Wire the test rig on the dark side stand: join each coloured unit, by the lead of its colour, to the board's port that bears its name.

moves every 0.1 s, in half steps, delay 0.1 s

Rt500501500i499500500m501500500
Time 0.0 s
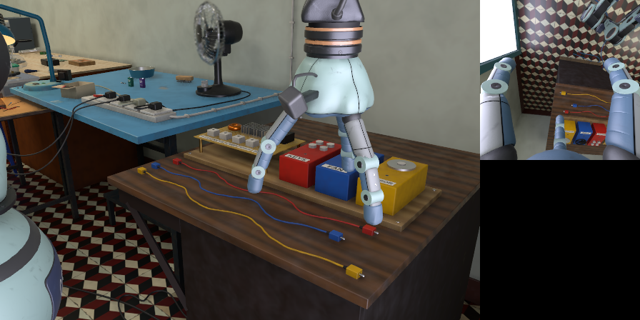C520 R526547367501600500456500590142t500418647i571541647m429541647e462427374

R511506504496500498500t500512500i490494500m510494500
R529516507491500495500
R546526511480500491500t500510499i491495499m509495499
R558534517467500486500t500507499i491495499m509495499
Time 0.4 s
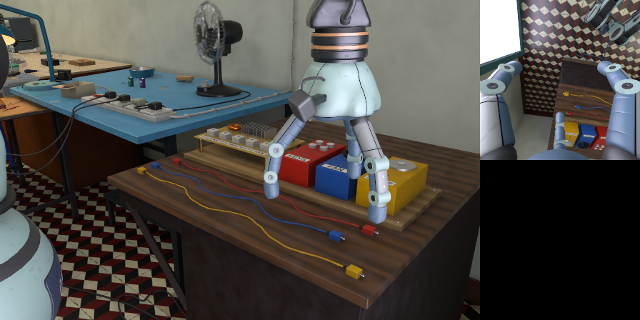C520 R531550367503600495457506590126t500429647i561535647m439535647e464428375

R565536521461500481500t500506500i490495500m510495500
R566536520458500478500t500505500i490494500m510494500
R565536519456498479500t500506500i489494500m511494500
R564536520456498479500t500507500i490494500m510494500
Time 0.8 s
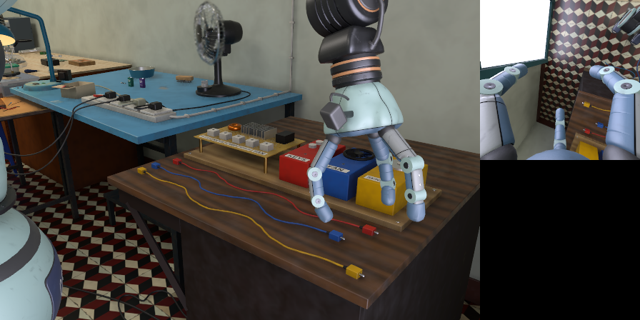C520 R545557371516593466460538583103t500437647i550529647m450529647e474436382

R565536521454500476500t500508500i490494500m510494500
R565538519454500476500t500509500i490494500m510494500
R567538517458498478500t500509500i490494500m510494500
R564536517463498481500t500509500i490494500m510494500
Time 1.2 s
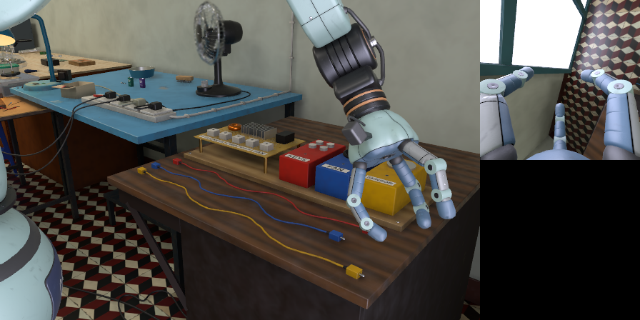C520 R560565374529573438468568566078t500447646i538522647m462522647e486451394

R553530513473500486500t500511500i490494500m510494500
R540522508482500491500t500512500i489494500m511494500
R522512505491498495500t500512500i489494500m511494500
R508506501t500512500i495497500m505497500
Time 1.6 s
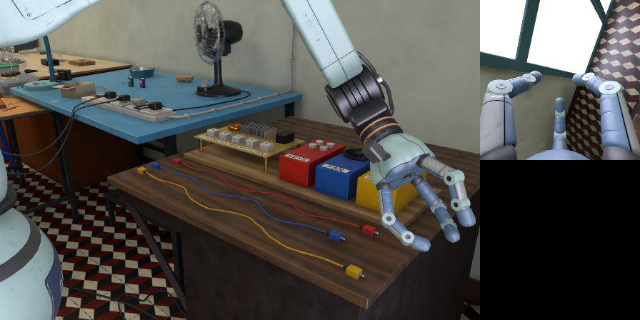C520 R570570377535558427474581552050t500461647i526515647m474515647e495467401

Rt500512500i496497500m504497500
R499500498t500506500i499499500m501499500
Rt500512495i481489491m519489491
Rt500504500i499500500m501500500
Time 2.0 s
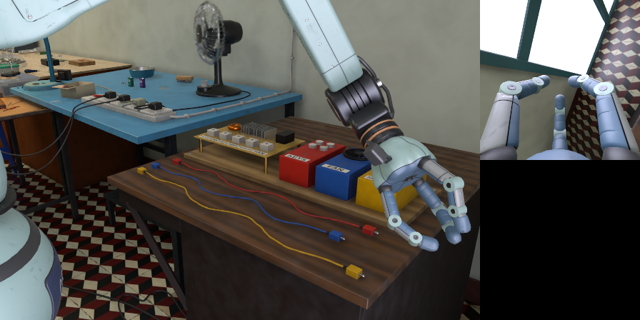C520 R571570377535558426474582552033t500473646i520511647m480511647e495469402

Rt500515494i482490490m518490490 B501502504
Rt500499503i508505504m492505504 B505508514
B510515528
Rt500493503 B514523541
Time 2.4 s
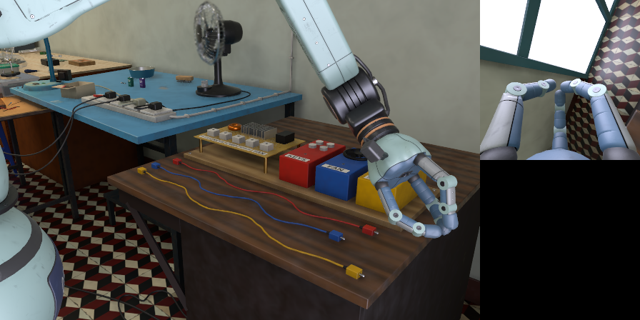C520 R571570383538558428473582551014t500482645i511507644m489507644e495469405

B517528550
Rt500499500i502501500m498501500 B519532557
B519534560
B519533559
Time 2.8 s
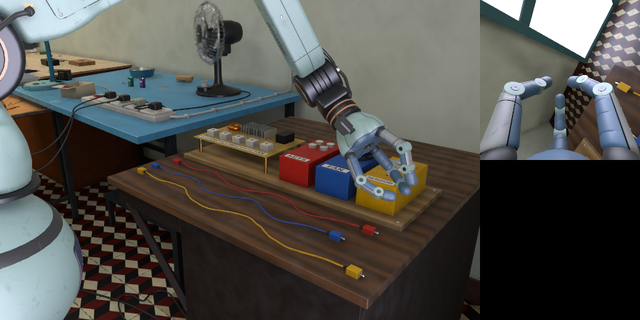C520 R568570420548558434465582546029t500477646i519511647m481511647e491469428

B518531555
B515525546
B511519535
B507512523
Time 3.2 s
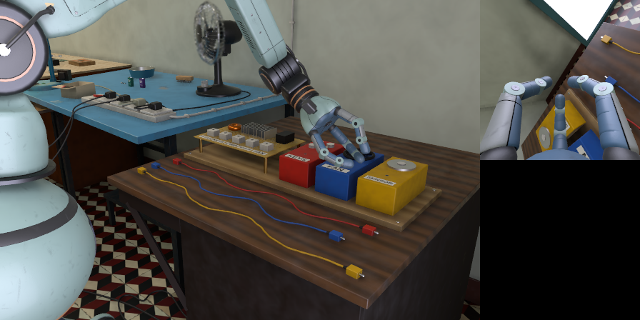C520 R560570457558557442459582540030t500477647i520511646m480511646e481469453

B503505510
hold
hold
hold
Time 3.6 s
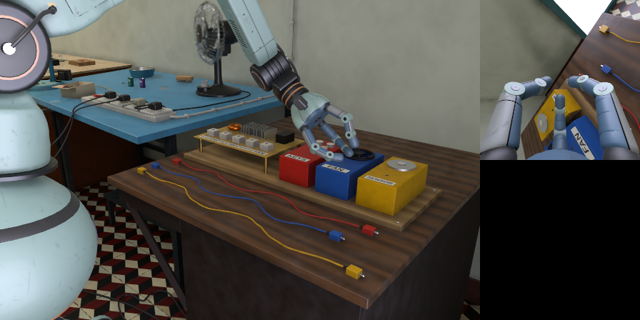C520 R557570462560558444458582539030t500477647i520511646m480511646e478469459

hold
hold
hold
R502518499
R502538499
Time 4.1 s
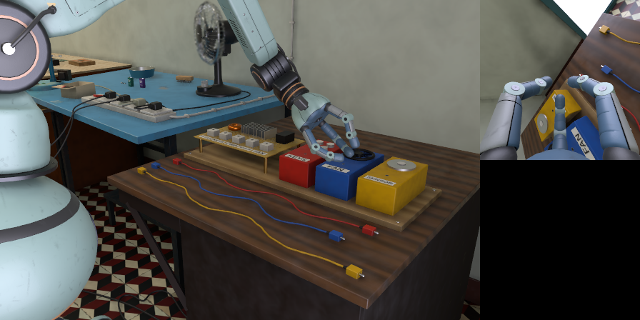C520 R557570462560558444458582539030t500477647i520511646m480511646e478469459

R503556497
R505572496
R505580496
R505582496502500499500
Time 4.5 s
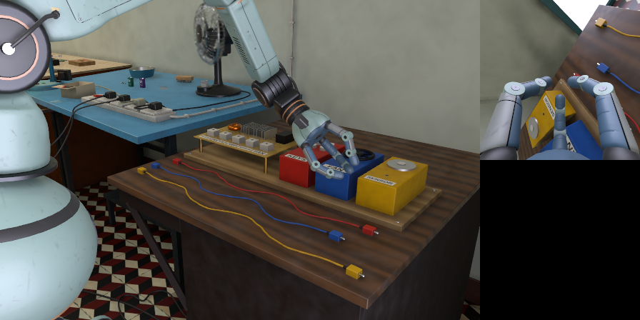C520 R558582462560557444458582539030t500477647i520511646m480511646e481478461

R505576496
R505564496
R503548497
R502532499
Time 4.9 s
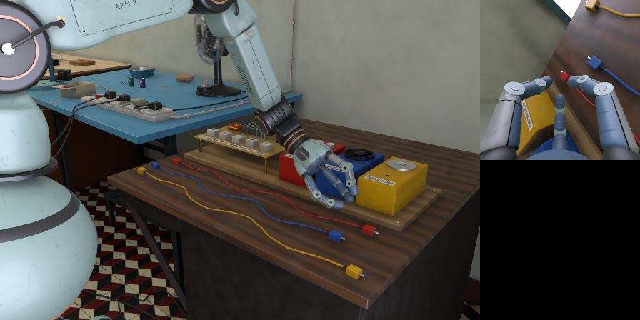C520 R559598461560557444458582539030t500477647i520511646m480511646e485491463

R500518500
R500508500
R500502500
hold
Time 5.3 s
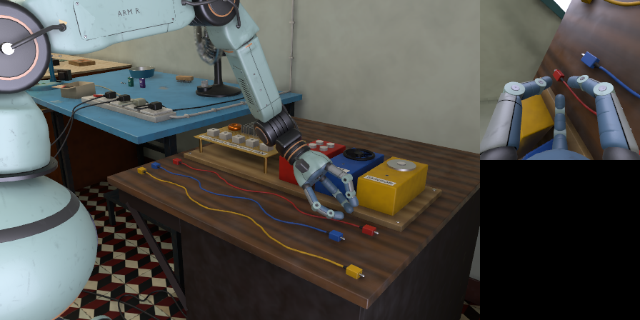C520 R560603461560557444458582539030t500477647i520511646m480511646e485496464

hold
hold
R519506492504506505500
R540514482506512508500
R549524475511516509500
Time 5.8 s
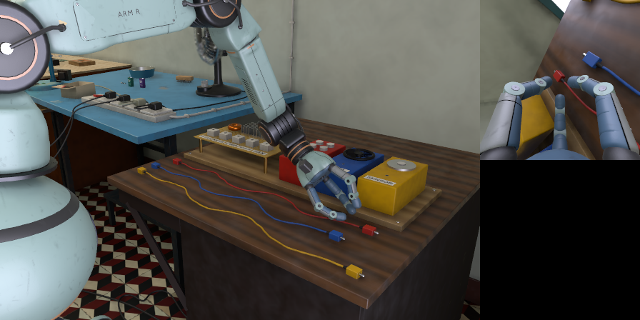C520 R562604460557560443458580542030t500477647i520511646m480511646e486496463

R545526476511516509500
R533524477508512506500
R522522482505506503500
R514518488501502502500
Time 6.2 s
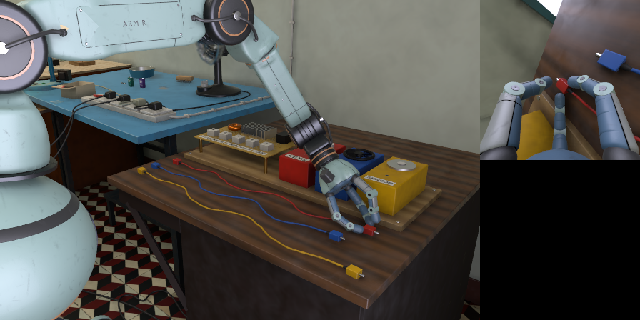C520 R570609454547567442458575552027t500477647i520511646m484508645e492504457

R509514492m494505502
R506514495m492506503
Ri500502501m490507504
Rm489509504
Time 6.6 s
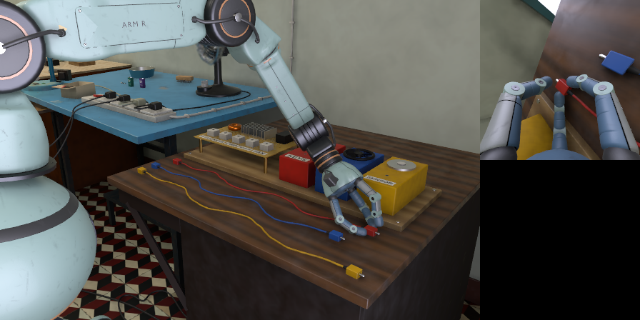C520 R571610453547568444458574553024t500477647i520509646m486506644e493504456

Ri500503501m488509504
Ri501504502m487510504
Rm486511504
R506512498496500501500i501505502m486512504
R505508496496494501500i502505501m485512503
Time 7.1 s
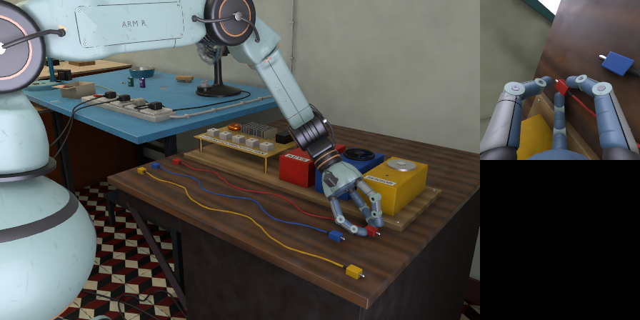C520 R571610453548568444458574553025t500477647i519509646m485508646e493504456

R502506496496488501500i502505501m485512503
R500508497496490501500i503505501
Rm488511502
R498510501
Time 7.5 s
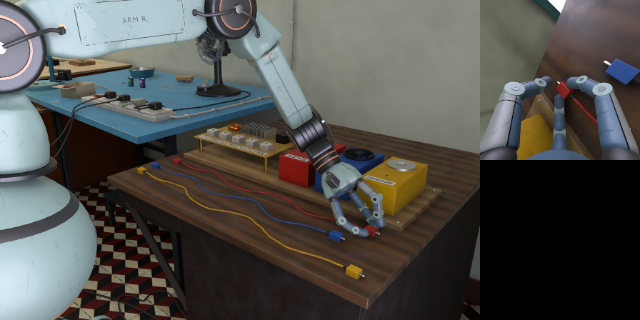C520 R572610452551568447454574549029t500477647i518511646m480510647e493501455

Ri504504502
Ri505505502m490512502
hold
Ri506505503
Rm491512503
Rt500506500i499500502m500505502
Rt500511500i493496501m509497501
Rt500504500i498499500m504500500
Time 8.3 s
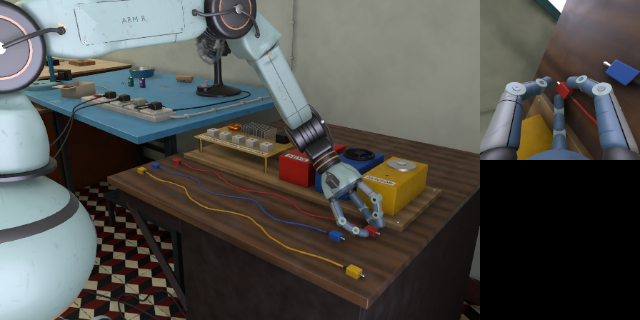C520 R571610452551567447454574549026t500480647i518509647m480509647e493501455

Rt500507497i489495495m512496495
R499504498t500514492i479490488m521491488
Rt500522487i470485479m530486480
Rt500518489i470486478m530487479
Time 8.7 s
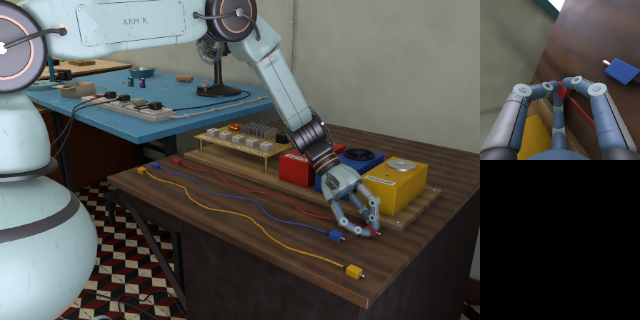C520 R572611452551567446454574549009t500492643i513504645m485504645e493502456

Rt500514491i470487478m530488478
R498500501t500513492m531488478
R498494501
R500486500i469488478
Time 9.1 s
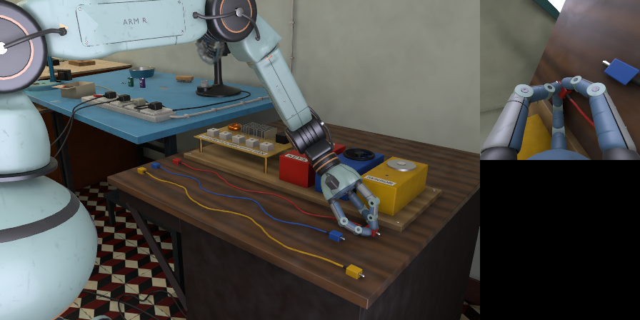C520 R571611452551567446454574548007t500494642i513503645m486504645e493502456

R500478500m531489478
R500474500
R500478500
R500484500
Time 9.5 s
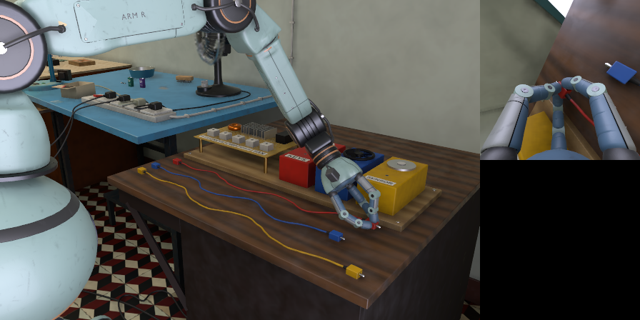C520 R571606452551567446454574548007t500494642i513504645m486504645e493498456

R500492500t500511493i468488477
hold
Ri468489477m532489478
hold
R500496500
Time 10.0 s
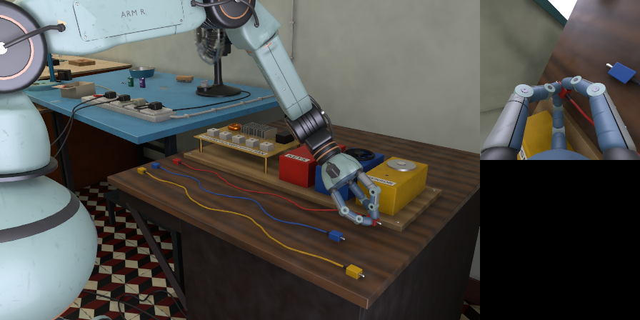C520 R571605452551567446454574548007t500494642i513504645m486504645e492496455

R500478500t500511494m533490477
R500454500503500500500
R501428502511506504500
R498412504520512509500t500510494i467489476
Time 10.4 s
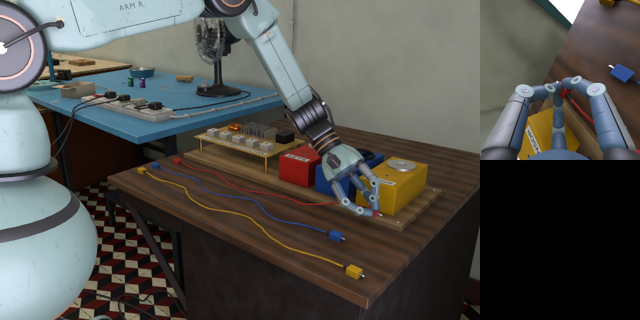C520 R571598452551568447454573550007t500495642i513504645m486504645e492491455

R494402521532516513500
R486410540540518516500
R479432559544520518500
R475458570544522518500t500509495m534490476
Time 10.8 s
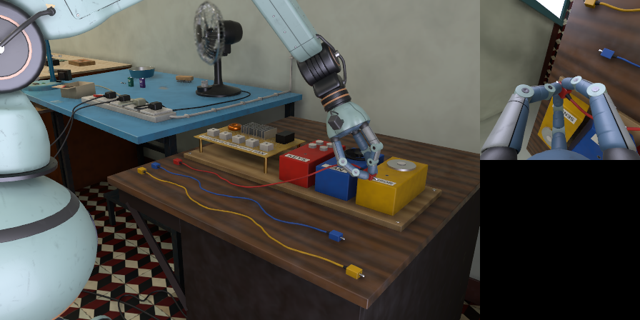C520 R569578459538584461455553572007t500495642i513504645m486504645e488472449

R475480576544522518500
R473492577545522520500i466489475
R473496574544520518500
R473498574545520517500
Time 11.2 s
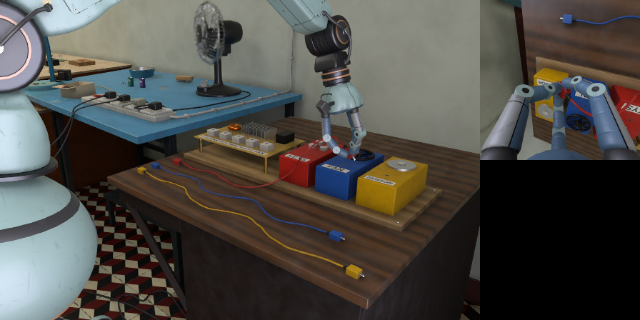C520 R562575476521597486463521591007t500494642i513504645m486504645e487467447

R473498577547522518500
R475498576547522518500t500508495i466490475
R472500578547522518500
R470500582547522518500
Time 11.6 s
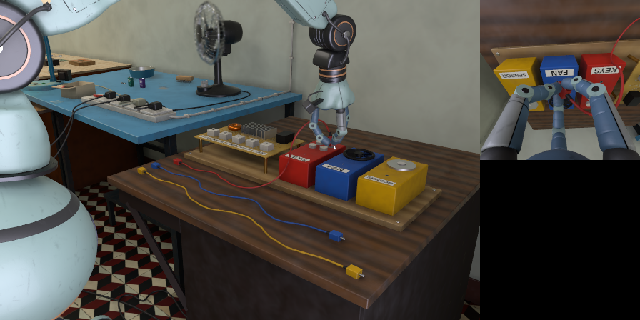C520 R556574493509598517478485596007t500494642i513504645m486504645e487466446

R468504587544520518500t500507496m533491476
R466512588543518517500
R470526577536516515500m534491476
R476540559527512511500
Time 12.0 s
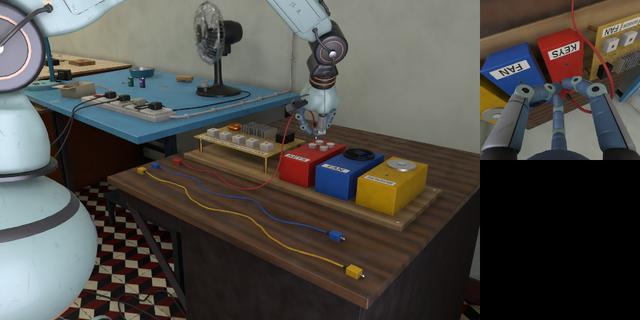C520 R549575513502589546495454589007t500494642i513504645m486504645e487468447

R487542534518508506500t500506497i466491475
R495540512
R498526501
R500512500
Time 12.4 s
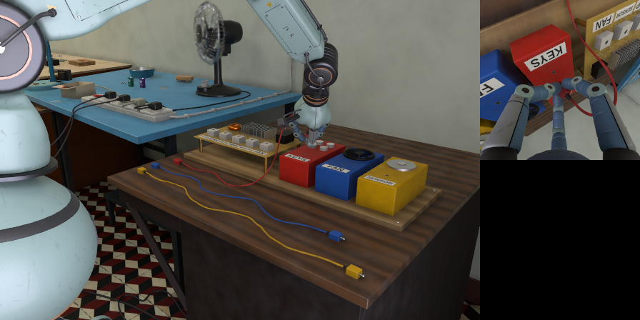C520 R547583519501584555501445584007t500494642i513504645m486504645e489474450

Rt500506497
hold
Rt500505497
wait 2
R496506501501500502500t500505498
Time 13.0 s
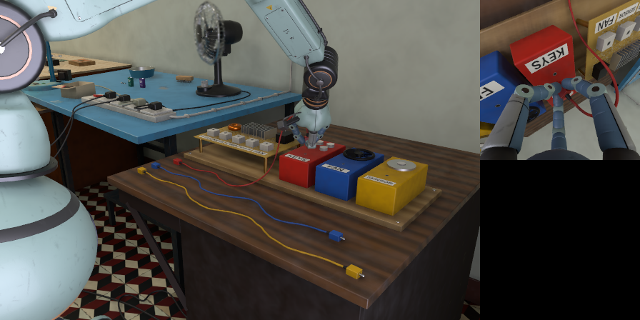C520 R547584519501584555501445584007t500494642i513504645m486504645e489475450

R493512501504500502500m534492475
R494514499504500502500
R497514500
R497512500t500504498
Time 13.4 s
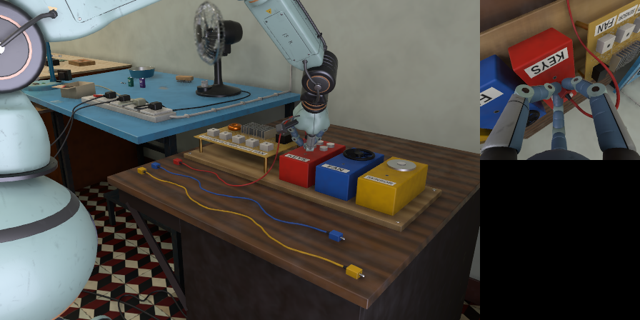C520 R546586519500583556502444583007t500494642i513504645m486504645e490476450

R498510501m535492475
R500508500i465491474
R500508500
R500508500
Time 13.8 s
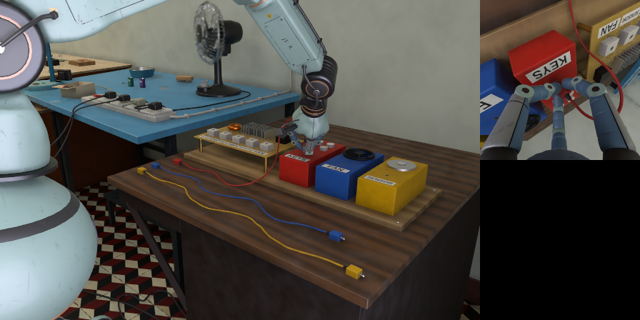C520 R545588519500582557501443582007t500494642i513504645m486505645e490478450

R500508500t500503499
R500508500
Ri465491474
hold
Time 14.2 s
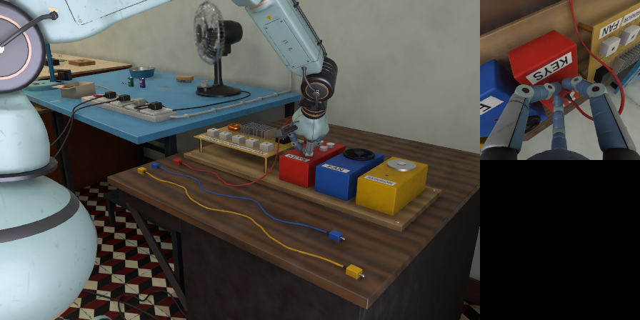C520 R545589519500582557502443582007t500494642i513505645m486505645e490479450

Rt500502499
Rt500506496i460487464m541487464
R498512501t500511493i456484456m544484456
R500518503t500512493i456484455m544484455
R500520503i457485459m543486460
R500524503t500511494i457486459
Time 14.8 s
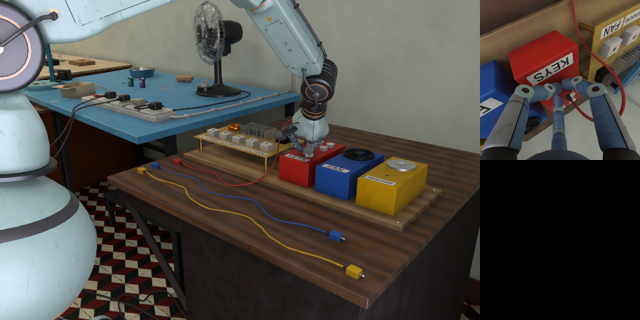C520 R545589519500582557501443582007t500495642i513504645m486505645e491479451

R500526503
R498522504t500522483i462481464m539481465
Rt500521483
R499518506
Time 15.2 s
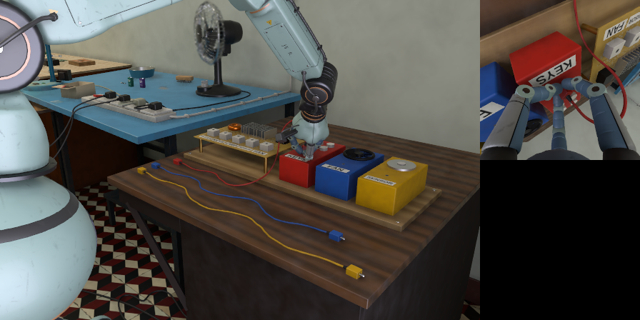C520 R545591519500582557501443582005t500496641i513504645m486505645e491481451

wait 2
R498512504t500516488i465483470m535483471
R498508504t500514491i468485475m533485475
R500502503t500512492i470486477m531486477
R498498501t500511493i471487479m529487479
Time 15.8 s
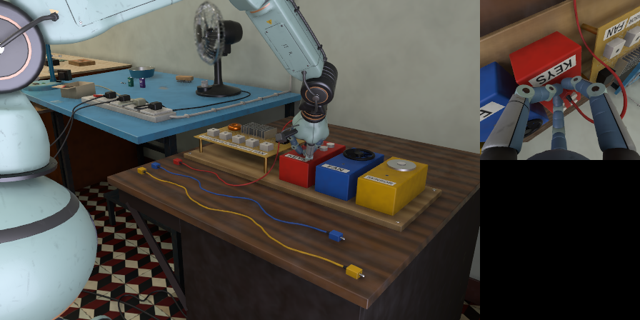C520 R545591519500582557501443582006t500496641i513503645m486504645e491480451

R498498501t500511493i472489481m528489481
R498498501t500510493i473489482m528489482
Ri473490482m527490482
R500498500i474490483m527490483
Rm526491483
hold
Rt500507495i480493488m520492488
Rt500502499i493497497m507497497
Rt500499500i501500500m499500500
Rt500497500i502502500m498502500
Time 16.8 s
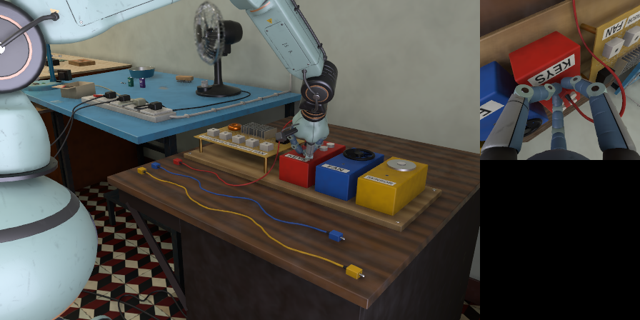C520 R545590519500582557502443582008t500494642i514503645m484503645e491480451

Rt500496500i504503500m496503500
Rt500488503i505506500m495506500
Rt500488504i504507501m497506501
Rt500488505m499504501
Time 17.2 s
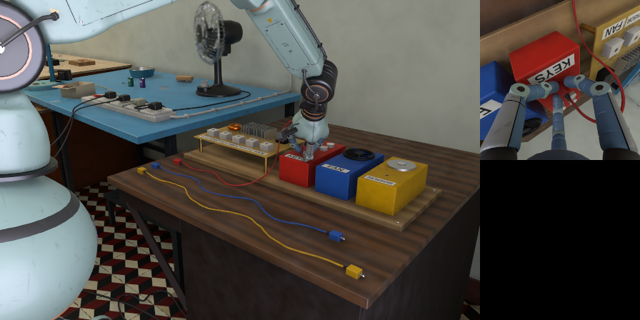C520 R545590519500582557501443582019t500488642i518507646m480508646e491480451

Rt500487505m501502501
Rt500485505
Rt500484506m501501500
R499504496t500482506
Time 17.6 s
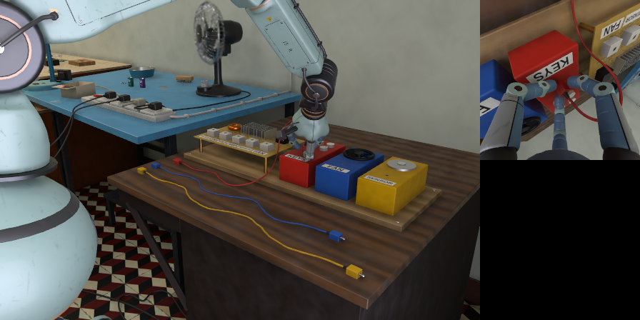C520 R546589519500582557501443582024t500485643i520511646m480511647e491479451

R498498491t500481506
R499488483t500481506
R499478477t500482505
R499458464493496498500t500487504
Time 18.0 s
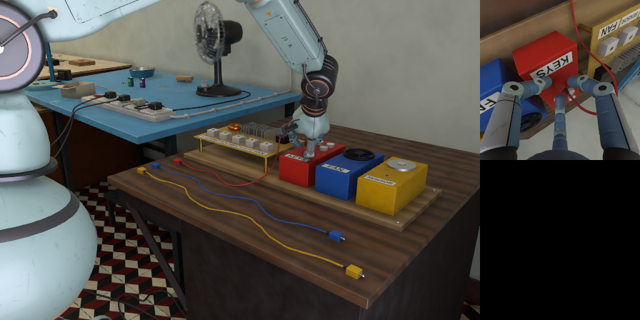C520 R545586517500582557501443582032t500473647i520511646m481511647e490477450

R500440450482492494500t500494502
R499434433470486489500t500508498
R496438417457480483500t500512497
R495458413451478479500t500511497
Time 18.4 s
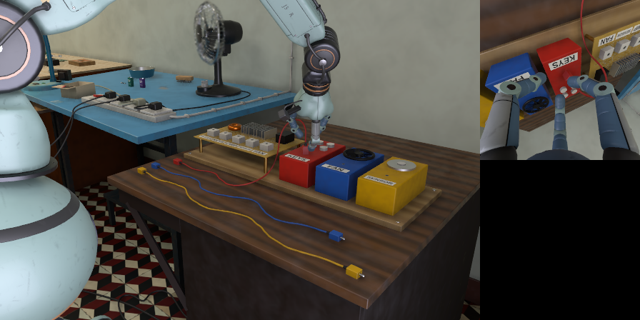C520 R545575504502590543491458590035t500469649i520511646m481511647e486465445

R496478417449478480500
R496492420449478480500
R496500423449478480500
R494506424448478478500
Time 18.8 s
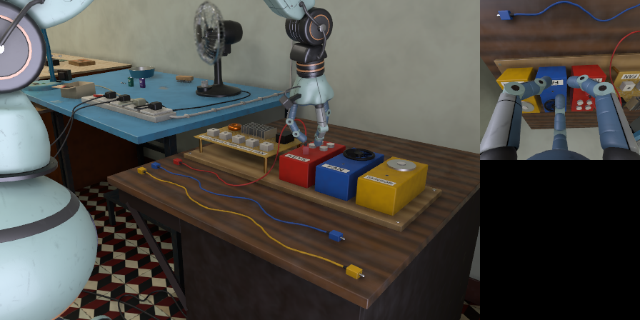C520 R544571485513599509472495596030t500477647i520511646m481511647e479455444

R493508425448478478500
R494516427451478479500
R496526430451478479500
R497544437448478478500
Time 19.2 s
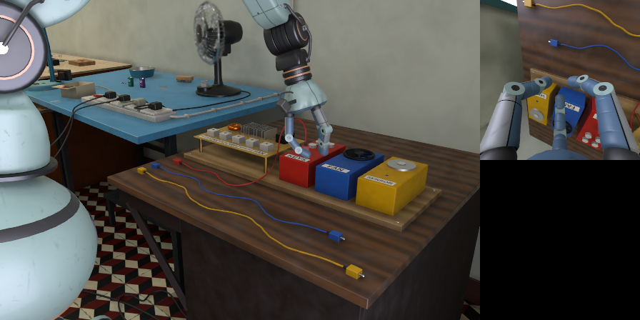C520 R543573468529593477459534585030t500477647i520511646m481511647e476453447

R498562447450478477500
R501580463451478479500
R501590479454480479500
R502594490461482481500
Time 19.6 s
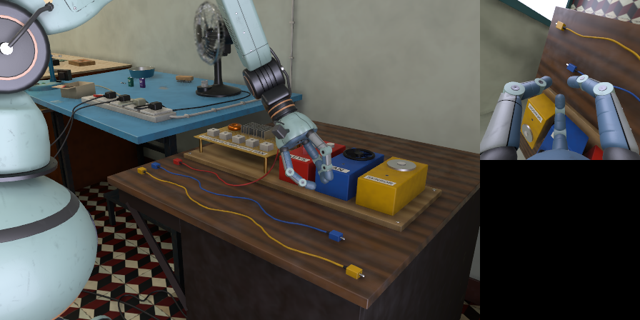C520 R544587457548573452456568559030t500477647i520511646m481511647e478464455

R503588495469486484500
R502570496480492491500
R500548497492496496500
R502528499
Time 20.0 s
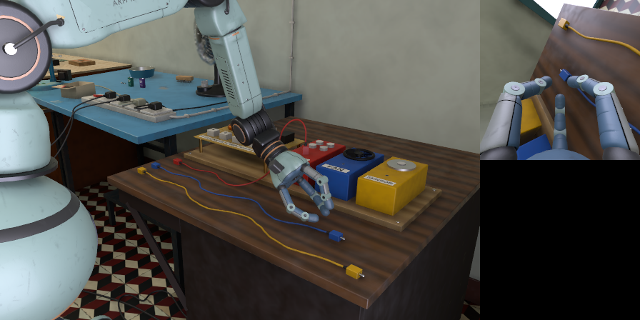C520 R545603456558558443459582540030t500477647i520511646m481511647e481487465

R500512500
R500504500
hold
hold
hold
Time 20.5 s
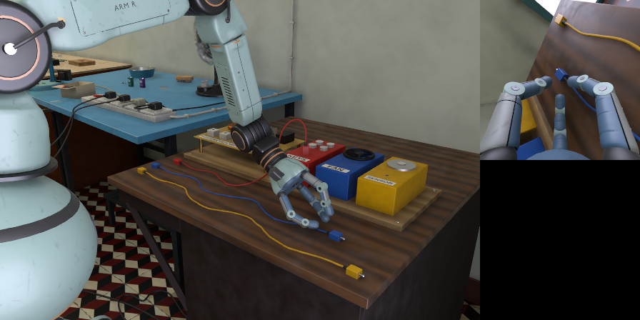C520 R545606455559558443459582540030t500477647i520511646m481511647e482491466

R514510483
R528520468499502498500
R530522470
R522520479500502500500
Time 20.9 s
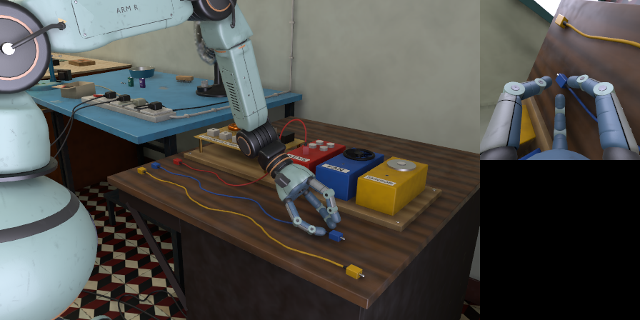C520 R549609451559557442459582540030t500477647i520511646m481511647e484493464

R513514487
R506508492
R503508495i500502501m499503501
Ri501504501m498504501
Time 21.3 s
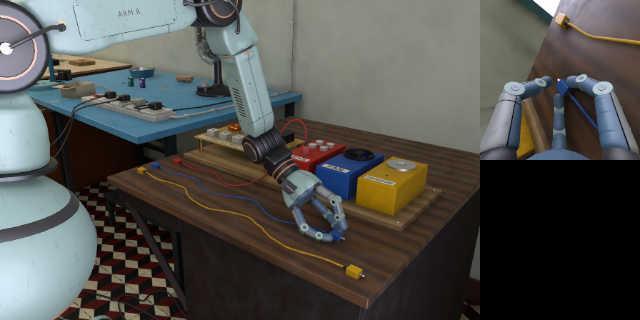C520 R551611449558557442460582540027t500477647i519508646m482508645e487496462

Rm498505502
Ri501506502m497506502
Rm497507502
Ri502507502m497508503
Rt500506500i496502502m503503502
Rt500505499i498502500m501502500
Rt500510496i487495495m512496495
R502506499t500518491i476489486m524489487
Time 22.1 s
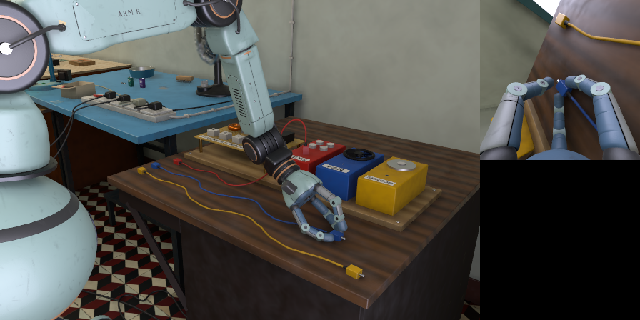C520 R552611449558557442460582540022t500481646i517508646m483507646e487496462

R502504499t500522487i471485479m529486480
Rt500516491i472488480m528488481
R500498500t500511494i472489480
R498492501t500510494
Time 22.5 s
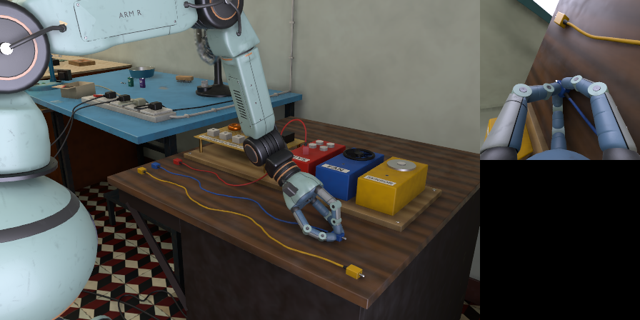C520 R552611448558557442459582540007t500494640i514503644m486503644e487497462

R498484501
R500478500i471489480m528490481
R500474500t500509494
R500478500
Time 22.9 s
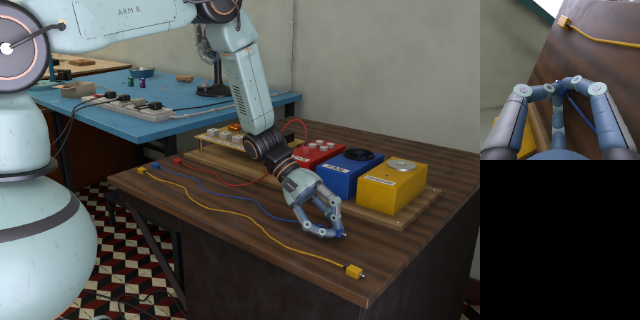C520 R552608448558557442459582540007t500494641i514503644m486503644e487494462

R500484500
hold
hold
Rt500509495i471490480m529490480
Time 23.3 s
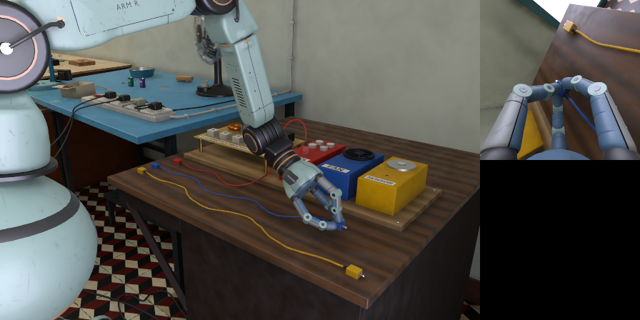C520 R552605448558557442459582540007t500494640i514503644m486503644e486491461

hold
R500496500
R500478500
R500454500503502500500
R501428502515506506500i470491480m529491480
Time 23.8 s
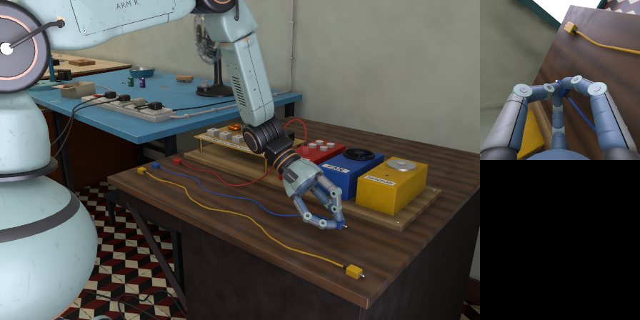C520 R552603448558557442459582540007t500494641i514503644m486503644e486489461

R501412502527512511500
R505410506537518516500
R510418518541520518500t500508495i470491479m530491480
R514432533545520520500
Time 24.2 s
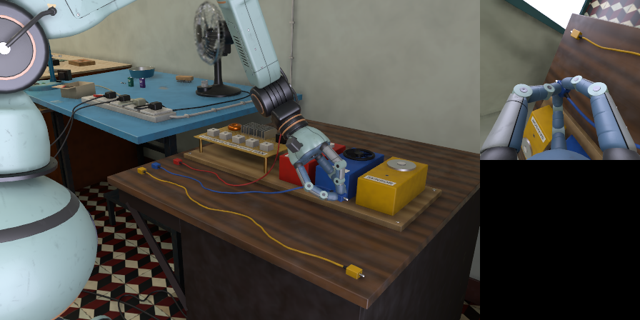C520 R552586449549571450458570558007t500494641i514504644m486503644e483469454

R517448546545520520500
R519466554544520518500
R522478557547520518500
R522488557547520518500t500508496
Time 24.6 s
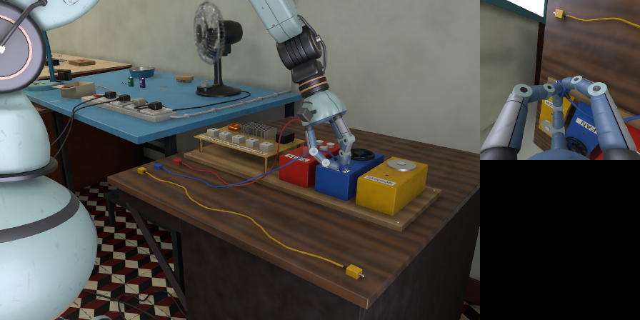C520 R554575459532590471461541583007t500494641i514504644m486503644e481458445

R522494560547520518500m530492479
R520498559545520520500i469491479
R522500560547520518500
R523500562547518518500t500507496
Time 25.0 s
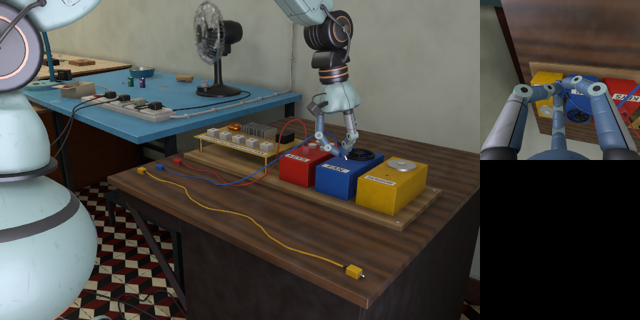C520 R559573473517599500471505596007t500494641i514504644m486504644e485460441

R521502563547520518500i469491478m531491479
R522504567547520518500
R523510572545518517500
R521526566540516516500m531491478
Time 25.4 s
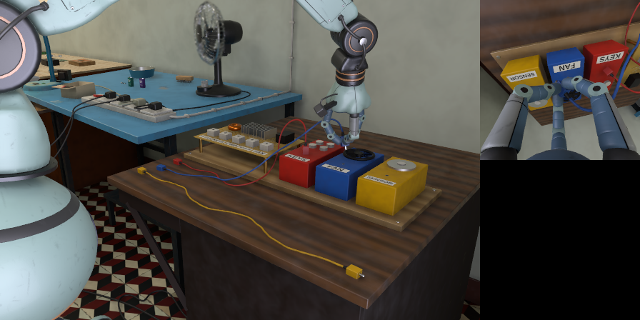C520 R563572488506595531487470594007t500494641i514504644m486504644e491467439

R516538554532514513500
R510544534522508508500t500506496i468491478
R502542512512504505500
R500528500
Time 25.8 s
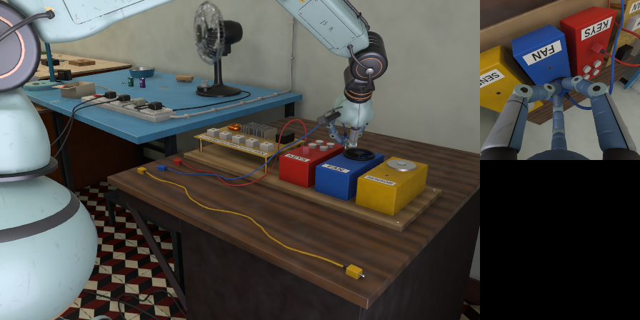C520 R567578500502585552499448585007t500494641i514504644m486504644e497479439

R500512500t500506497
Ri468491477
hold
R499502498
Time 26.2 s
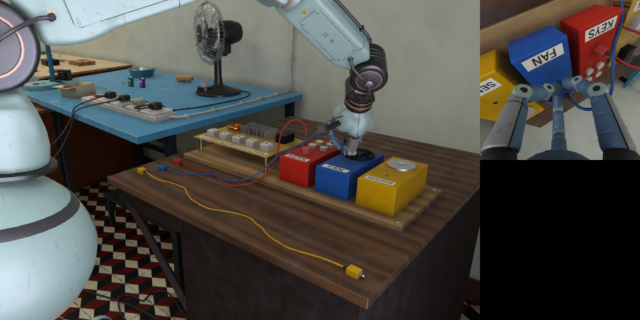C520 R567582500501584554500446584007t500494641i514504644m486504644e498482439

Rm532491477
hold
Rt500505497
R500502500
R500510500
R499516498i467492477
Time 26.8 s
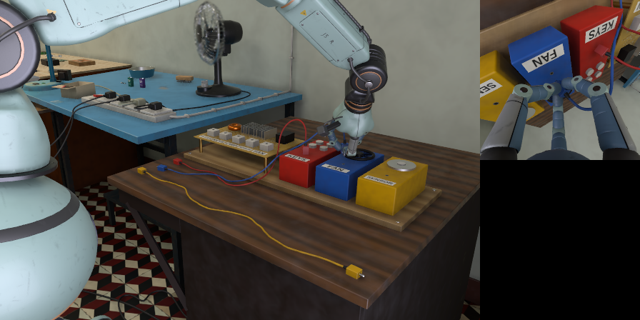C520 R567582500501584554501446584007t500494641i514504644m486504644e498482439

R499518498
R499518498502500499500t500505498
R500516500
R500512500
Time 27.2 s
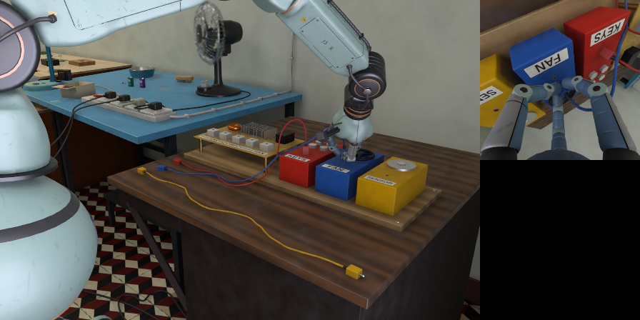C520 R566586500502584554500446584007t500494641i514504644m486504644e499484439

R500508500
R500508500i468492477m533491476
R500508500t500504498m532492477
R500510500
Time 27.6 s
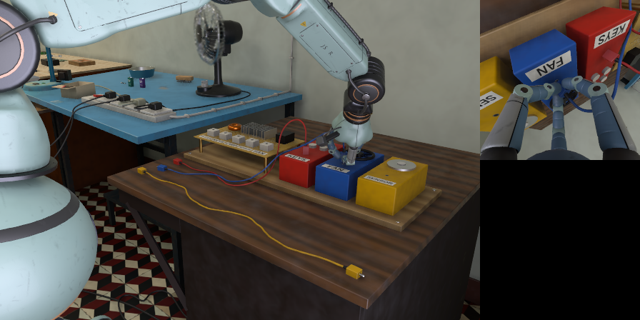C520 R566588500502584554500446584007t500494641i513504644m486504644e499485440

Ri468492478
hold
Rm532492478
Rt500503498
R501508502t500507496i463489470m537489470
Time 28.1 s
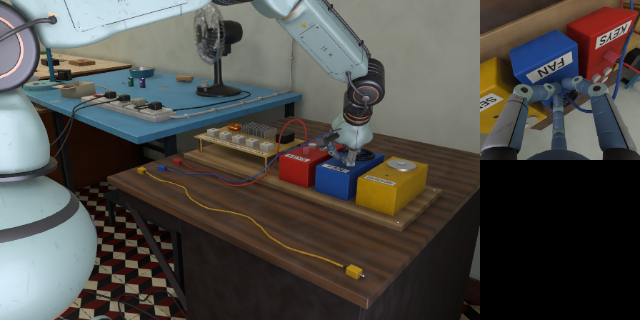C520 R566588500502584555500445584007t500494641i514504644m486504644e499486440

R500512503t500512493i459486463m540486463
R500518503t500512492i459485461m541486461
R500522503
R500524503t500511493i460486463m541485461
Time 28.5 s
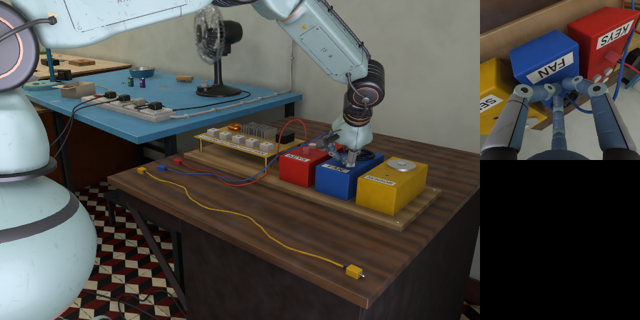C520 R567589500502584555500445584007t500495640i513504644m486504644e500487440

R501524504m540486463
R499522506t500518486i463482467m536483468
R499522506498500501500
hold
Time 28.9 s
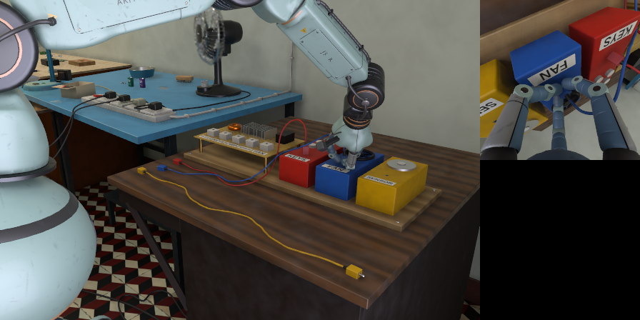C520 R567591499502584555500445584005t500497638i513503644m486503643e500488440

Rt500515489
hold
Rt500513491i465485471m535486472
R499512506t500510493i468487475m532487476
R498508504t500508495i471488479m529489479
R500504503t500507496i472489481m527490482
R500500503t500506497i474490483m526491483
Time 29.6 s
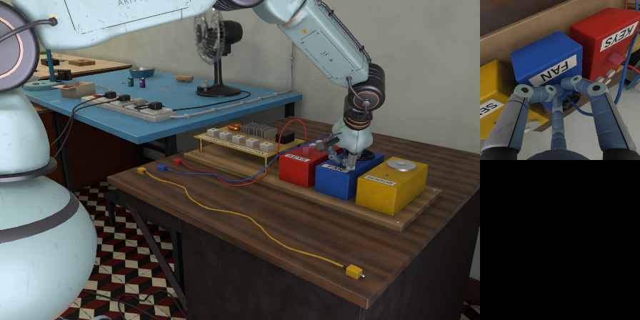C520 R567591499502584555500445584005t500497638i514502644m486502643e500488440

R500500503t500506497i474491484m525491484
R500500503t500506497i475492485m525492485
Rm524492485
Rt500505497i476492485
Rm524493486
hold
Rt500504497i482494489m518494490
Rt500501499i493498497m506498497
Rt500499500i501501500m499501500
Rt500497500i502502500m498502500
Rt500496501i503502500m497502500
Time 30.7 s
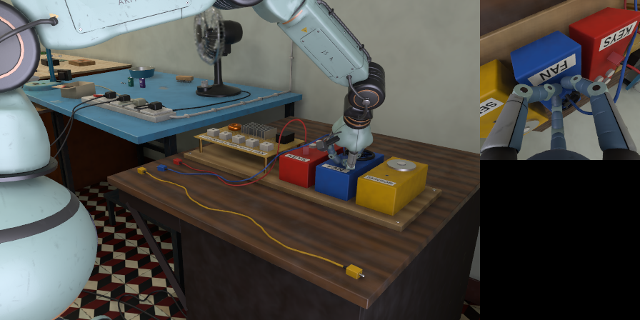C520 R567590500501584554500446584008t500495639i515502644m485502644e500488440

Rm498502500
R500500500
Rt500499500i501501500
hold
Rt500494503i501503501m500503501
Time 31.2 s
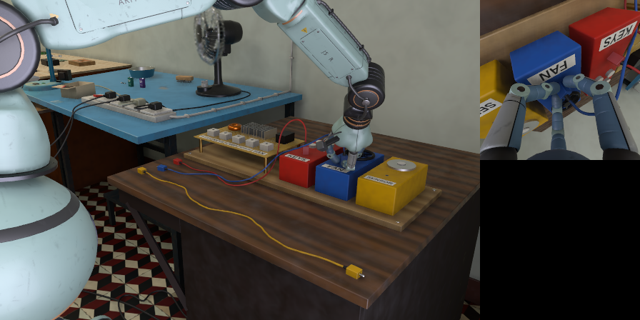C520 R567590500501584554500446584015t500491640i518504644m482504644e500488440

R500498500t500491505i501505502m499505502
R500494497t500489505i501505502m499505502
R499492493t500489505
R500484487t500489504
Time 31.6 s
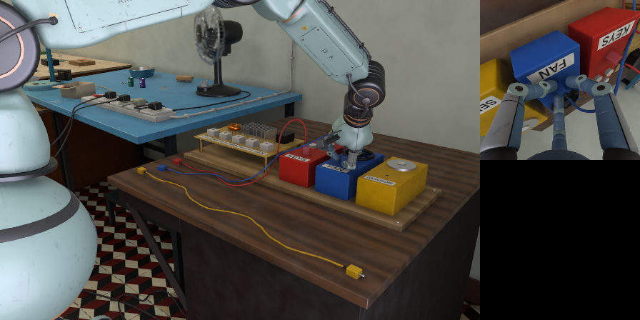C520 R567589499502584554500446584022t500485643i519509646m481509646e500487440

R499472480
R496452470498504504500
R488434463495508509500t500501500i501501500m499501500
R458426475490516516500
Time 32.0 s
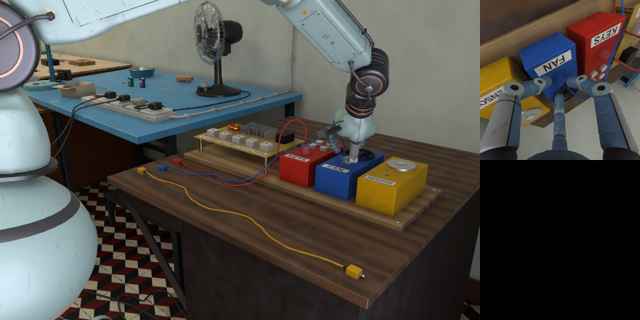C520 R566581494501584553503447584028t500476647i519510646m481510646e499480437

R425434495485522523500t500501500i501501500m499501500
R401456522480528529500
R395486546480532532500i500501500m500501500
R392500558478534534500
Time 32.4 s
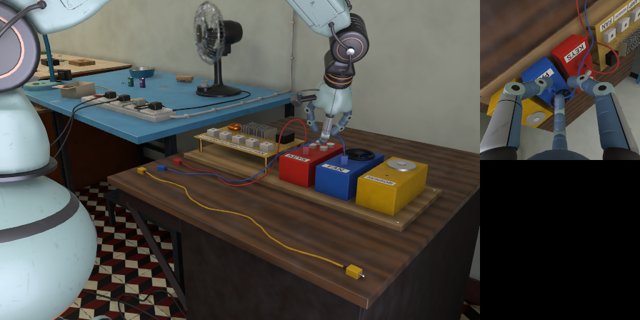C520 R549570495495590544528459587029t500478647i520511646m480511646e490463438

R392504558475536536500
R397504555477536538500
R403504552477538538500
R409504550477536538500
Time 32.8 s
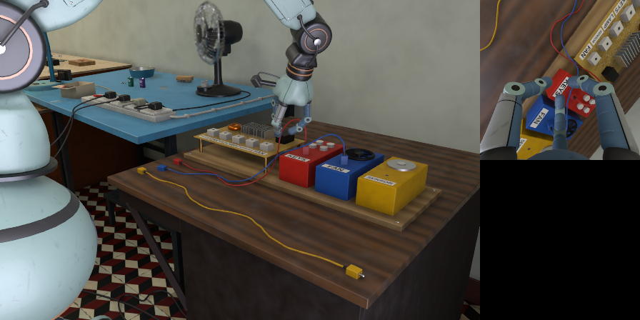C520 R526571507480593532558485580029t500477647i520511646m481511646e482460447

R410504549478536536500
R410504549478538536500
R412504547478536536500
R413504546478536536500
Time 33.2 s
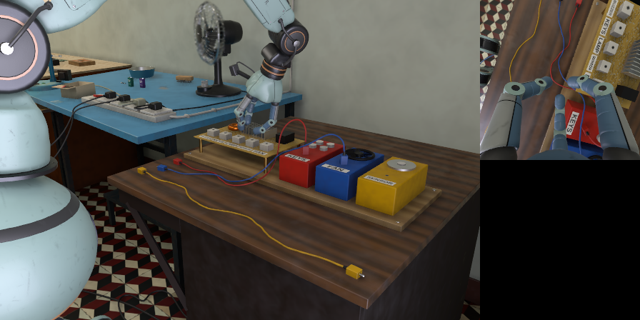C520 R505571517463590524578516560029t500477647i520511646m480511646e477462455

R409506547478538536500
R410504549478538536500
R408506548478536536500
R403508549478536536500
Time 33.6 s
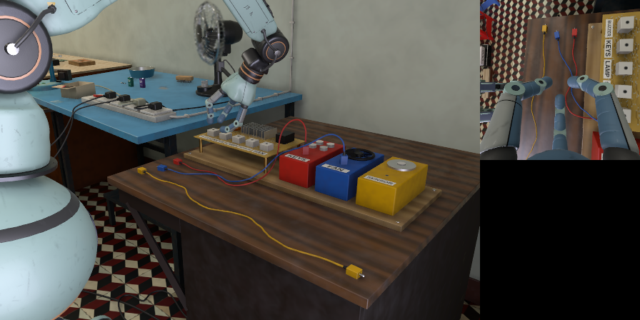C520 R485572528446581522583546532029t500477647i520511646m480511646e474467462

R403510549478536536500
R403530549478538536500
R413554546480536532500
R436582533482532528500
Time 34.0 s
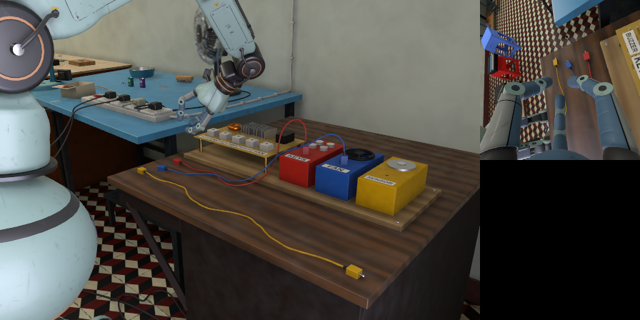C520 R463577539432569526571570500029t500477647i520511646m480511646e470473469

R461600519485528526500
R481602508488522523500
R491590502492516515500
R497568500496512508500
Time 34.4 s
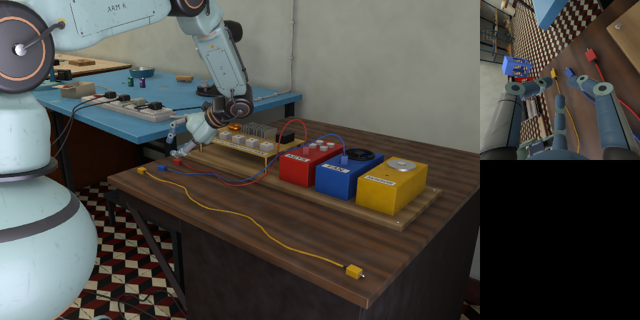C520 R455597543426559532555581479029t500477647i520511646m480511646e470492476

R498546501
R500526500500502500500
R500512500
hold
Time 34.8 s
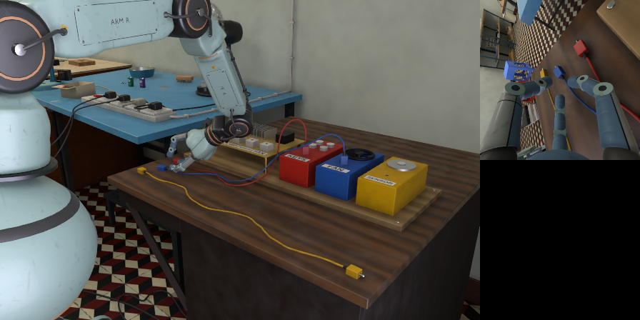C520 R455606543426558534552582476029t500477647i520511646m480511646e471502477

hold
hold
R484504506500504500500
R469510513500510500500
R462514516500512500500
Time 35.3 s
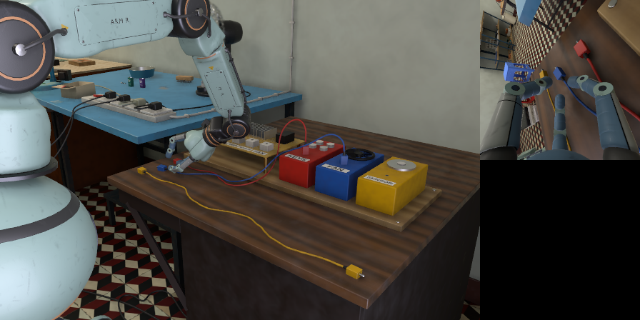C520 R452606544426558536552582475029t500477647i520511646m480511646e471502477

R462518516500512500500
R469518513500510500500
R479514509
R490512506
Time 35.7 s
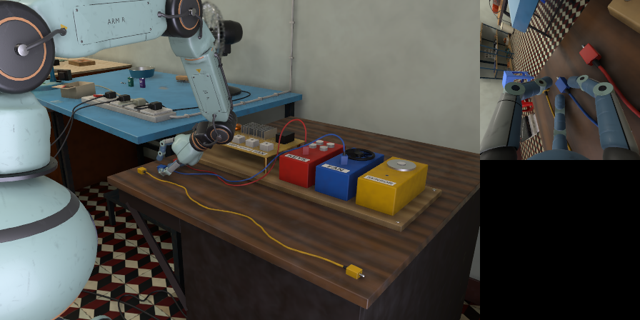C520 R445610548429557541550582471029t500477647i520511646m481511646e467502480

R494508505
R494508502i501503501
Ri502504502m499504502
Ri502505502m499505502
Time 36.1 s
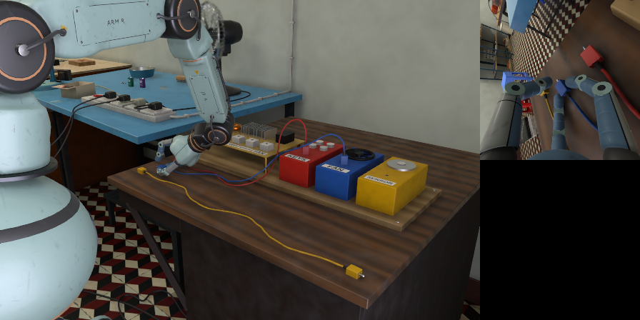C520 R444611549430557542550582471026t500477647i518508645m481508645e466502480

Ri502506502m499506502
hold
Ri503507502m498507502
Rt500506500i497502502m504502502
Rt500504499i498502500m502502500
Rt500510496i487495495m513495495
Rt500518491i476489486m524489486
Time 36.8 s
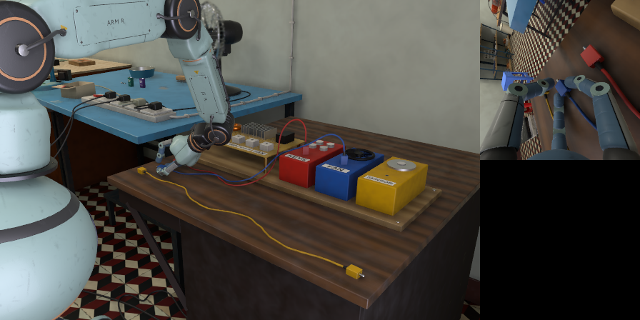C520 R444611549430557542550582471020t500482646i517507646m483507646e466502480

Rt500522487i471486479m529486479
R500500500t500515491i472488481m528488480
R500498500t500510494i472489480m528489480
R500492500
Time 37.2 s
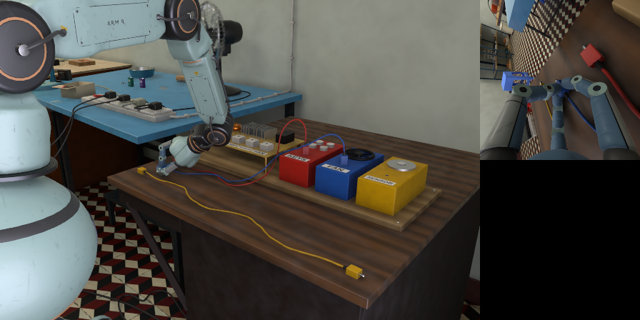C520 R444611549429557541550582471007t500494640i514503644m486503644e466503481

R500484500m529489480
R500478500t500509495m529490480
R500474500i471490480
R500478500
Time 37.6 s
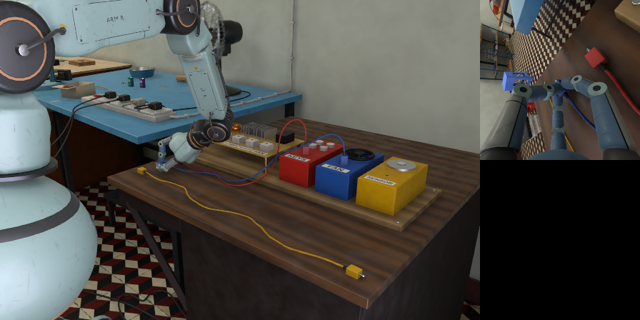C520 R444608549429557542550582471007t500494640i514503644m486503644e466500480

R500486500
R501492502
hold
hold
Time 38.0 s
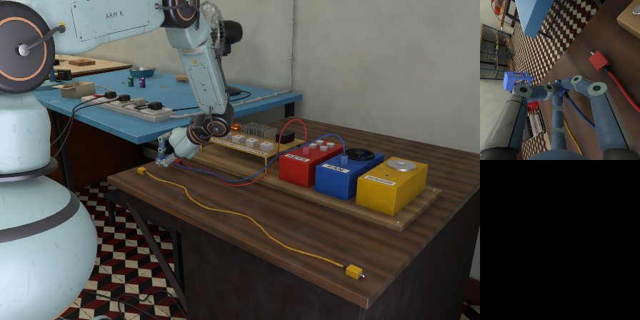C520 R444605549429557541550582471007t500494640i514503644m486503644e465497480

R500478500
R500450500499500498500m530491479
R500422500498496488500
R503406500495492475500i470491479
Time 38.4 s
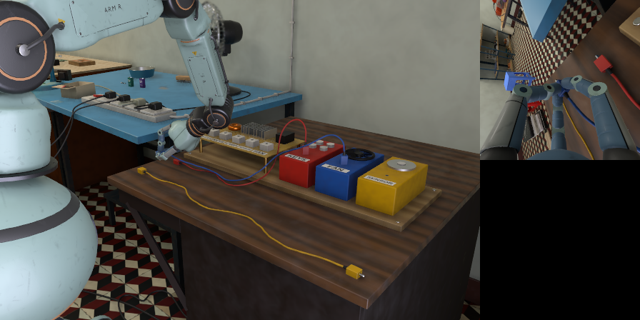C520 R444598549430559541551581471007t500494640i514503644m486503644e465492479

R517396499491488464500
R534398497490484456500
R560420497489482452500t500508496
R580450496487484451500
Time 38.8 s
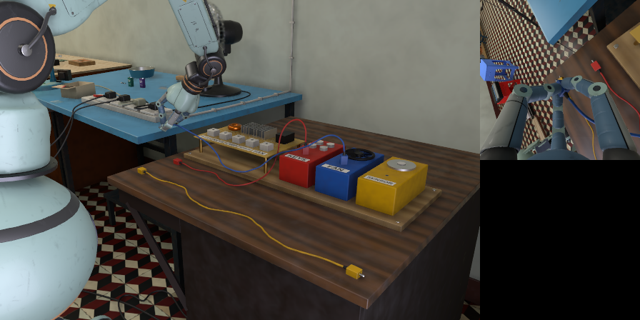C520 R449577548446578531574562473007t500494640i514503644m486503644e458468474

R588472497489484449500m531491479
R589488494489482449500i469491479
R586496494489484449500
R587498495489484449500t500507496m531491478
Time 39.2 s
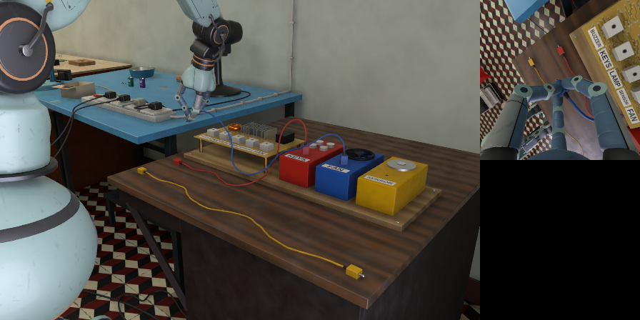C520 R469572546476595519594528479007t500494641i514504644m486504644e455461470

R589500494488484448500
R589500494488484448500i469491478
R593500493489482446500
R594500492489482446500
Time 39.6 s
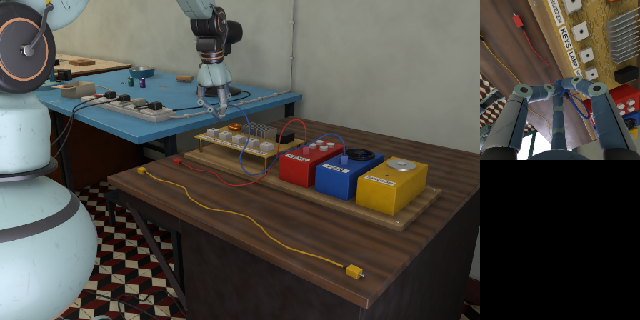C520 R490571544512599510599489490007t500494641i514504644m486504644e454461471

R599504490489484449500m532491478
R602510491490486454500t500506497
R587526492492488462500i468491478
R566538495494492471500m532491477
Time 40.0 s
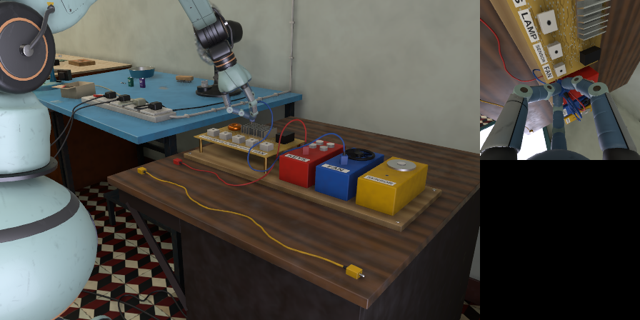C520 R512572542544590507590456503007t500494641i514504644m486504644e455465473

R540546495496496480500i468491477
R516542497498498491500
R503528497499498496500m532492477
R502512499t500505497
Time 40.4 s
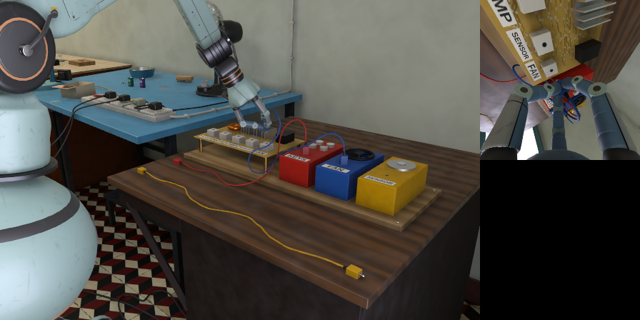C520 R519580542553584506584446507007t500494641i514504644m486504644e457472476

R500504500
Rm533492477
hold
Rt500505498
hold
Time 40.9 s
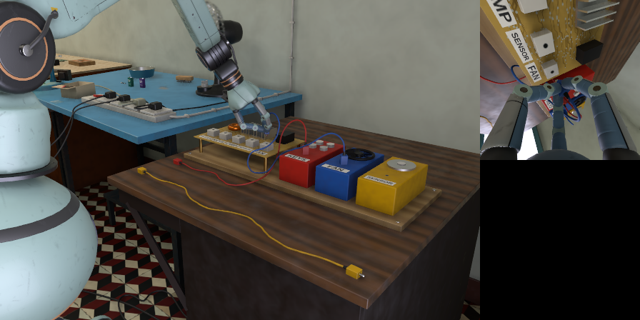C520 R519581542554584506584446507007t500494641i514504644m486504644e458473477

hold
R500508503i467491476m533492476
R501516504t500504498
R501520504502500499500i467492477m533492477
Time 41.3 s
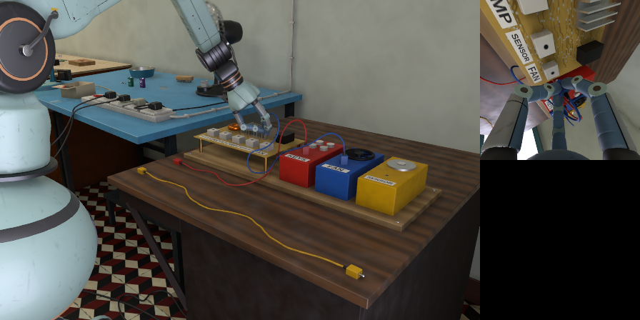C520 R519582542554584506584446507007t500494641i514504644m486504644e458474477

R501520502
R500514500
R500510500
R500510500
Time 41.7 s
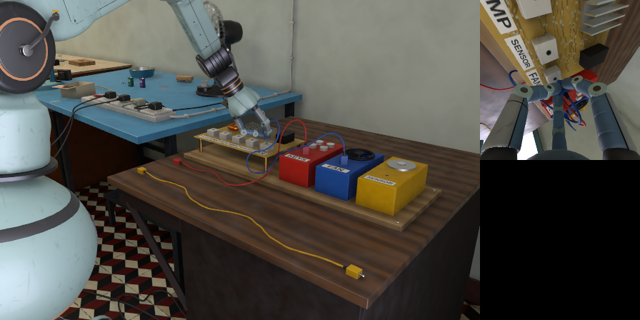C520 R519586542555584507583445507007t500494641i514504644m486504644e458477478

R500508500
R500508500m532493478
R501510502t500503498
Rt500503499i468492478
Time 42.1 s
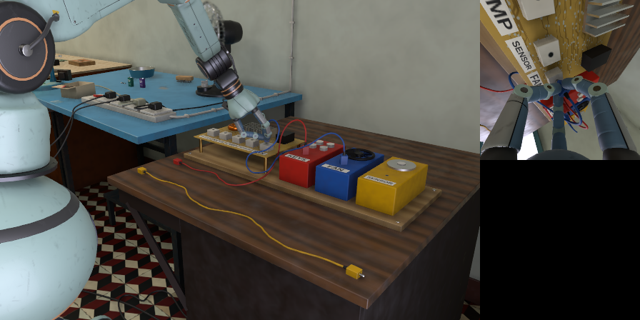C520 R519587542555583507583445507007t500494641i514504644m486504644e458478478

Rt500502499
hold
Ri468492477
Rt500506497i463489469m538489469
R503512500t500511494i459486462m541486462
R503518500t500512493i458486460m542486460
R503520500
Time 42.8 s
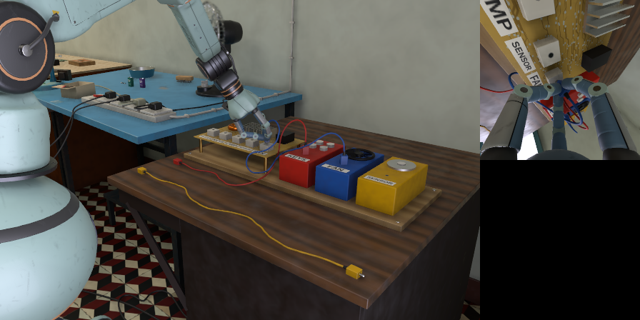C520 R519587542555583507583445507007t500494641i513504644m486504644e458478479

R503524500t500511494i459486462m541486463
R504526502t500510494i459486463
R506520501t500518486i464482468m537482467
hold
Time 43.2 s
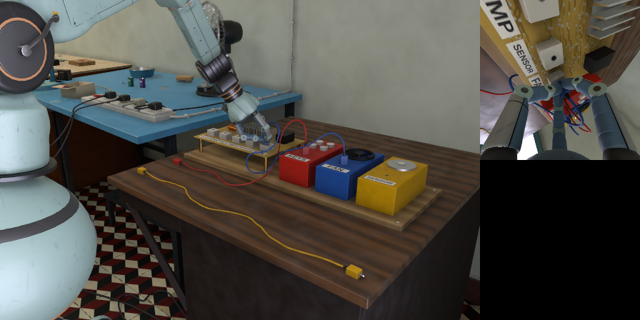C520 R519589542555583507583445507006t500495640i513505644m486504644e458480479

hold
Rt500515489
hold
Rt500513491i465486472m535486471
R506510501t500510493i468488476m532487475
R504506502t500508495i471489479m530489479
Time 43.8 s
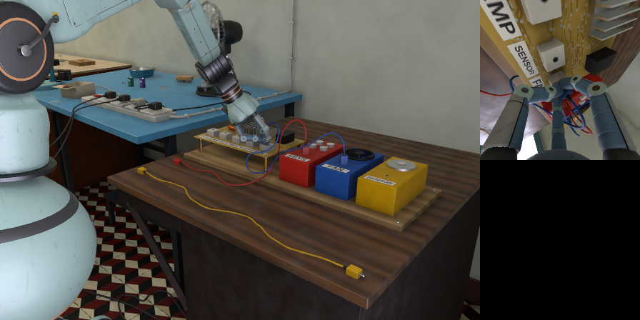C520 R519590542555583507583445507004t500498638i513502643m486502644e458480479

R503502500t500507496i472490481m528490481
R501500502t500506497i474491483m527491483
R501500502i475492484m526492484
R501498502t500506497m525492484
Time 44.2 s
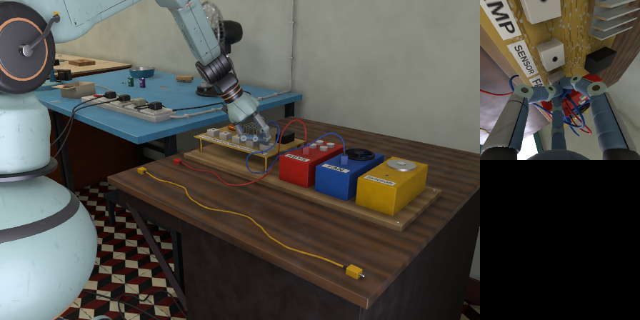C520 R519589542555584507583445507005t500497639i514501644m486502644e458480479

Rt500505497i476493485
Rm525493485
Ri476493486m524493485
hold
Rt500504498i483494490m518494490
Rt500501499i494498497m507498497
Rt500499500i501501500m499501500
Rt500497500i502502500m498502500
Rt500496501i503502500m497502500
Rm498502500
Rt500498500
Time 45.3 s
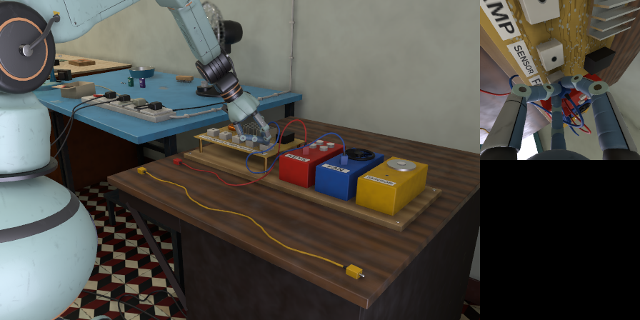C520 R519589543555584507583445507012t500493640i516503644m483503645e458479479

Rt500497501i501502500m499502500
Rt500492504i501505501m499504501
Rt500490505i502506502m499505502
R499500498t500490505i502505502m499505502
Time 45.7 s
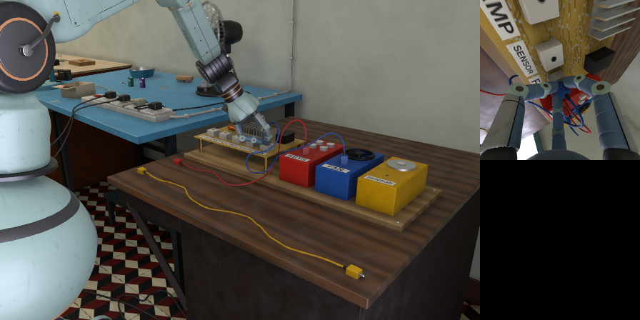C520 R519589543555584507583445507018t500488642i518506645m481506645e458479479

R496498498t500490504
R493494498t500489504
R487486497t500489504
R482474497498500501500t500490504
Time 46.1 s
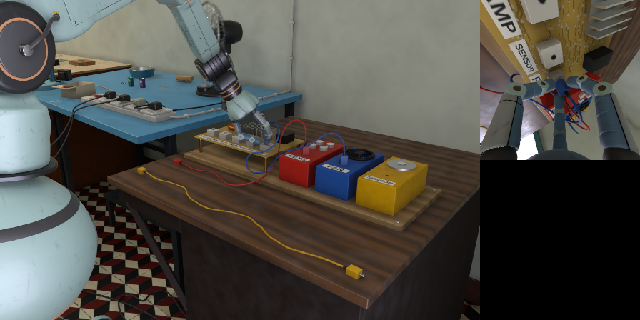C520 R518588542555583507583445507026t500481645i519510646m481510647e458478479

R471452493496496501500t500498501i500501500
R462436482490492503500t500502499m500501500
R467430454482484507500t500503499
R483436423475476511500
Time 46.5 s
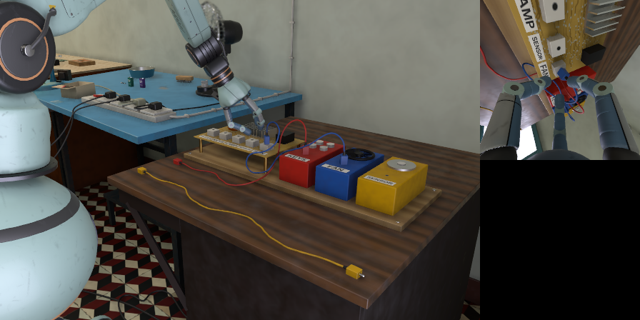C520 R511576539553585505584447514030t500476647i519511646m481511647e454469476

R507460403469470513500
R527484392465466514500
R535500392462464514500
R536504400462464514500
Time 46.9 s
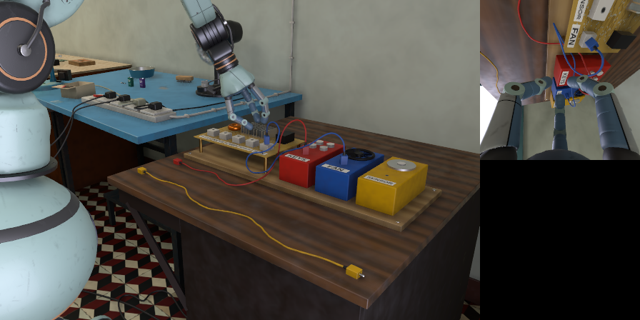C520 R513570518545589496581461544029t500477647i519511646m481511647e456454465

R535504401460464515500i500501500
R532502408462464514500
R531502412462464514500
R531504412462464514500
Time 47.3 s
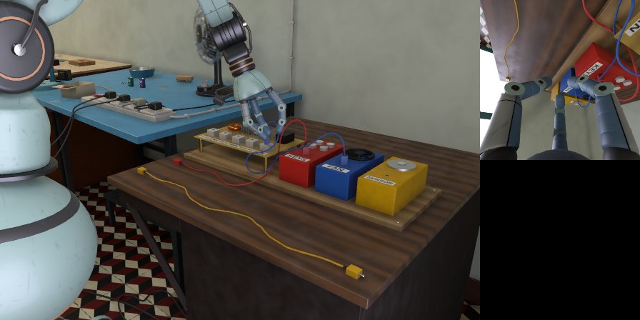C520 R521570496539590482567486573029t500477647i519511646m481511647e461451459

R530504415462464514500
R530504415462462514500
R527504417462464514500
R527504417462464514500
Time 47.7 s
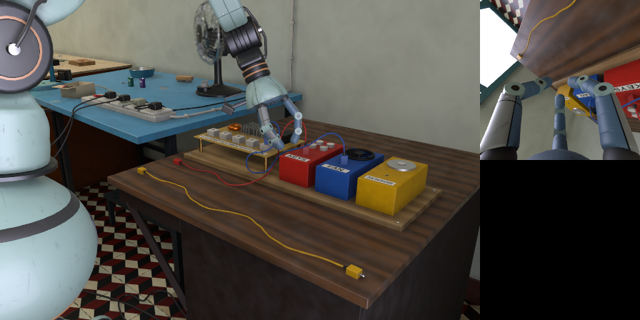C520 R527571477536587467544515589029t500477647i519512646m481511647e466451455

R529504419463464512500
R529504416462462514500
R528502414463464512500
R528504412463464512500
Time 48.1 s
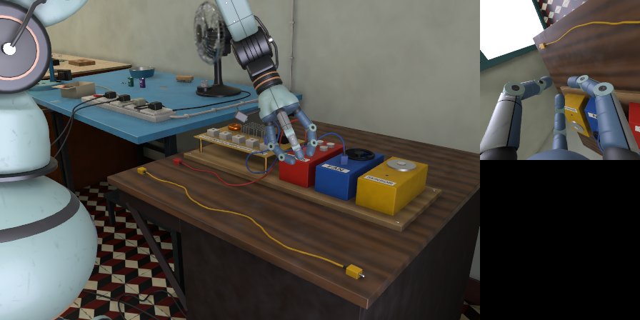C520 R533572458539580454515544589030t500477647i519512646m481511647e470452452

R531506409462464514500
R531512406462464514500
R531532406463464512500
R529554416465464511500
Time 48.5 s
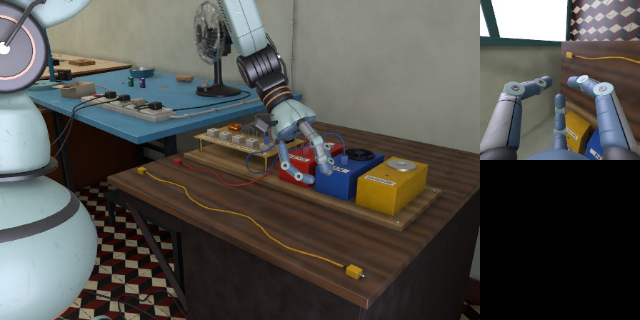C520 R540574437545570444486567573030t500477647i519512646m481511647e475454448

R521580438468466511500
R513598463471470512500
R509598482475476508500
R505584493483482504500
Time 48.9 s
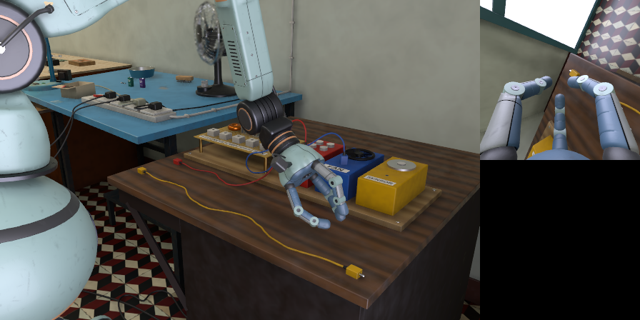C520 R545591425553561440465579549030t500477647i519512646m481511647e486469449

R502566496491490502500
R502546499497496500500
R500526500
R500510500
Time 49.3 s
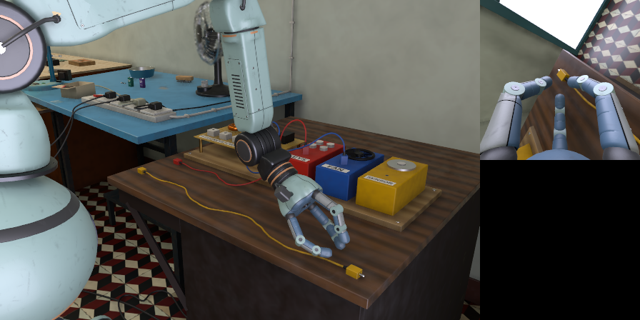C520 R546604424556557440461582542030t500477647i519512646m481511647e491483452

R500502500
hold
hold
R509506489
R519512479
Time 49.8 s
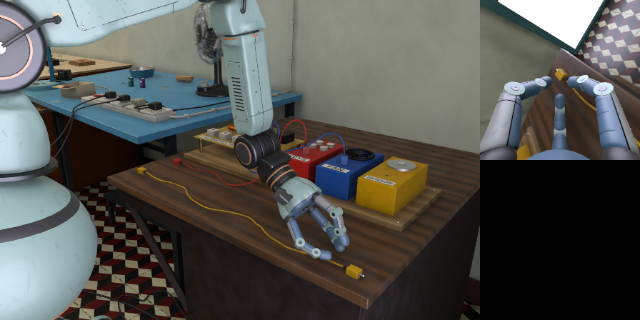C520 R546605424556557440461582542030t500477647i519512646m481511647e491485453

R524520472
R524522475
R517520480
R513514487
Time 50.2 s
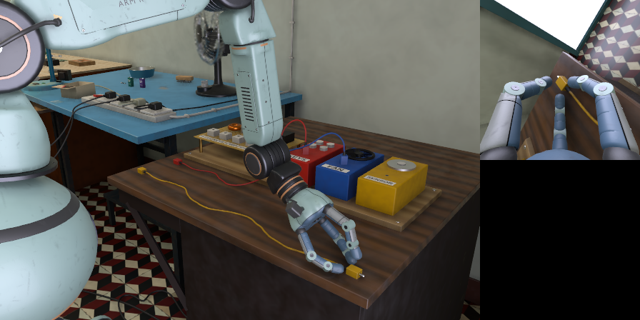C520 R551609419556557440461582542030t500477647i519512646m481511647e495489449

R508508491
R503506495
Rm499502500
R502504499i501502501
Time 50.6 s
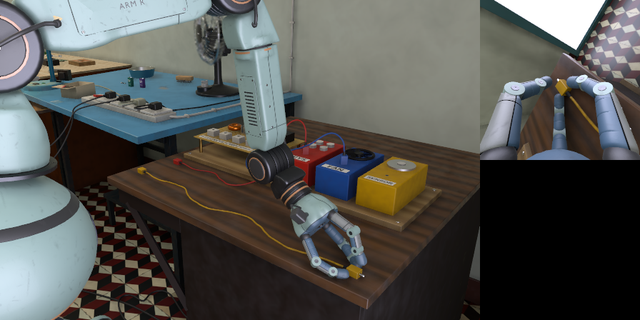C520 R552610417556557440461582542028t500477647i519510646m481509646e496491448

Rm499504501
hold
Ri501503502m498504502
Ri501504502m498505502
Rt500506500i496500501m503501501
Rt500504499i497500499m502501500
Rt500510496i486494494m513494495
Rt500518491i476488485m523488486
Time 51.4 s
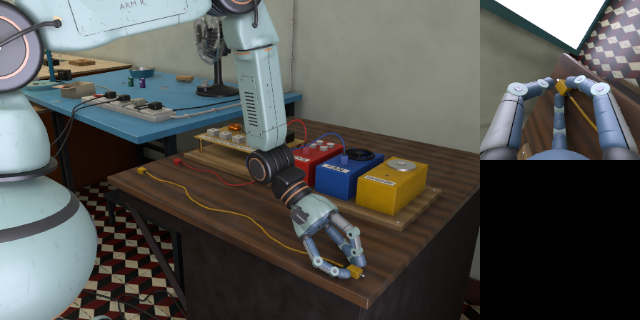C520 R553611417556557440461582542021t500482646i516508646m483508646e496491448

Rt500522487i471484479m529485479
Rt500515491
R500498500t500510494
R500492500t500509495i472489481m528490481
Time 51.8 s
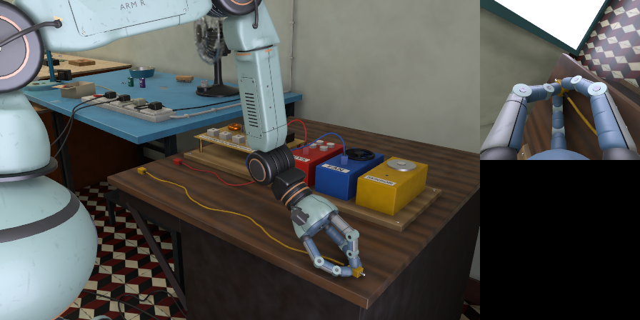C520 R553611417556557440461582542007t500494640i513503644m486503644e496491448

R500484500
R500478500
R500476500i472490480
R500480500
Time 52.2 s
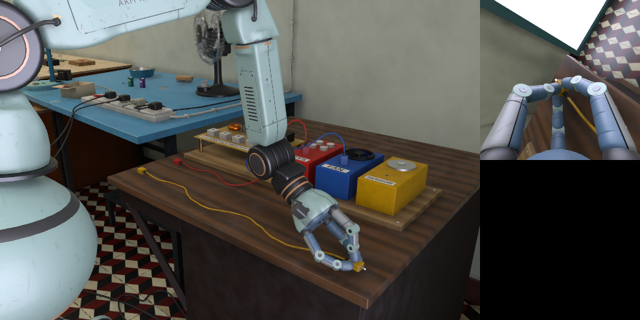C520 R553607417556557440461582542007t500494640i513503644m486503644e496488447

R500486500i471490480m529490480
R500490500
Rt500508495
Rm529491480
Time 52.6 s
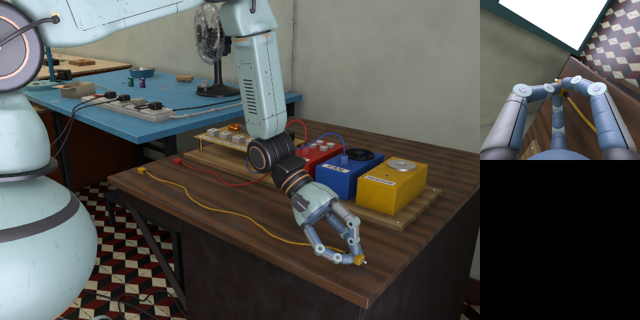C520 R553604417556557440461582542007t500494640i513503644m486503644e495485447

hold
R500498500
R500478500i471491479
R502452499501500502500
R503424500512506505500t500508496i470491479m530491480
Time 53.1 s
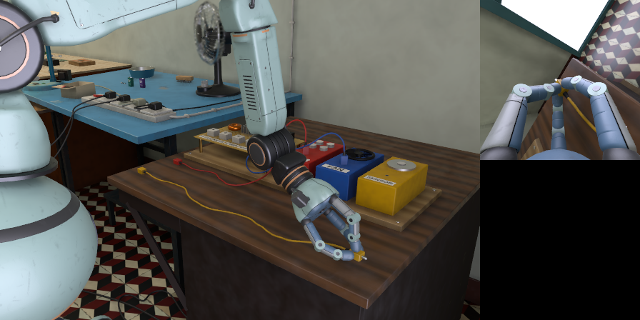C520 R553601417556557440461582542007t500494640i513503644m486503644e495483447

R504404505526514509500
R513400518537518513500
R525406536544522515500
R536430556550522516500
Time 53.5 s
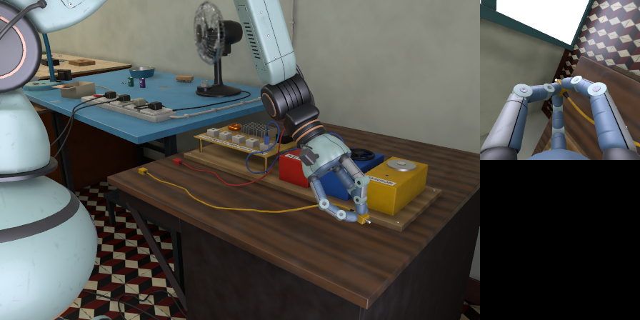C520 R554581420546573449460568562007t500494640i513504644m486503644e488462439

R544458568550522516500i470491479
R547478572548522517500t500507496m531492480
R546490574550522516500m531492479
R545496572550522516500
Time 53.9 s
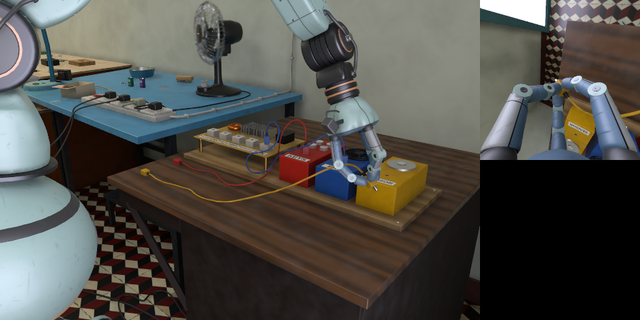C520 R563573435529592473467536587007t500494640i513504644m486504644e485454433

R545498572550522516500
R545498572550524516500i469491478
R543498571550522516500
R546498574551522515500
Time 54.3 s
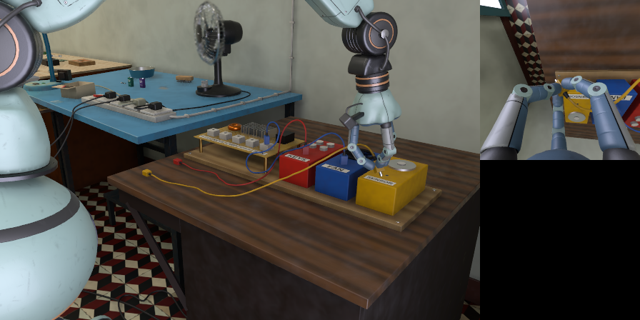C520 R571573451516599504481499598007t500494640i513504644m486504644e492460430

R547500578551522515500t500506497
R549504581550522516500m531491478
R550510586547520516500
R543524576539518512500
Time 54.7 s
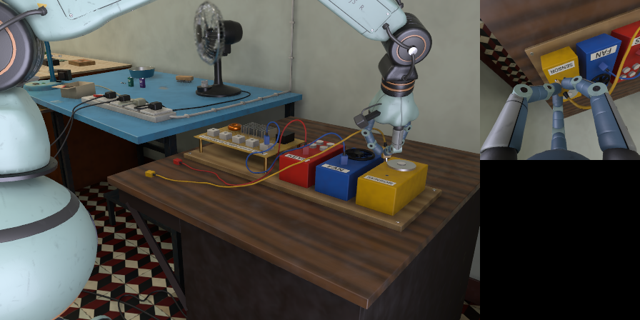C520 R582572469508593537499463593007t500494641i513504644m486504644e500474428

R534538560532514510500
R519544536522508505500m532491478
R507542512511504501500t500505497
R501526502i468492477
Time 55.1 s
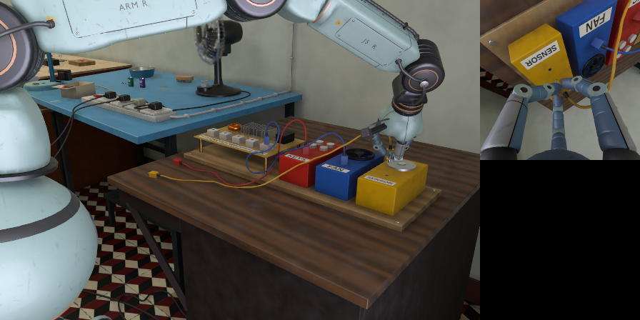C520 R588579480506584554509446584007t500494641i513504644m486504644e506492428

R500512500
hold
hold
R500502500t500505498m532492477
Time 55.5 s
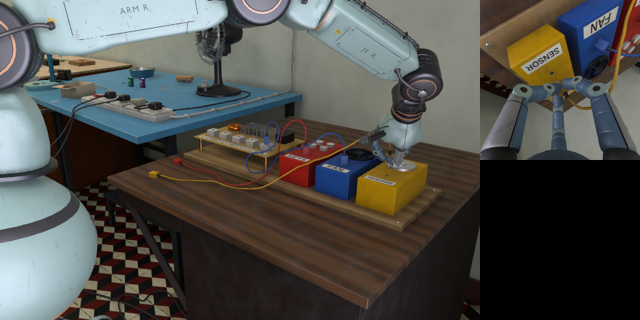C520 R588582480507584554509445583007t500494641i513504644m486504644e506494427

hold
hold
hold
Rm533492477
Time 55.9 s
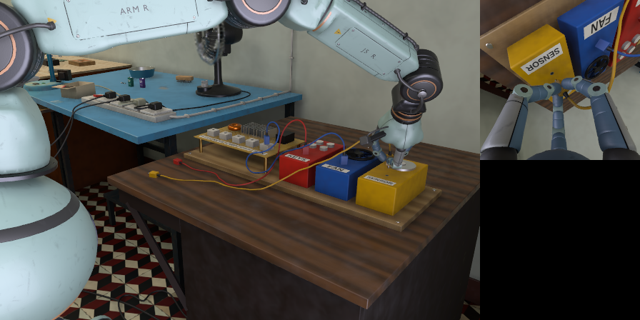C520 R588582480507584554509445583007t500494641i513504644m486504644e506495427

Rt500504498
R500504500
R498508501
R498512501
R497514500
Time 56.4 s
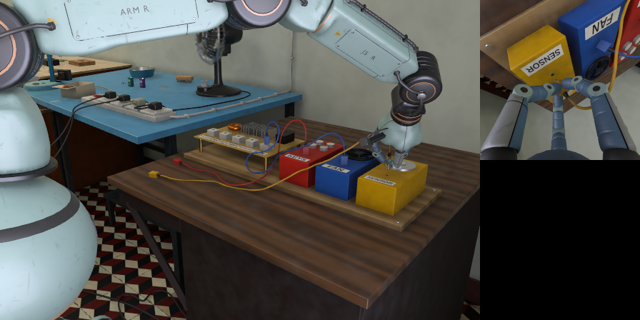C520 R587583480507584554509445583007t500494641i513504644m486504644e506495428

R500514500
R500512500
R500510500t500503498
R500508500i467492476
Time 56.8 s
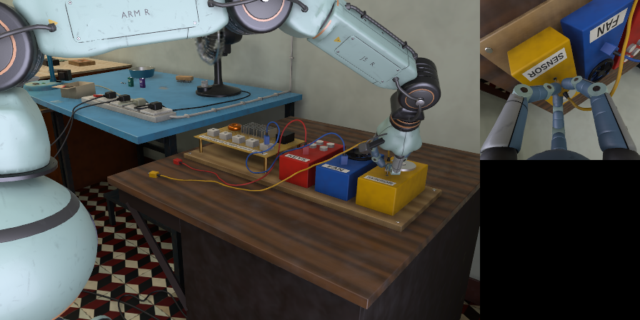C520 R587586480507584554509445583007t500494641i513504644m486504644e507497428

R500508500
R500510500t500503499i468493477
Rm532493478
R498508501i468493478
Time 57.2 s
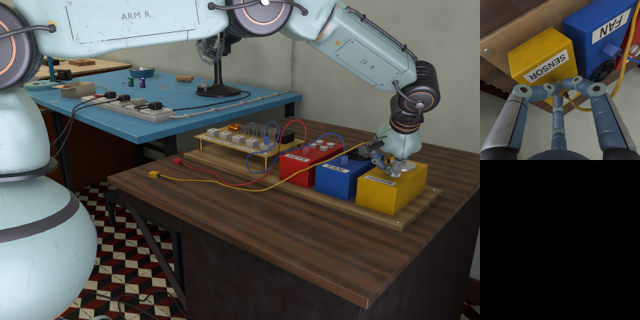C520 R587587480507584554509445583007t500494641i513504644m486504644e507498428

hold
Rt500502499
hold
R500508503t500510494i460487464m540487464
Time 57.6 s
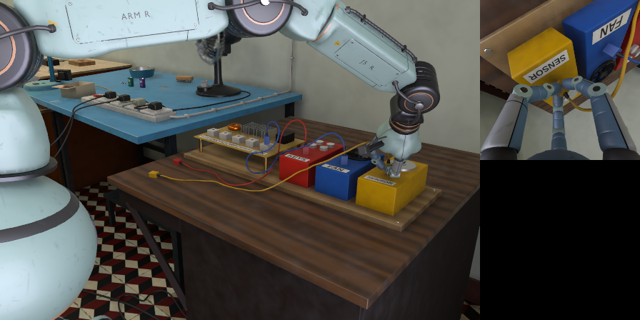C520 R587587480507584554509445583007t500494641i513504644m486504644e507498428

R500514503t500511493i459486461m542486461
R500520503t500511493
R500524503
R500524503i460486463m541487463
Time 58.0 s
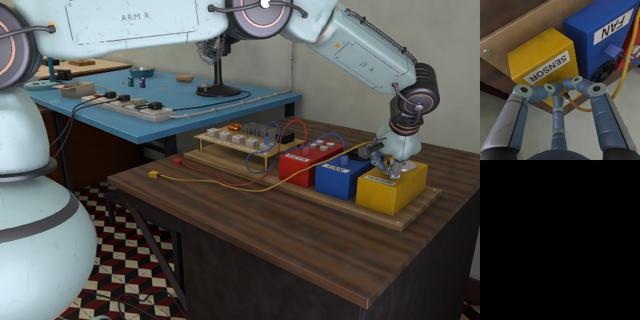C520 R587588480507583555509445583007t500495640i513504644m486504644e507499428

R501526504t500518487i464482468m537483468
R499520506i464482467
hold
Rt500516488
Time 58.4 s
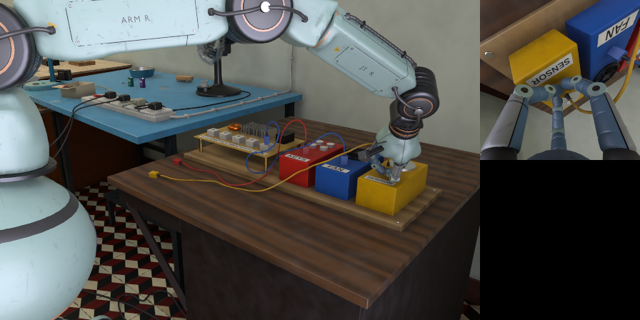C520 R587590480507584555509445583005t500497639i513502644m486503644e507501427

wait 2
R499512506t500512492i467487474m533486474
R499506506t500510494i470488478m531488478
R500502503t500508495i472489480m529489480
R500500503t500507496i473491482m527491482
R500498503t500506496i474491483m526491483
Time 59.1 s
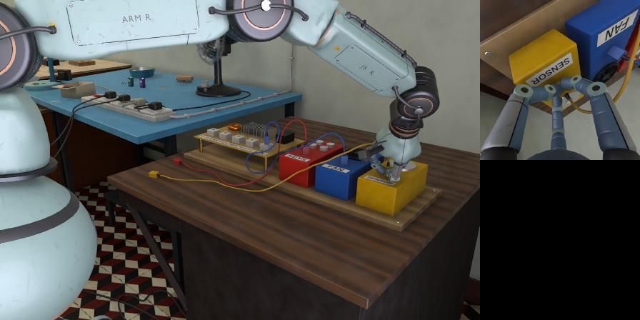C520 R587590480507584554509445583005t500496639i513502644m486502644e507500428

R500498503i475492484m525492484
Ri476492485m525493485
R498498501t500506496i476493485m524493485
Rt500506497
Ri477493486m524493486
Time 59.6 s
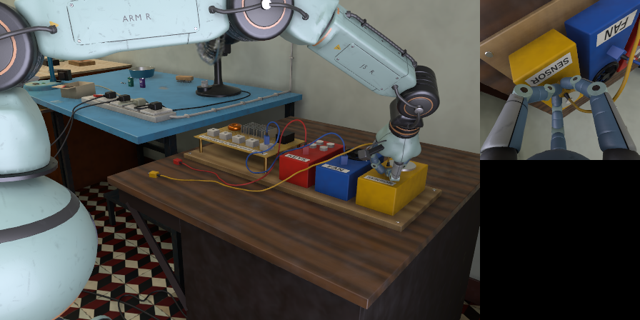C520 R587589480507584554509445583006t500495639i514502644m486502644e507500428

Rt500504498i483494490m518494490
Rt500501499i494498497m507498497
Rt500499500i501500500m499500500
Rt500497500i502502500m498502500
Rt500497500i503502500m498502500
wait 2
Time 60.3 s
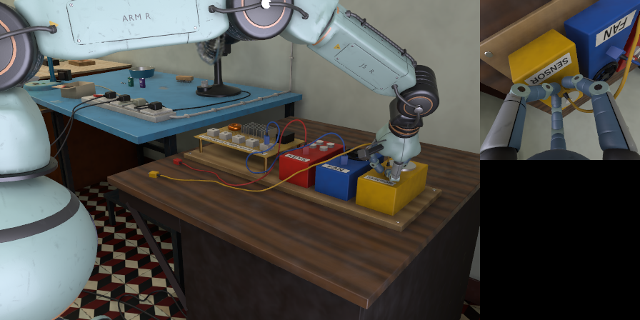C520 R587589480507584554509445583013t500492640i516503644m482503644e507499428

Rt500499500
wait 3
R500496497
R501490494
R500480487i500501500m500501500
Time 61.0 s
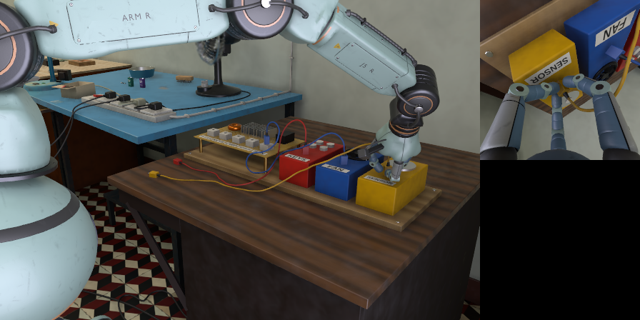C520 R587589480507584554509445583015t500491640i518504644m482504645e507499428

R496470480t500494504i501504501m499504501
R491452471500504503500t500490506i502506502m499506502
R483434464496508508500t500490505m498505502
R451428476492512515500t500493503i501504501m499504501
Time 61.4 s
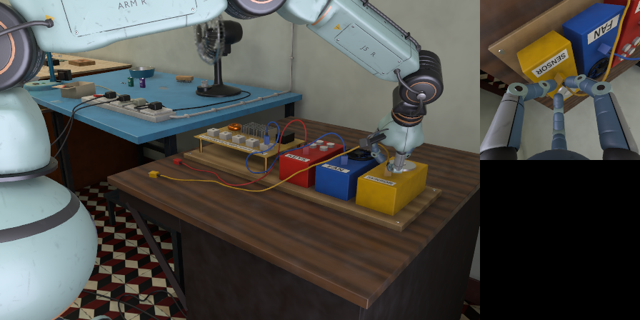C520 R586580475507584554512446583022t500483644i518508645m482508646e506491426

R419436497487516519500t500496501
R400460524485520523500i501502501
R389486545483524527500
R387500555483526530500
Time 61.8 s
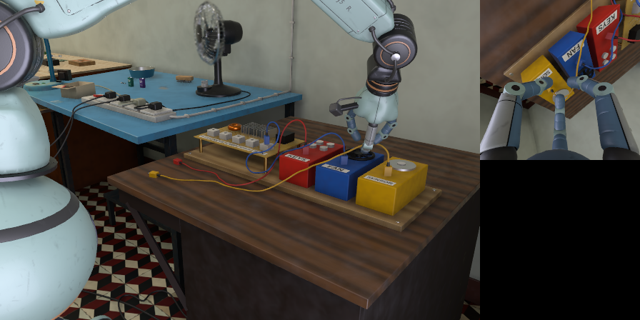C520 R568569476501589546531456584028t500478646i519511646m481511646e498469428

R388502557482526531500
R390502555480528532500t500499500
R388502557480530535500
R393502556478532536500
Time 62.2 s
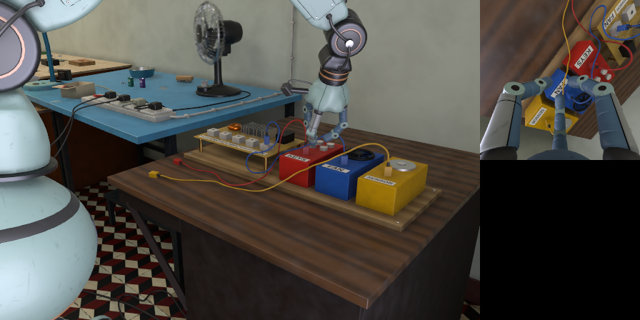C520 R543570488489593534556477580029t500478646i520511647m481511646e488460437

R393502556478534536500
R393504556478534536500
R391504554478534539500
R390504555478534539500
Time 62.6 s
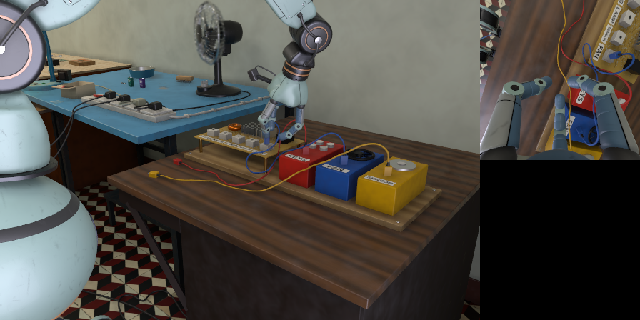C520 R519570500471593524577508563029t500477646i520511647m481511646e481458446

R393504556478534539500
R393504556478536539500
R393504556478536536500
R390504555480534535500
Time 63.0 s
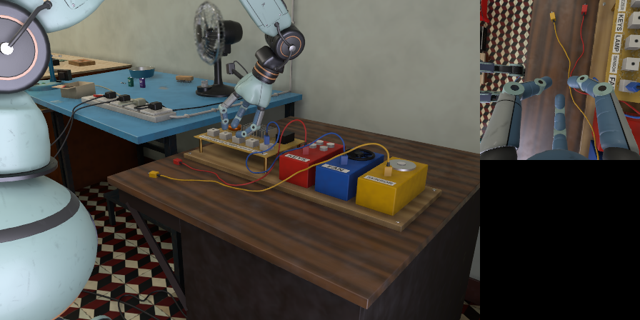C520 R495571512451585520584540538030t500477646i520511647m481511646e477461454

R391504554480532535500
R391504554480532535500
R393510553483530533500
R399530548486530530500
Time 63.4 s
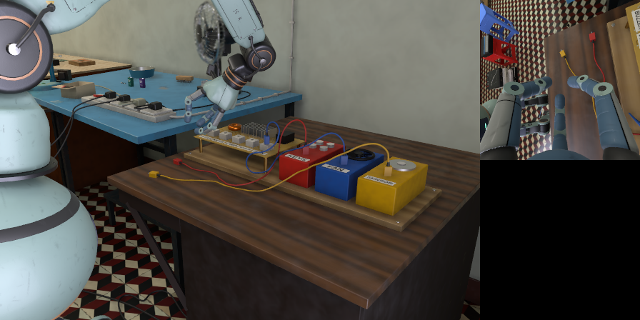C520 R470572524435574521576564510030t500477646i520511647m481511646e472465462

R409554544485528528500
R435580531485524526500
R459600519488522523500
R479602509491518518500
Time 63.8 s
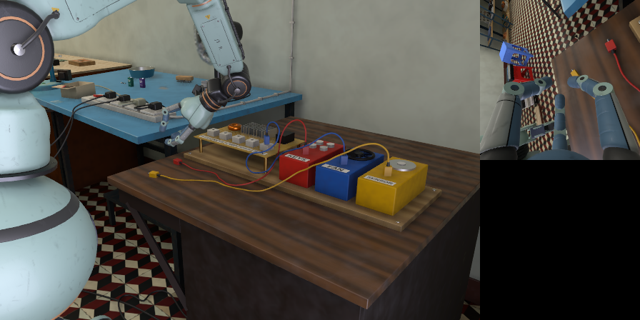C520 R452585532426562526561578488030t500477646i520511647m481511646e469475471

R491590505495514512500
R496568501497508505500
R497546500498504501500
R500524500
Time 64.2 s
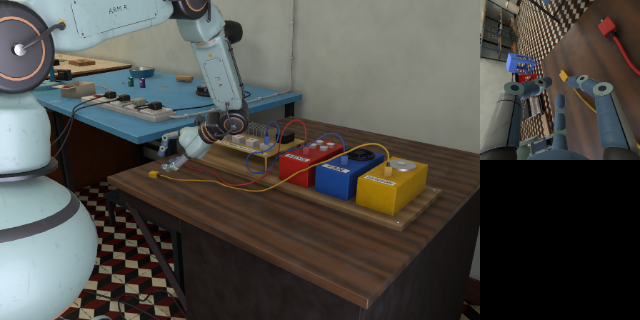C520 R450602533423557529554582480030t500477646i520511647m481511646e471493475

R500512500
hold
hold
hold
R488506505
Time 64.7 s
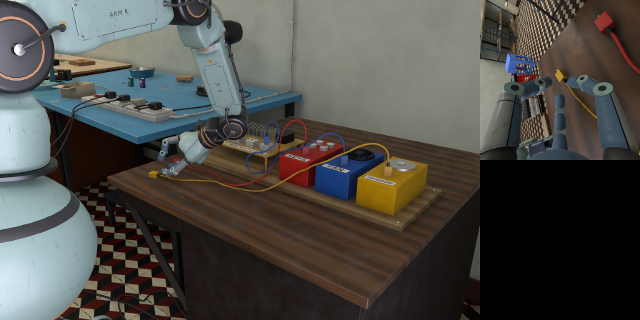C520 R450604533424557530554582480030t500477646i520511647m481511646e472496476

R475514508
R468522511
R466524513
R474520509
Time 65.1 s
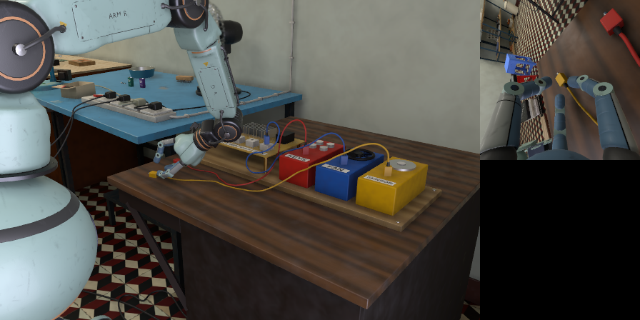C520 R445607535424557530554582480030t500477646i520511647m481511646e469498477

R484514506
R490510503
R494506502i500501500m499501500
R496504501
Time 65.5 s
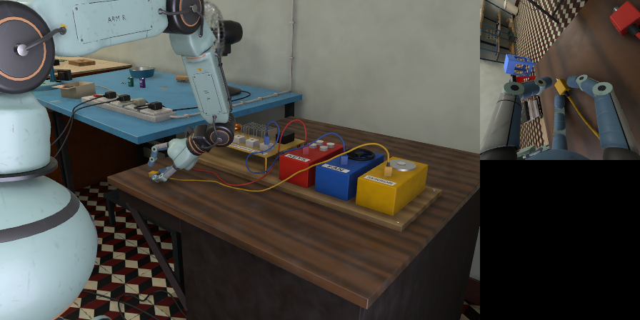C520 R441610537424557530554582480028t500477646i519510646m481510646e467500479

R496504501
Ri501503501m499503501
Ri501504501
Ri502504501m499504501
Ri502505502m498504502
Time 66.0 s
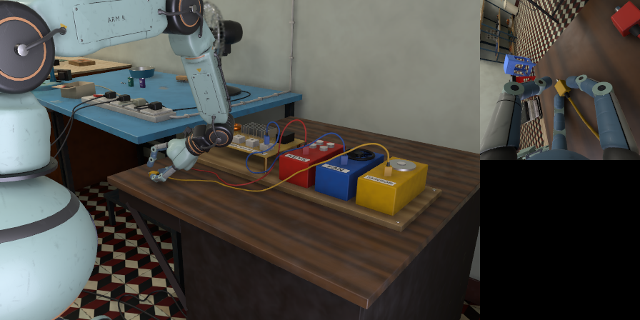C520 R441610537424557530554582480028t500477646i519509646m481509646e467500479

Rt500505500i496501501m503501501
Rt500511500i491497501m509497501
Rt500504500i498500500m503500500
Rt500505498i491496496m509496496
Rt500511493i481491488m519491488
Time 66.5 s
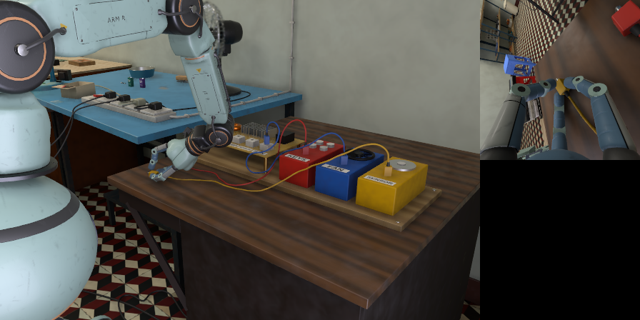C520 R441611537424557530554582480018t500484646i516507647m484507647e467500479

Rt500519488i472486479m528486480
Rt500516489i471487478m529487479
Rt500511493
Rt500509495i471489480
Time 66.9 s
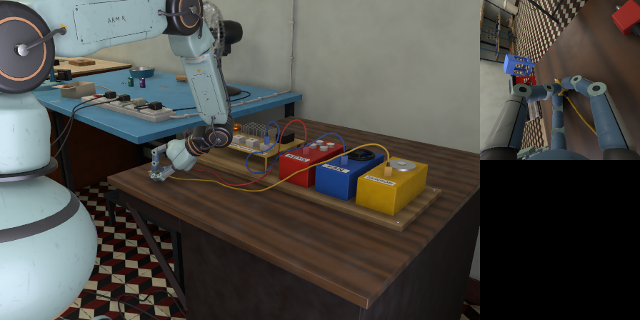C520 R441611537424557530554582480007t500494640i514503644m486503644e467500479

R500492500
R500484500
R500478500i471490480
R500476500
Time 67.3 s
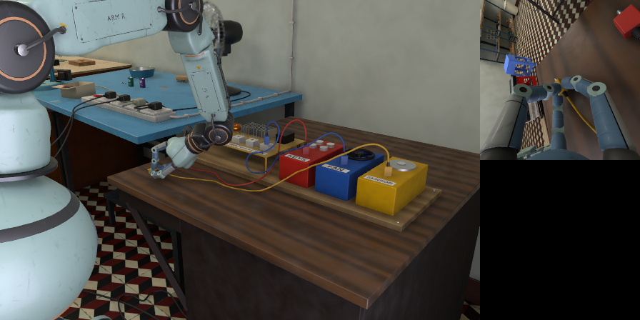C520 R441609537424557530554582480007t500494640i514503644m486503644e467499479

R500478500m529490479
R500484500
R500492500
hold
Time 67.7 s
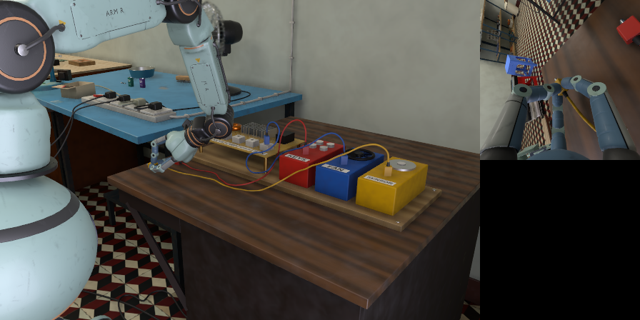C520 R441604537424557530554582480007t500494640i514503644m486503644e467495479

hold
R500478500t500508496i470490479m530491479
R500452500
R500426500498496488500
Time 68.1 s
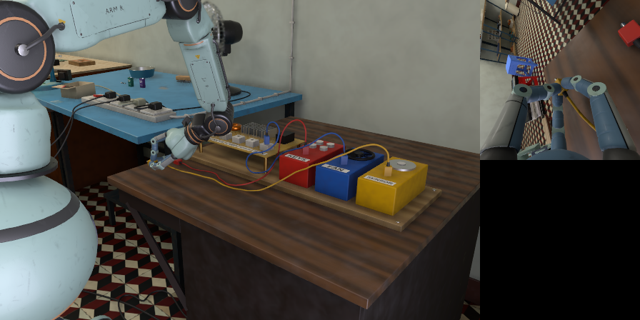C520 R441601537424557530554582480007t500494640i514503644m486503644e467493478

R503408500495492475500
R515398506495490463500
R529400510494488455500
R551420515493488451500t500507496i469491479
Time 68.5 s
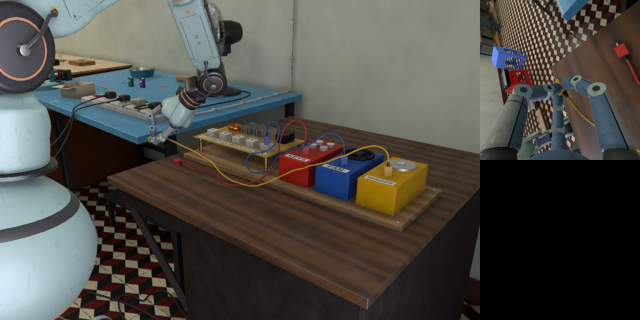C520 R443582537436573524570568481007t500494640i514503644m486503644e461472474

R568446519492488450500
R575472521493488451500
R579486523492486450500i469491478m531491478
R580494521493486448500
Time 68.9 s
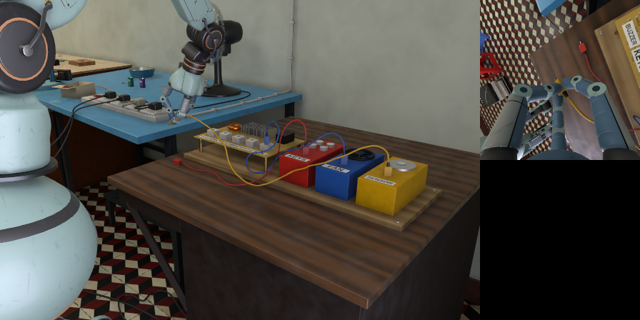C520 R459572541465593515592537485007t500494640i514503645m486503644e454459470

R578498521493488448500
R579498520493488448500t500506497
R580500521493488448500
R583500522493486448500
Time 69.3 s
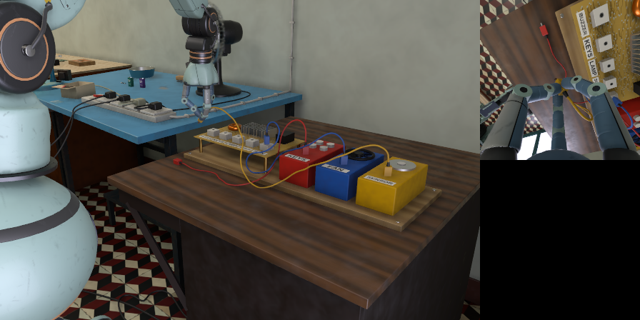C520 R477571545501600509600500493007t500494641i514503645m486503644e452460472

R586502522493486448500
R590504524495488450500
R593512524494490453500i468491477m532491477
R582526520494492461500
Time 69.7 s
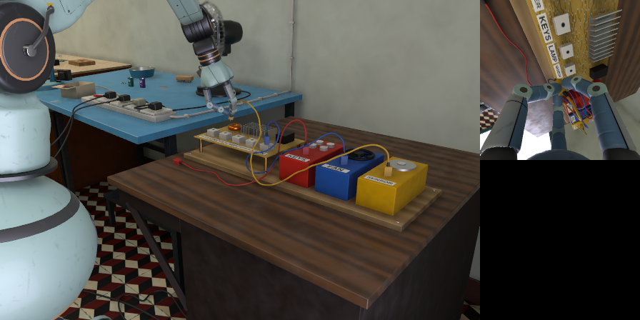C520 R498571549536593506593464503007t500494641i514503645m486503644e450465476

R561540514496492470500t500505497
R535544507499494480500
R511540501499498490500
R503526500t500505498
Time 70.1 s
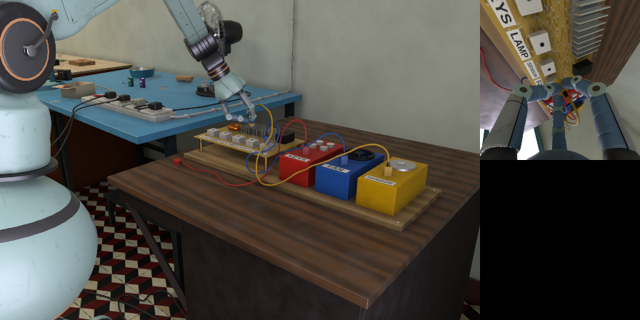C520 R509578552552585505585447508007t500494641i514503645m486503644e452476480

R500514500
hold
Rm532491476
Ri467492476
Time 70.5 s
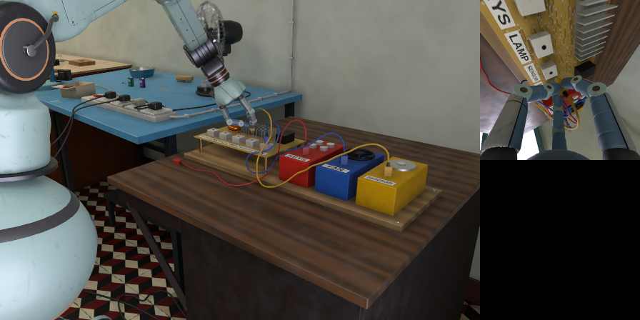C520 R509581552553584505584446508007t500494641i514503645m486503644e452478481

hold
Rt500504498m533491476
hold
R500502500
R500508500
R500514500
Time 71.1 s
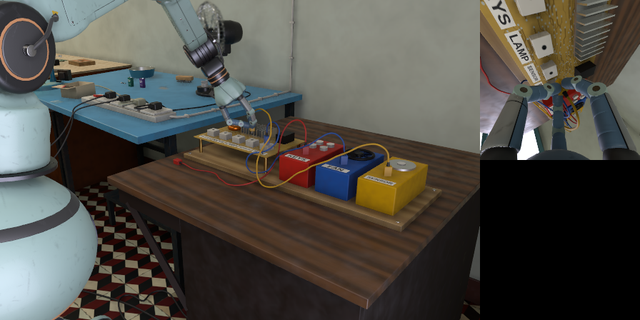C520 R509581552553584505584446508007t500494641i514503645m486503644e452478481

R500516500
R500516500499500498500
R500514500t500503499
R499512498m533492476
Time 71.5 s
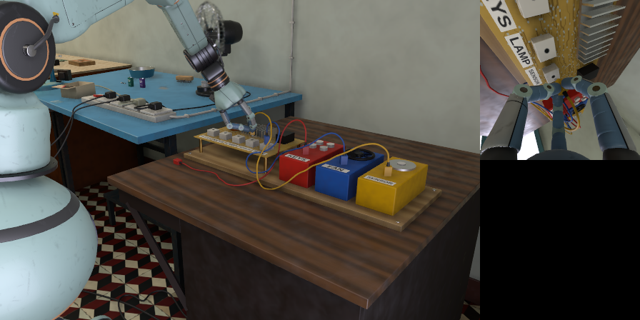C520 R509584552554584505584446508007t500494641i514503645m486503644e452481482

R500510500
R500508500
R500508500m532492477
R501510502
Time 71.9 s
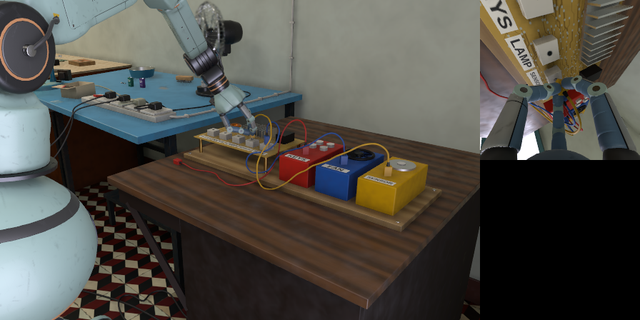C520 R509586552554584505584446508007t500494641i514503645m486504644e452482483

hold
Rt500502499i467492476
Rm532492477
hold
Rt500506497i462489469m537488469
R501510502t500511494i459486462m541486462
R501516502t500511493i458486460m541485460
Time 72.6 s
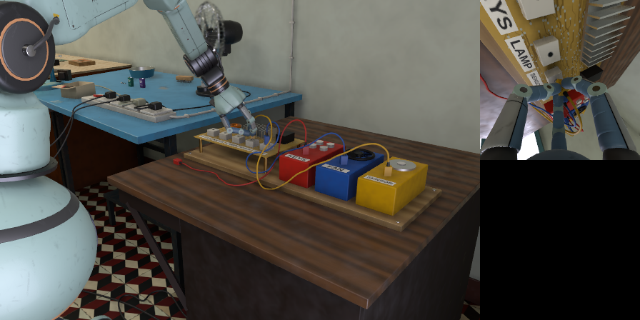C520 R509587552554584505584446508007t500494641i514503644m486504644e452483483

R503520500
R504524502t500510494m540486463
R504524502i458486460
R504520502t500518486i463483466m537483467
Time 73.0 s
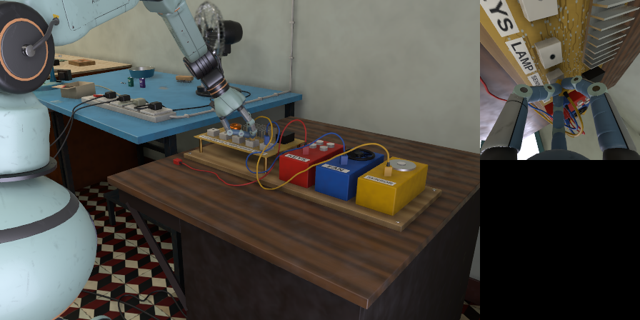C520 R509588552554584505584446508006t500495640i513503644m486504644e452484483

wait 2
Rt500515489i463484468
hold
Rt500513491i465485471m535486471
R506512501t500511493i468487475m532488475
R504508502t500509495i470488479m530489479
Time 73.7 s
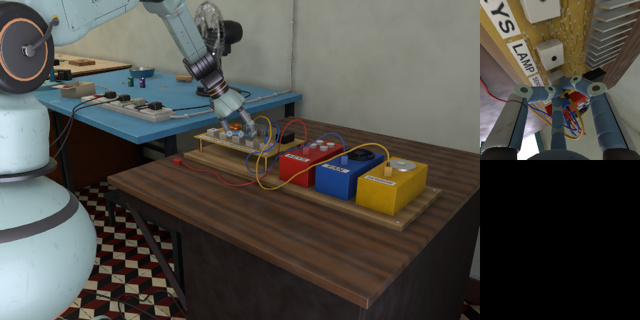C520 R509589552554584505583446508005t500497638i513502643m486502643e452485483

R503504500t500507496i472489481m528490481
R501500502t500506496i473490482m527491482
R501498502t500506497i474491483m526492484
Rt500506497i475492484m525492484
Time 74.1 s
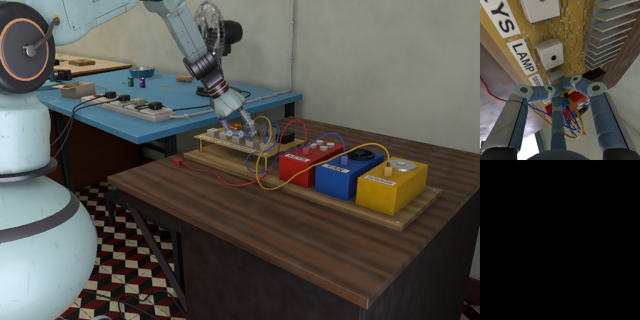C520 R509589552554584505584446509006t500496639i513502644m486502644e452484483

Rt500506497m525493485
Ri476492485
Rt500505497m524493485
hold
Rt500504498i482494490m518494490
Rt500501499i493498497m507498497
Rt500499500i501500500m499501500
Rt500497500i503502500m498502500
Rt500496501i503502500m497502500
hold
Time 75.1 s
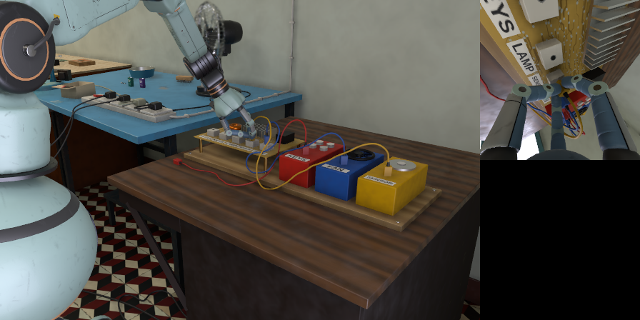C520 R509588552554584505584446509011t500493639i516503644m483502644e452484483

Rt500498500
Rt500498501i501502500m500502500
Rt500493504i501504501m499504501
Rt500491505i502505502m499506502
Rt500491505i502505502m499505502
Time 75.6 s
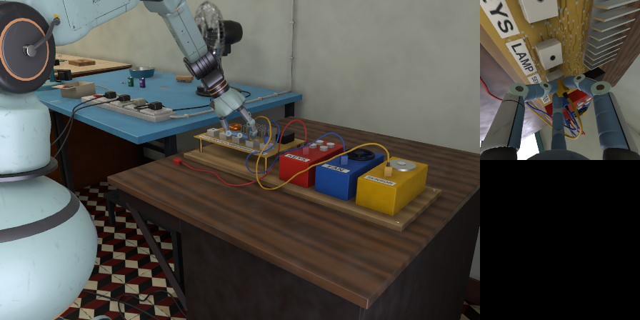C520 R509588552554584505584446509019t500486643i518506645m481506645e452484483

R497496500t500493503m499504501
R493492498t500492503
R487482497t500492502
R480472498500498500500t500494502i500501500
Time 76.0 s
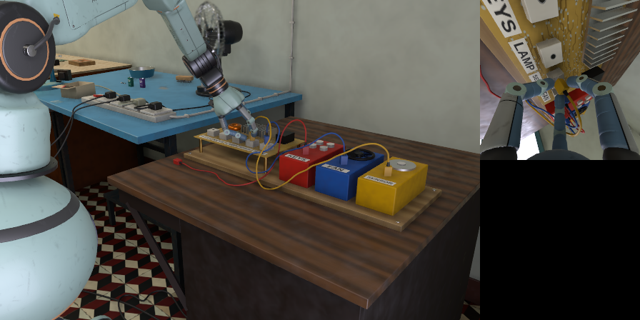C520 R508587552554584505584446509028t500479646i519510647m480511646e452483483

R470458499496492498500t500499500
R460446499489484496500t500501500
R449448498479470494500
R445456499474460491500
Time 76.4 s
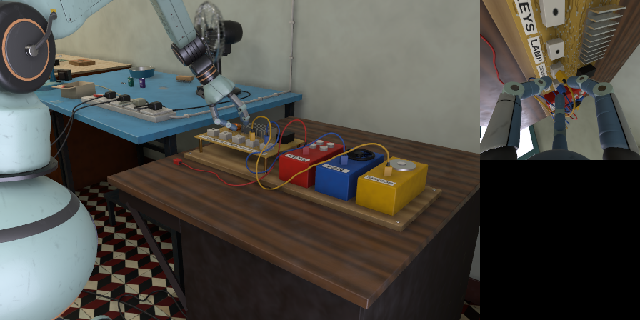C520 R501577552555583506581445520030t500477647i519511647m480511646e448474481

R443468503470456489500
R444476505470456489500
R444486505470456489500
R447492505470456489500
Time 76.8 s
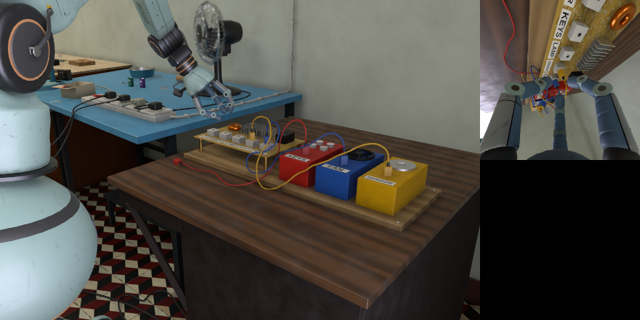C520 R488570552560580507564447556029t500477647i519511647m480511646e441468480

R450498505470456489500
R451500504470458489500
R453502506470456489500
R453504506471456487500
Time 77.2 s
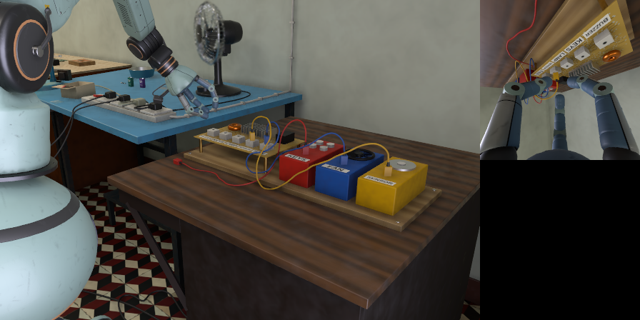C520 R477570553564576509536459584029t500477647i519511647m480511646e434466481

R454504504470456486500
R457504505470458486500
R457504505471458487500
R458502506471458487500
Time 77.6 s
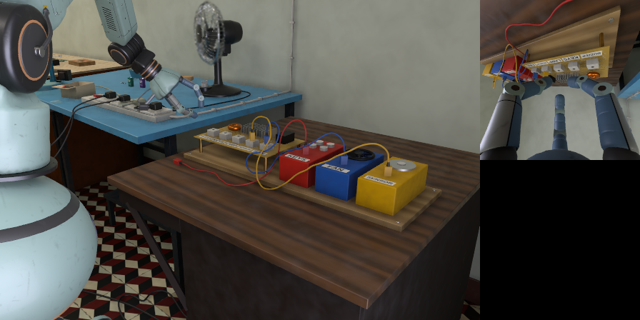C520 R467570555568572515502479598029t500477647i519511647m480511646e428466482

R460502505470458486500
R457504505472458485500
R457504505472458485500
R459502503472456485500
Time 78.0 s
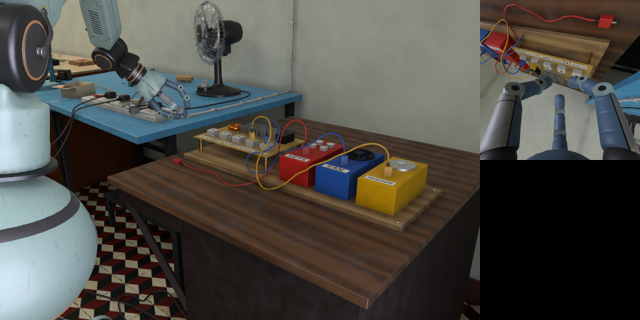C520 R458571556570568521469502595029t500477647i519511647m480511646e423466483

R460502505472456485500
R460502505473458483500
R460502505472458482500
R457504505472458482500
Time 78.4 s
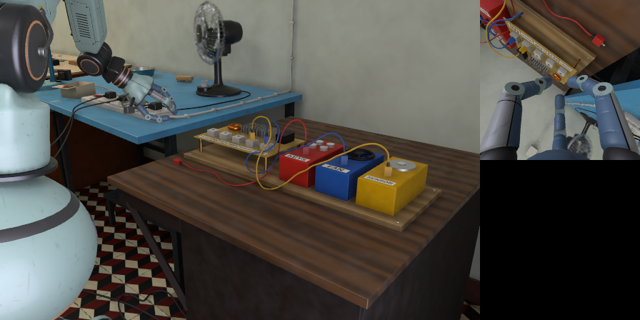C520 R449571557570565530442527577029t500477647i519511647m480511646e418466483

R457504505473458481500
R457504505473456481500
R459506503473458481500
R457510505473458481500
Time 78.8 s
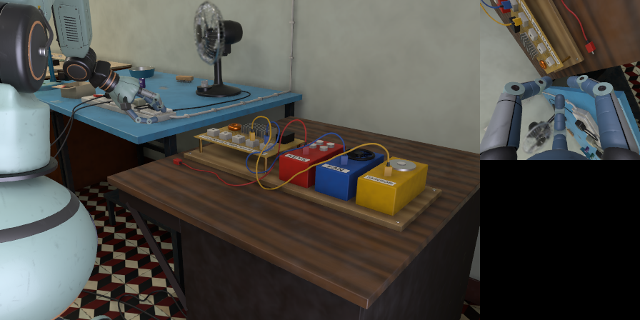C520 R440572559568562539427551547029t500477647i519511647m480511646e413466483

R458518506475458479500
R460524505475458479500
R464532507476456478500
R471540506476456478500
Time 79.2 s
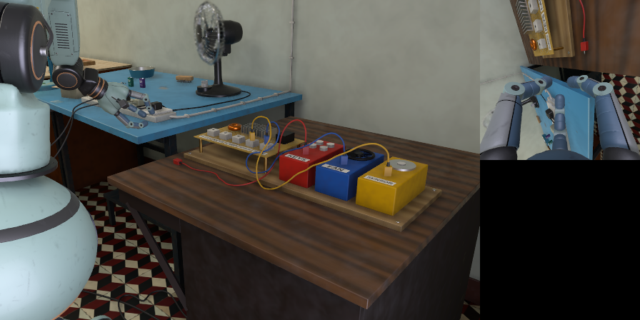C520 R430576560564560549428568511029t500477647i519511647m480511646e409467483

R478548505476456478500
R485554504478456477500
R494560502481458477500
R500564503481460477500
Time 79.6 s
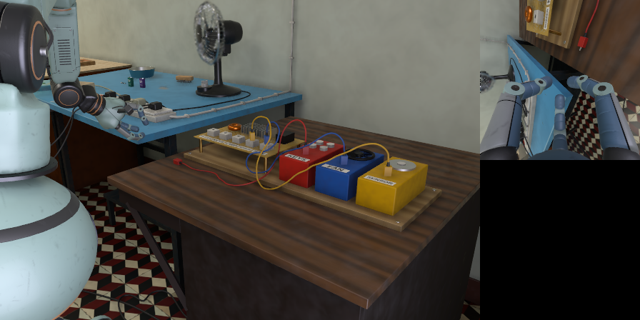C520 R426587562557558558444579476029t500477647i519511647m480511646e408474486

R504560505483464480500
R505560503486468483500
R504550502492480491500
R503540500496492495500
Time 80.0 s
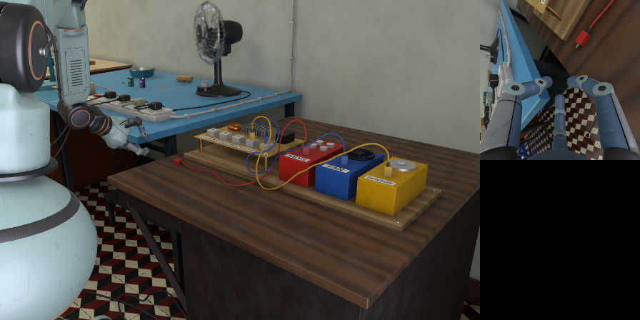C520 R426601563550558565464582455029t500477647i519511647m480511646e410484490

R501522502
R501510502
hold
hold
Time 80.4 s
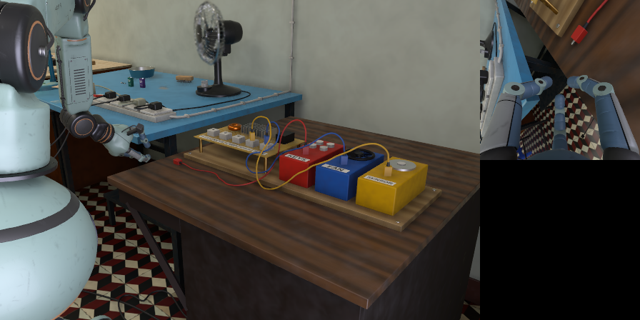C520 R427605563549558565466582454029t500477647i519511647m480511646e410489491

R500500500
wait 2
R502496499502508506500
R503490497505520512500
R506484495505532519500
R508480494507540528500
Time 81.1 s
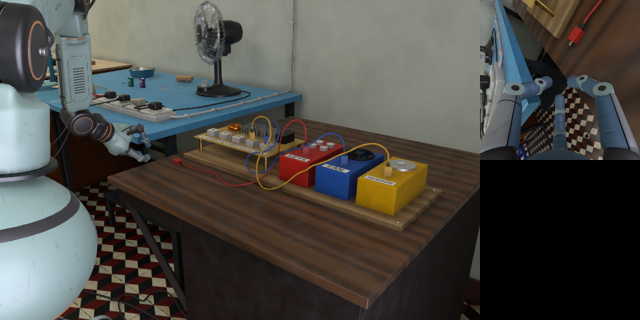C520 R427604563551559563459581458029t500477647i519511647m480511646e410488491

R509478492510546531500
R512476493513554534500
R512476493511556535500
R512476493511554535500
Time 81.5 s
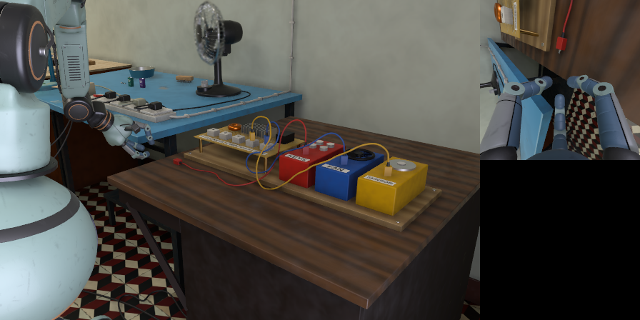C520 R429600561556567549431570483029t500477647i519511647m480511646e410482489

R513478494513554534500
R516478494515556534500
R518480493514554533500
R520482493513556534500
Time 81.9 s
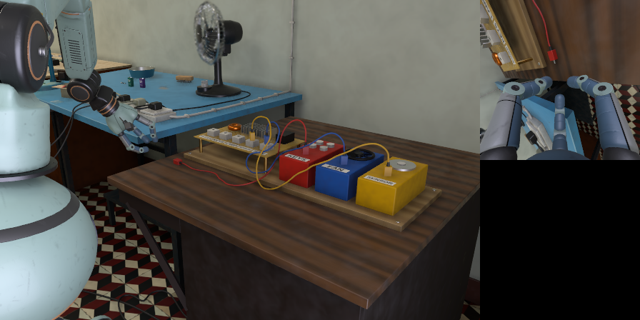C520 R432595559554577534416549522029t500477647i519511647m480511646e413477488

R519482495513556534500
R520484493513556531500
R522484495513556531500
R522488495513556531500
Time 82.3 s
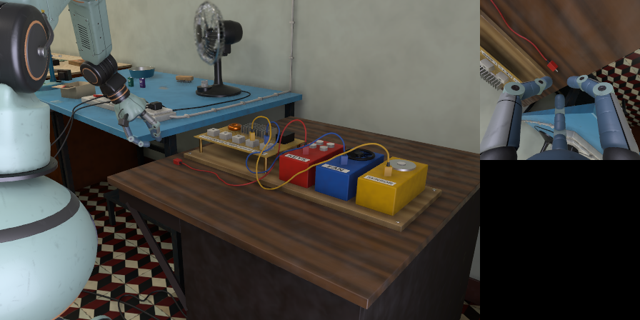C520 R436591557544587521424524561029t500477647i519511647m480511646e419473486

R523488496512556529500
R526488497512558529500
R526492497509558529500
R526494497509558529500
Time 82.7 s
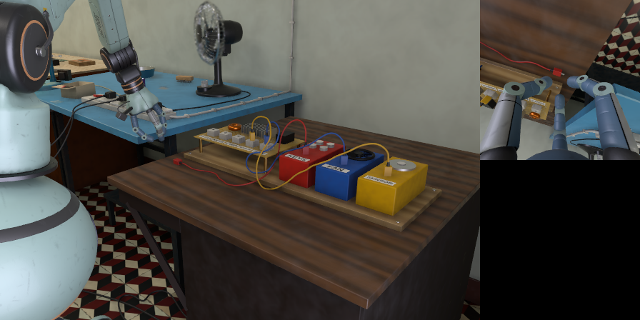C520 R441589556531594514455502589029t500477647i519511647m480511646e426470484

R526494497509560529500
R529494497507560530500
R527496498506558529500
R527498498506558529500
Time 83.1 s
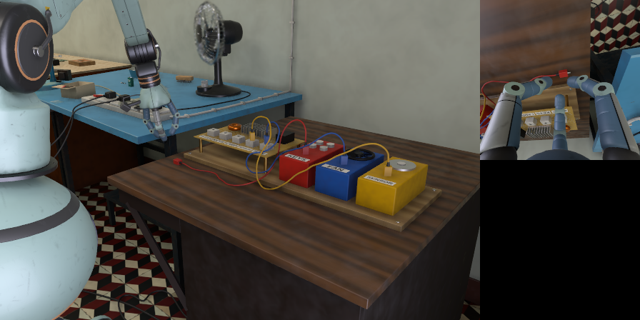C520 R446588555514599510499490600029t500477647i519511647m480511646e434469483

R526500497503556529500
R527500498502558530500
R527504498502558530500
R527506498502558530500
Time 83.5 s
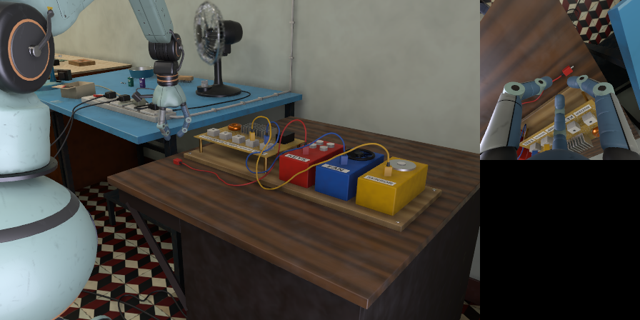C520 R452587554496599510544493589029t500477647i519511647m480511646e442470482

R526508497500556531500
R526510497498556535500
R523514499498556535500
R520518499497556537500
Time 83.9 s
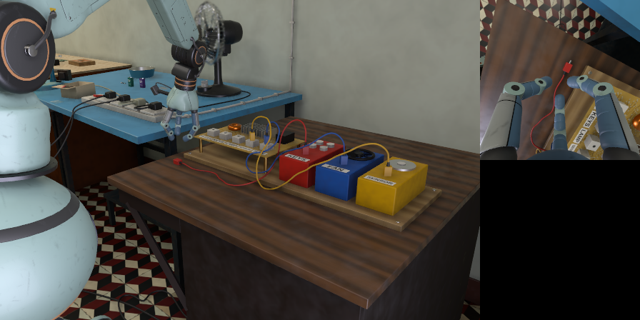C520 R457589554478596516578508563029t500477647i519511647m480511646e450474480

R517520499495554535500
R514524498495554538500
R512524498494552539500
R509526498492550540500
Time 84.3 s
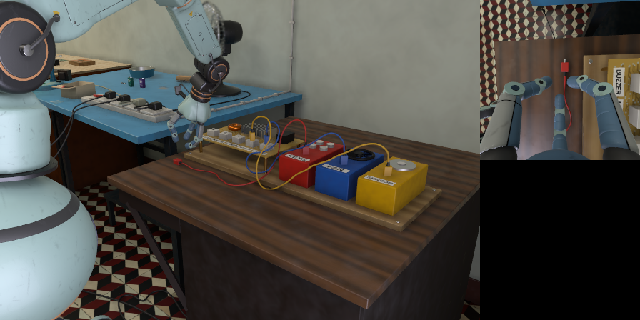C520 R460593554460588526591533525029t500477647i519511647m480511646e459480479

R506526501495550541500
R503528500493550542500
R502528499493548542500
R499524498493544542500
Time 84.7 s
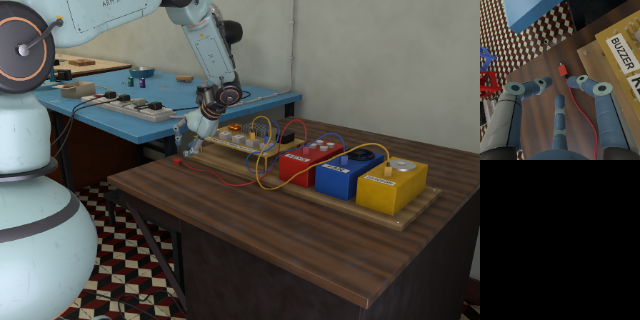C520 R461599554447575539578561489029t500477647i519511647m480511646e465488478

R500522500494538536500
R499520498494534531500
R499516498496526524500
R500510500497518518500
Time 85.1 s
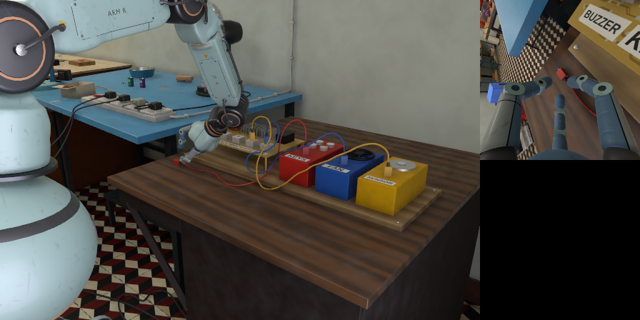C520 R461603555442562553552578466029t500477647i519511647m480511646e470495477

R500506500498510510500
hold
hold
R500500500500500500500
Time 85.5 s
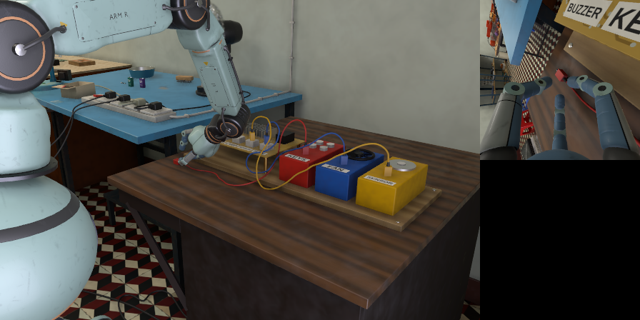C520 R461604555441557557541582460029t500477647i519511647m480511646e471498477

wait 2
R488506510
R477514519
R472520523
R474522525
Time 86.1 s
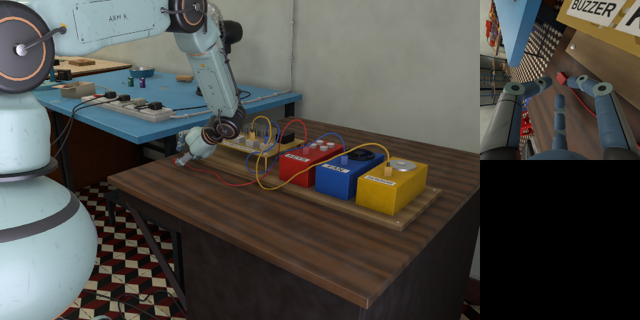C520 R458606557441557557541582460029t500477647i519511647m480511646e469499478

R478520521
R486516514
R494510508
R495506504
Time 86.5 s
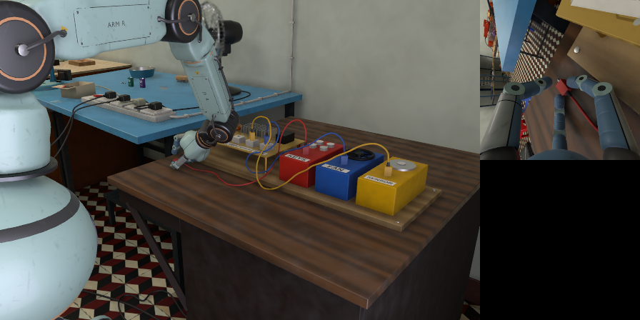C520 R454610561441557557542582460028t500477647i519510646m480510646e466504480

Ri501502501m500502501
R497506503
Ri502503501
Rm499504501
Ri502504501
Ri503504501
Rt500506500i497500501m505500501
Rt500511500i496499500m509497500
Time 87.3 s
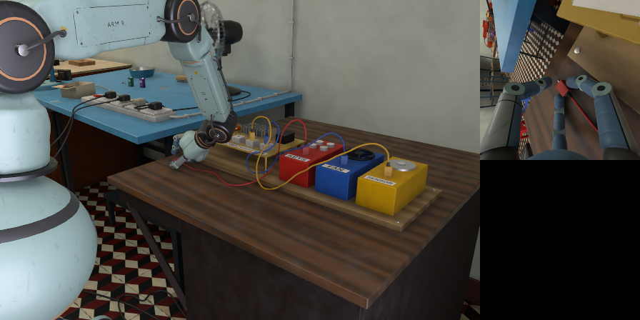C520 R454610562442558558542582460028t500477647i519510646m481509646e466504481

Rt500508500m505499500
Rt500505500
Rt500502498i495499498m505499497
Rt500509495i485494493m515493492
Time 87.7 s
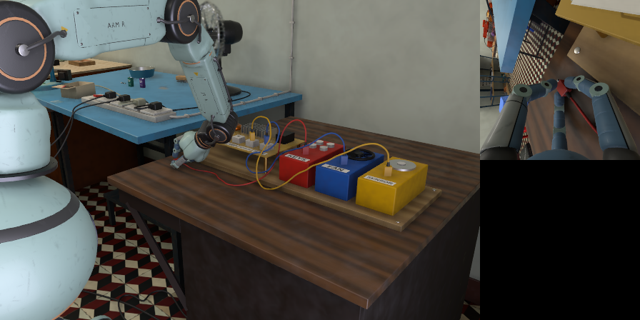C520 R453611562442558557542582460016t500487647i517507646m485507647e466505481

Rt500516490i475488485m525487484
Rt500519488i470485478m530485478
R500498500t500515490i470487478m530487478
R500492500t500513491
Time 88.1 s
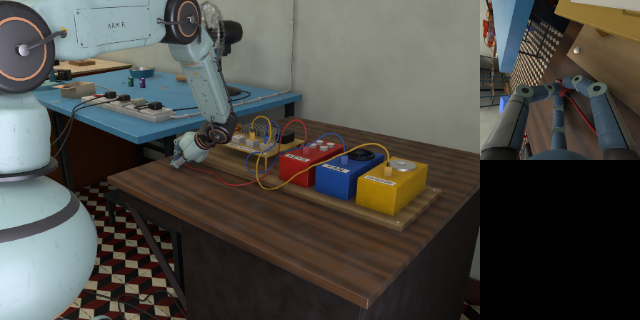C520 R453611562441557557541582460007t500494642i515504645m487503645e466505481

R500484500
R500478500t500512492m530488478
R500476500i470488478
R500480500
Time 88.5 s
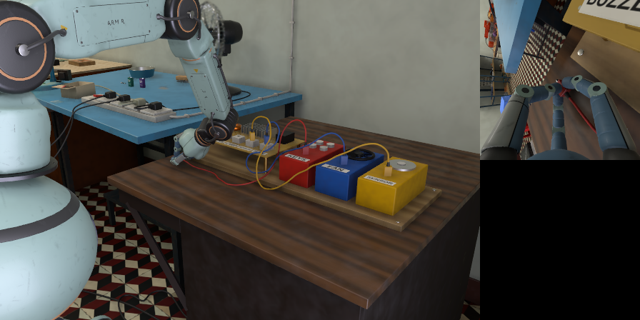C520 R453608562441557557541582460007t500495641i515504645m487503645e466502480

R500484500
hold
Rt500512493i469489478
R500500500
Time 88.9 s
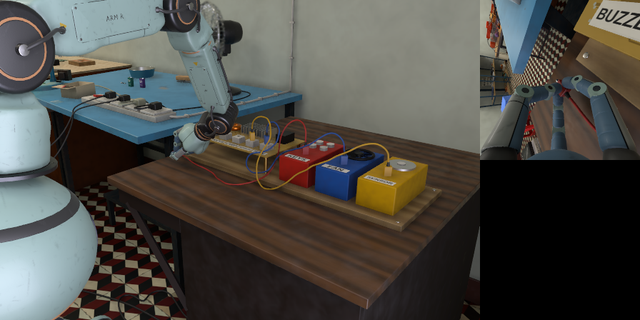C520 R453604562441557557541582460007t500495642i515504645m487503645e466499480

hold
R500496500m531489478
R500478500
R500456500499498498500
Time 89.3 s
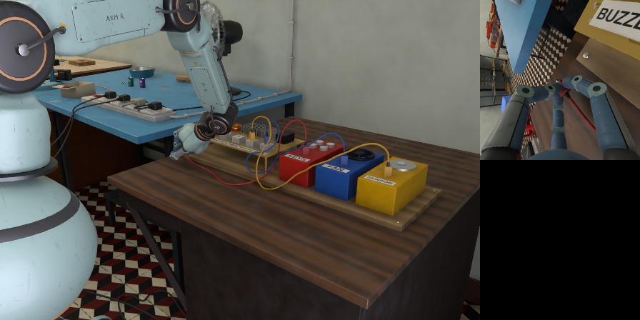C520 R453604562441557557541582460007t500495642i515504645m487504645e466499480

R500436500494492484500
R500424503490486469500
R501424504485480460500t500511493i468490478m531489477
R505434503484480456500
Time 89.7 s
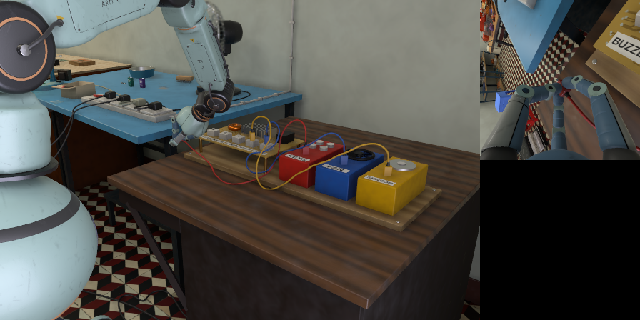C520 R453591562446566552553575460007t500495642i515504645m487504645e462484479

R514440507484478453500
R519448507483478454500
R527456511484478453500
R533464514484480453500
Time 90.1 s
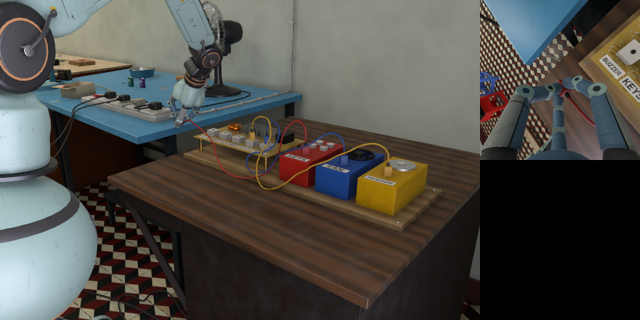C520 R456579562465587535580548463007t500495642i514505645m487504645e454470477

R538472515484480453500t500510494i468490477m532490476
R540480514484478453500
R543488514484480453500
R544494515484480453500
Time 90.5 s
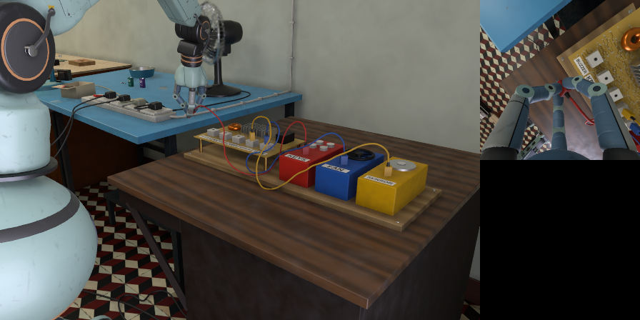C520 R465573565492597521596513474007t500495642i514505645m487504645e448469479

R546500514483478452500
R548502514483480452500
R551506515484480453500
R554512515484480456500t500509494i467490476m533490475
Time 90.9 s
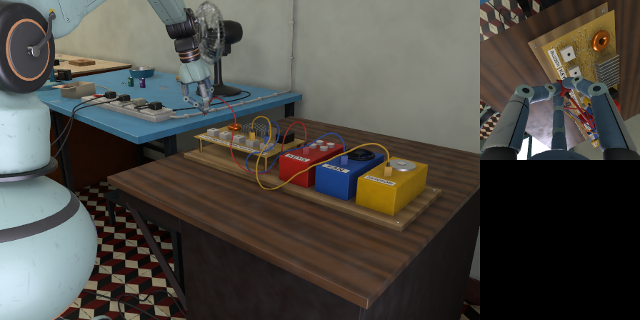C520 R476572567524596511597477489007t500495642i514505645m487504645e443475483

R547524513485482460500
R537536510489486465500
R522540505494490477500t500508495
R508538501495494488500
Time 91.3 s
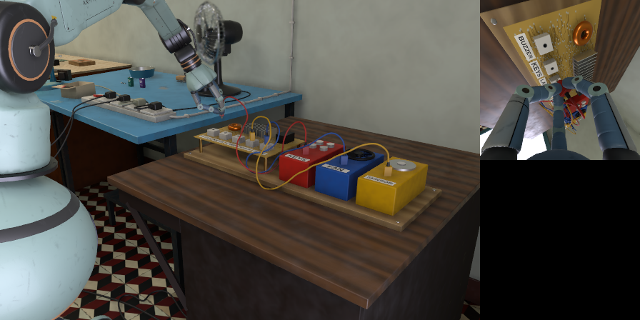C520 R487576570550586507586450504007t500495642i514505645m487504645e440487488

R502526499
R499514498t500508496
R500504500
R500502500
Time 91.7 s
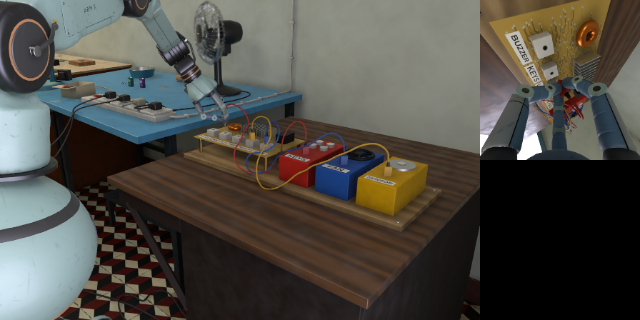C520 R488581570554584506583445508007t500495642i514505645m487504645e440491489

Rm534490475
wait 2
Rt500507496
R500504500
R500512500502500499500
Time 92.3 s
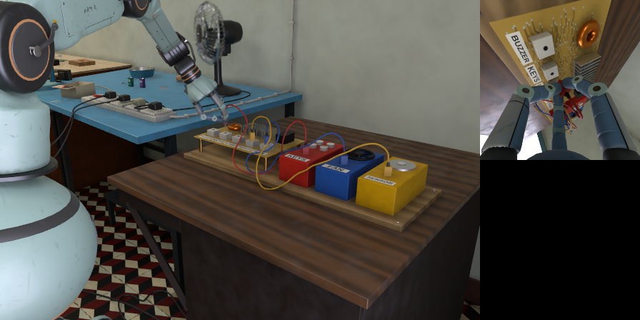C520 R488581570554584506583445508007t500495642i514505645m487504645e440491489

R500518500
R499518498
R500516500
R500512500i466491476
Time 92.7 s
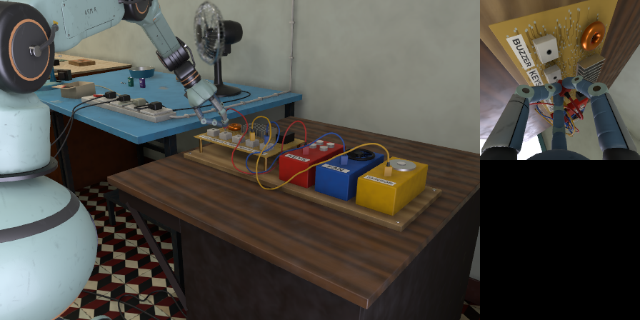C520 R488585570555583507583445507007t500495642i514505645m487504645e440493490

R500508500
R500508500t500506497
R500508500i467491476m534491475
R500510500
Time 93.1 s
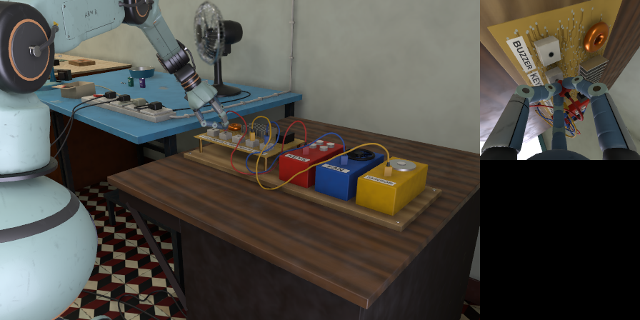C520 R488587570555583507583445507007t500495642i514505645m487504645e440495490

R501510502
hold
hold
R501514502t500509495i462487468m539487467
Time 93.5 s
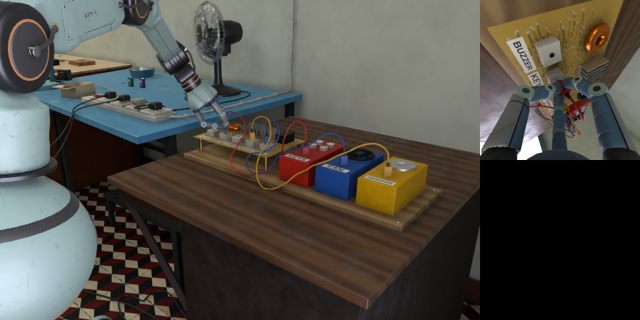C520 R488587570555583507583445507007t500495642i514505645m487504645e440496490

R503520500t500514491i458485460m542484459
R503522500i457484459m543483457
R504524502t500514491m542484460
R504526502t500521483i462482465m538481464
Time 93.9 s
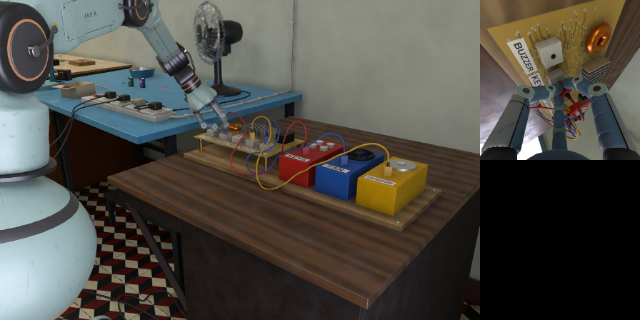C520 R488588570555583507583444507006t500496641i514505645m487505645e440496490

R504528502
Rt500518485i462482466
Rt500506496i470491475m531489472
Rt500496506i476498485m526495482
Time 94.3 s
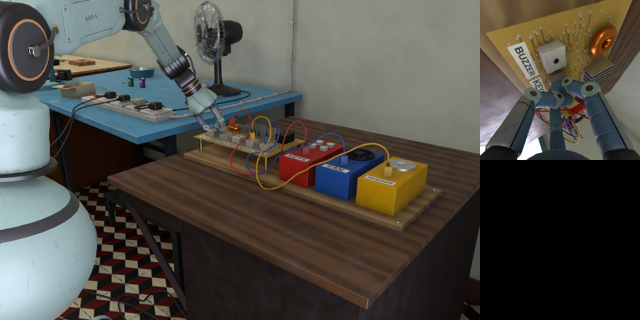C520 R489590571555583507583445507008t500515626i504490635m495491636e440498491

Rt500497506i474498484m528496482
Rt500474518i507514511m493513510
Rt500474518
Rm493513508
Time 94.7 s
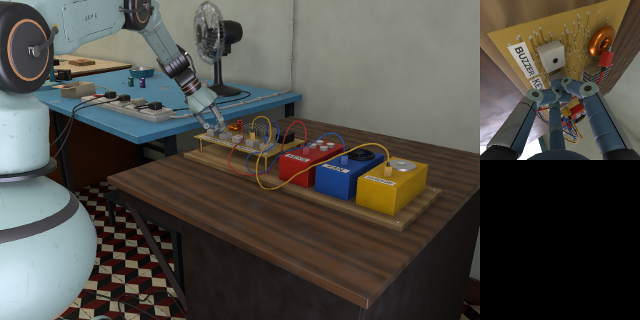C520 R488590571555583507583445507004t500509634i507492641m494492640e440498491

Ri503510505m494514508
Ri501509503m495516507
Ri500507502m495518508
Ri498504500m494520508
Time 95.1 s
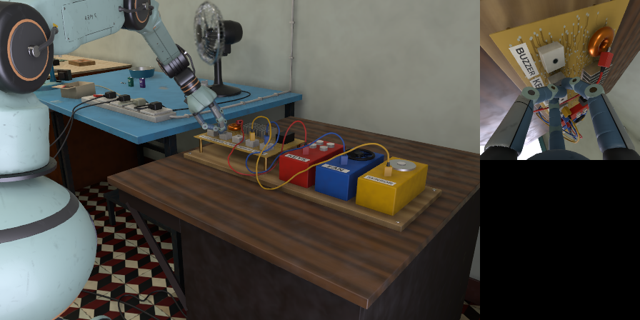C520 R488590571555583507583445507004t500504638i512505648m491493642e440498491

Ri498500499m494522509
R507516496m493524509
R507514496t500485508m492526510
Rm492528510
R501502502500500500500m491531509
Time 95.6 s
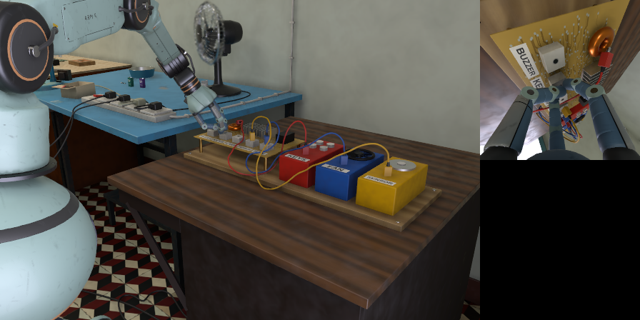C520 R488589571555583507583445507003t500503639i512507647m491493642e439498491

Rm491533509
Rm496524504
Rm504493498
Rt500494503m508485496
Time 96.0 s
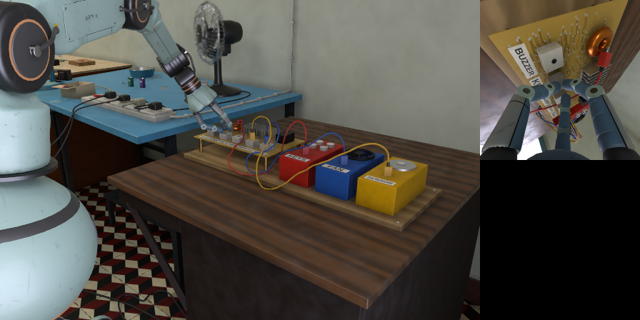C520 R488589571555583507583445507017t500493645i511506647m483524651e440498491

Rt500492503m506485496
R500500500t500482503i507504500m495495497
R499494498t500480503
R499486498t500479503
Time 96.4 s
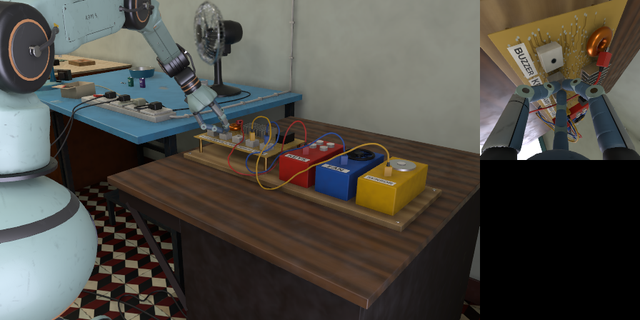C520 R488589571555583507583445507010t500490644i512507647m488509647e440497491

R499476498t500483503
R500470500502506506500t500488503
R501470502507514512500t500504500
R504476502513522518500t500510499
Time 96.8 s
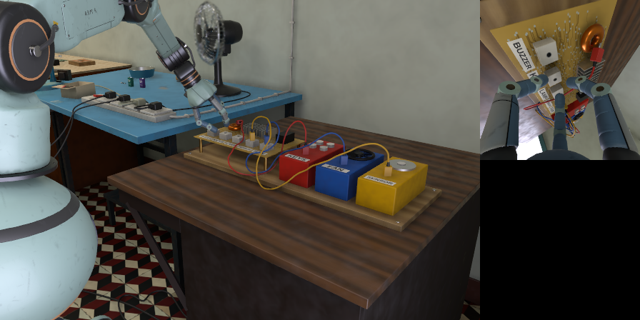C520 R488584571553584507584446505032t500469648i517510647m482510647e440493490

R504478502517532527500
R506482501521536532500
R506484501521538532500t500502500
R506486501523540533500
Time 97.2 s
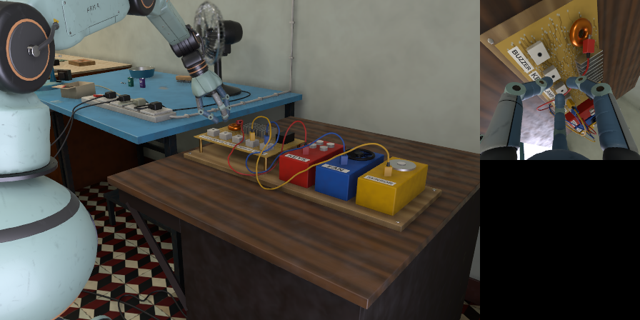C520 R488579571539592508591463481026t500478647i518510647m482510647e444490488

R504488499523538533500
R507486499521536532500
R507488499521536532500
R507490502521538535500
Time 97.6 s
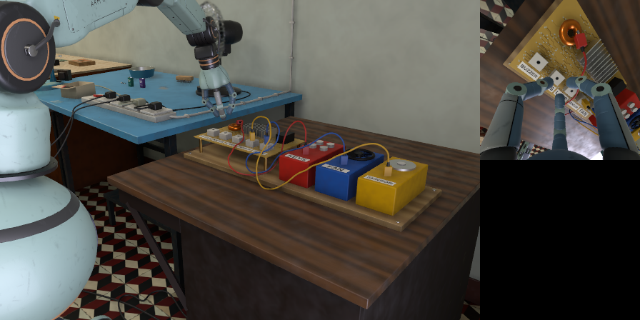C520 R489577571519597516586491450025t500479647i518510647m482510647e451486485

R508490501521538535500
R511492501521538532500
R511494501521538532500
R513498503523538533500
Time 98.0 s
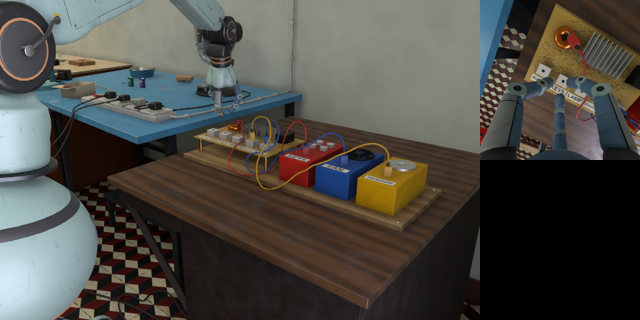C520 R490574572501596529567521429025t500479647i518510647m482510647e457482481

R514500504523536533500
R514502504520534530500
R513504503516530526500
R510504502514524520500
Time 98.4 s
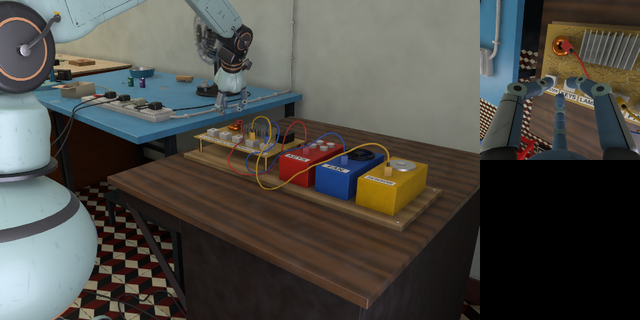C520 R493574574489588546537546420025t500479647i518510647m482510647e462480477

R510504502510516512500
R507502502506510508500
hold
hold
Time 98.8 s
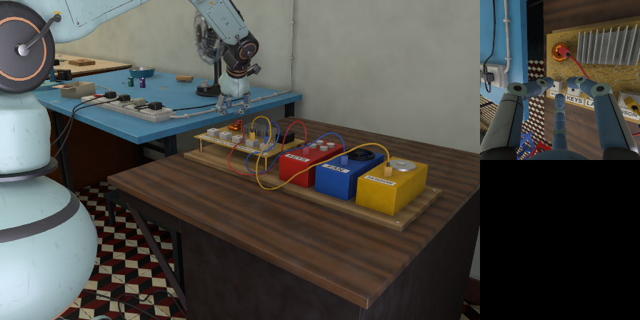C520 R495574574486583554521556420025t500479647i518510647m482510647e465480475

hold
hold
hold
R497502500
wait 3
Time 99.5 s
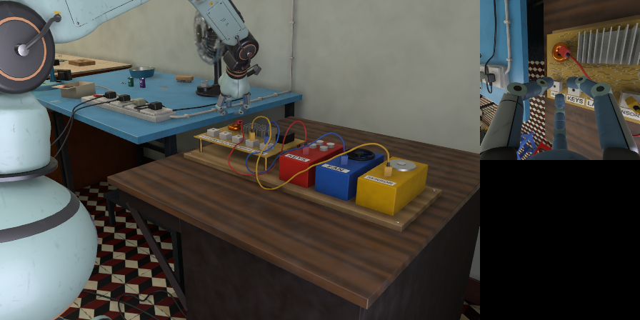C520 R494575574486583554520556420025t500479647i518510647m482510647e465480475

B505500500
B518500500
B530500500
B533500500
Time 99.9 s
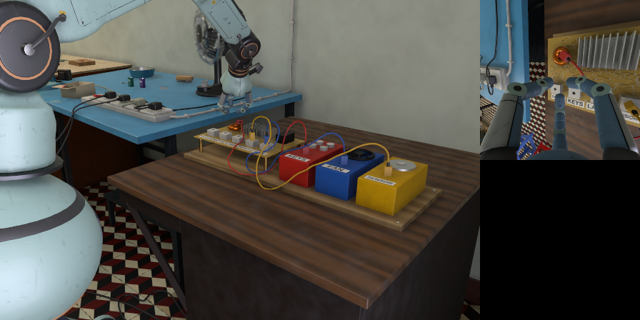C520 R497574577486583555521556420025t500479647i518510647m482510647e467480478

B523500500
hold
hold
hold
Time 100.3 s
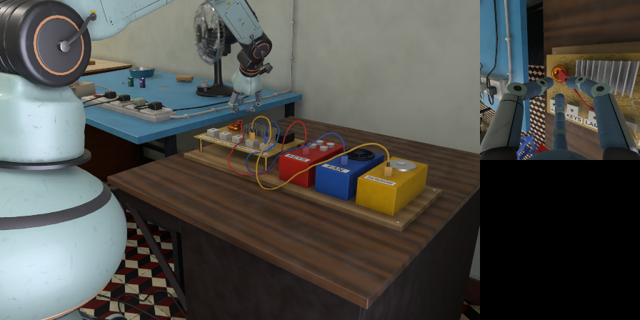C520 R503575584486583554520556420025t500479647i518510647m482510647e474480485

hold
hold
hold
hold
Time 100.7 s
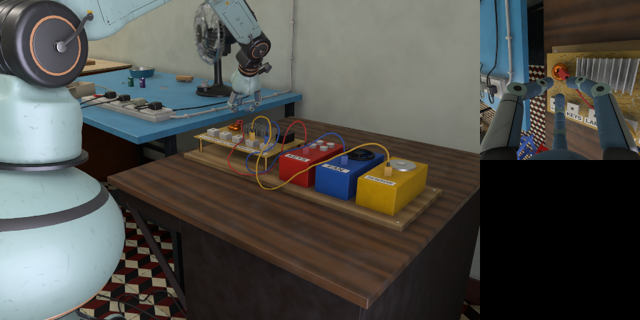C520 R503575584486583554520556420025t500479647i518510647m482510647e473480485

R499508506
R499518511499498498500
R496528517500496497500
R495534519501496494500
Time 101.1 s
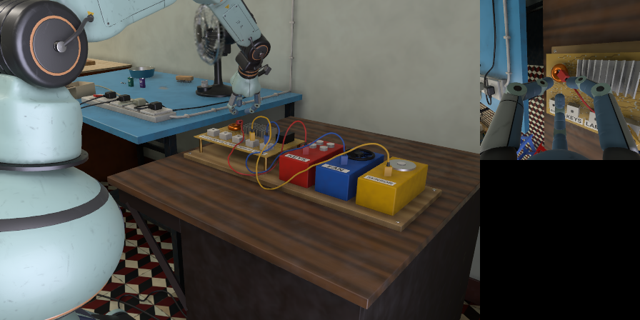C520 R503577585486583554522555420025t500479647i518510647m482510647e473482486

R495534522
R495532519500498497500
R496526514
R497518513
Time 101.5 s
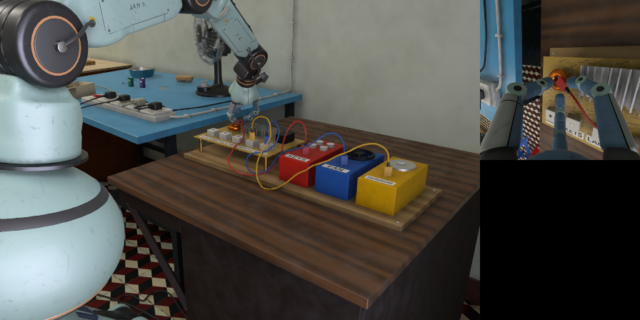C520 R502585589487584553525555420025t500479647i518510647m482510647e473491489

R499510508
R500506503
hold
R500500500
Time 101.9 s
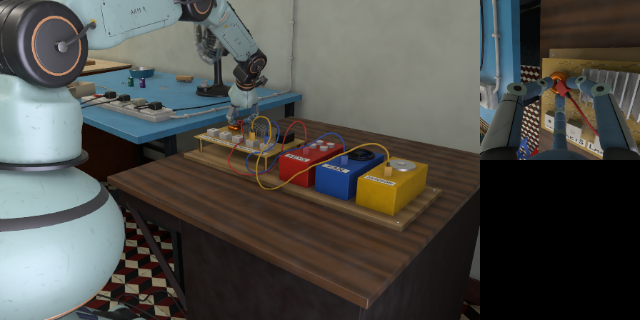C520 R501587591487584553525555420025t500479647i518510647m482510647e472494490

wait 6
Rt500506500i495497500m504498500
hold
Rt500506500i495497500m505498500
Rt500502499i496498498m503499499
Rt500507496i488494493m512494494
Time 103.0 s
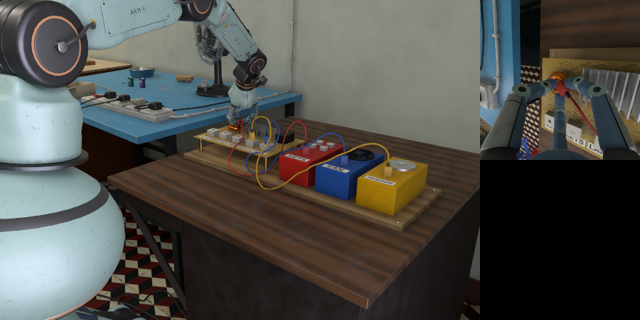C520 R501587591487583554525555420018t500485647i515508648m484509647e472494490

Rt500514492i479489486m521489487
Rt500518488i473486480m528486480
Rt500513492
R501496502
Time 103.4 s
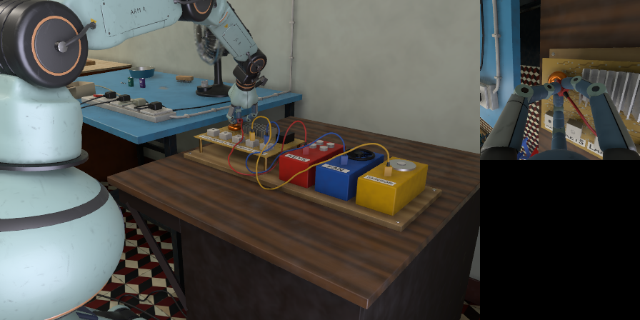C520 R501587591487583554525555420008t500494642i513503645m485505645e472494490

R501488502t500509495i473490482
R500480500
R499476498m527489482
R500474500
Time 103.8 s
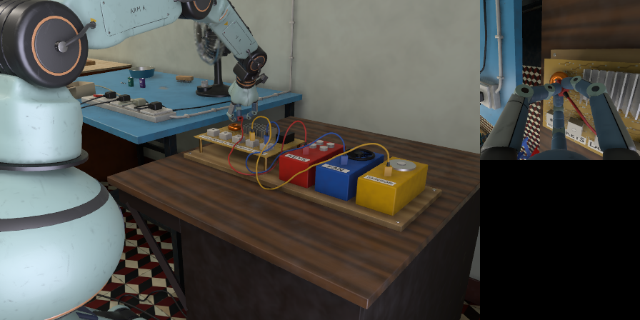C520 R502584591487583554525555420007t500494642i513503645m485505645e472493489

R500474500
R500482500
hold
Ri472491481m527490482
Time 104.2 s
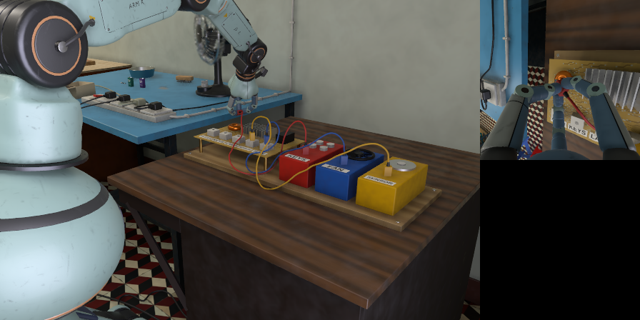C520 R501579591487583554525555420007t500494642i513503645m485505645e472489489

hold
hold
R496498493495492494500
R491494486491484486500
R487492485486478480500
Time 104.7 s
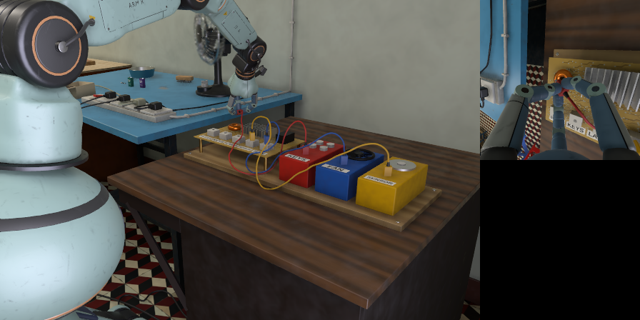C520 R501579590488585551530552420007t500494642i513503645m485505645e472489489

R485492482481470474500
R485492482478466471500i471491481m528491482
R486492483476464468500
R484494484475462466500
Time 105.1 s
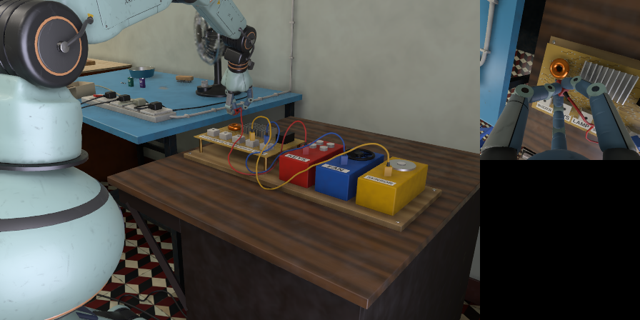C520 R498577585496593537556533424007t500494642i513504645m485505645e468485490

R486496483477460467500
R486496483477462467500
R484496484475462466500
R484498484476462468500t500508495i471492480m529491481
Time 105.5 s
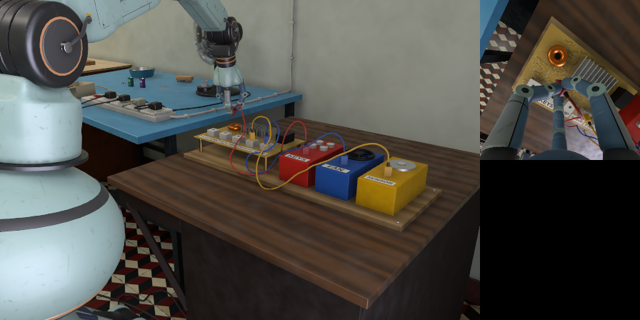C520 R496576581512597521581503441007t500495642i513504645m485505645e461483492

R486500483476462468500
R485500482477462467500
R485502482477462467500t500507496i470492480
R485504482477462467500
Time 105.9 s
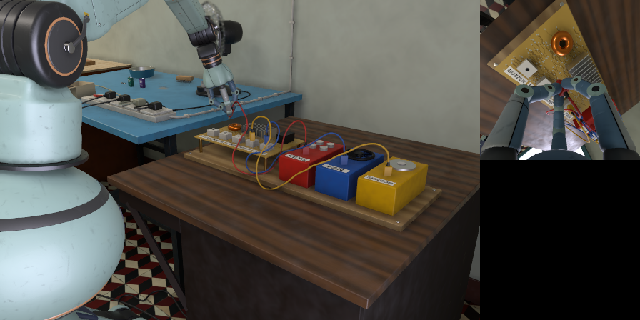C520 R493576577532594510591473469007t500495641i513504645m486505645e454482494

R483508480477464470500
R485512482480470473500
R487514485484474477500
R488516486489482483500t500507497
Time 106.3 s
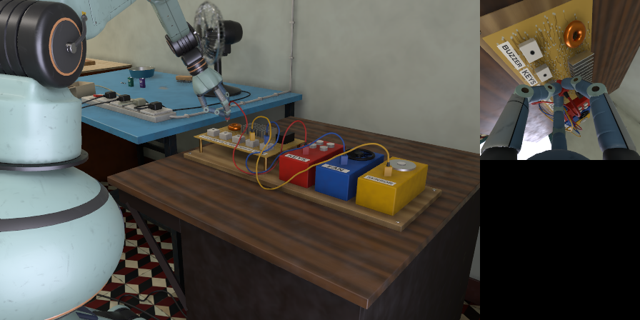C520 R490578573550587506587450498007t500494642i513504645m485505645e448480495

R491516486494490490500i470492479
R494512490m530491480
R496506495
R499502498t500506496
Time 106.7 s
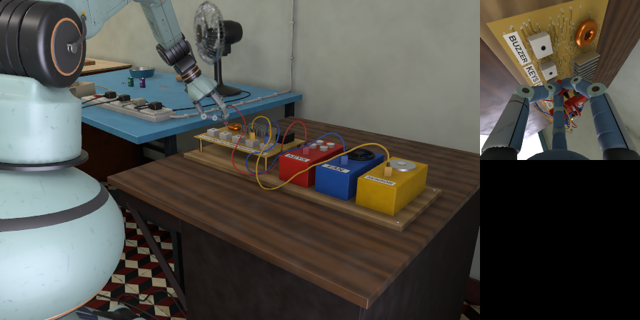C520 R489581571555583506583445506007t500495642i513504645m486505645e445479496

hold
hold
Rt500506497
hold
hold
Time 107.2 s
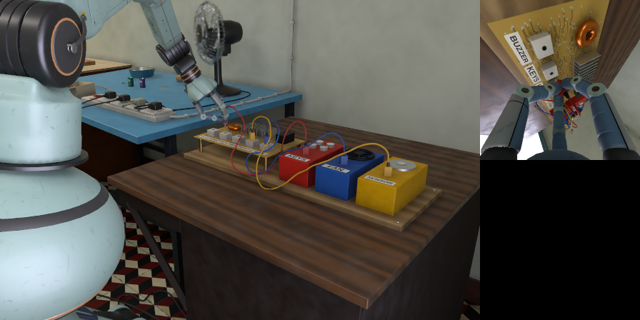C520 R489581571555583506583445506007t500494642i513504645m486505645e445479496

R501508502
R501516502500500497500i469493479
R500518500t500505497m530492480
R500516500
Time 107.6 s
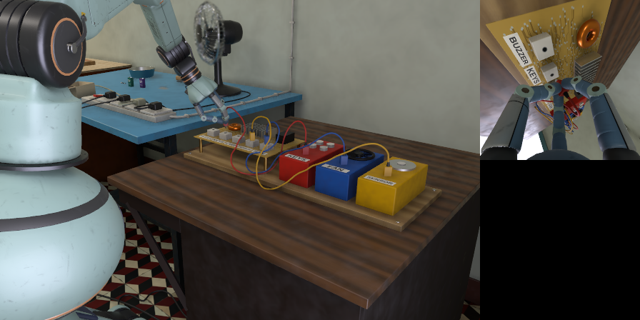C520 R489583571556583506583444506007t500494642i513504645m486505645e445481496

R500512500i470493480m529492481
R500510500
R500508500i469493479m530492480
R500508500t500505498
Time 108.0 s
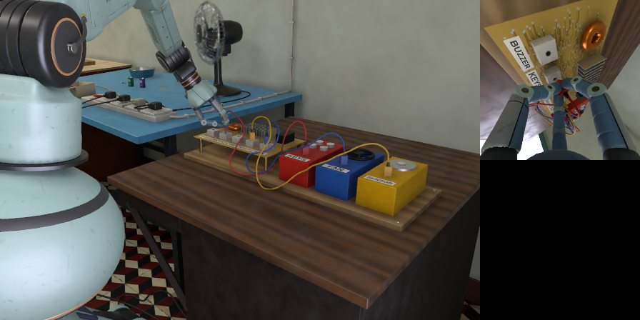C520 R489586571556583506583444506007t500494642i513504645m486505645e445483497

R502510499m529492481
R503510500t500504498
hold
Rm530492481
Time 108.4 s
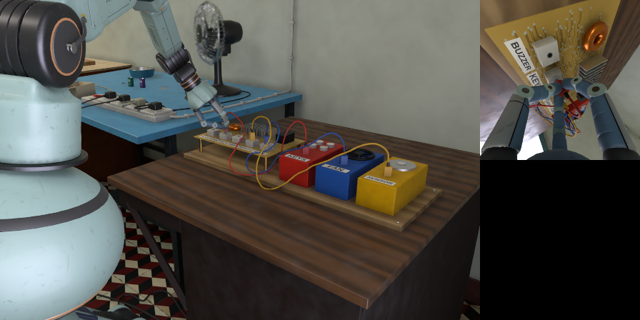C520 R489587571556583506582444506007t500495642i513505645m485506645e445484497

hold
hold
R503508500t500508495i463488470m536488472
R503510500t500509495i462487468m537487470
R503512500m538487470
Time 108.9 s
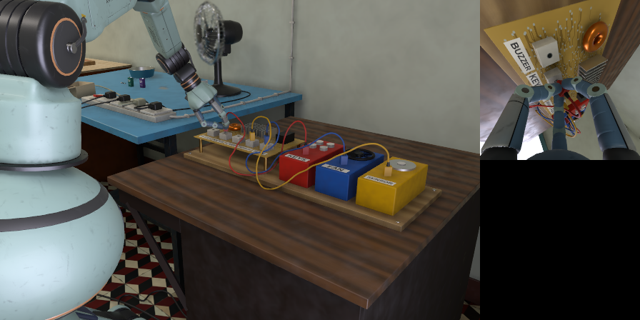C520 R489587571556583506582444506007t500495641i513504645m486506645e445484497

R503514500t500509495i463488469m536488472
Ri463488470
hold
hold
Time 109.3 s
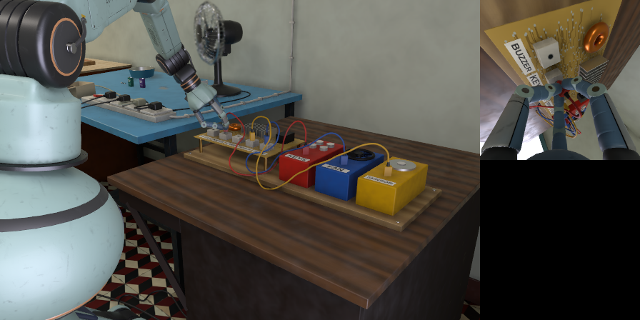C520 R489587571556583506582444506007t500495641i513504645m486506645e445484498

R504512499t500509495i461487466m538487470
R504514499t500510495i460486465m538486469
R504516499i461487466m538487470
R504518499i462487467
hold
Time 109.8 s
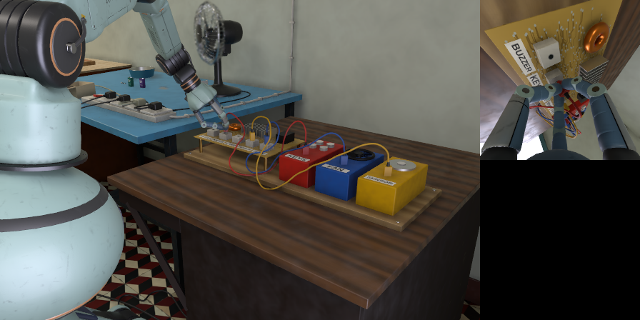C520 R488587571556583506582444506007t500496641i512505645m486506645e445484498

Rt500517487i466483471m534482472
hold
R506516501
Rt500514490i466485472m535485472
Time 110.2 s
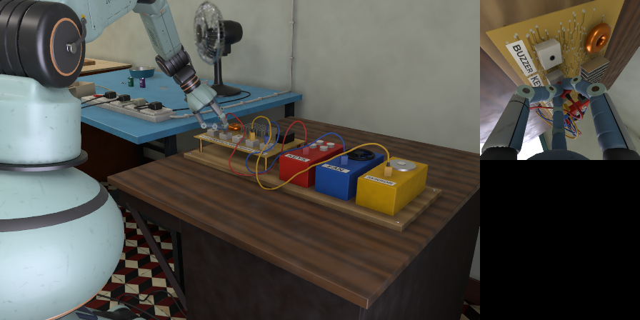C520 R488588571556583506582444506005t500497640i513503644m485504645e445485498

hold
Rt500512492i468487475m533487476
R506510501t500508495i472489481m529490481
R503506500t500505497i475491484m526492484
R503504500t500503499i477493487m523493487
R503502500t500502499i479494488m522495488
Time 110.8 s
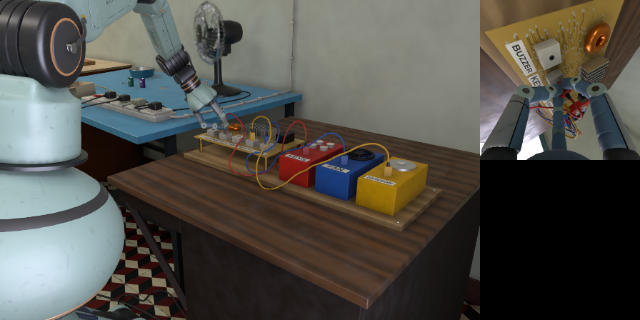C520 R488588571556583506582444506005t500497640i513503645m485504645e445485498

R501500502t500502499i480495489m521496489
Rt500501500i481496490m520497491
Rt500501500m519497491
Ri481497491
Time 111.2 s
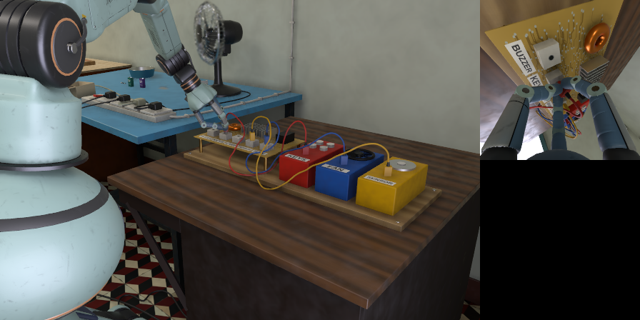C520 R488588571556583506583444506006t500496641i513503645m485504645e445485498

Rt500501500i487496494m513496494
Rt500501500i495499498m505499498
Rt500499500i501500500m499501500
Rt500497500i502502500m498502500
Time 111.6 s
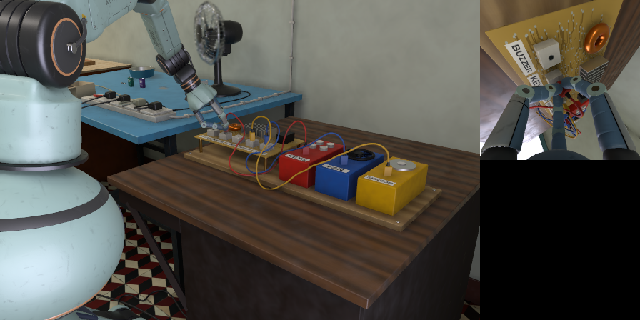C520 R488588571556583506582444506008t500496641i514503645m484505645e445485498

Rt500494501i504503500m496502500
Rt500487503i504505500m496505500
Rt500488504i503506501m496506501
Rt500490504m500503501
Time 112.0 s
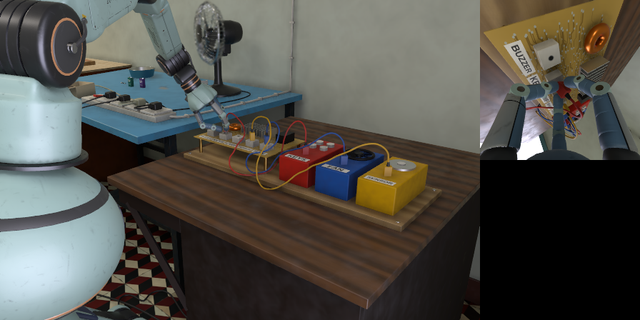C520 R489588571556583506583444506021t500486643i518507646m480508645e445485498

Rm501501501
Rt500495502
Rt500494502
hold
Rt500493503
Rt500492503m500501500
R500494500
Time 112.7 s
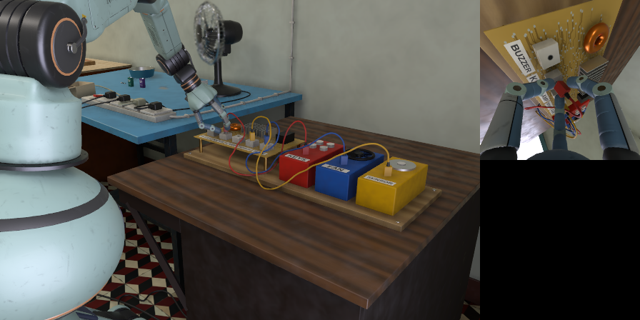C520 R489587571556583506582444506026t500481645i519510646m481510647e445485498

R502486499t500491503
R502482496
R502480493t500499500
R502486496t500504499
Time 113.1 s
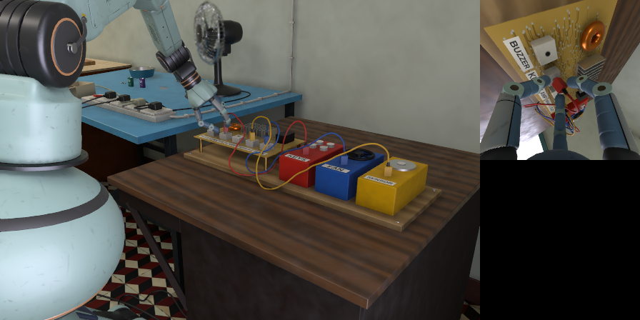C520 R489585571556583506583444506031t500473648i519510646m481511647e445482497

Rt500505499
hold
Rt500502499
hold
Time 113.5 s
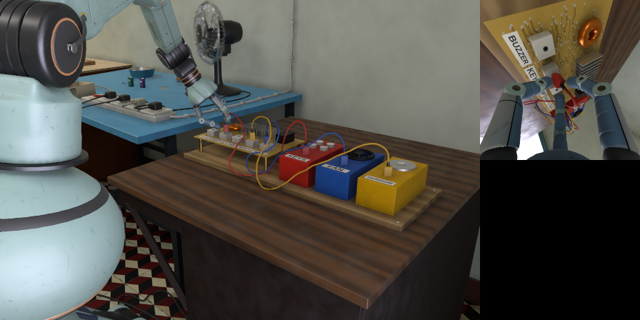C520 R489583570556583506583444506028t500478647i519510646m481511647e445481496

hold
Rt500511500i491495500m510494500
Rt500502499i497499499m503498499
Rt500503500i497499500m503498500
Rt500505500i496498500m505497500
Rt500504501i497498501m504498501
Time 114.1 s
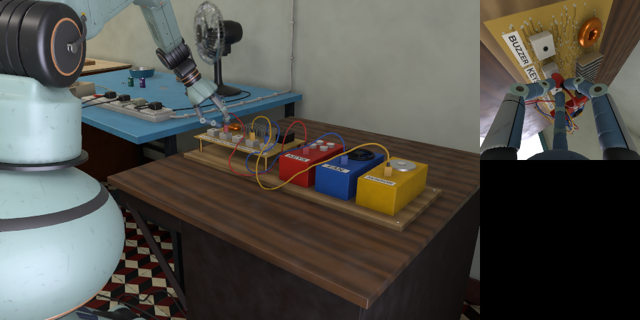C520 R489583570556583506583444506018t500483646i514508646m485508646e445481496

Rt500505500i496498500m505497500
Rt500502499i496498498m504498498
Rt500503499m504498498
hold
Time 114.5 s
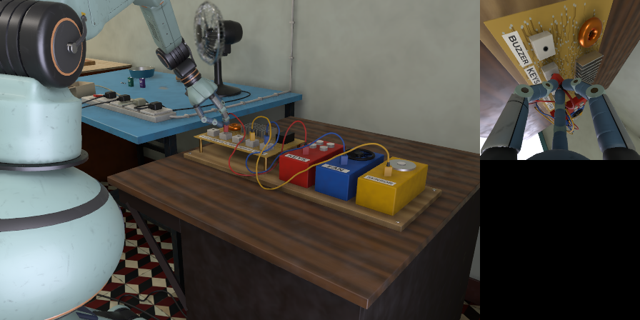C520 R489583570556583506583444506008t500488646i511506646m490506647e445481496

hold
R500504500
R500506500
R500508500m503498499
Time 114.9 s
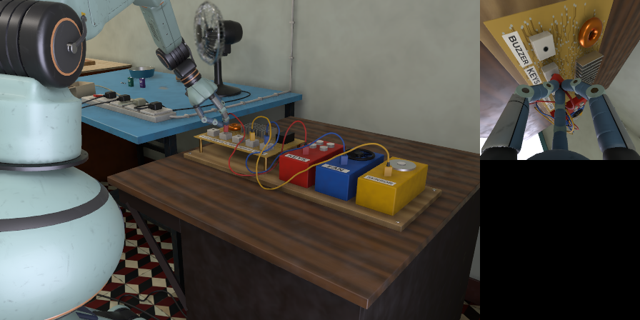C520 R489583570556583506582444506007t500490646i510506646m491506646e445481496

R498510501
R496512501i497498499
R493514501
R494518499
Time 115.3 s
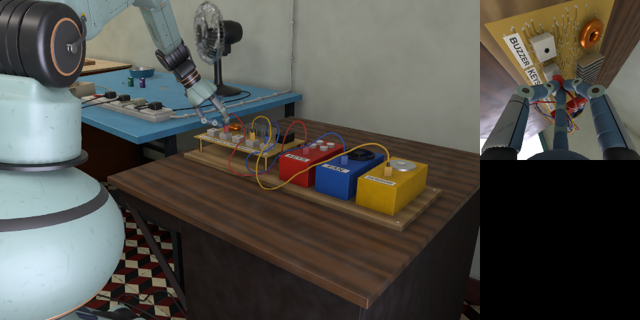C520 R489584570556582506582443506009t500490646i511508647m490508647e445481497

R497520500
R498522501
R500526500
R502526499
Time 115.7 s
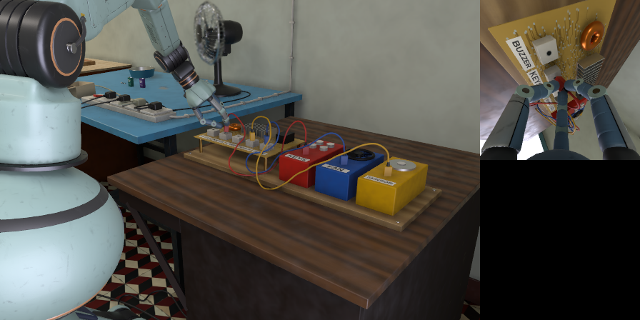C520 R488585571557582507582443506012t500490646i512511647m489512648e445482497

R502528499
hold
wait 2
R502524496
R502522496
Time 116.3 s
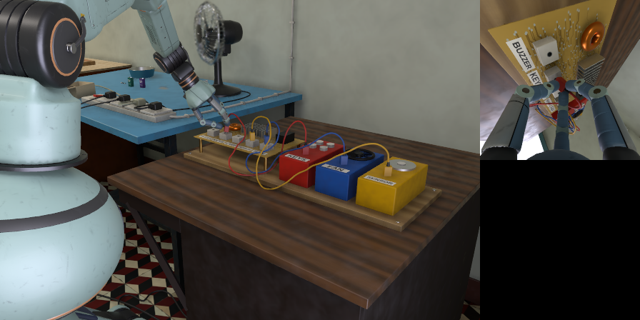C520 R488585571557582507582442505014t500490646i512512647m489514648e444483497

R502522493
hold
R502522496
R502522499
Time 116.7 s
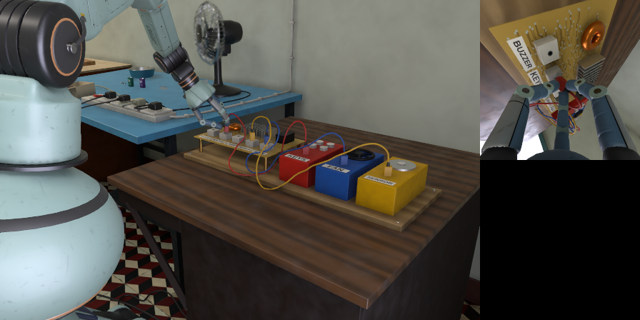C520 R488585570557582507582442506014t500490646i513512647m490514648e444482497

R503522500
R501522502
R500522503
R501522504
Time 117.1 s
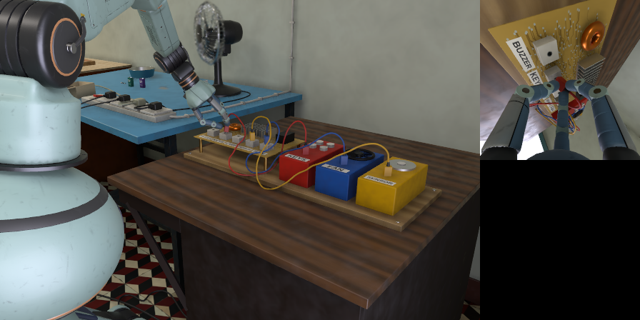C520 R488585571557582507582443505014t500490646i512512647m489514648e444483497

R503522500
R502522496
hold
hold
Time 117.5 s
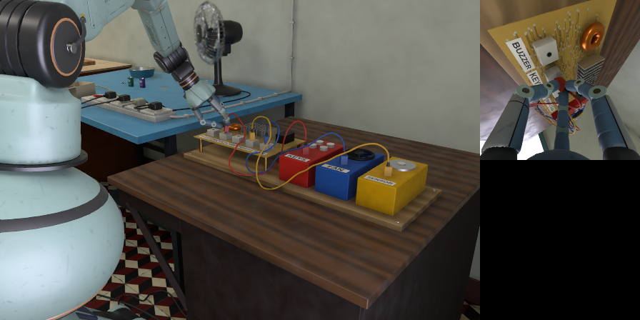C520 R488585571557582507582443506014t500490646i512512647m489514648e444483497

R500522497
R499522496
R497522497
R497522497
R500522497
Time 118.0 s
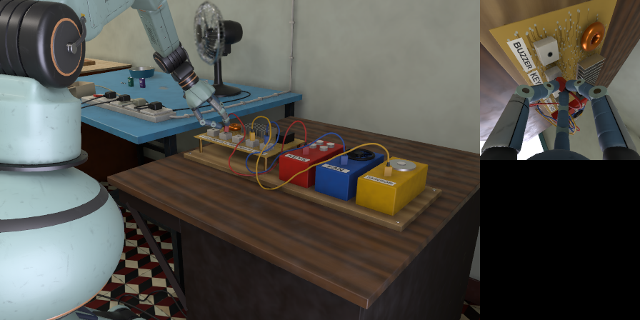C520 R488585571557582507582442506014t500490646i512512647m490514648e444483497

R503522497
R504522499
R506522498
R506522498
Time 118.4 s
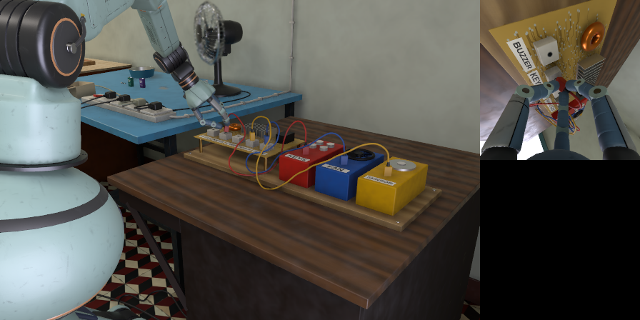C520 R488585571557582507582442506014t500490646i512512647m490514648e444483497

R506522498
R503522497
R500522497
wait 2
R502516499
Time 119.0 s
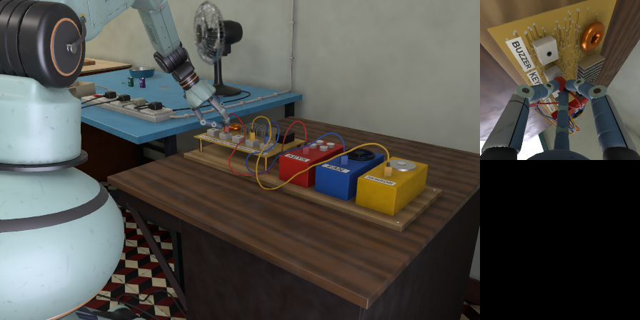C520 R488585571557582507582443506013t500490646i512511647m490513648e445483497

R502510499
R503506500
R503502500
hold
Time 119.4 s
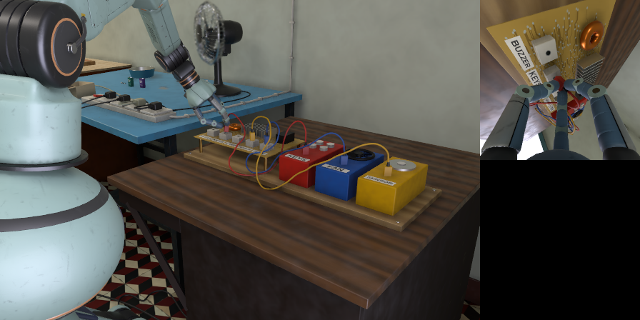C520 R488584571557582506582443506011t500490646i512509647m490510647e445482497

hold
R500506500
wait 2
Rt500497500i499499499m501497498
Rt500492501i504502500m495500499
Rt500489501i507503500m492502499
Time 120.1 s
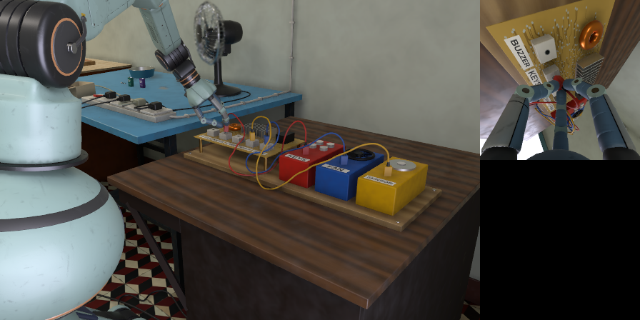C520 R488584571556582506582443506010t500490646i512507647m490509647e445482497

Rt500491500i507503500m491502500
Rt500495500m492501500
hold
Rm499500500
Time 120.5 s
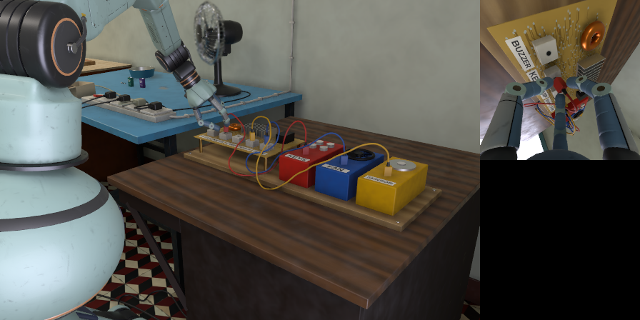C520 R488585571556583506582444506027t500479646i518510646m481511646e445482497

hold
Rm501500500
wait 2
R502496499
R500492497
R502490496
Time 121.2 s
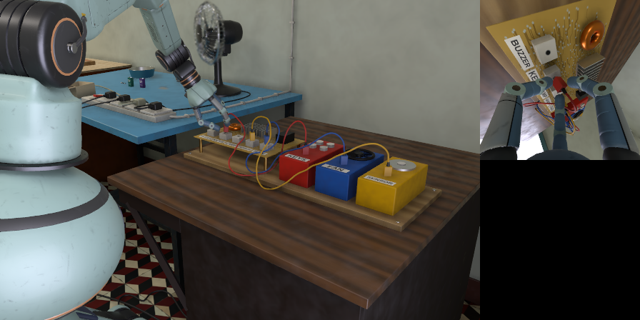C520 R489584571556583506582444506029t500478647i519511646m480511646e445482497

R500490497
R500494497
hold
hold
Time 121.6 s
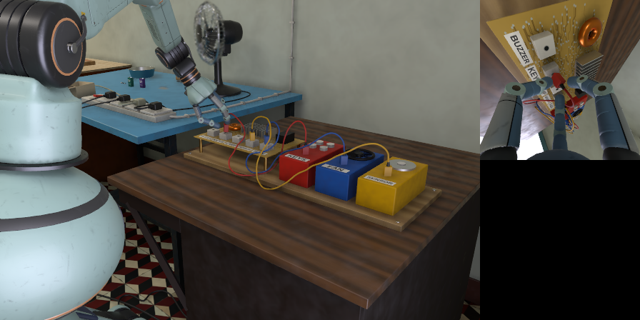C520 R489583570556583506583444506029t500478647i519511646m480511646e445480496

Rt500506500i495497500m505498500
Rt500511500i490494500m510495500
Rt500508500i491495500m510495500
Rt500503499i496498499m503498499
Rt500502500i497499500m503498500
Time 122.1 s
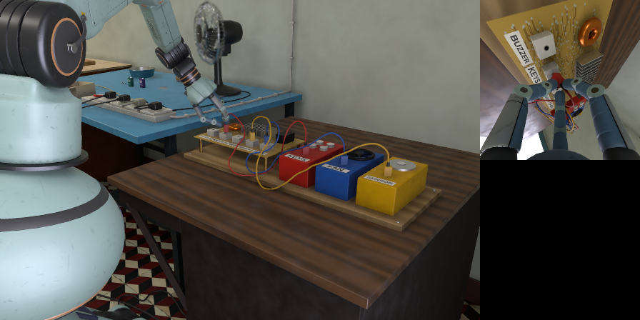C520 R489583570556583506583444506010t500487647i511506647m489507647e445480496

Rt500503499i497498499m502499499
hold
Ri498499499
Ri498499499m502499500
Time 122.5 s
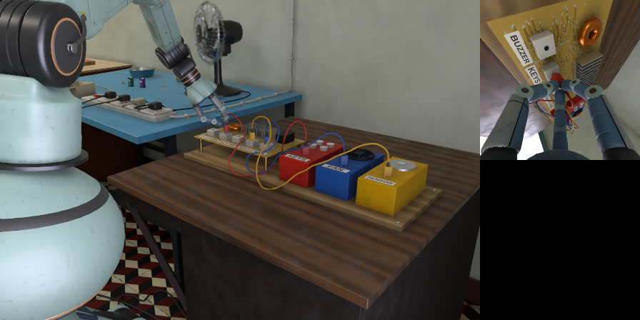C520 R489583570556583506583444506005t500490646i509505646m490506646e445480496

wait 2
R500504500i498499499m501499499
R500506500
R500508500t500499501i501501501m500500501
R497510500
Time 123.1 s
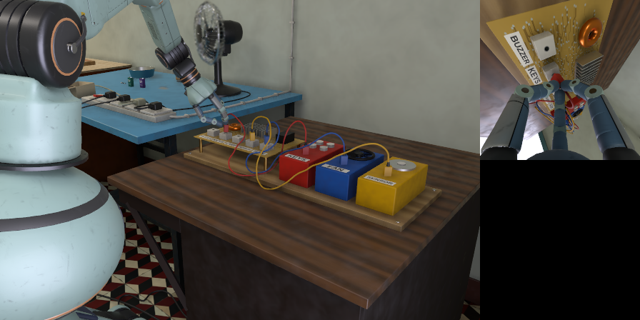C520 R489583570556583506582444506005t500490646i509505646m491505646e445480496

R497508500
R496508501i499498500
R496510501
Ri498497499m502498499
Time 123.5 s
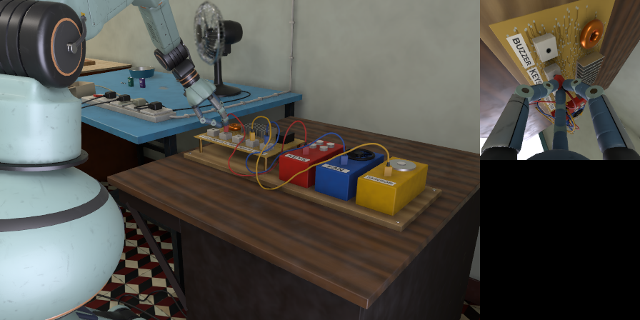C520 R488584570556582506582443506009t500489647i511508648m489508648e445481497

R498510501i498496498m503497498
Ri498495498m503496498
Rm503495498
Ri497494498m504494498
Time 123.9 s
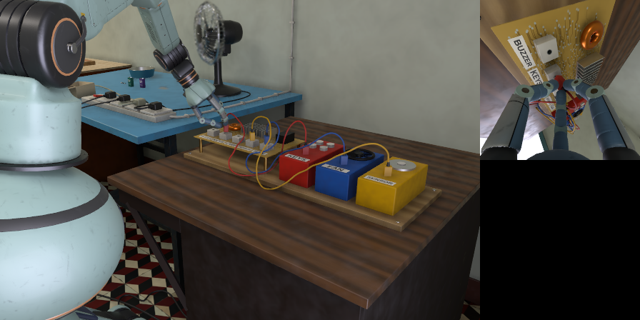C520 R488584570556582506582443506010t500489647i511508648m489509648e444481497

Ri497494498
Ri496493497m504493497
Rm504493497
Ri495493497m505493497
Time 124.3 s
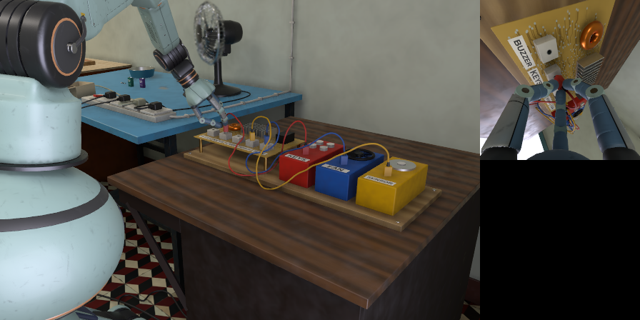C520 R487584570557582506582443506009t500489647i512507647m489507647e444481497

Rm505493497
Ri494494497
Ri493495496
Ri492495496m505494497
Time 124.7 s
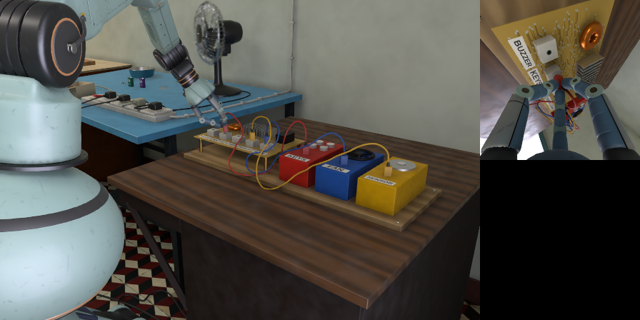C520 R487584571557582507582443506009t500489647i512505647m489506647e444481497

Rm506494497
Ri491496496
R503512497i490496496
R505512496
R505512496i489496495m507494496
R505512496
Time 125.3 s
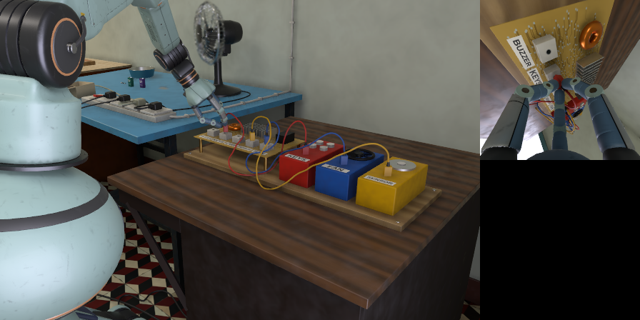C520 R488584570557582507582443506009t500489647i511505647m489505647e445481497

hold
Ri489495495m509494496
Rm509494495
Rm510495495
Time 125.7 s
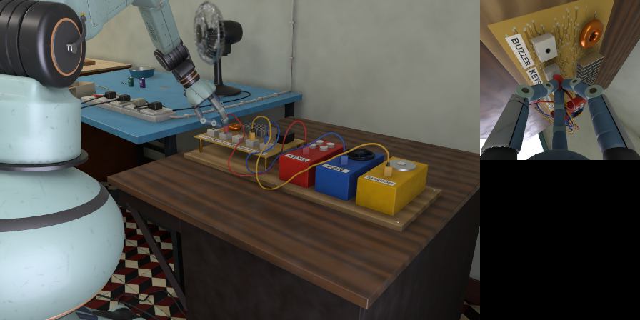C520 R488584570557582507582443506008t500489647i511506647m488505648e445481497

Ri489495494
Rm511495494
Rm512495494
R500514497
R500516497i488495494m513495494
R499518498m513495493
R500522500
R500524500i487493493m514494492
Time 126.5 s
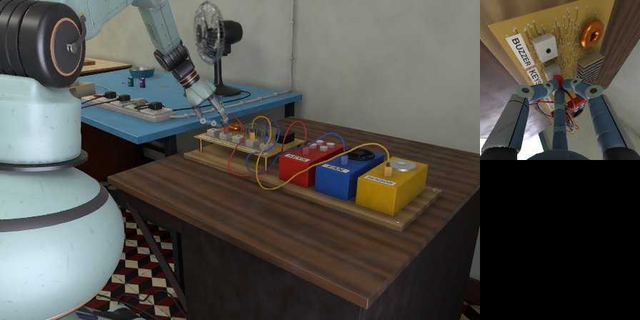C520 R488584570557582507582443506009t500489647i511507647m488506648e445481497

R500524497
Rm515491492
R502522499i487490492m515490492
Ri487489492m516489491
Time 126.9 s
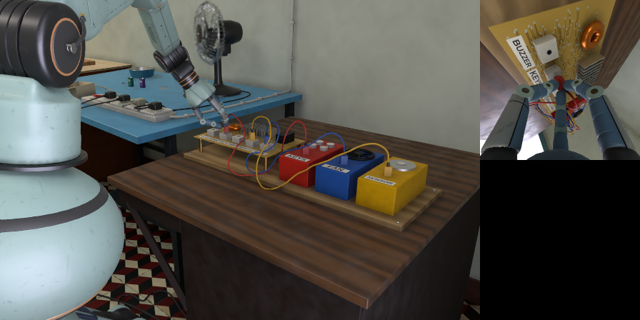C520 R488584570557582507582443505011t500489647i511509648m488509648e445482497

Ri487488492
Rm517488491
Ri486488491
Ri486487491m517487490
R499524498m517487490
Ri485487490m518487489
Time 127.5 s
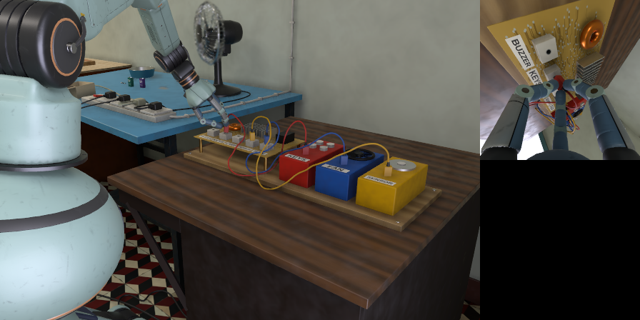C520 R488584570557582507582442505010t500489647i511508647m489508648e445482497

R496524498i485486490
Ri484486490m518486489
R496526498i484486489m519486488
Rm518488489
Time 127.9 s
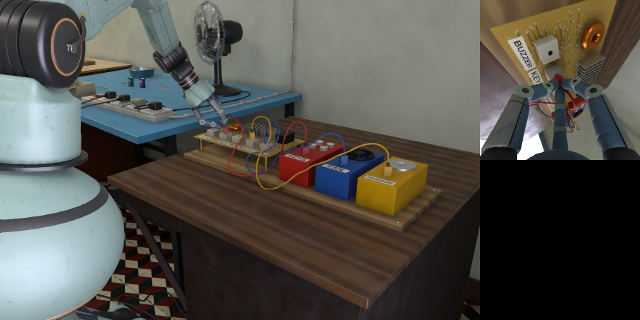C520 R488585570557582507582442505008t500489647i511505647m490506647e444482497

Ri483488489
R496524498
hold
Ri482488489m518487488
hold
Ri482487488m519487488
hold
Ri481487488m519486487
R499522498i481487487
R500516500
R500510500i480487487
R500506500
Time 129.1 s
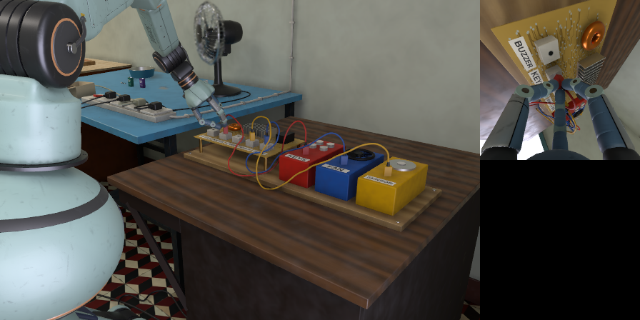C520 R487585570557582507582442505008t500489647i511505647m490506647e444482497

R500504500m520488487
R500506500m519490487
Ri493499496
Ri501504501m516492489
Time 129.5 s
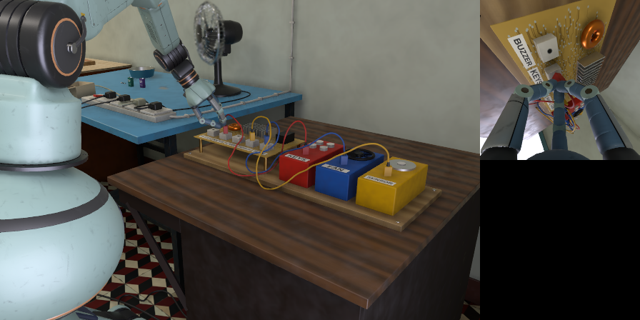C520 R488584570557582506582443506000t500487647i504498643m493502645e444481497

Ri504506503m514493490
Rt500496500i510509503m508496492
Rt500490499i514512502m501499493
Ri513512502m493504499
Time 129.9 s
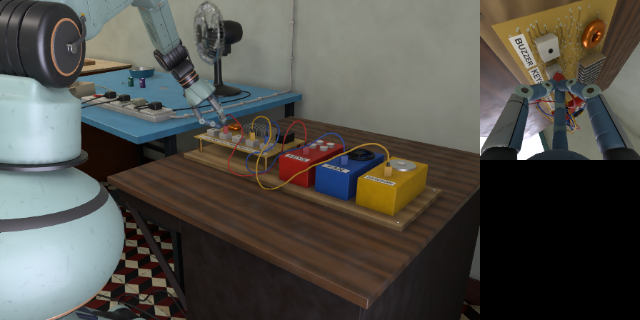C520 R487584570556583506582444506002t500487647i509501645m496501643e444481497

Ri508507501m484510506
Rt500498500i503502500m485509507
Ri499500500m490507505
hold
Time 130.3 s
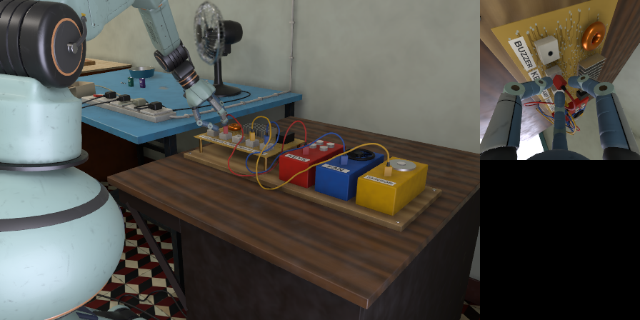C520 R488585570556583506582444506026t500478646i521512646m486508644e445482497

hold
R503506500
R506512501
R506516501
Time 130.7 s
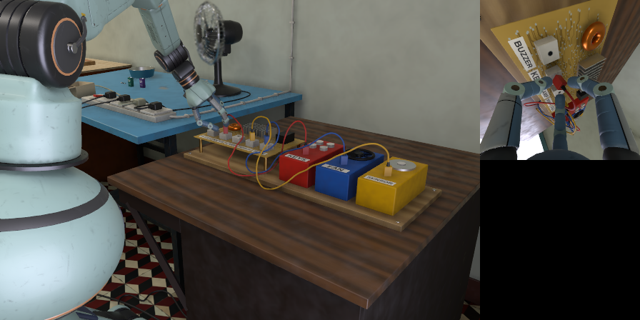C520 R488585571556583506583444506029t500477646i519511646m481511646e445482497

R504514502
R503510500
R504508502
Rt500499501
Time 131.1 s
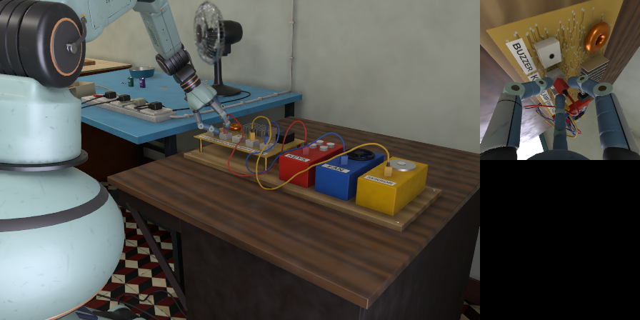C520 R488587571556583506583444506028t500479646i519511646m481511646e445484498

hold
Rt500498502
hold
Rt500497501i495497500m504497500
Rt500500501i498499499m502499499
Rt500504499i494496497m506496497
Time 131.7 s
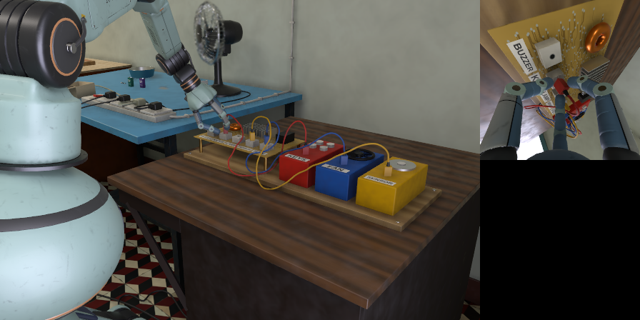C520 R488587571555583506583444506027t500479646i518511647m482511646e445484498

hold
hold
Ri496498498
Rt500505499i495497498m505498498
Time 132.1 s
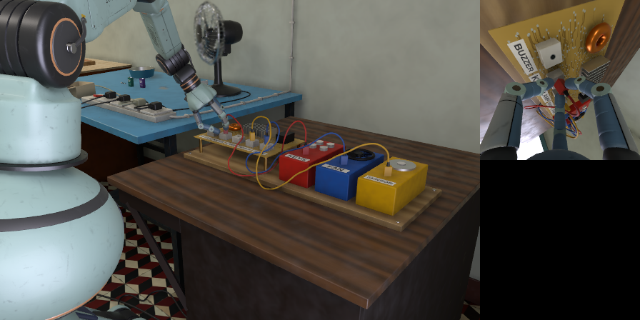C520 R488588571555583506583444506021t500480645i516509645m484509645e445484498

Rt500506498i494497497m506497497
Ri493496497m507496497
Rt500507497i492496496m508496496
Rt500508497i492496496m509496496
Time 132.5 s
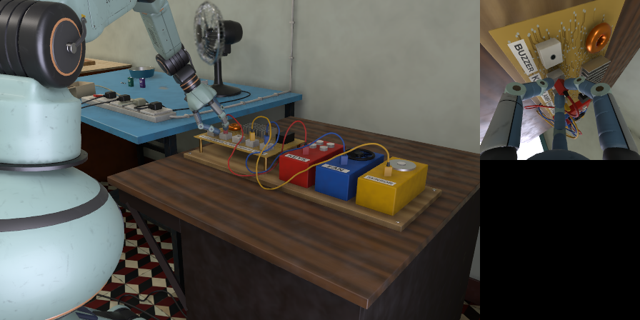C520 R488588571555583506583445506019t500481645i514508644m485508644e445484498

Rt500509496i491495495m510495495
Rt500510496i490495495m511495495
Ri489494494m512494494
Rt500511495i488494493m513494493
Rt500512495i487493493m514493493
Rt500513494i486493492m515493492
Rt500514494i485493492m515492491
Rt500514493i484492491m516492490
Rt500515493m517491490
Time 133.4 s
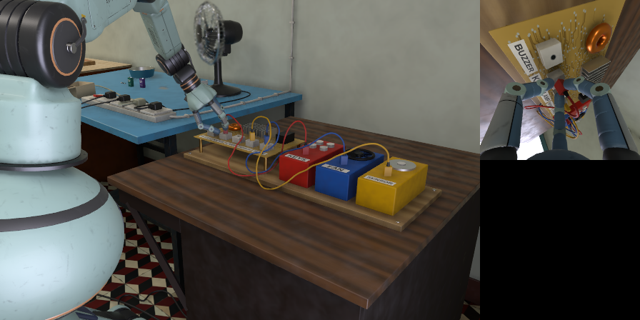C520 R488588571555583506583445506019t500481645i514507644m485507644e445484498

Rt500516493i483492490m518491490
Rt500517492i482491489m519491489
Rt500518491i481491488m520491488
Ri480490487m521490487
Rt500518491
hold
Ri480491488
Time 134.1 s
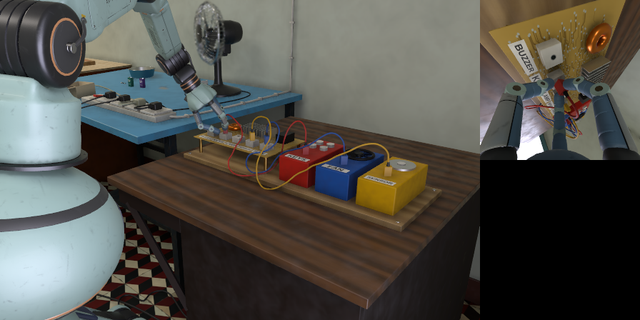C520 R488588571555583506583445506018t500481645i514506644m486506644e445484498

hold
hold
hold
hold
hold
hold
hold
hold
hold
hold
hold
hold
hold
hold
Rm521491487
Rt500519490
hold
hold
hold
hold
hold
hold
hold
hold
R507502502
R507500502
R507498502
hold
R507498502i480492488
hold
hold
hold
hold
hold
hold
hold
hold
hold
hold
hold
hold
hold
hold
hold
Rm521492487
hold
hold
hold
hold
hold
hold
hold
hold
hold
hold
hold
hold
hold
hold
Ri480493489
hold
hold
hold
Rm522492487
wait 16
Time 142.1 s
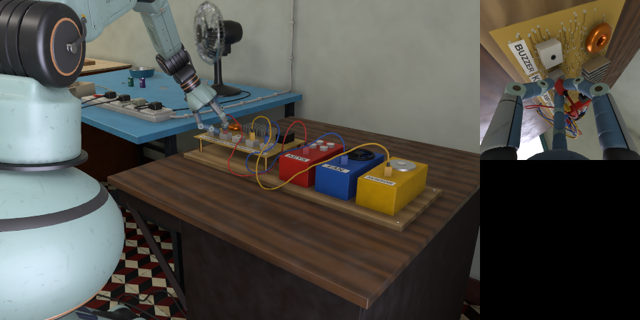C520 R488588571555583506583445506017t500482645i514507644m486507644e445484498

hold
hold
hold
Rm522493488
hold
hold
Rm522493487
hold
hold
hold
hold
hold
hold
hold
hold
hold
hold
Ri480494489
hold
hold
hold
hold
hold
hold
hold
hold
hold
hold
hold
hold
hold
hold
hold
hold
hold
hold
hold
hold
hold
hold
Rm523493487
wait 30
Ri479494488
Rm523493486
hold
hold
hold
hold
hold
hold
hold
hold
hold
hold
hold
hold
hold
hold
hold
hold
Rm524493486
hold
hold
hold
hold
hold
hold
hold
hold
hold
hold
Rt500518491
hold
hold
hold
hold
hold
Ri479494489
hold
hold
Ri479494488
hold
R507496502
hold
R507494502
hold
Rm524494486
Rt500503499i479491487m520491487
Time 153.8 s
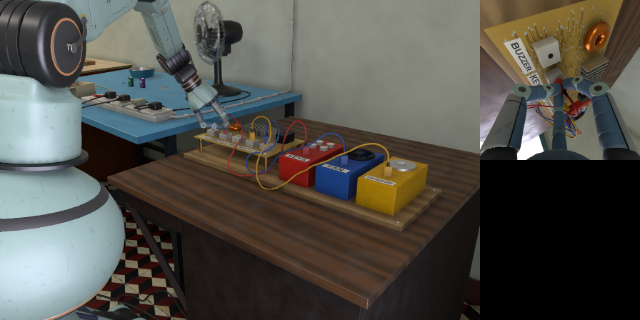C520 R489587571555583506583444506008t500494639i514505644m486505644e445484497

R500496500i479491486m521491487
hold
Rt500504498i479494487m521493487
Rm521494487
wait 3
R498496501
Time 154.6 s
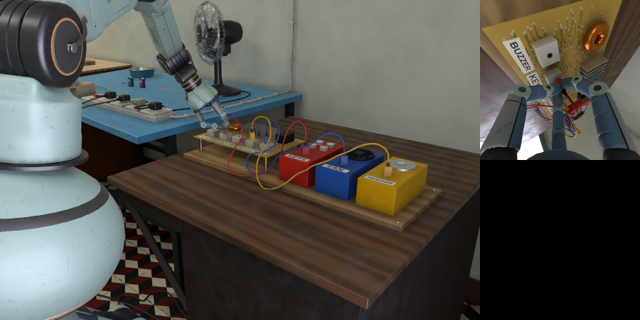C520 R489587571556583506583444506008t500493640i514503644m486503644e445484497

hold
hold
R498500501i478495487m522495487
R500502500
R500506500
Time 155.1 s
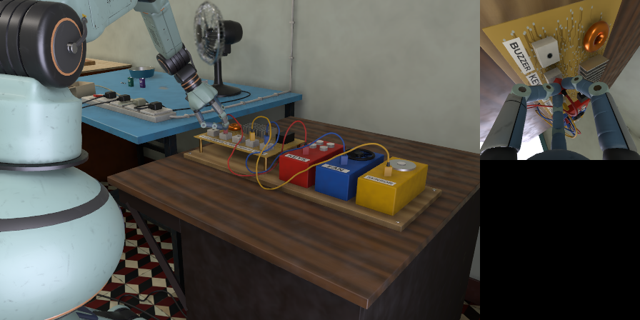C520 R489587571556583506583444506008t500493640i514503644m486504644e445484497

R503508500
R503508500
hold
R503506500
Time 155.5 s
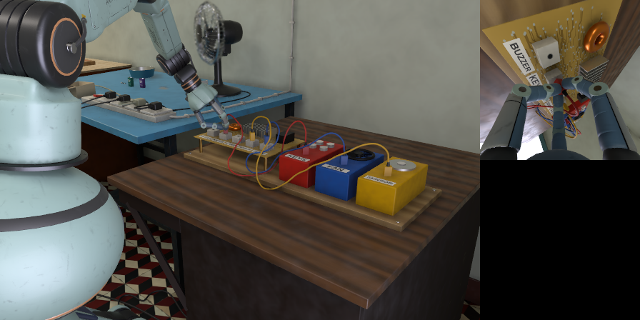C520 R489587571556583506582444506008t500494639i514504644m486504644e445485498

R503502500t500503499
R500500500
R500500500i478495487
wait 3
Rt500503498
R503502500
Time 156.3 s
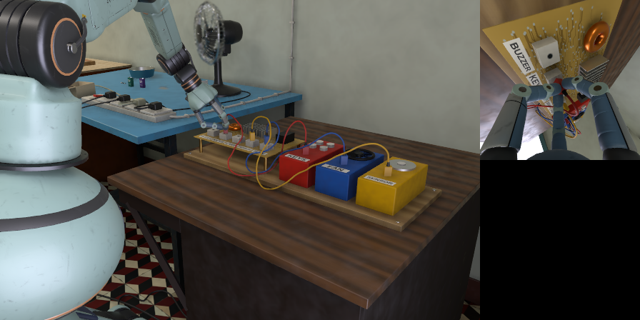C520 R489587571556583506583444506008t500494640i514504644m486504644e445484498

hold
hold
R503504500i477496487
R504506499
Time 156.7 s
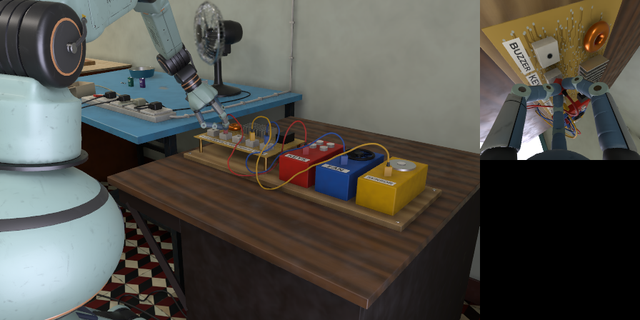C520 R489587571556583506583444506008t500494639i514504644m486504644e445484498

R506508498m523495487
R506510498
hold
hold
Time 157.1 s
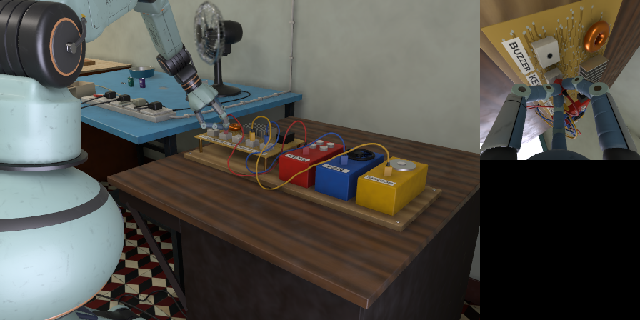C520 R489588571556583506582444506008t500494639i514505644m486505644e446484498

R506508498t500502500
R504504499
hold
R504502499
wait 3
Rt500501500i488497494m512497494
Rt500501500i499500500m501500500
Rt500498500i502501500m498501500
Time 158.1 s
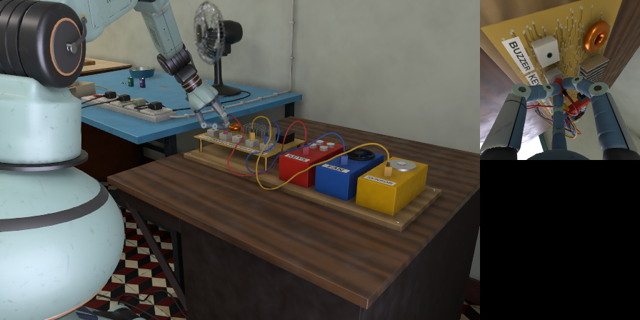C520 R489587571556583506583444506009t500493639i514504644m486504644e446484497

Rt500496500i503502500m497502500
Rt500485503i509507501m491507501
Rt500471506i518514502m483513502
Rt500472506i515512502m486511502
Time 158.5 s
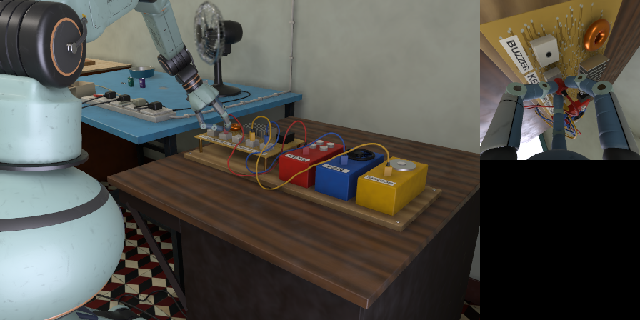C520 R490588570556583506583444506025t500483641i521508645m479509645e446484497

Rt500483504i509508501
Rt500484504m497503500
Rt500483504
Rt500481505m499501500
Rt500479505
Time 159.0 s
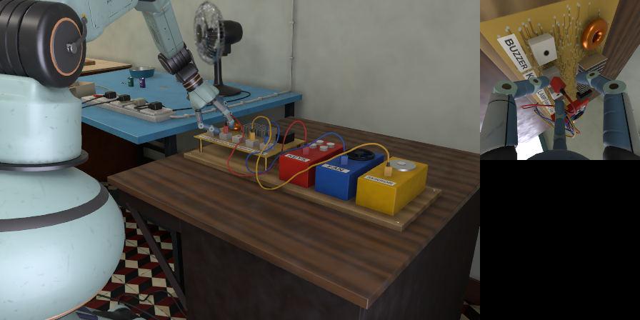C520 R490587571556583506582444506052t500472643i533518646m468518646e446484497

Rt500477505
R497512500t500476504
R498500501t500503499
R497498500t500505499
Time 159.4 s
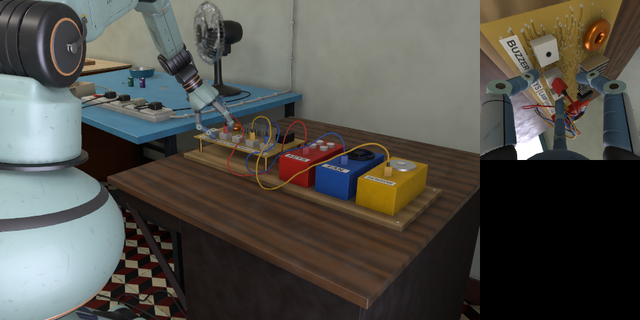C520 R490587571556583506583444506065t500454648i533519646m468518646e446484497

R492490499t500507499
R487480500t500505499
R480470498t500503500
R471456496t500502500
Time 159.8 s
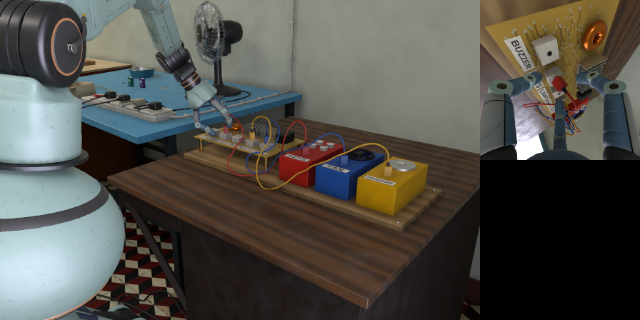C520 R488585570556583506583444506061t500460647i533519646m468518646e445482497

R462442495
R456434495
R456434495
R462444495
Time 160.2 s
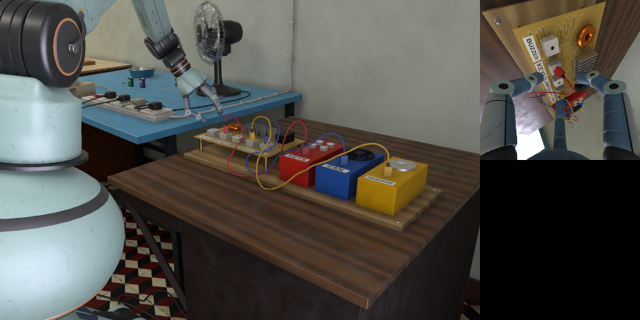C520 R480574570556583507582444506059t500462647i533519646m468518646e441473494

R471458496
R480472498
R490482501
hold
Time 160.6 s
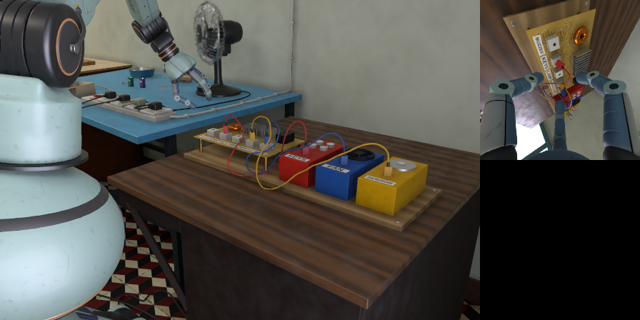C520 R474564569556583506582444506059t500462647i533519646m468518646e438466491

hold
R500500500
hold
hold
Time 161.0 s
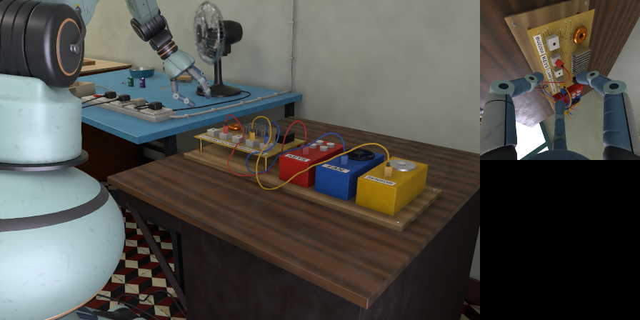C520 R473563569556583506583444506059t500462647i533519646m468518646e437465491

hold
hold
hold
hold
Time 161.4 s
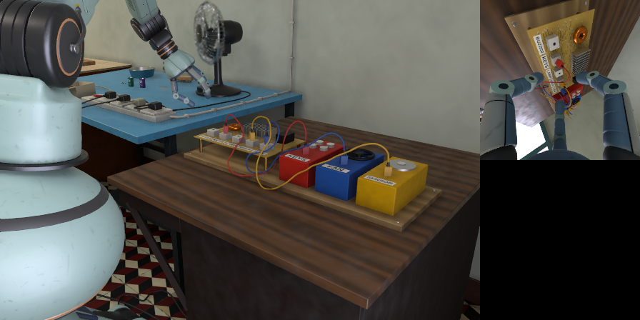C520 R473563569556583506583444506059t500462647i533519646m468518646e437465491

done
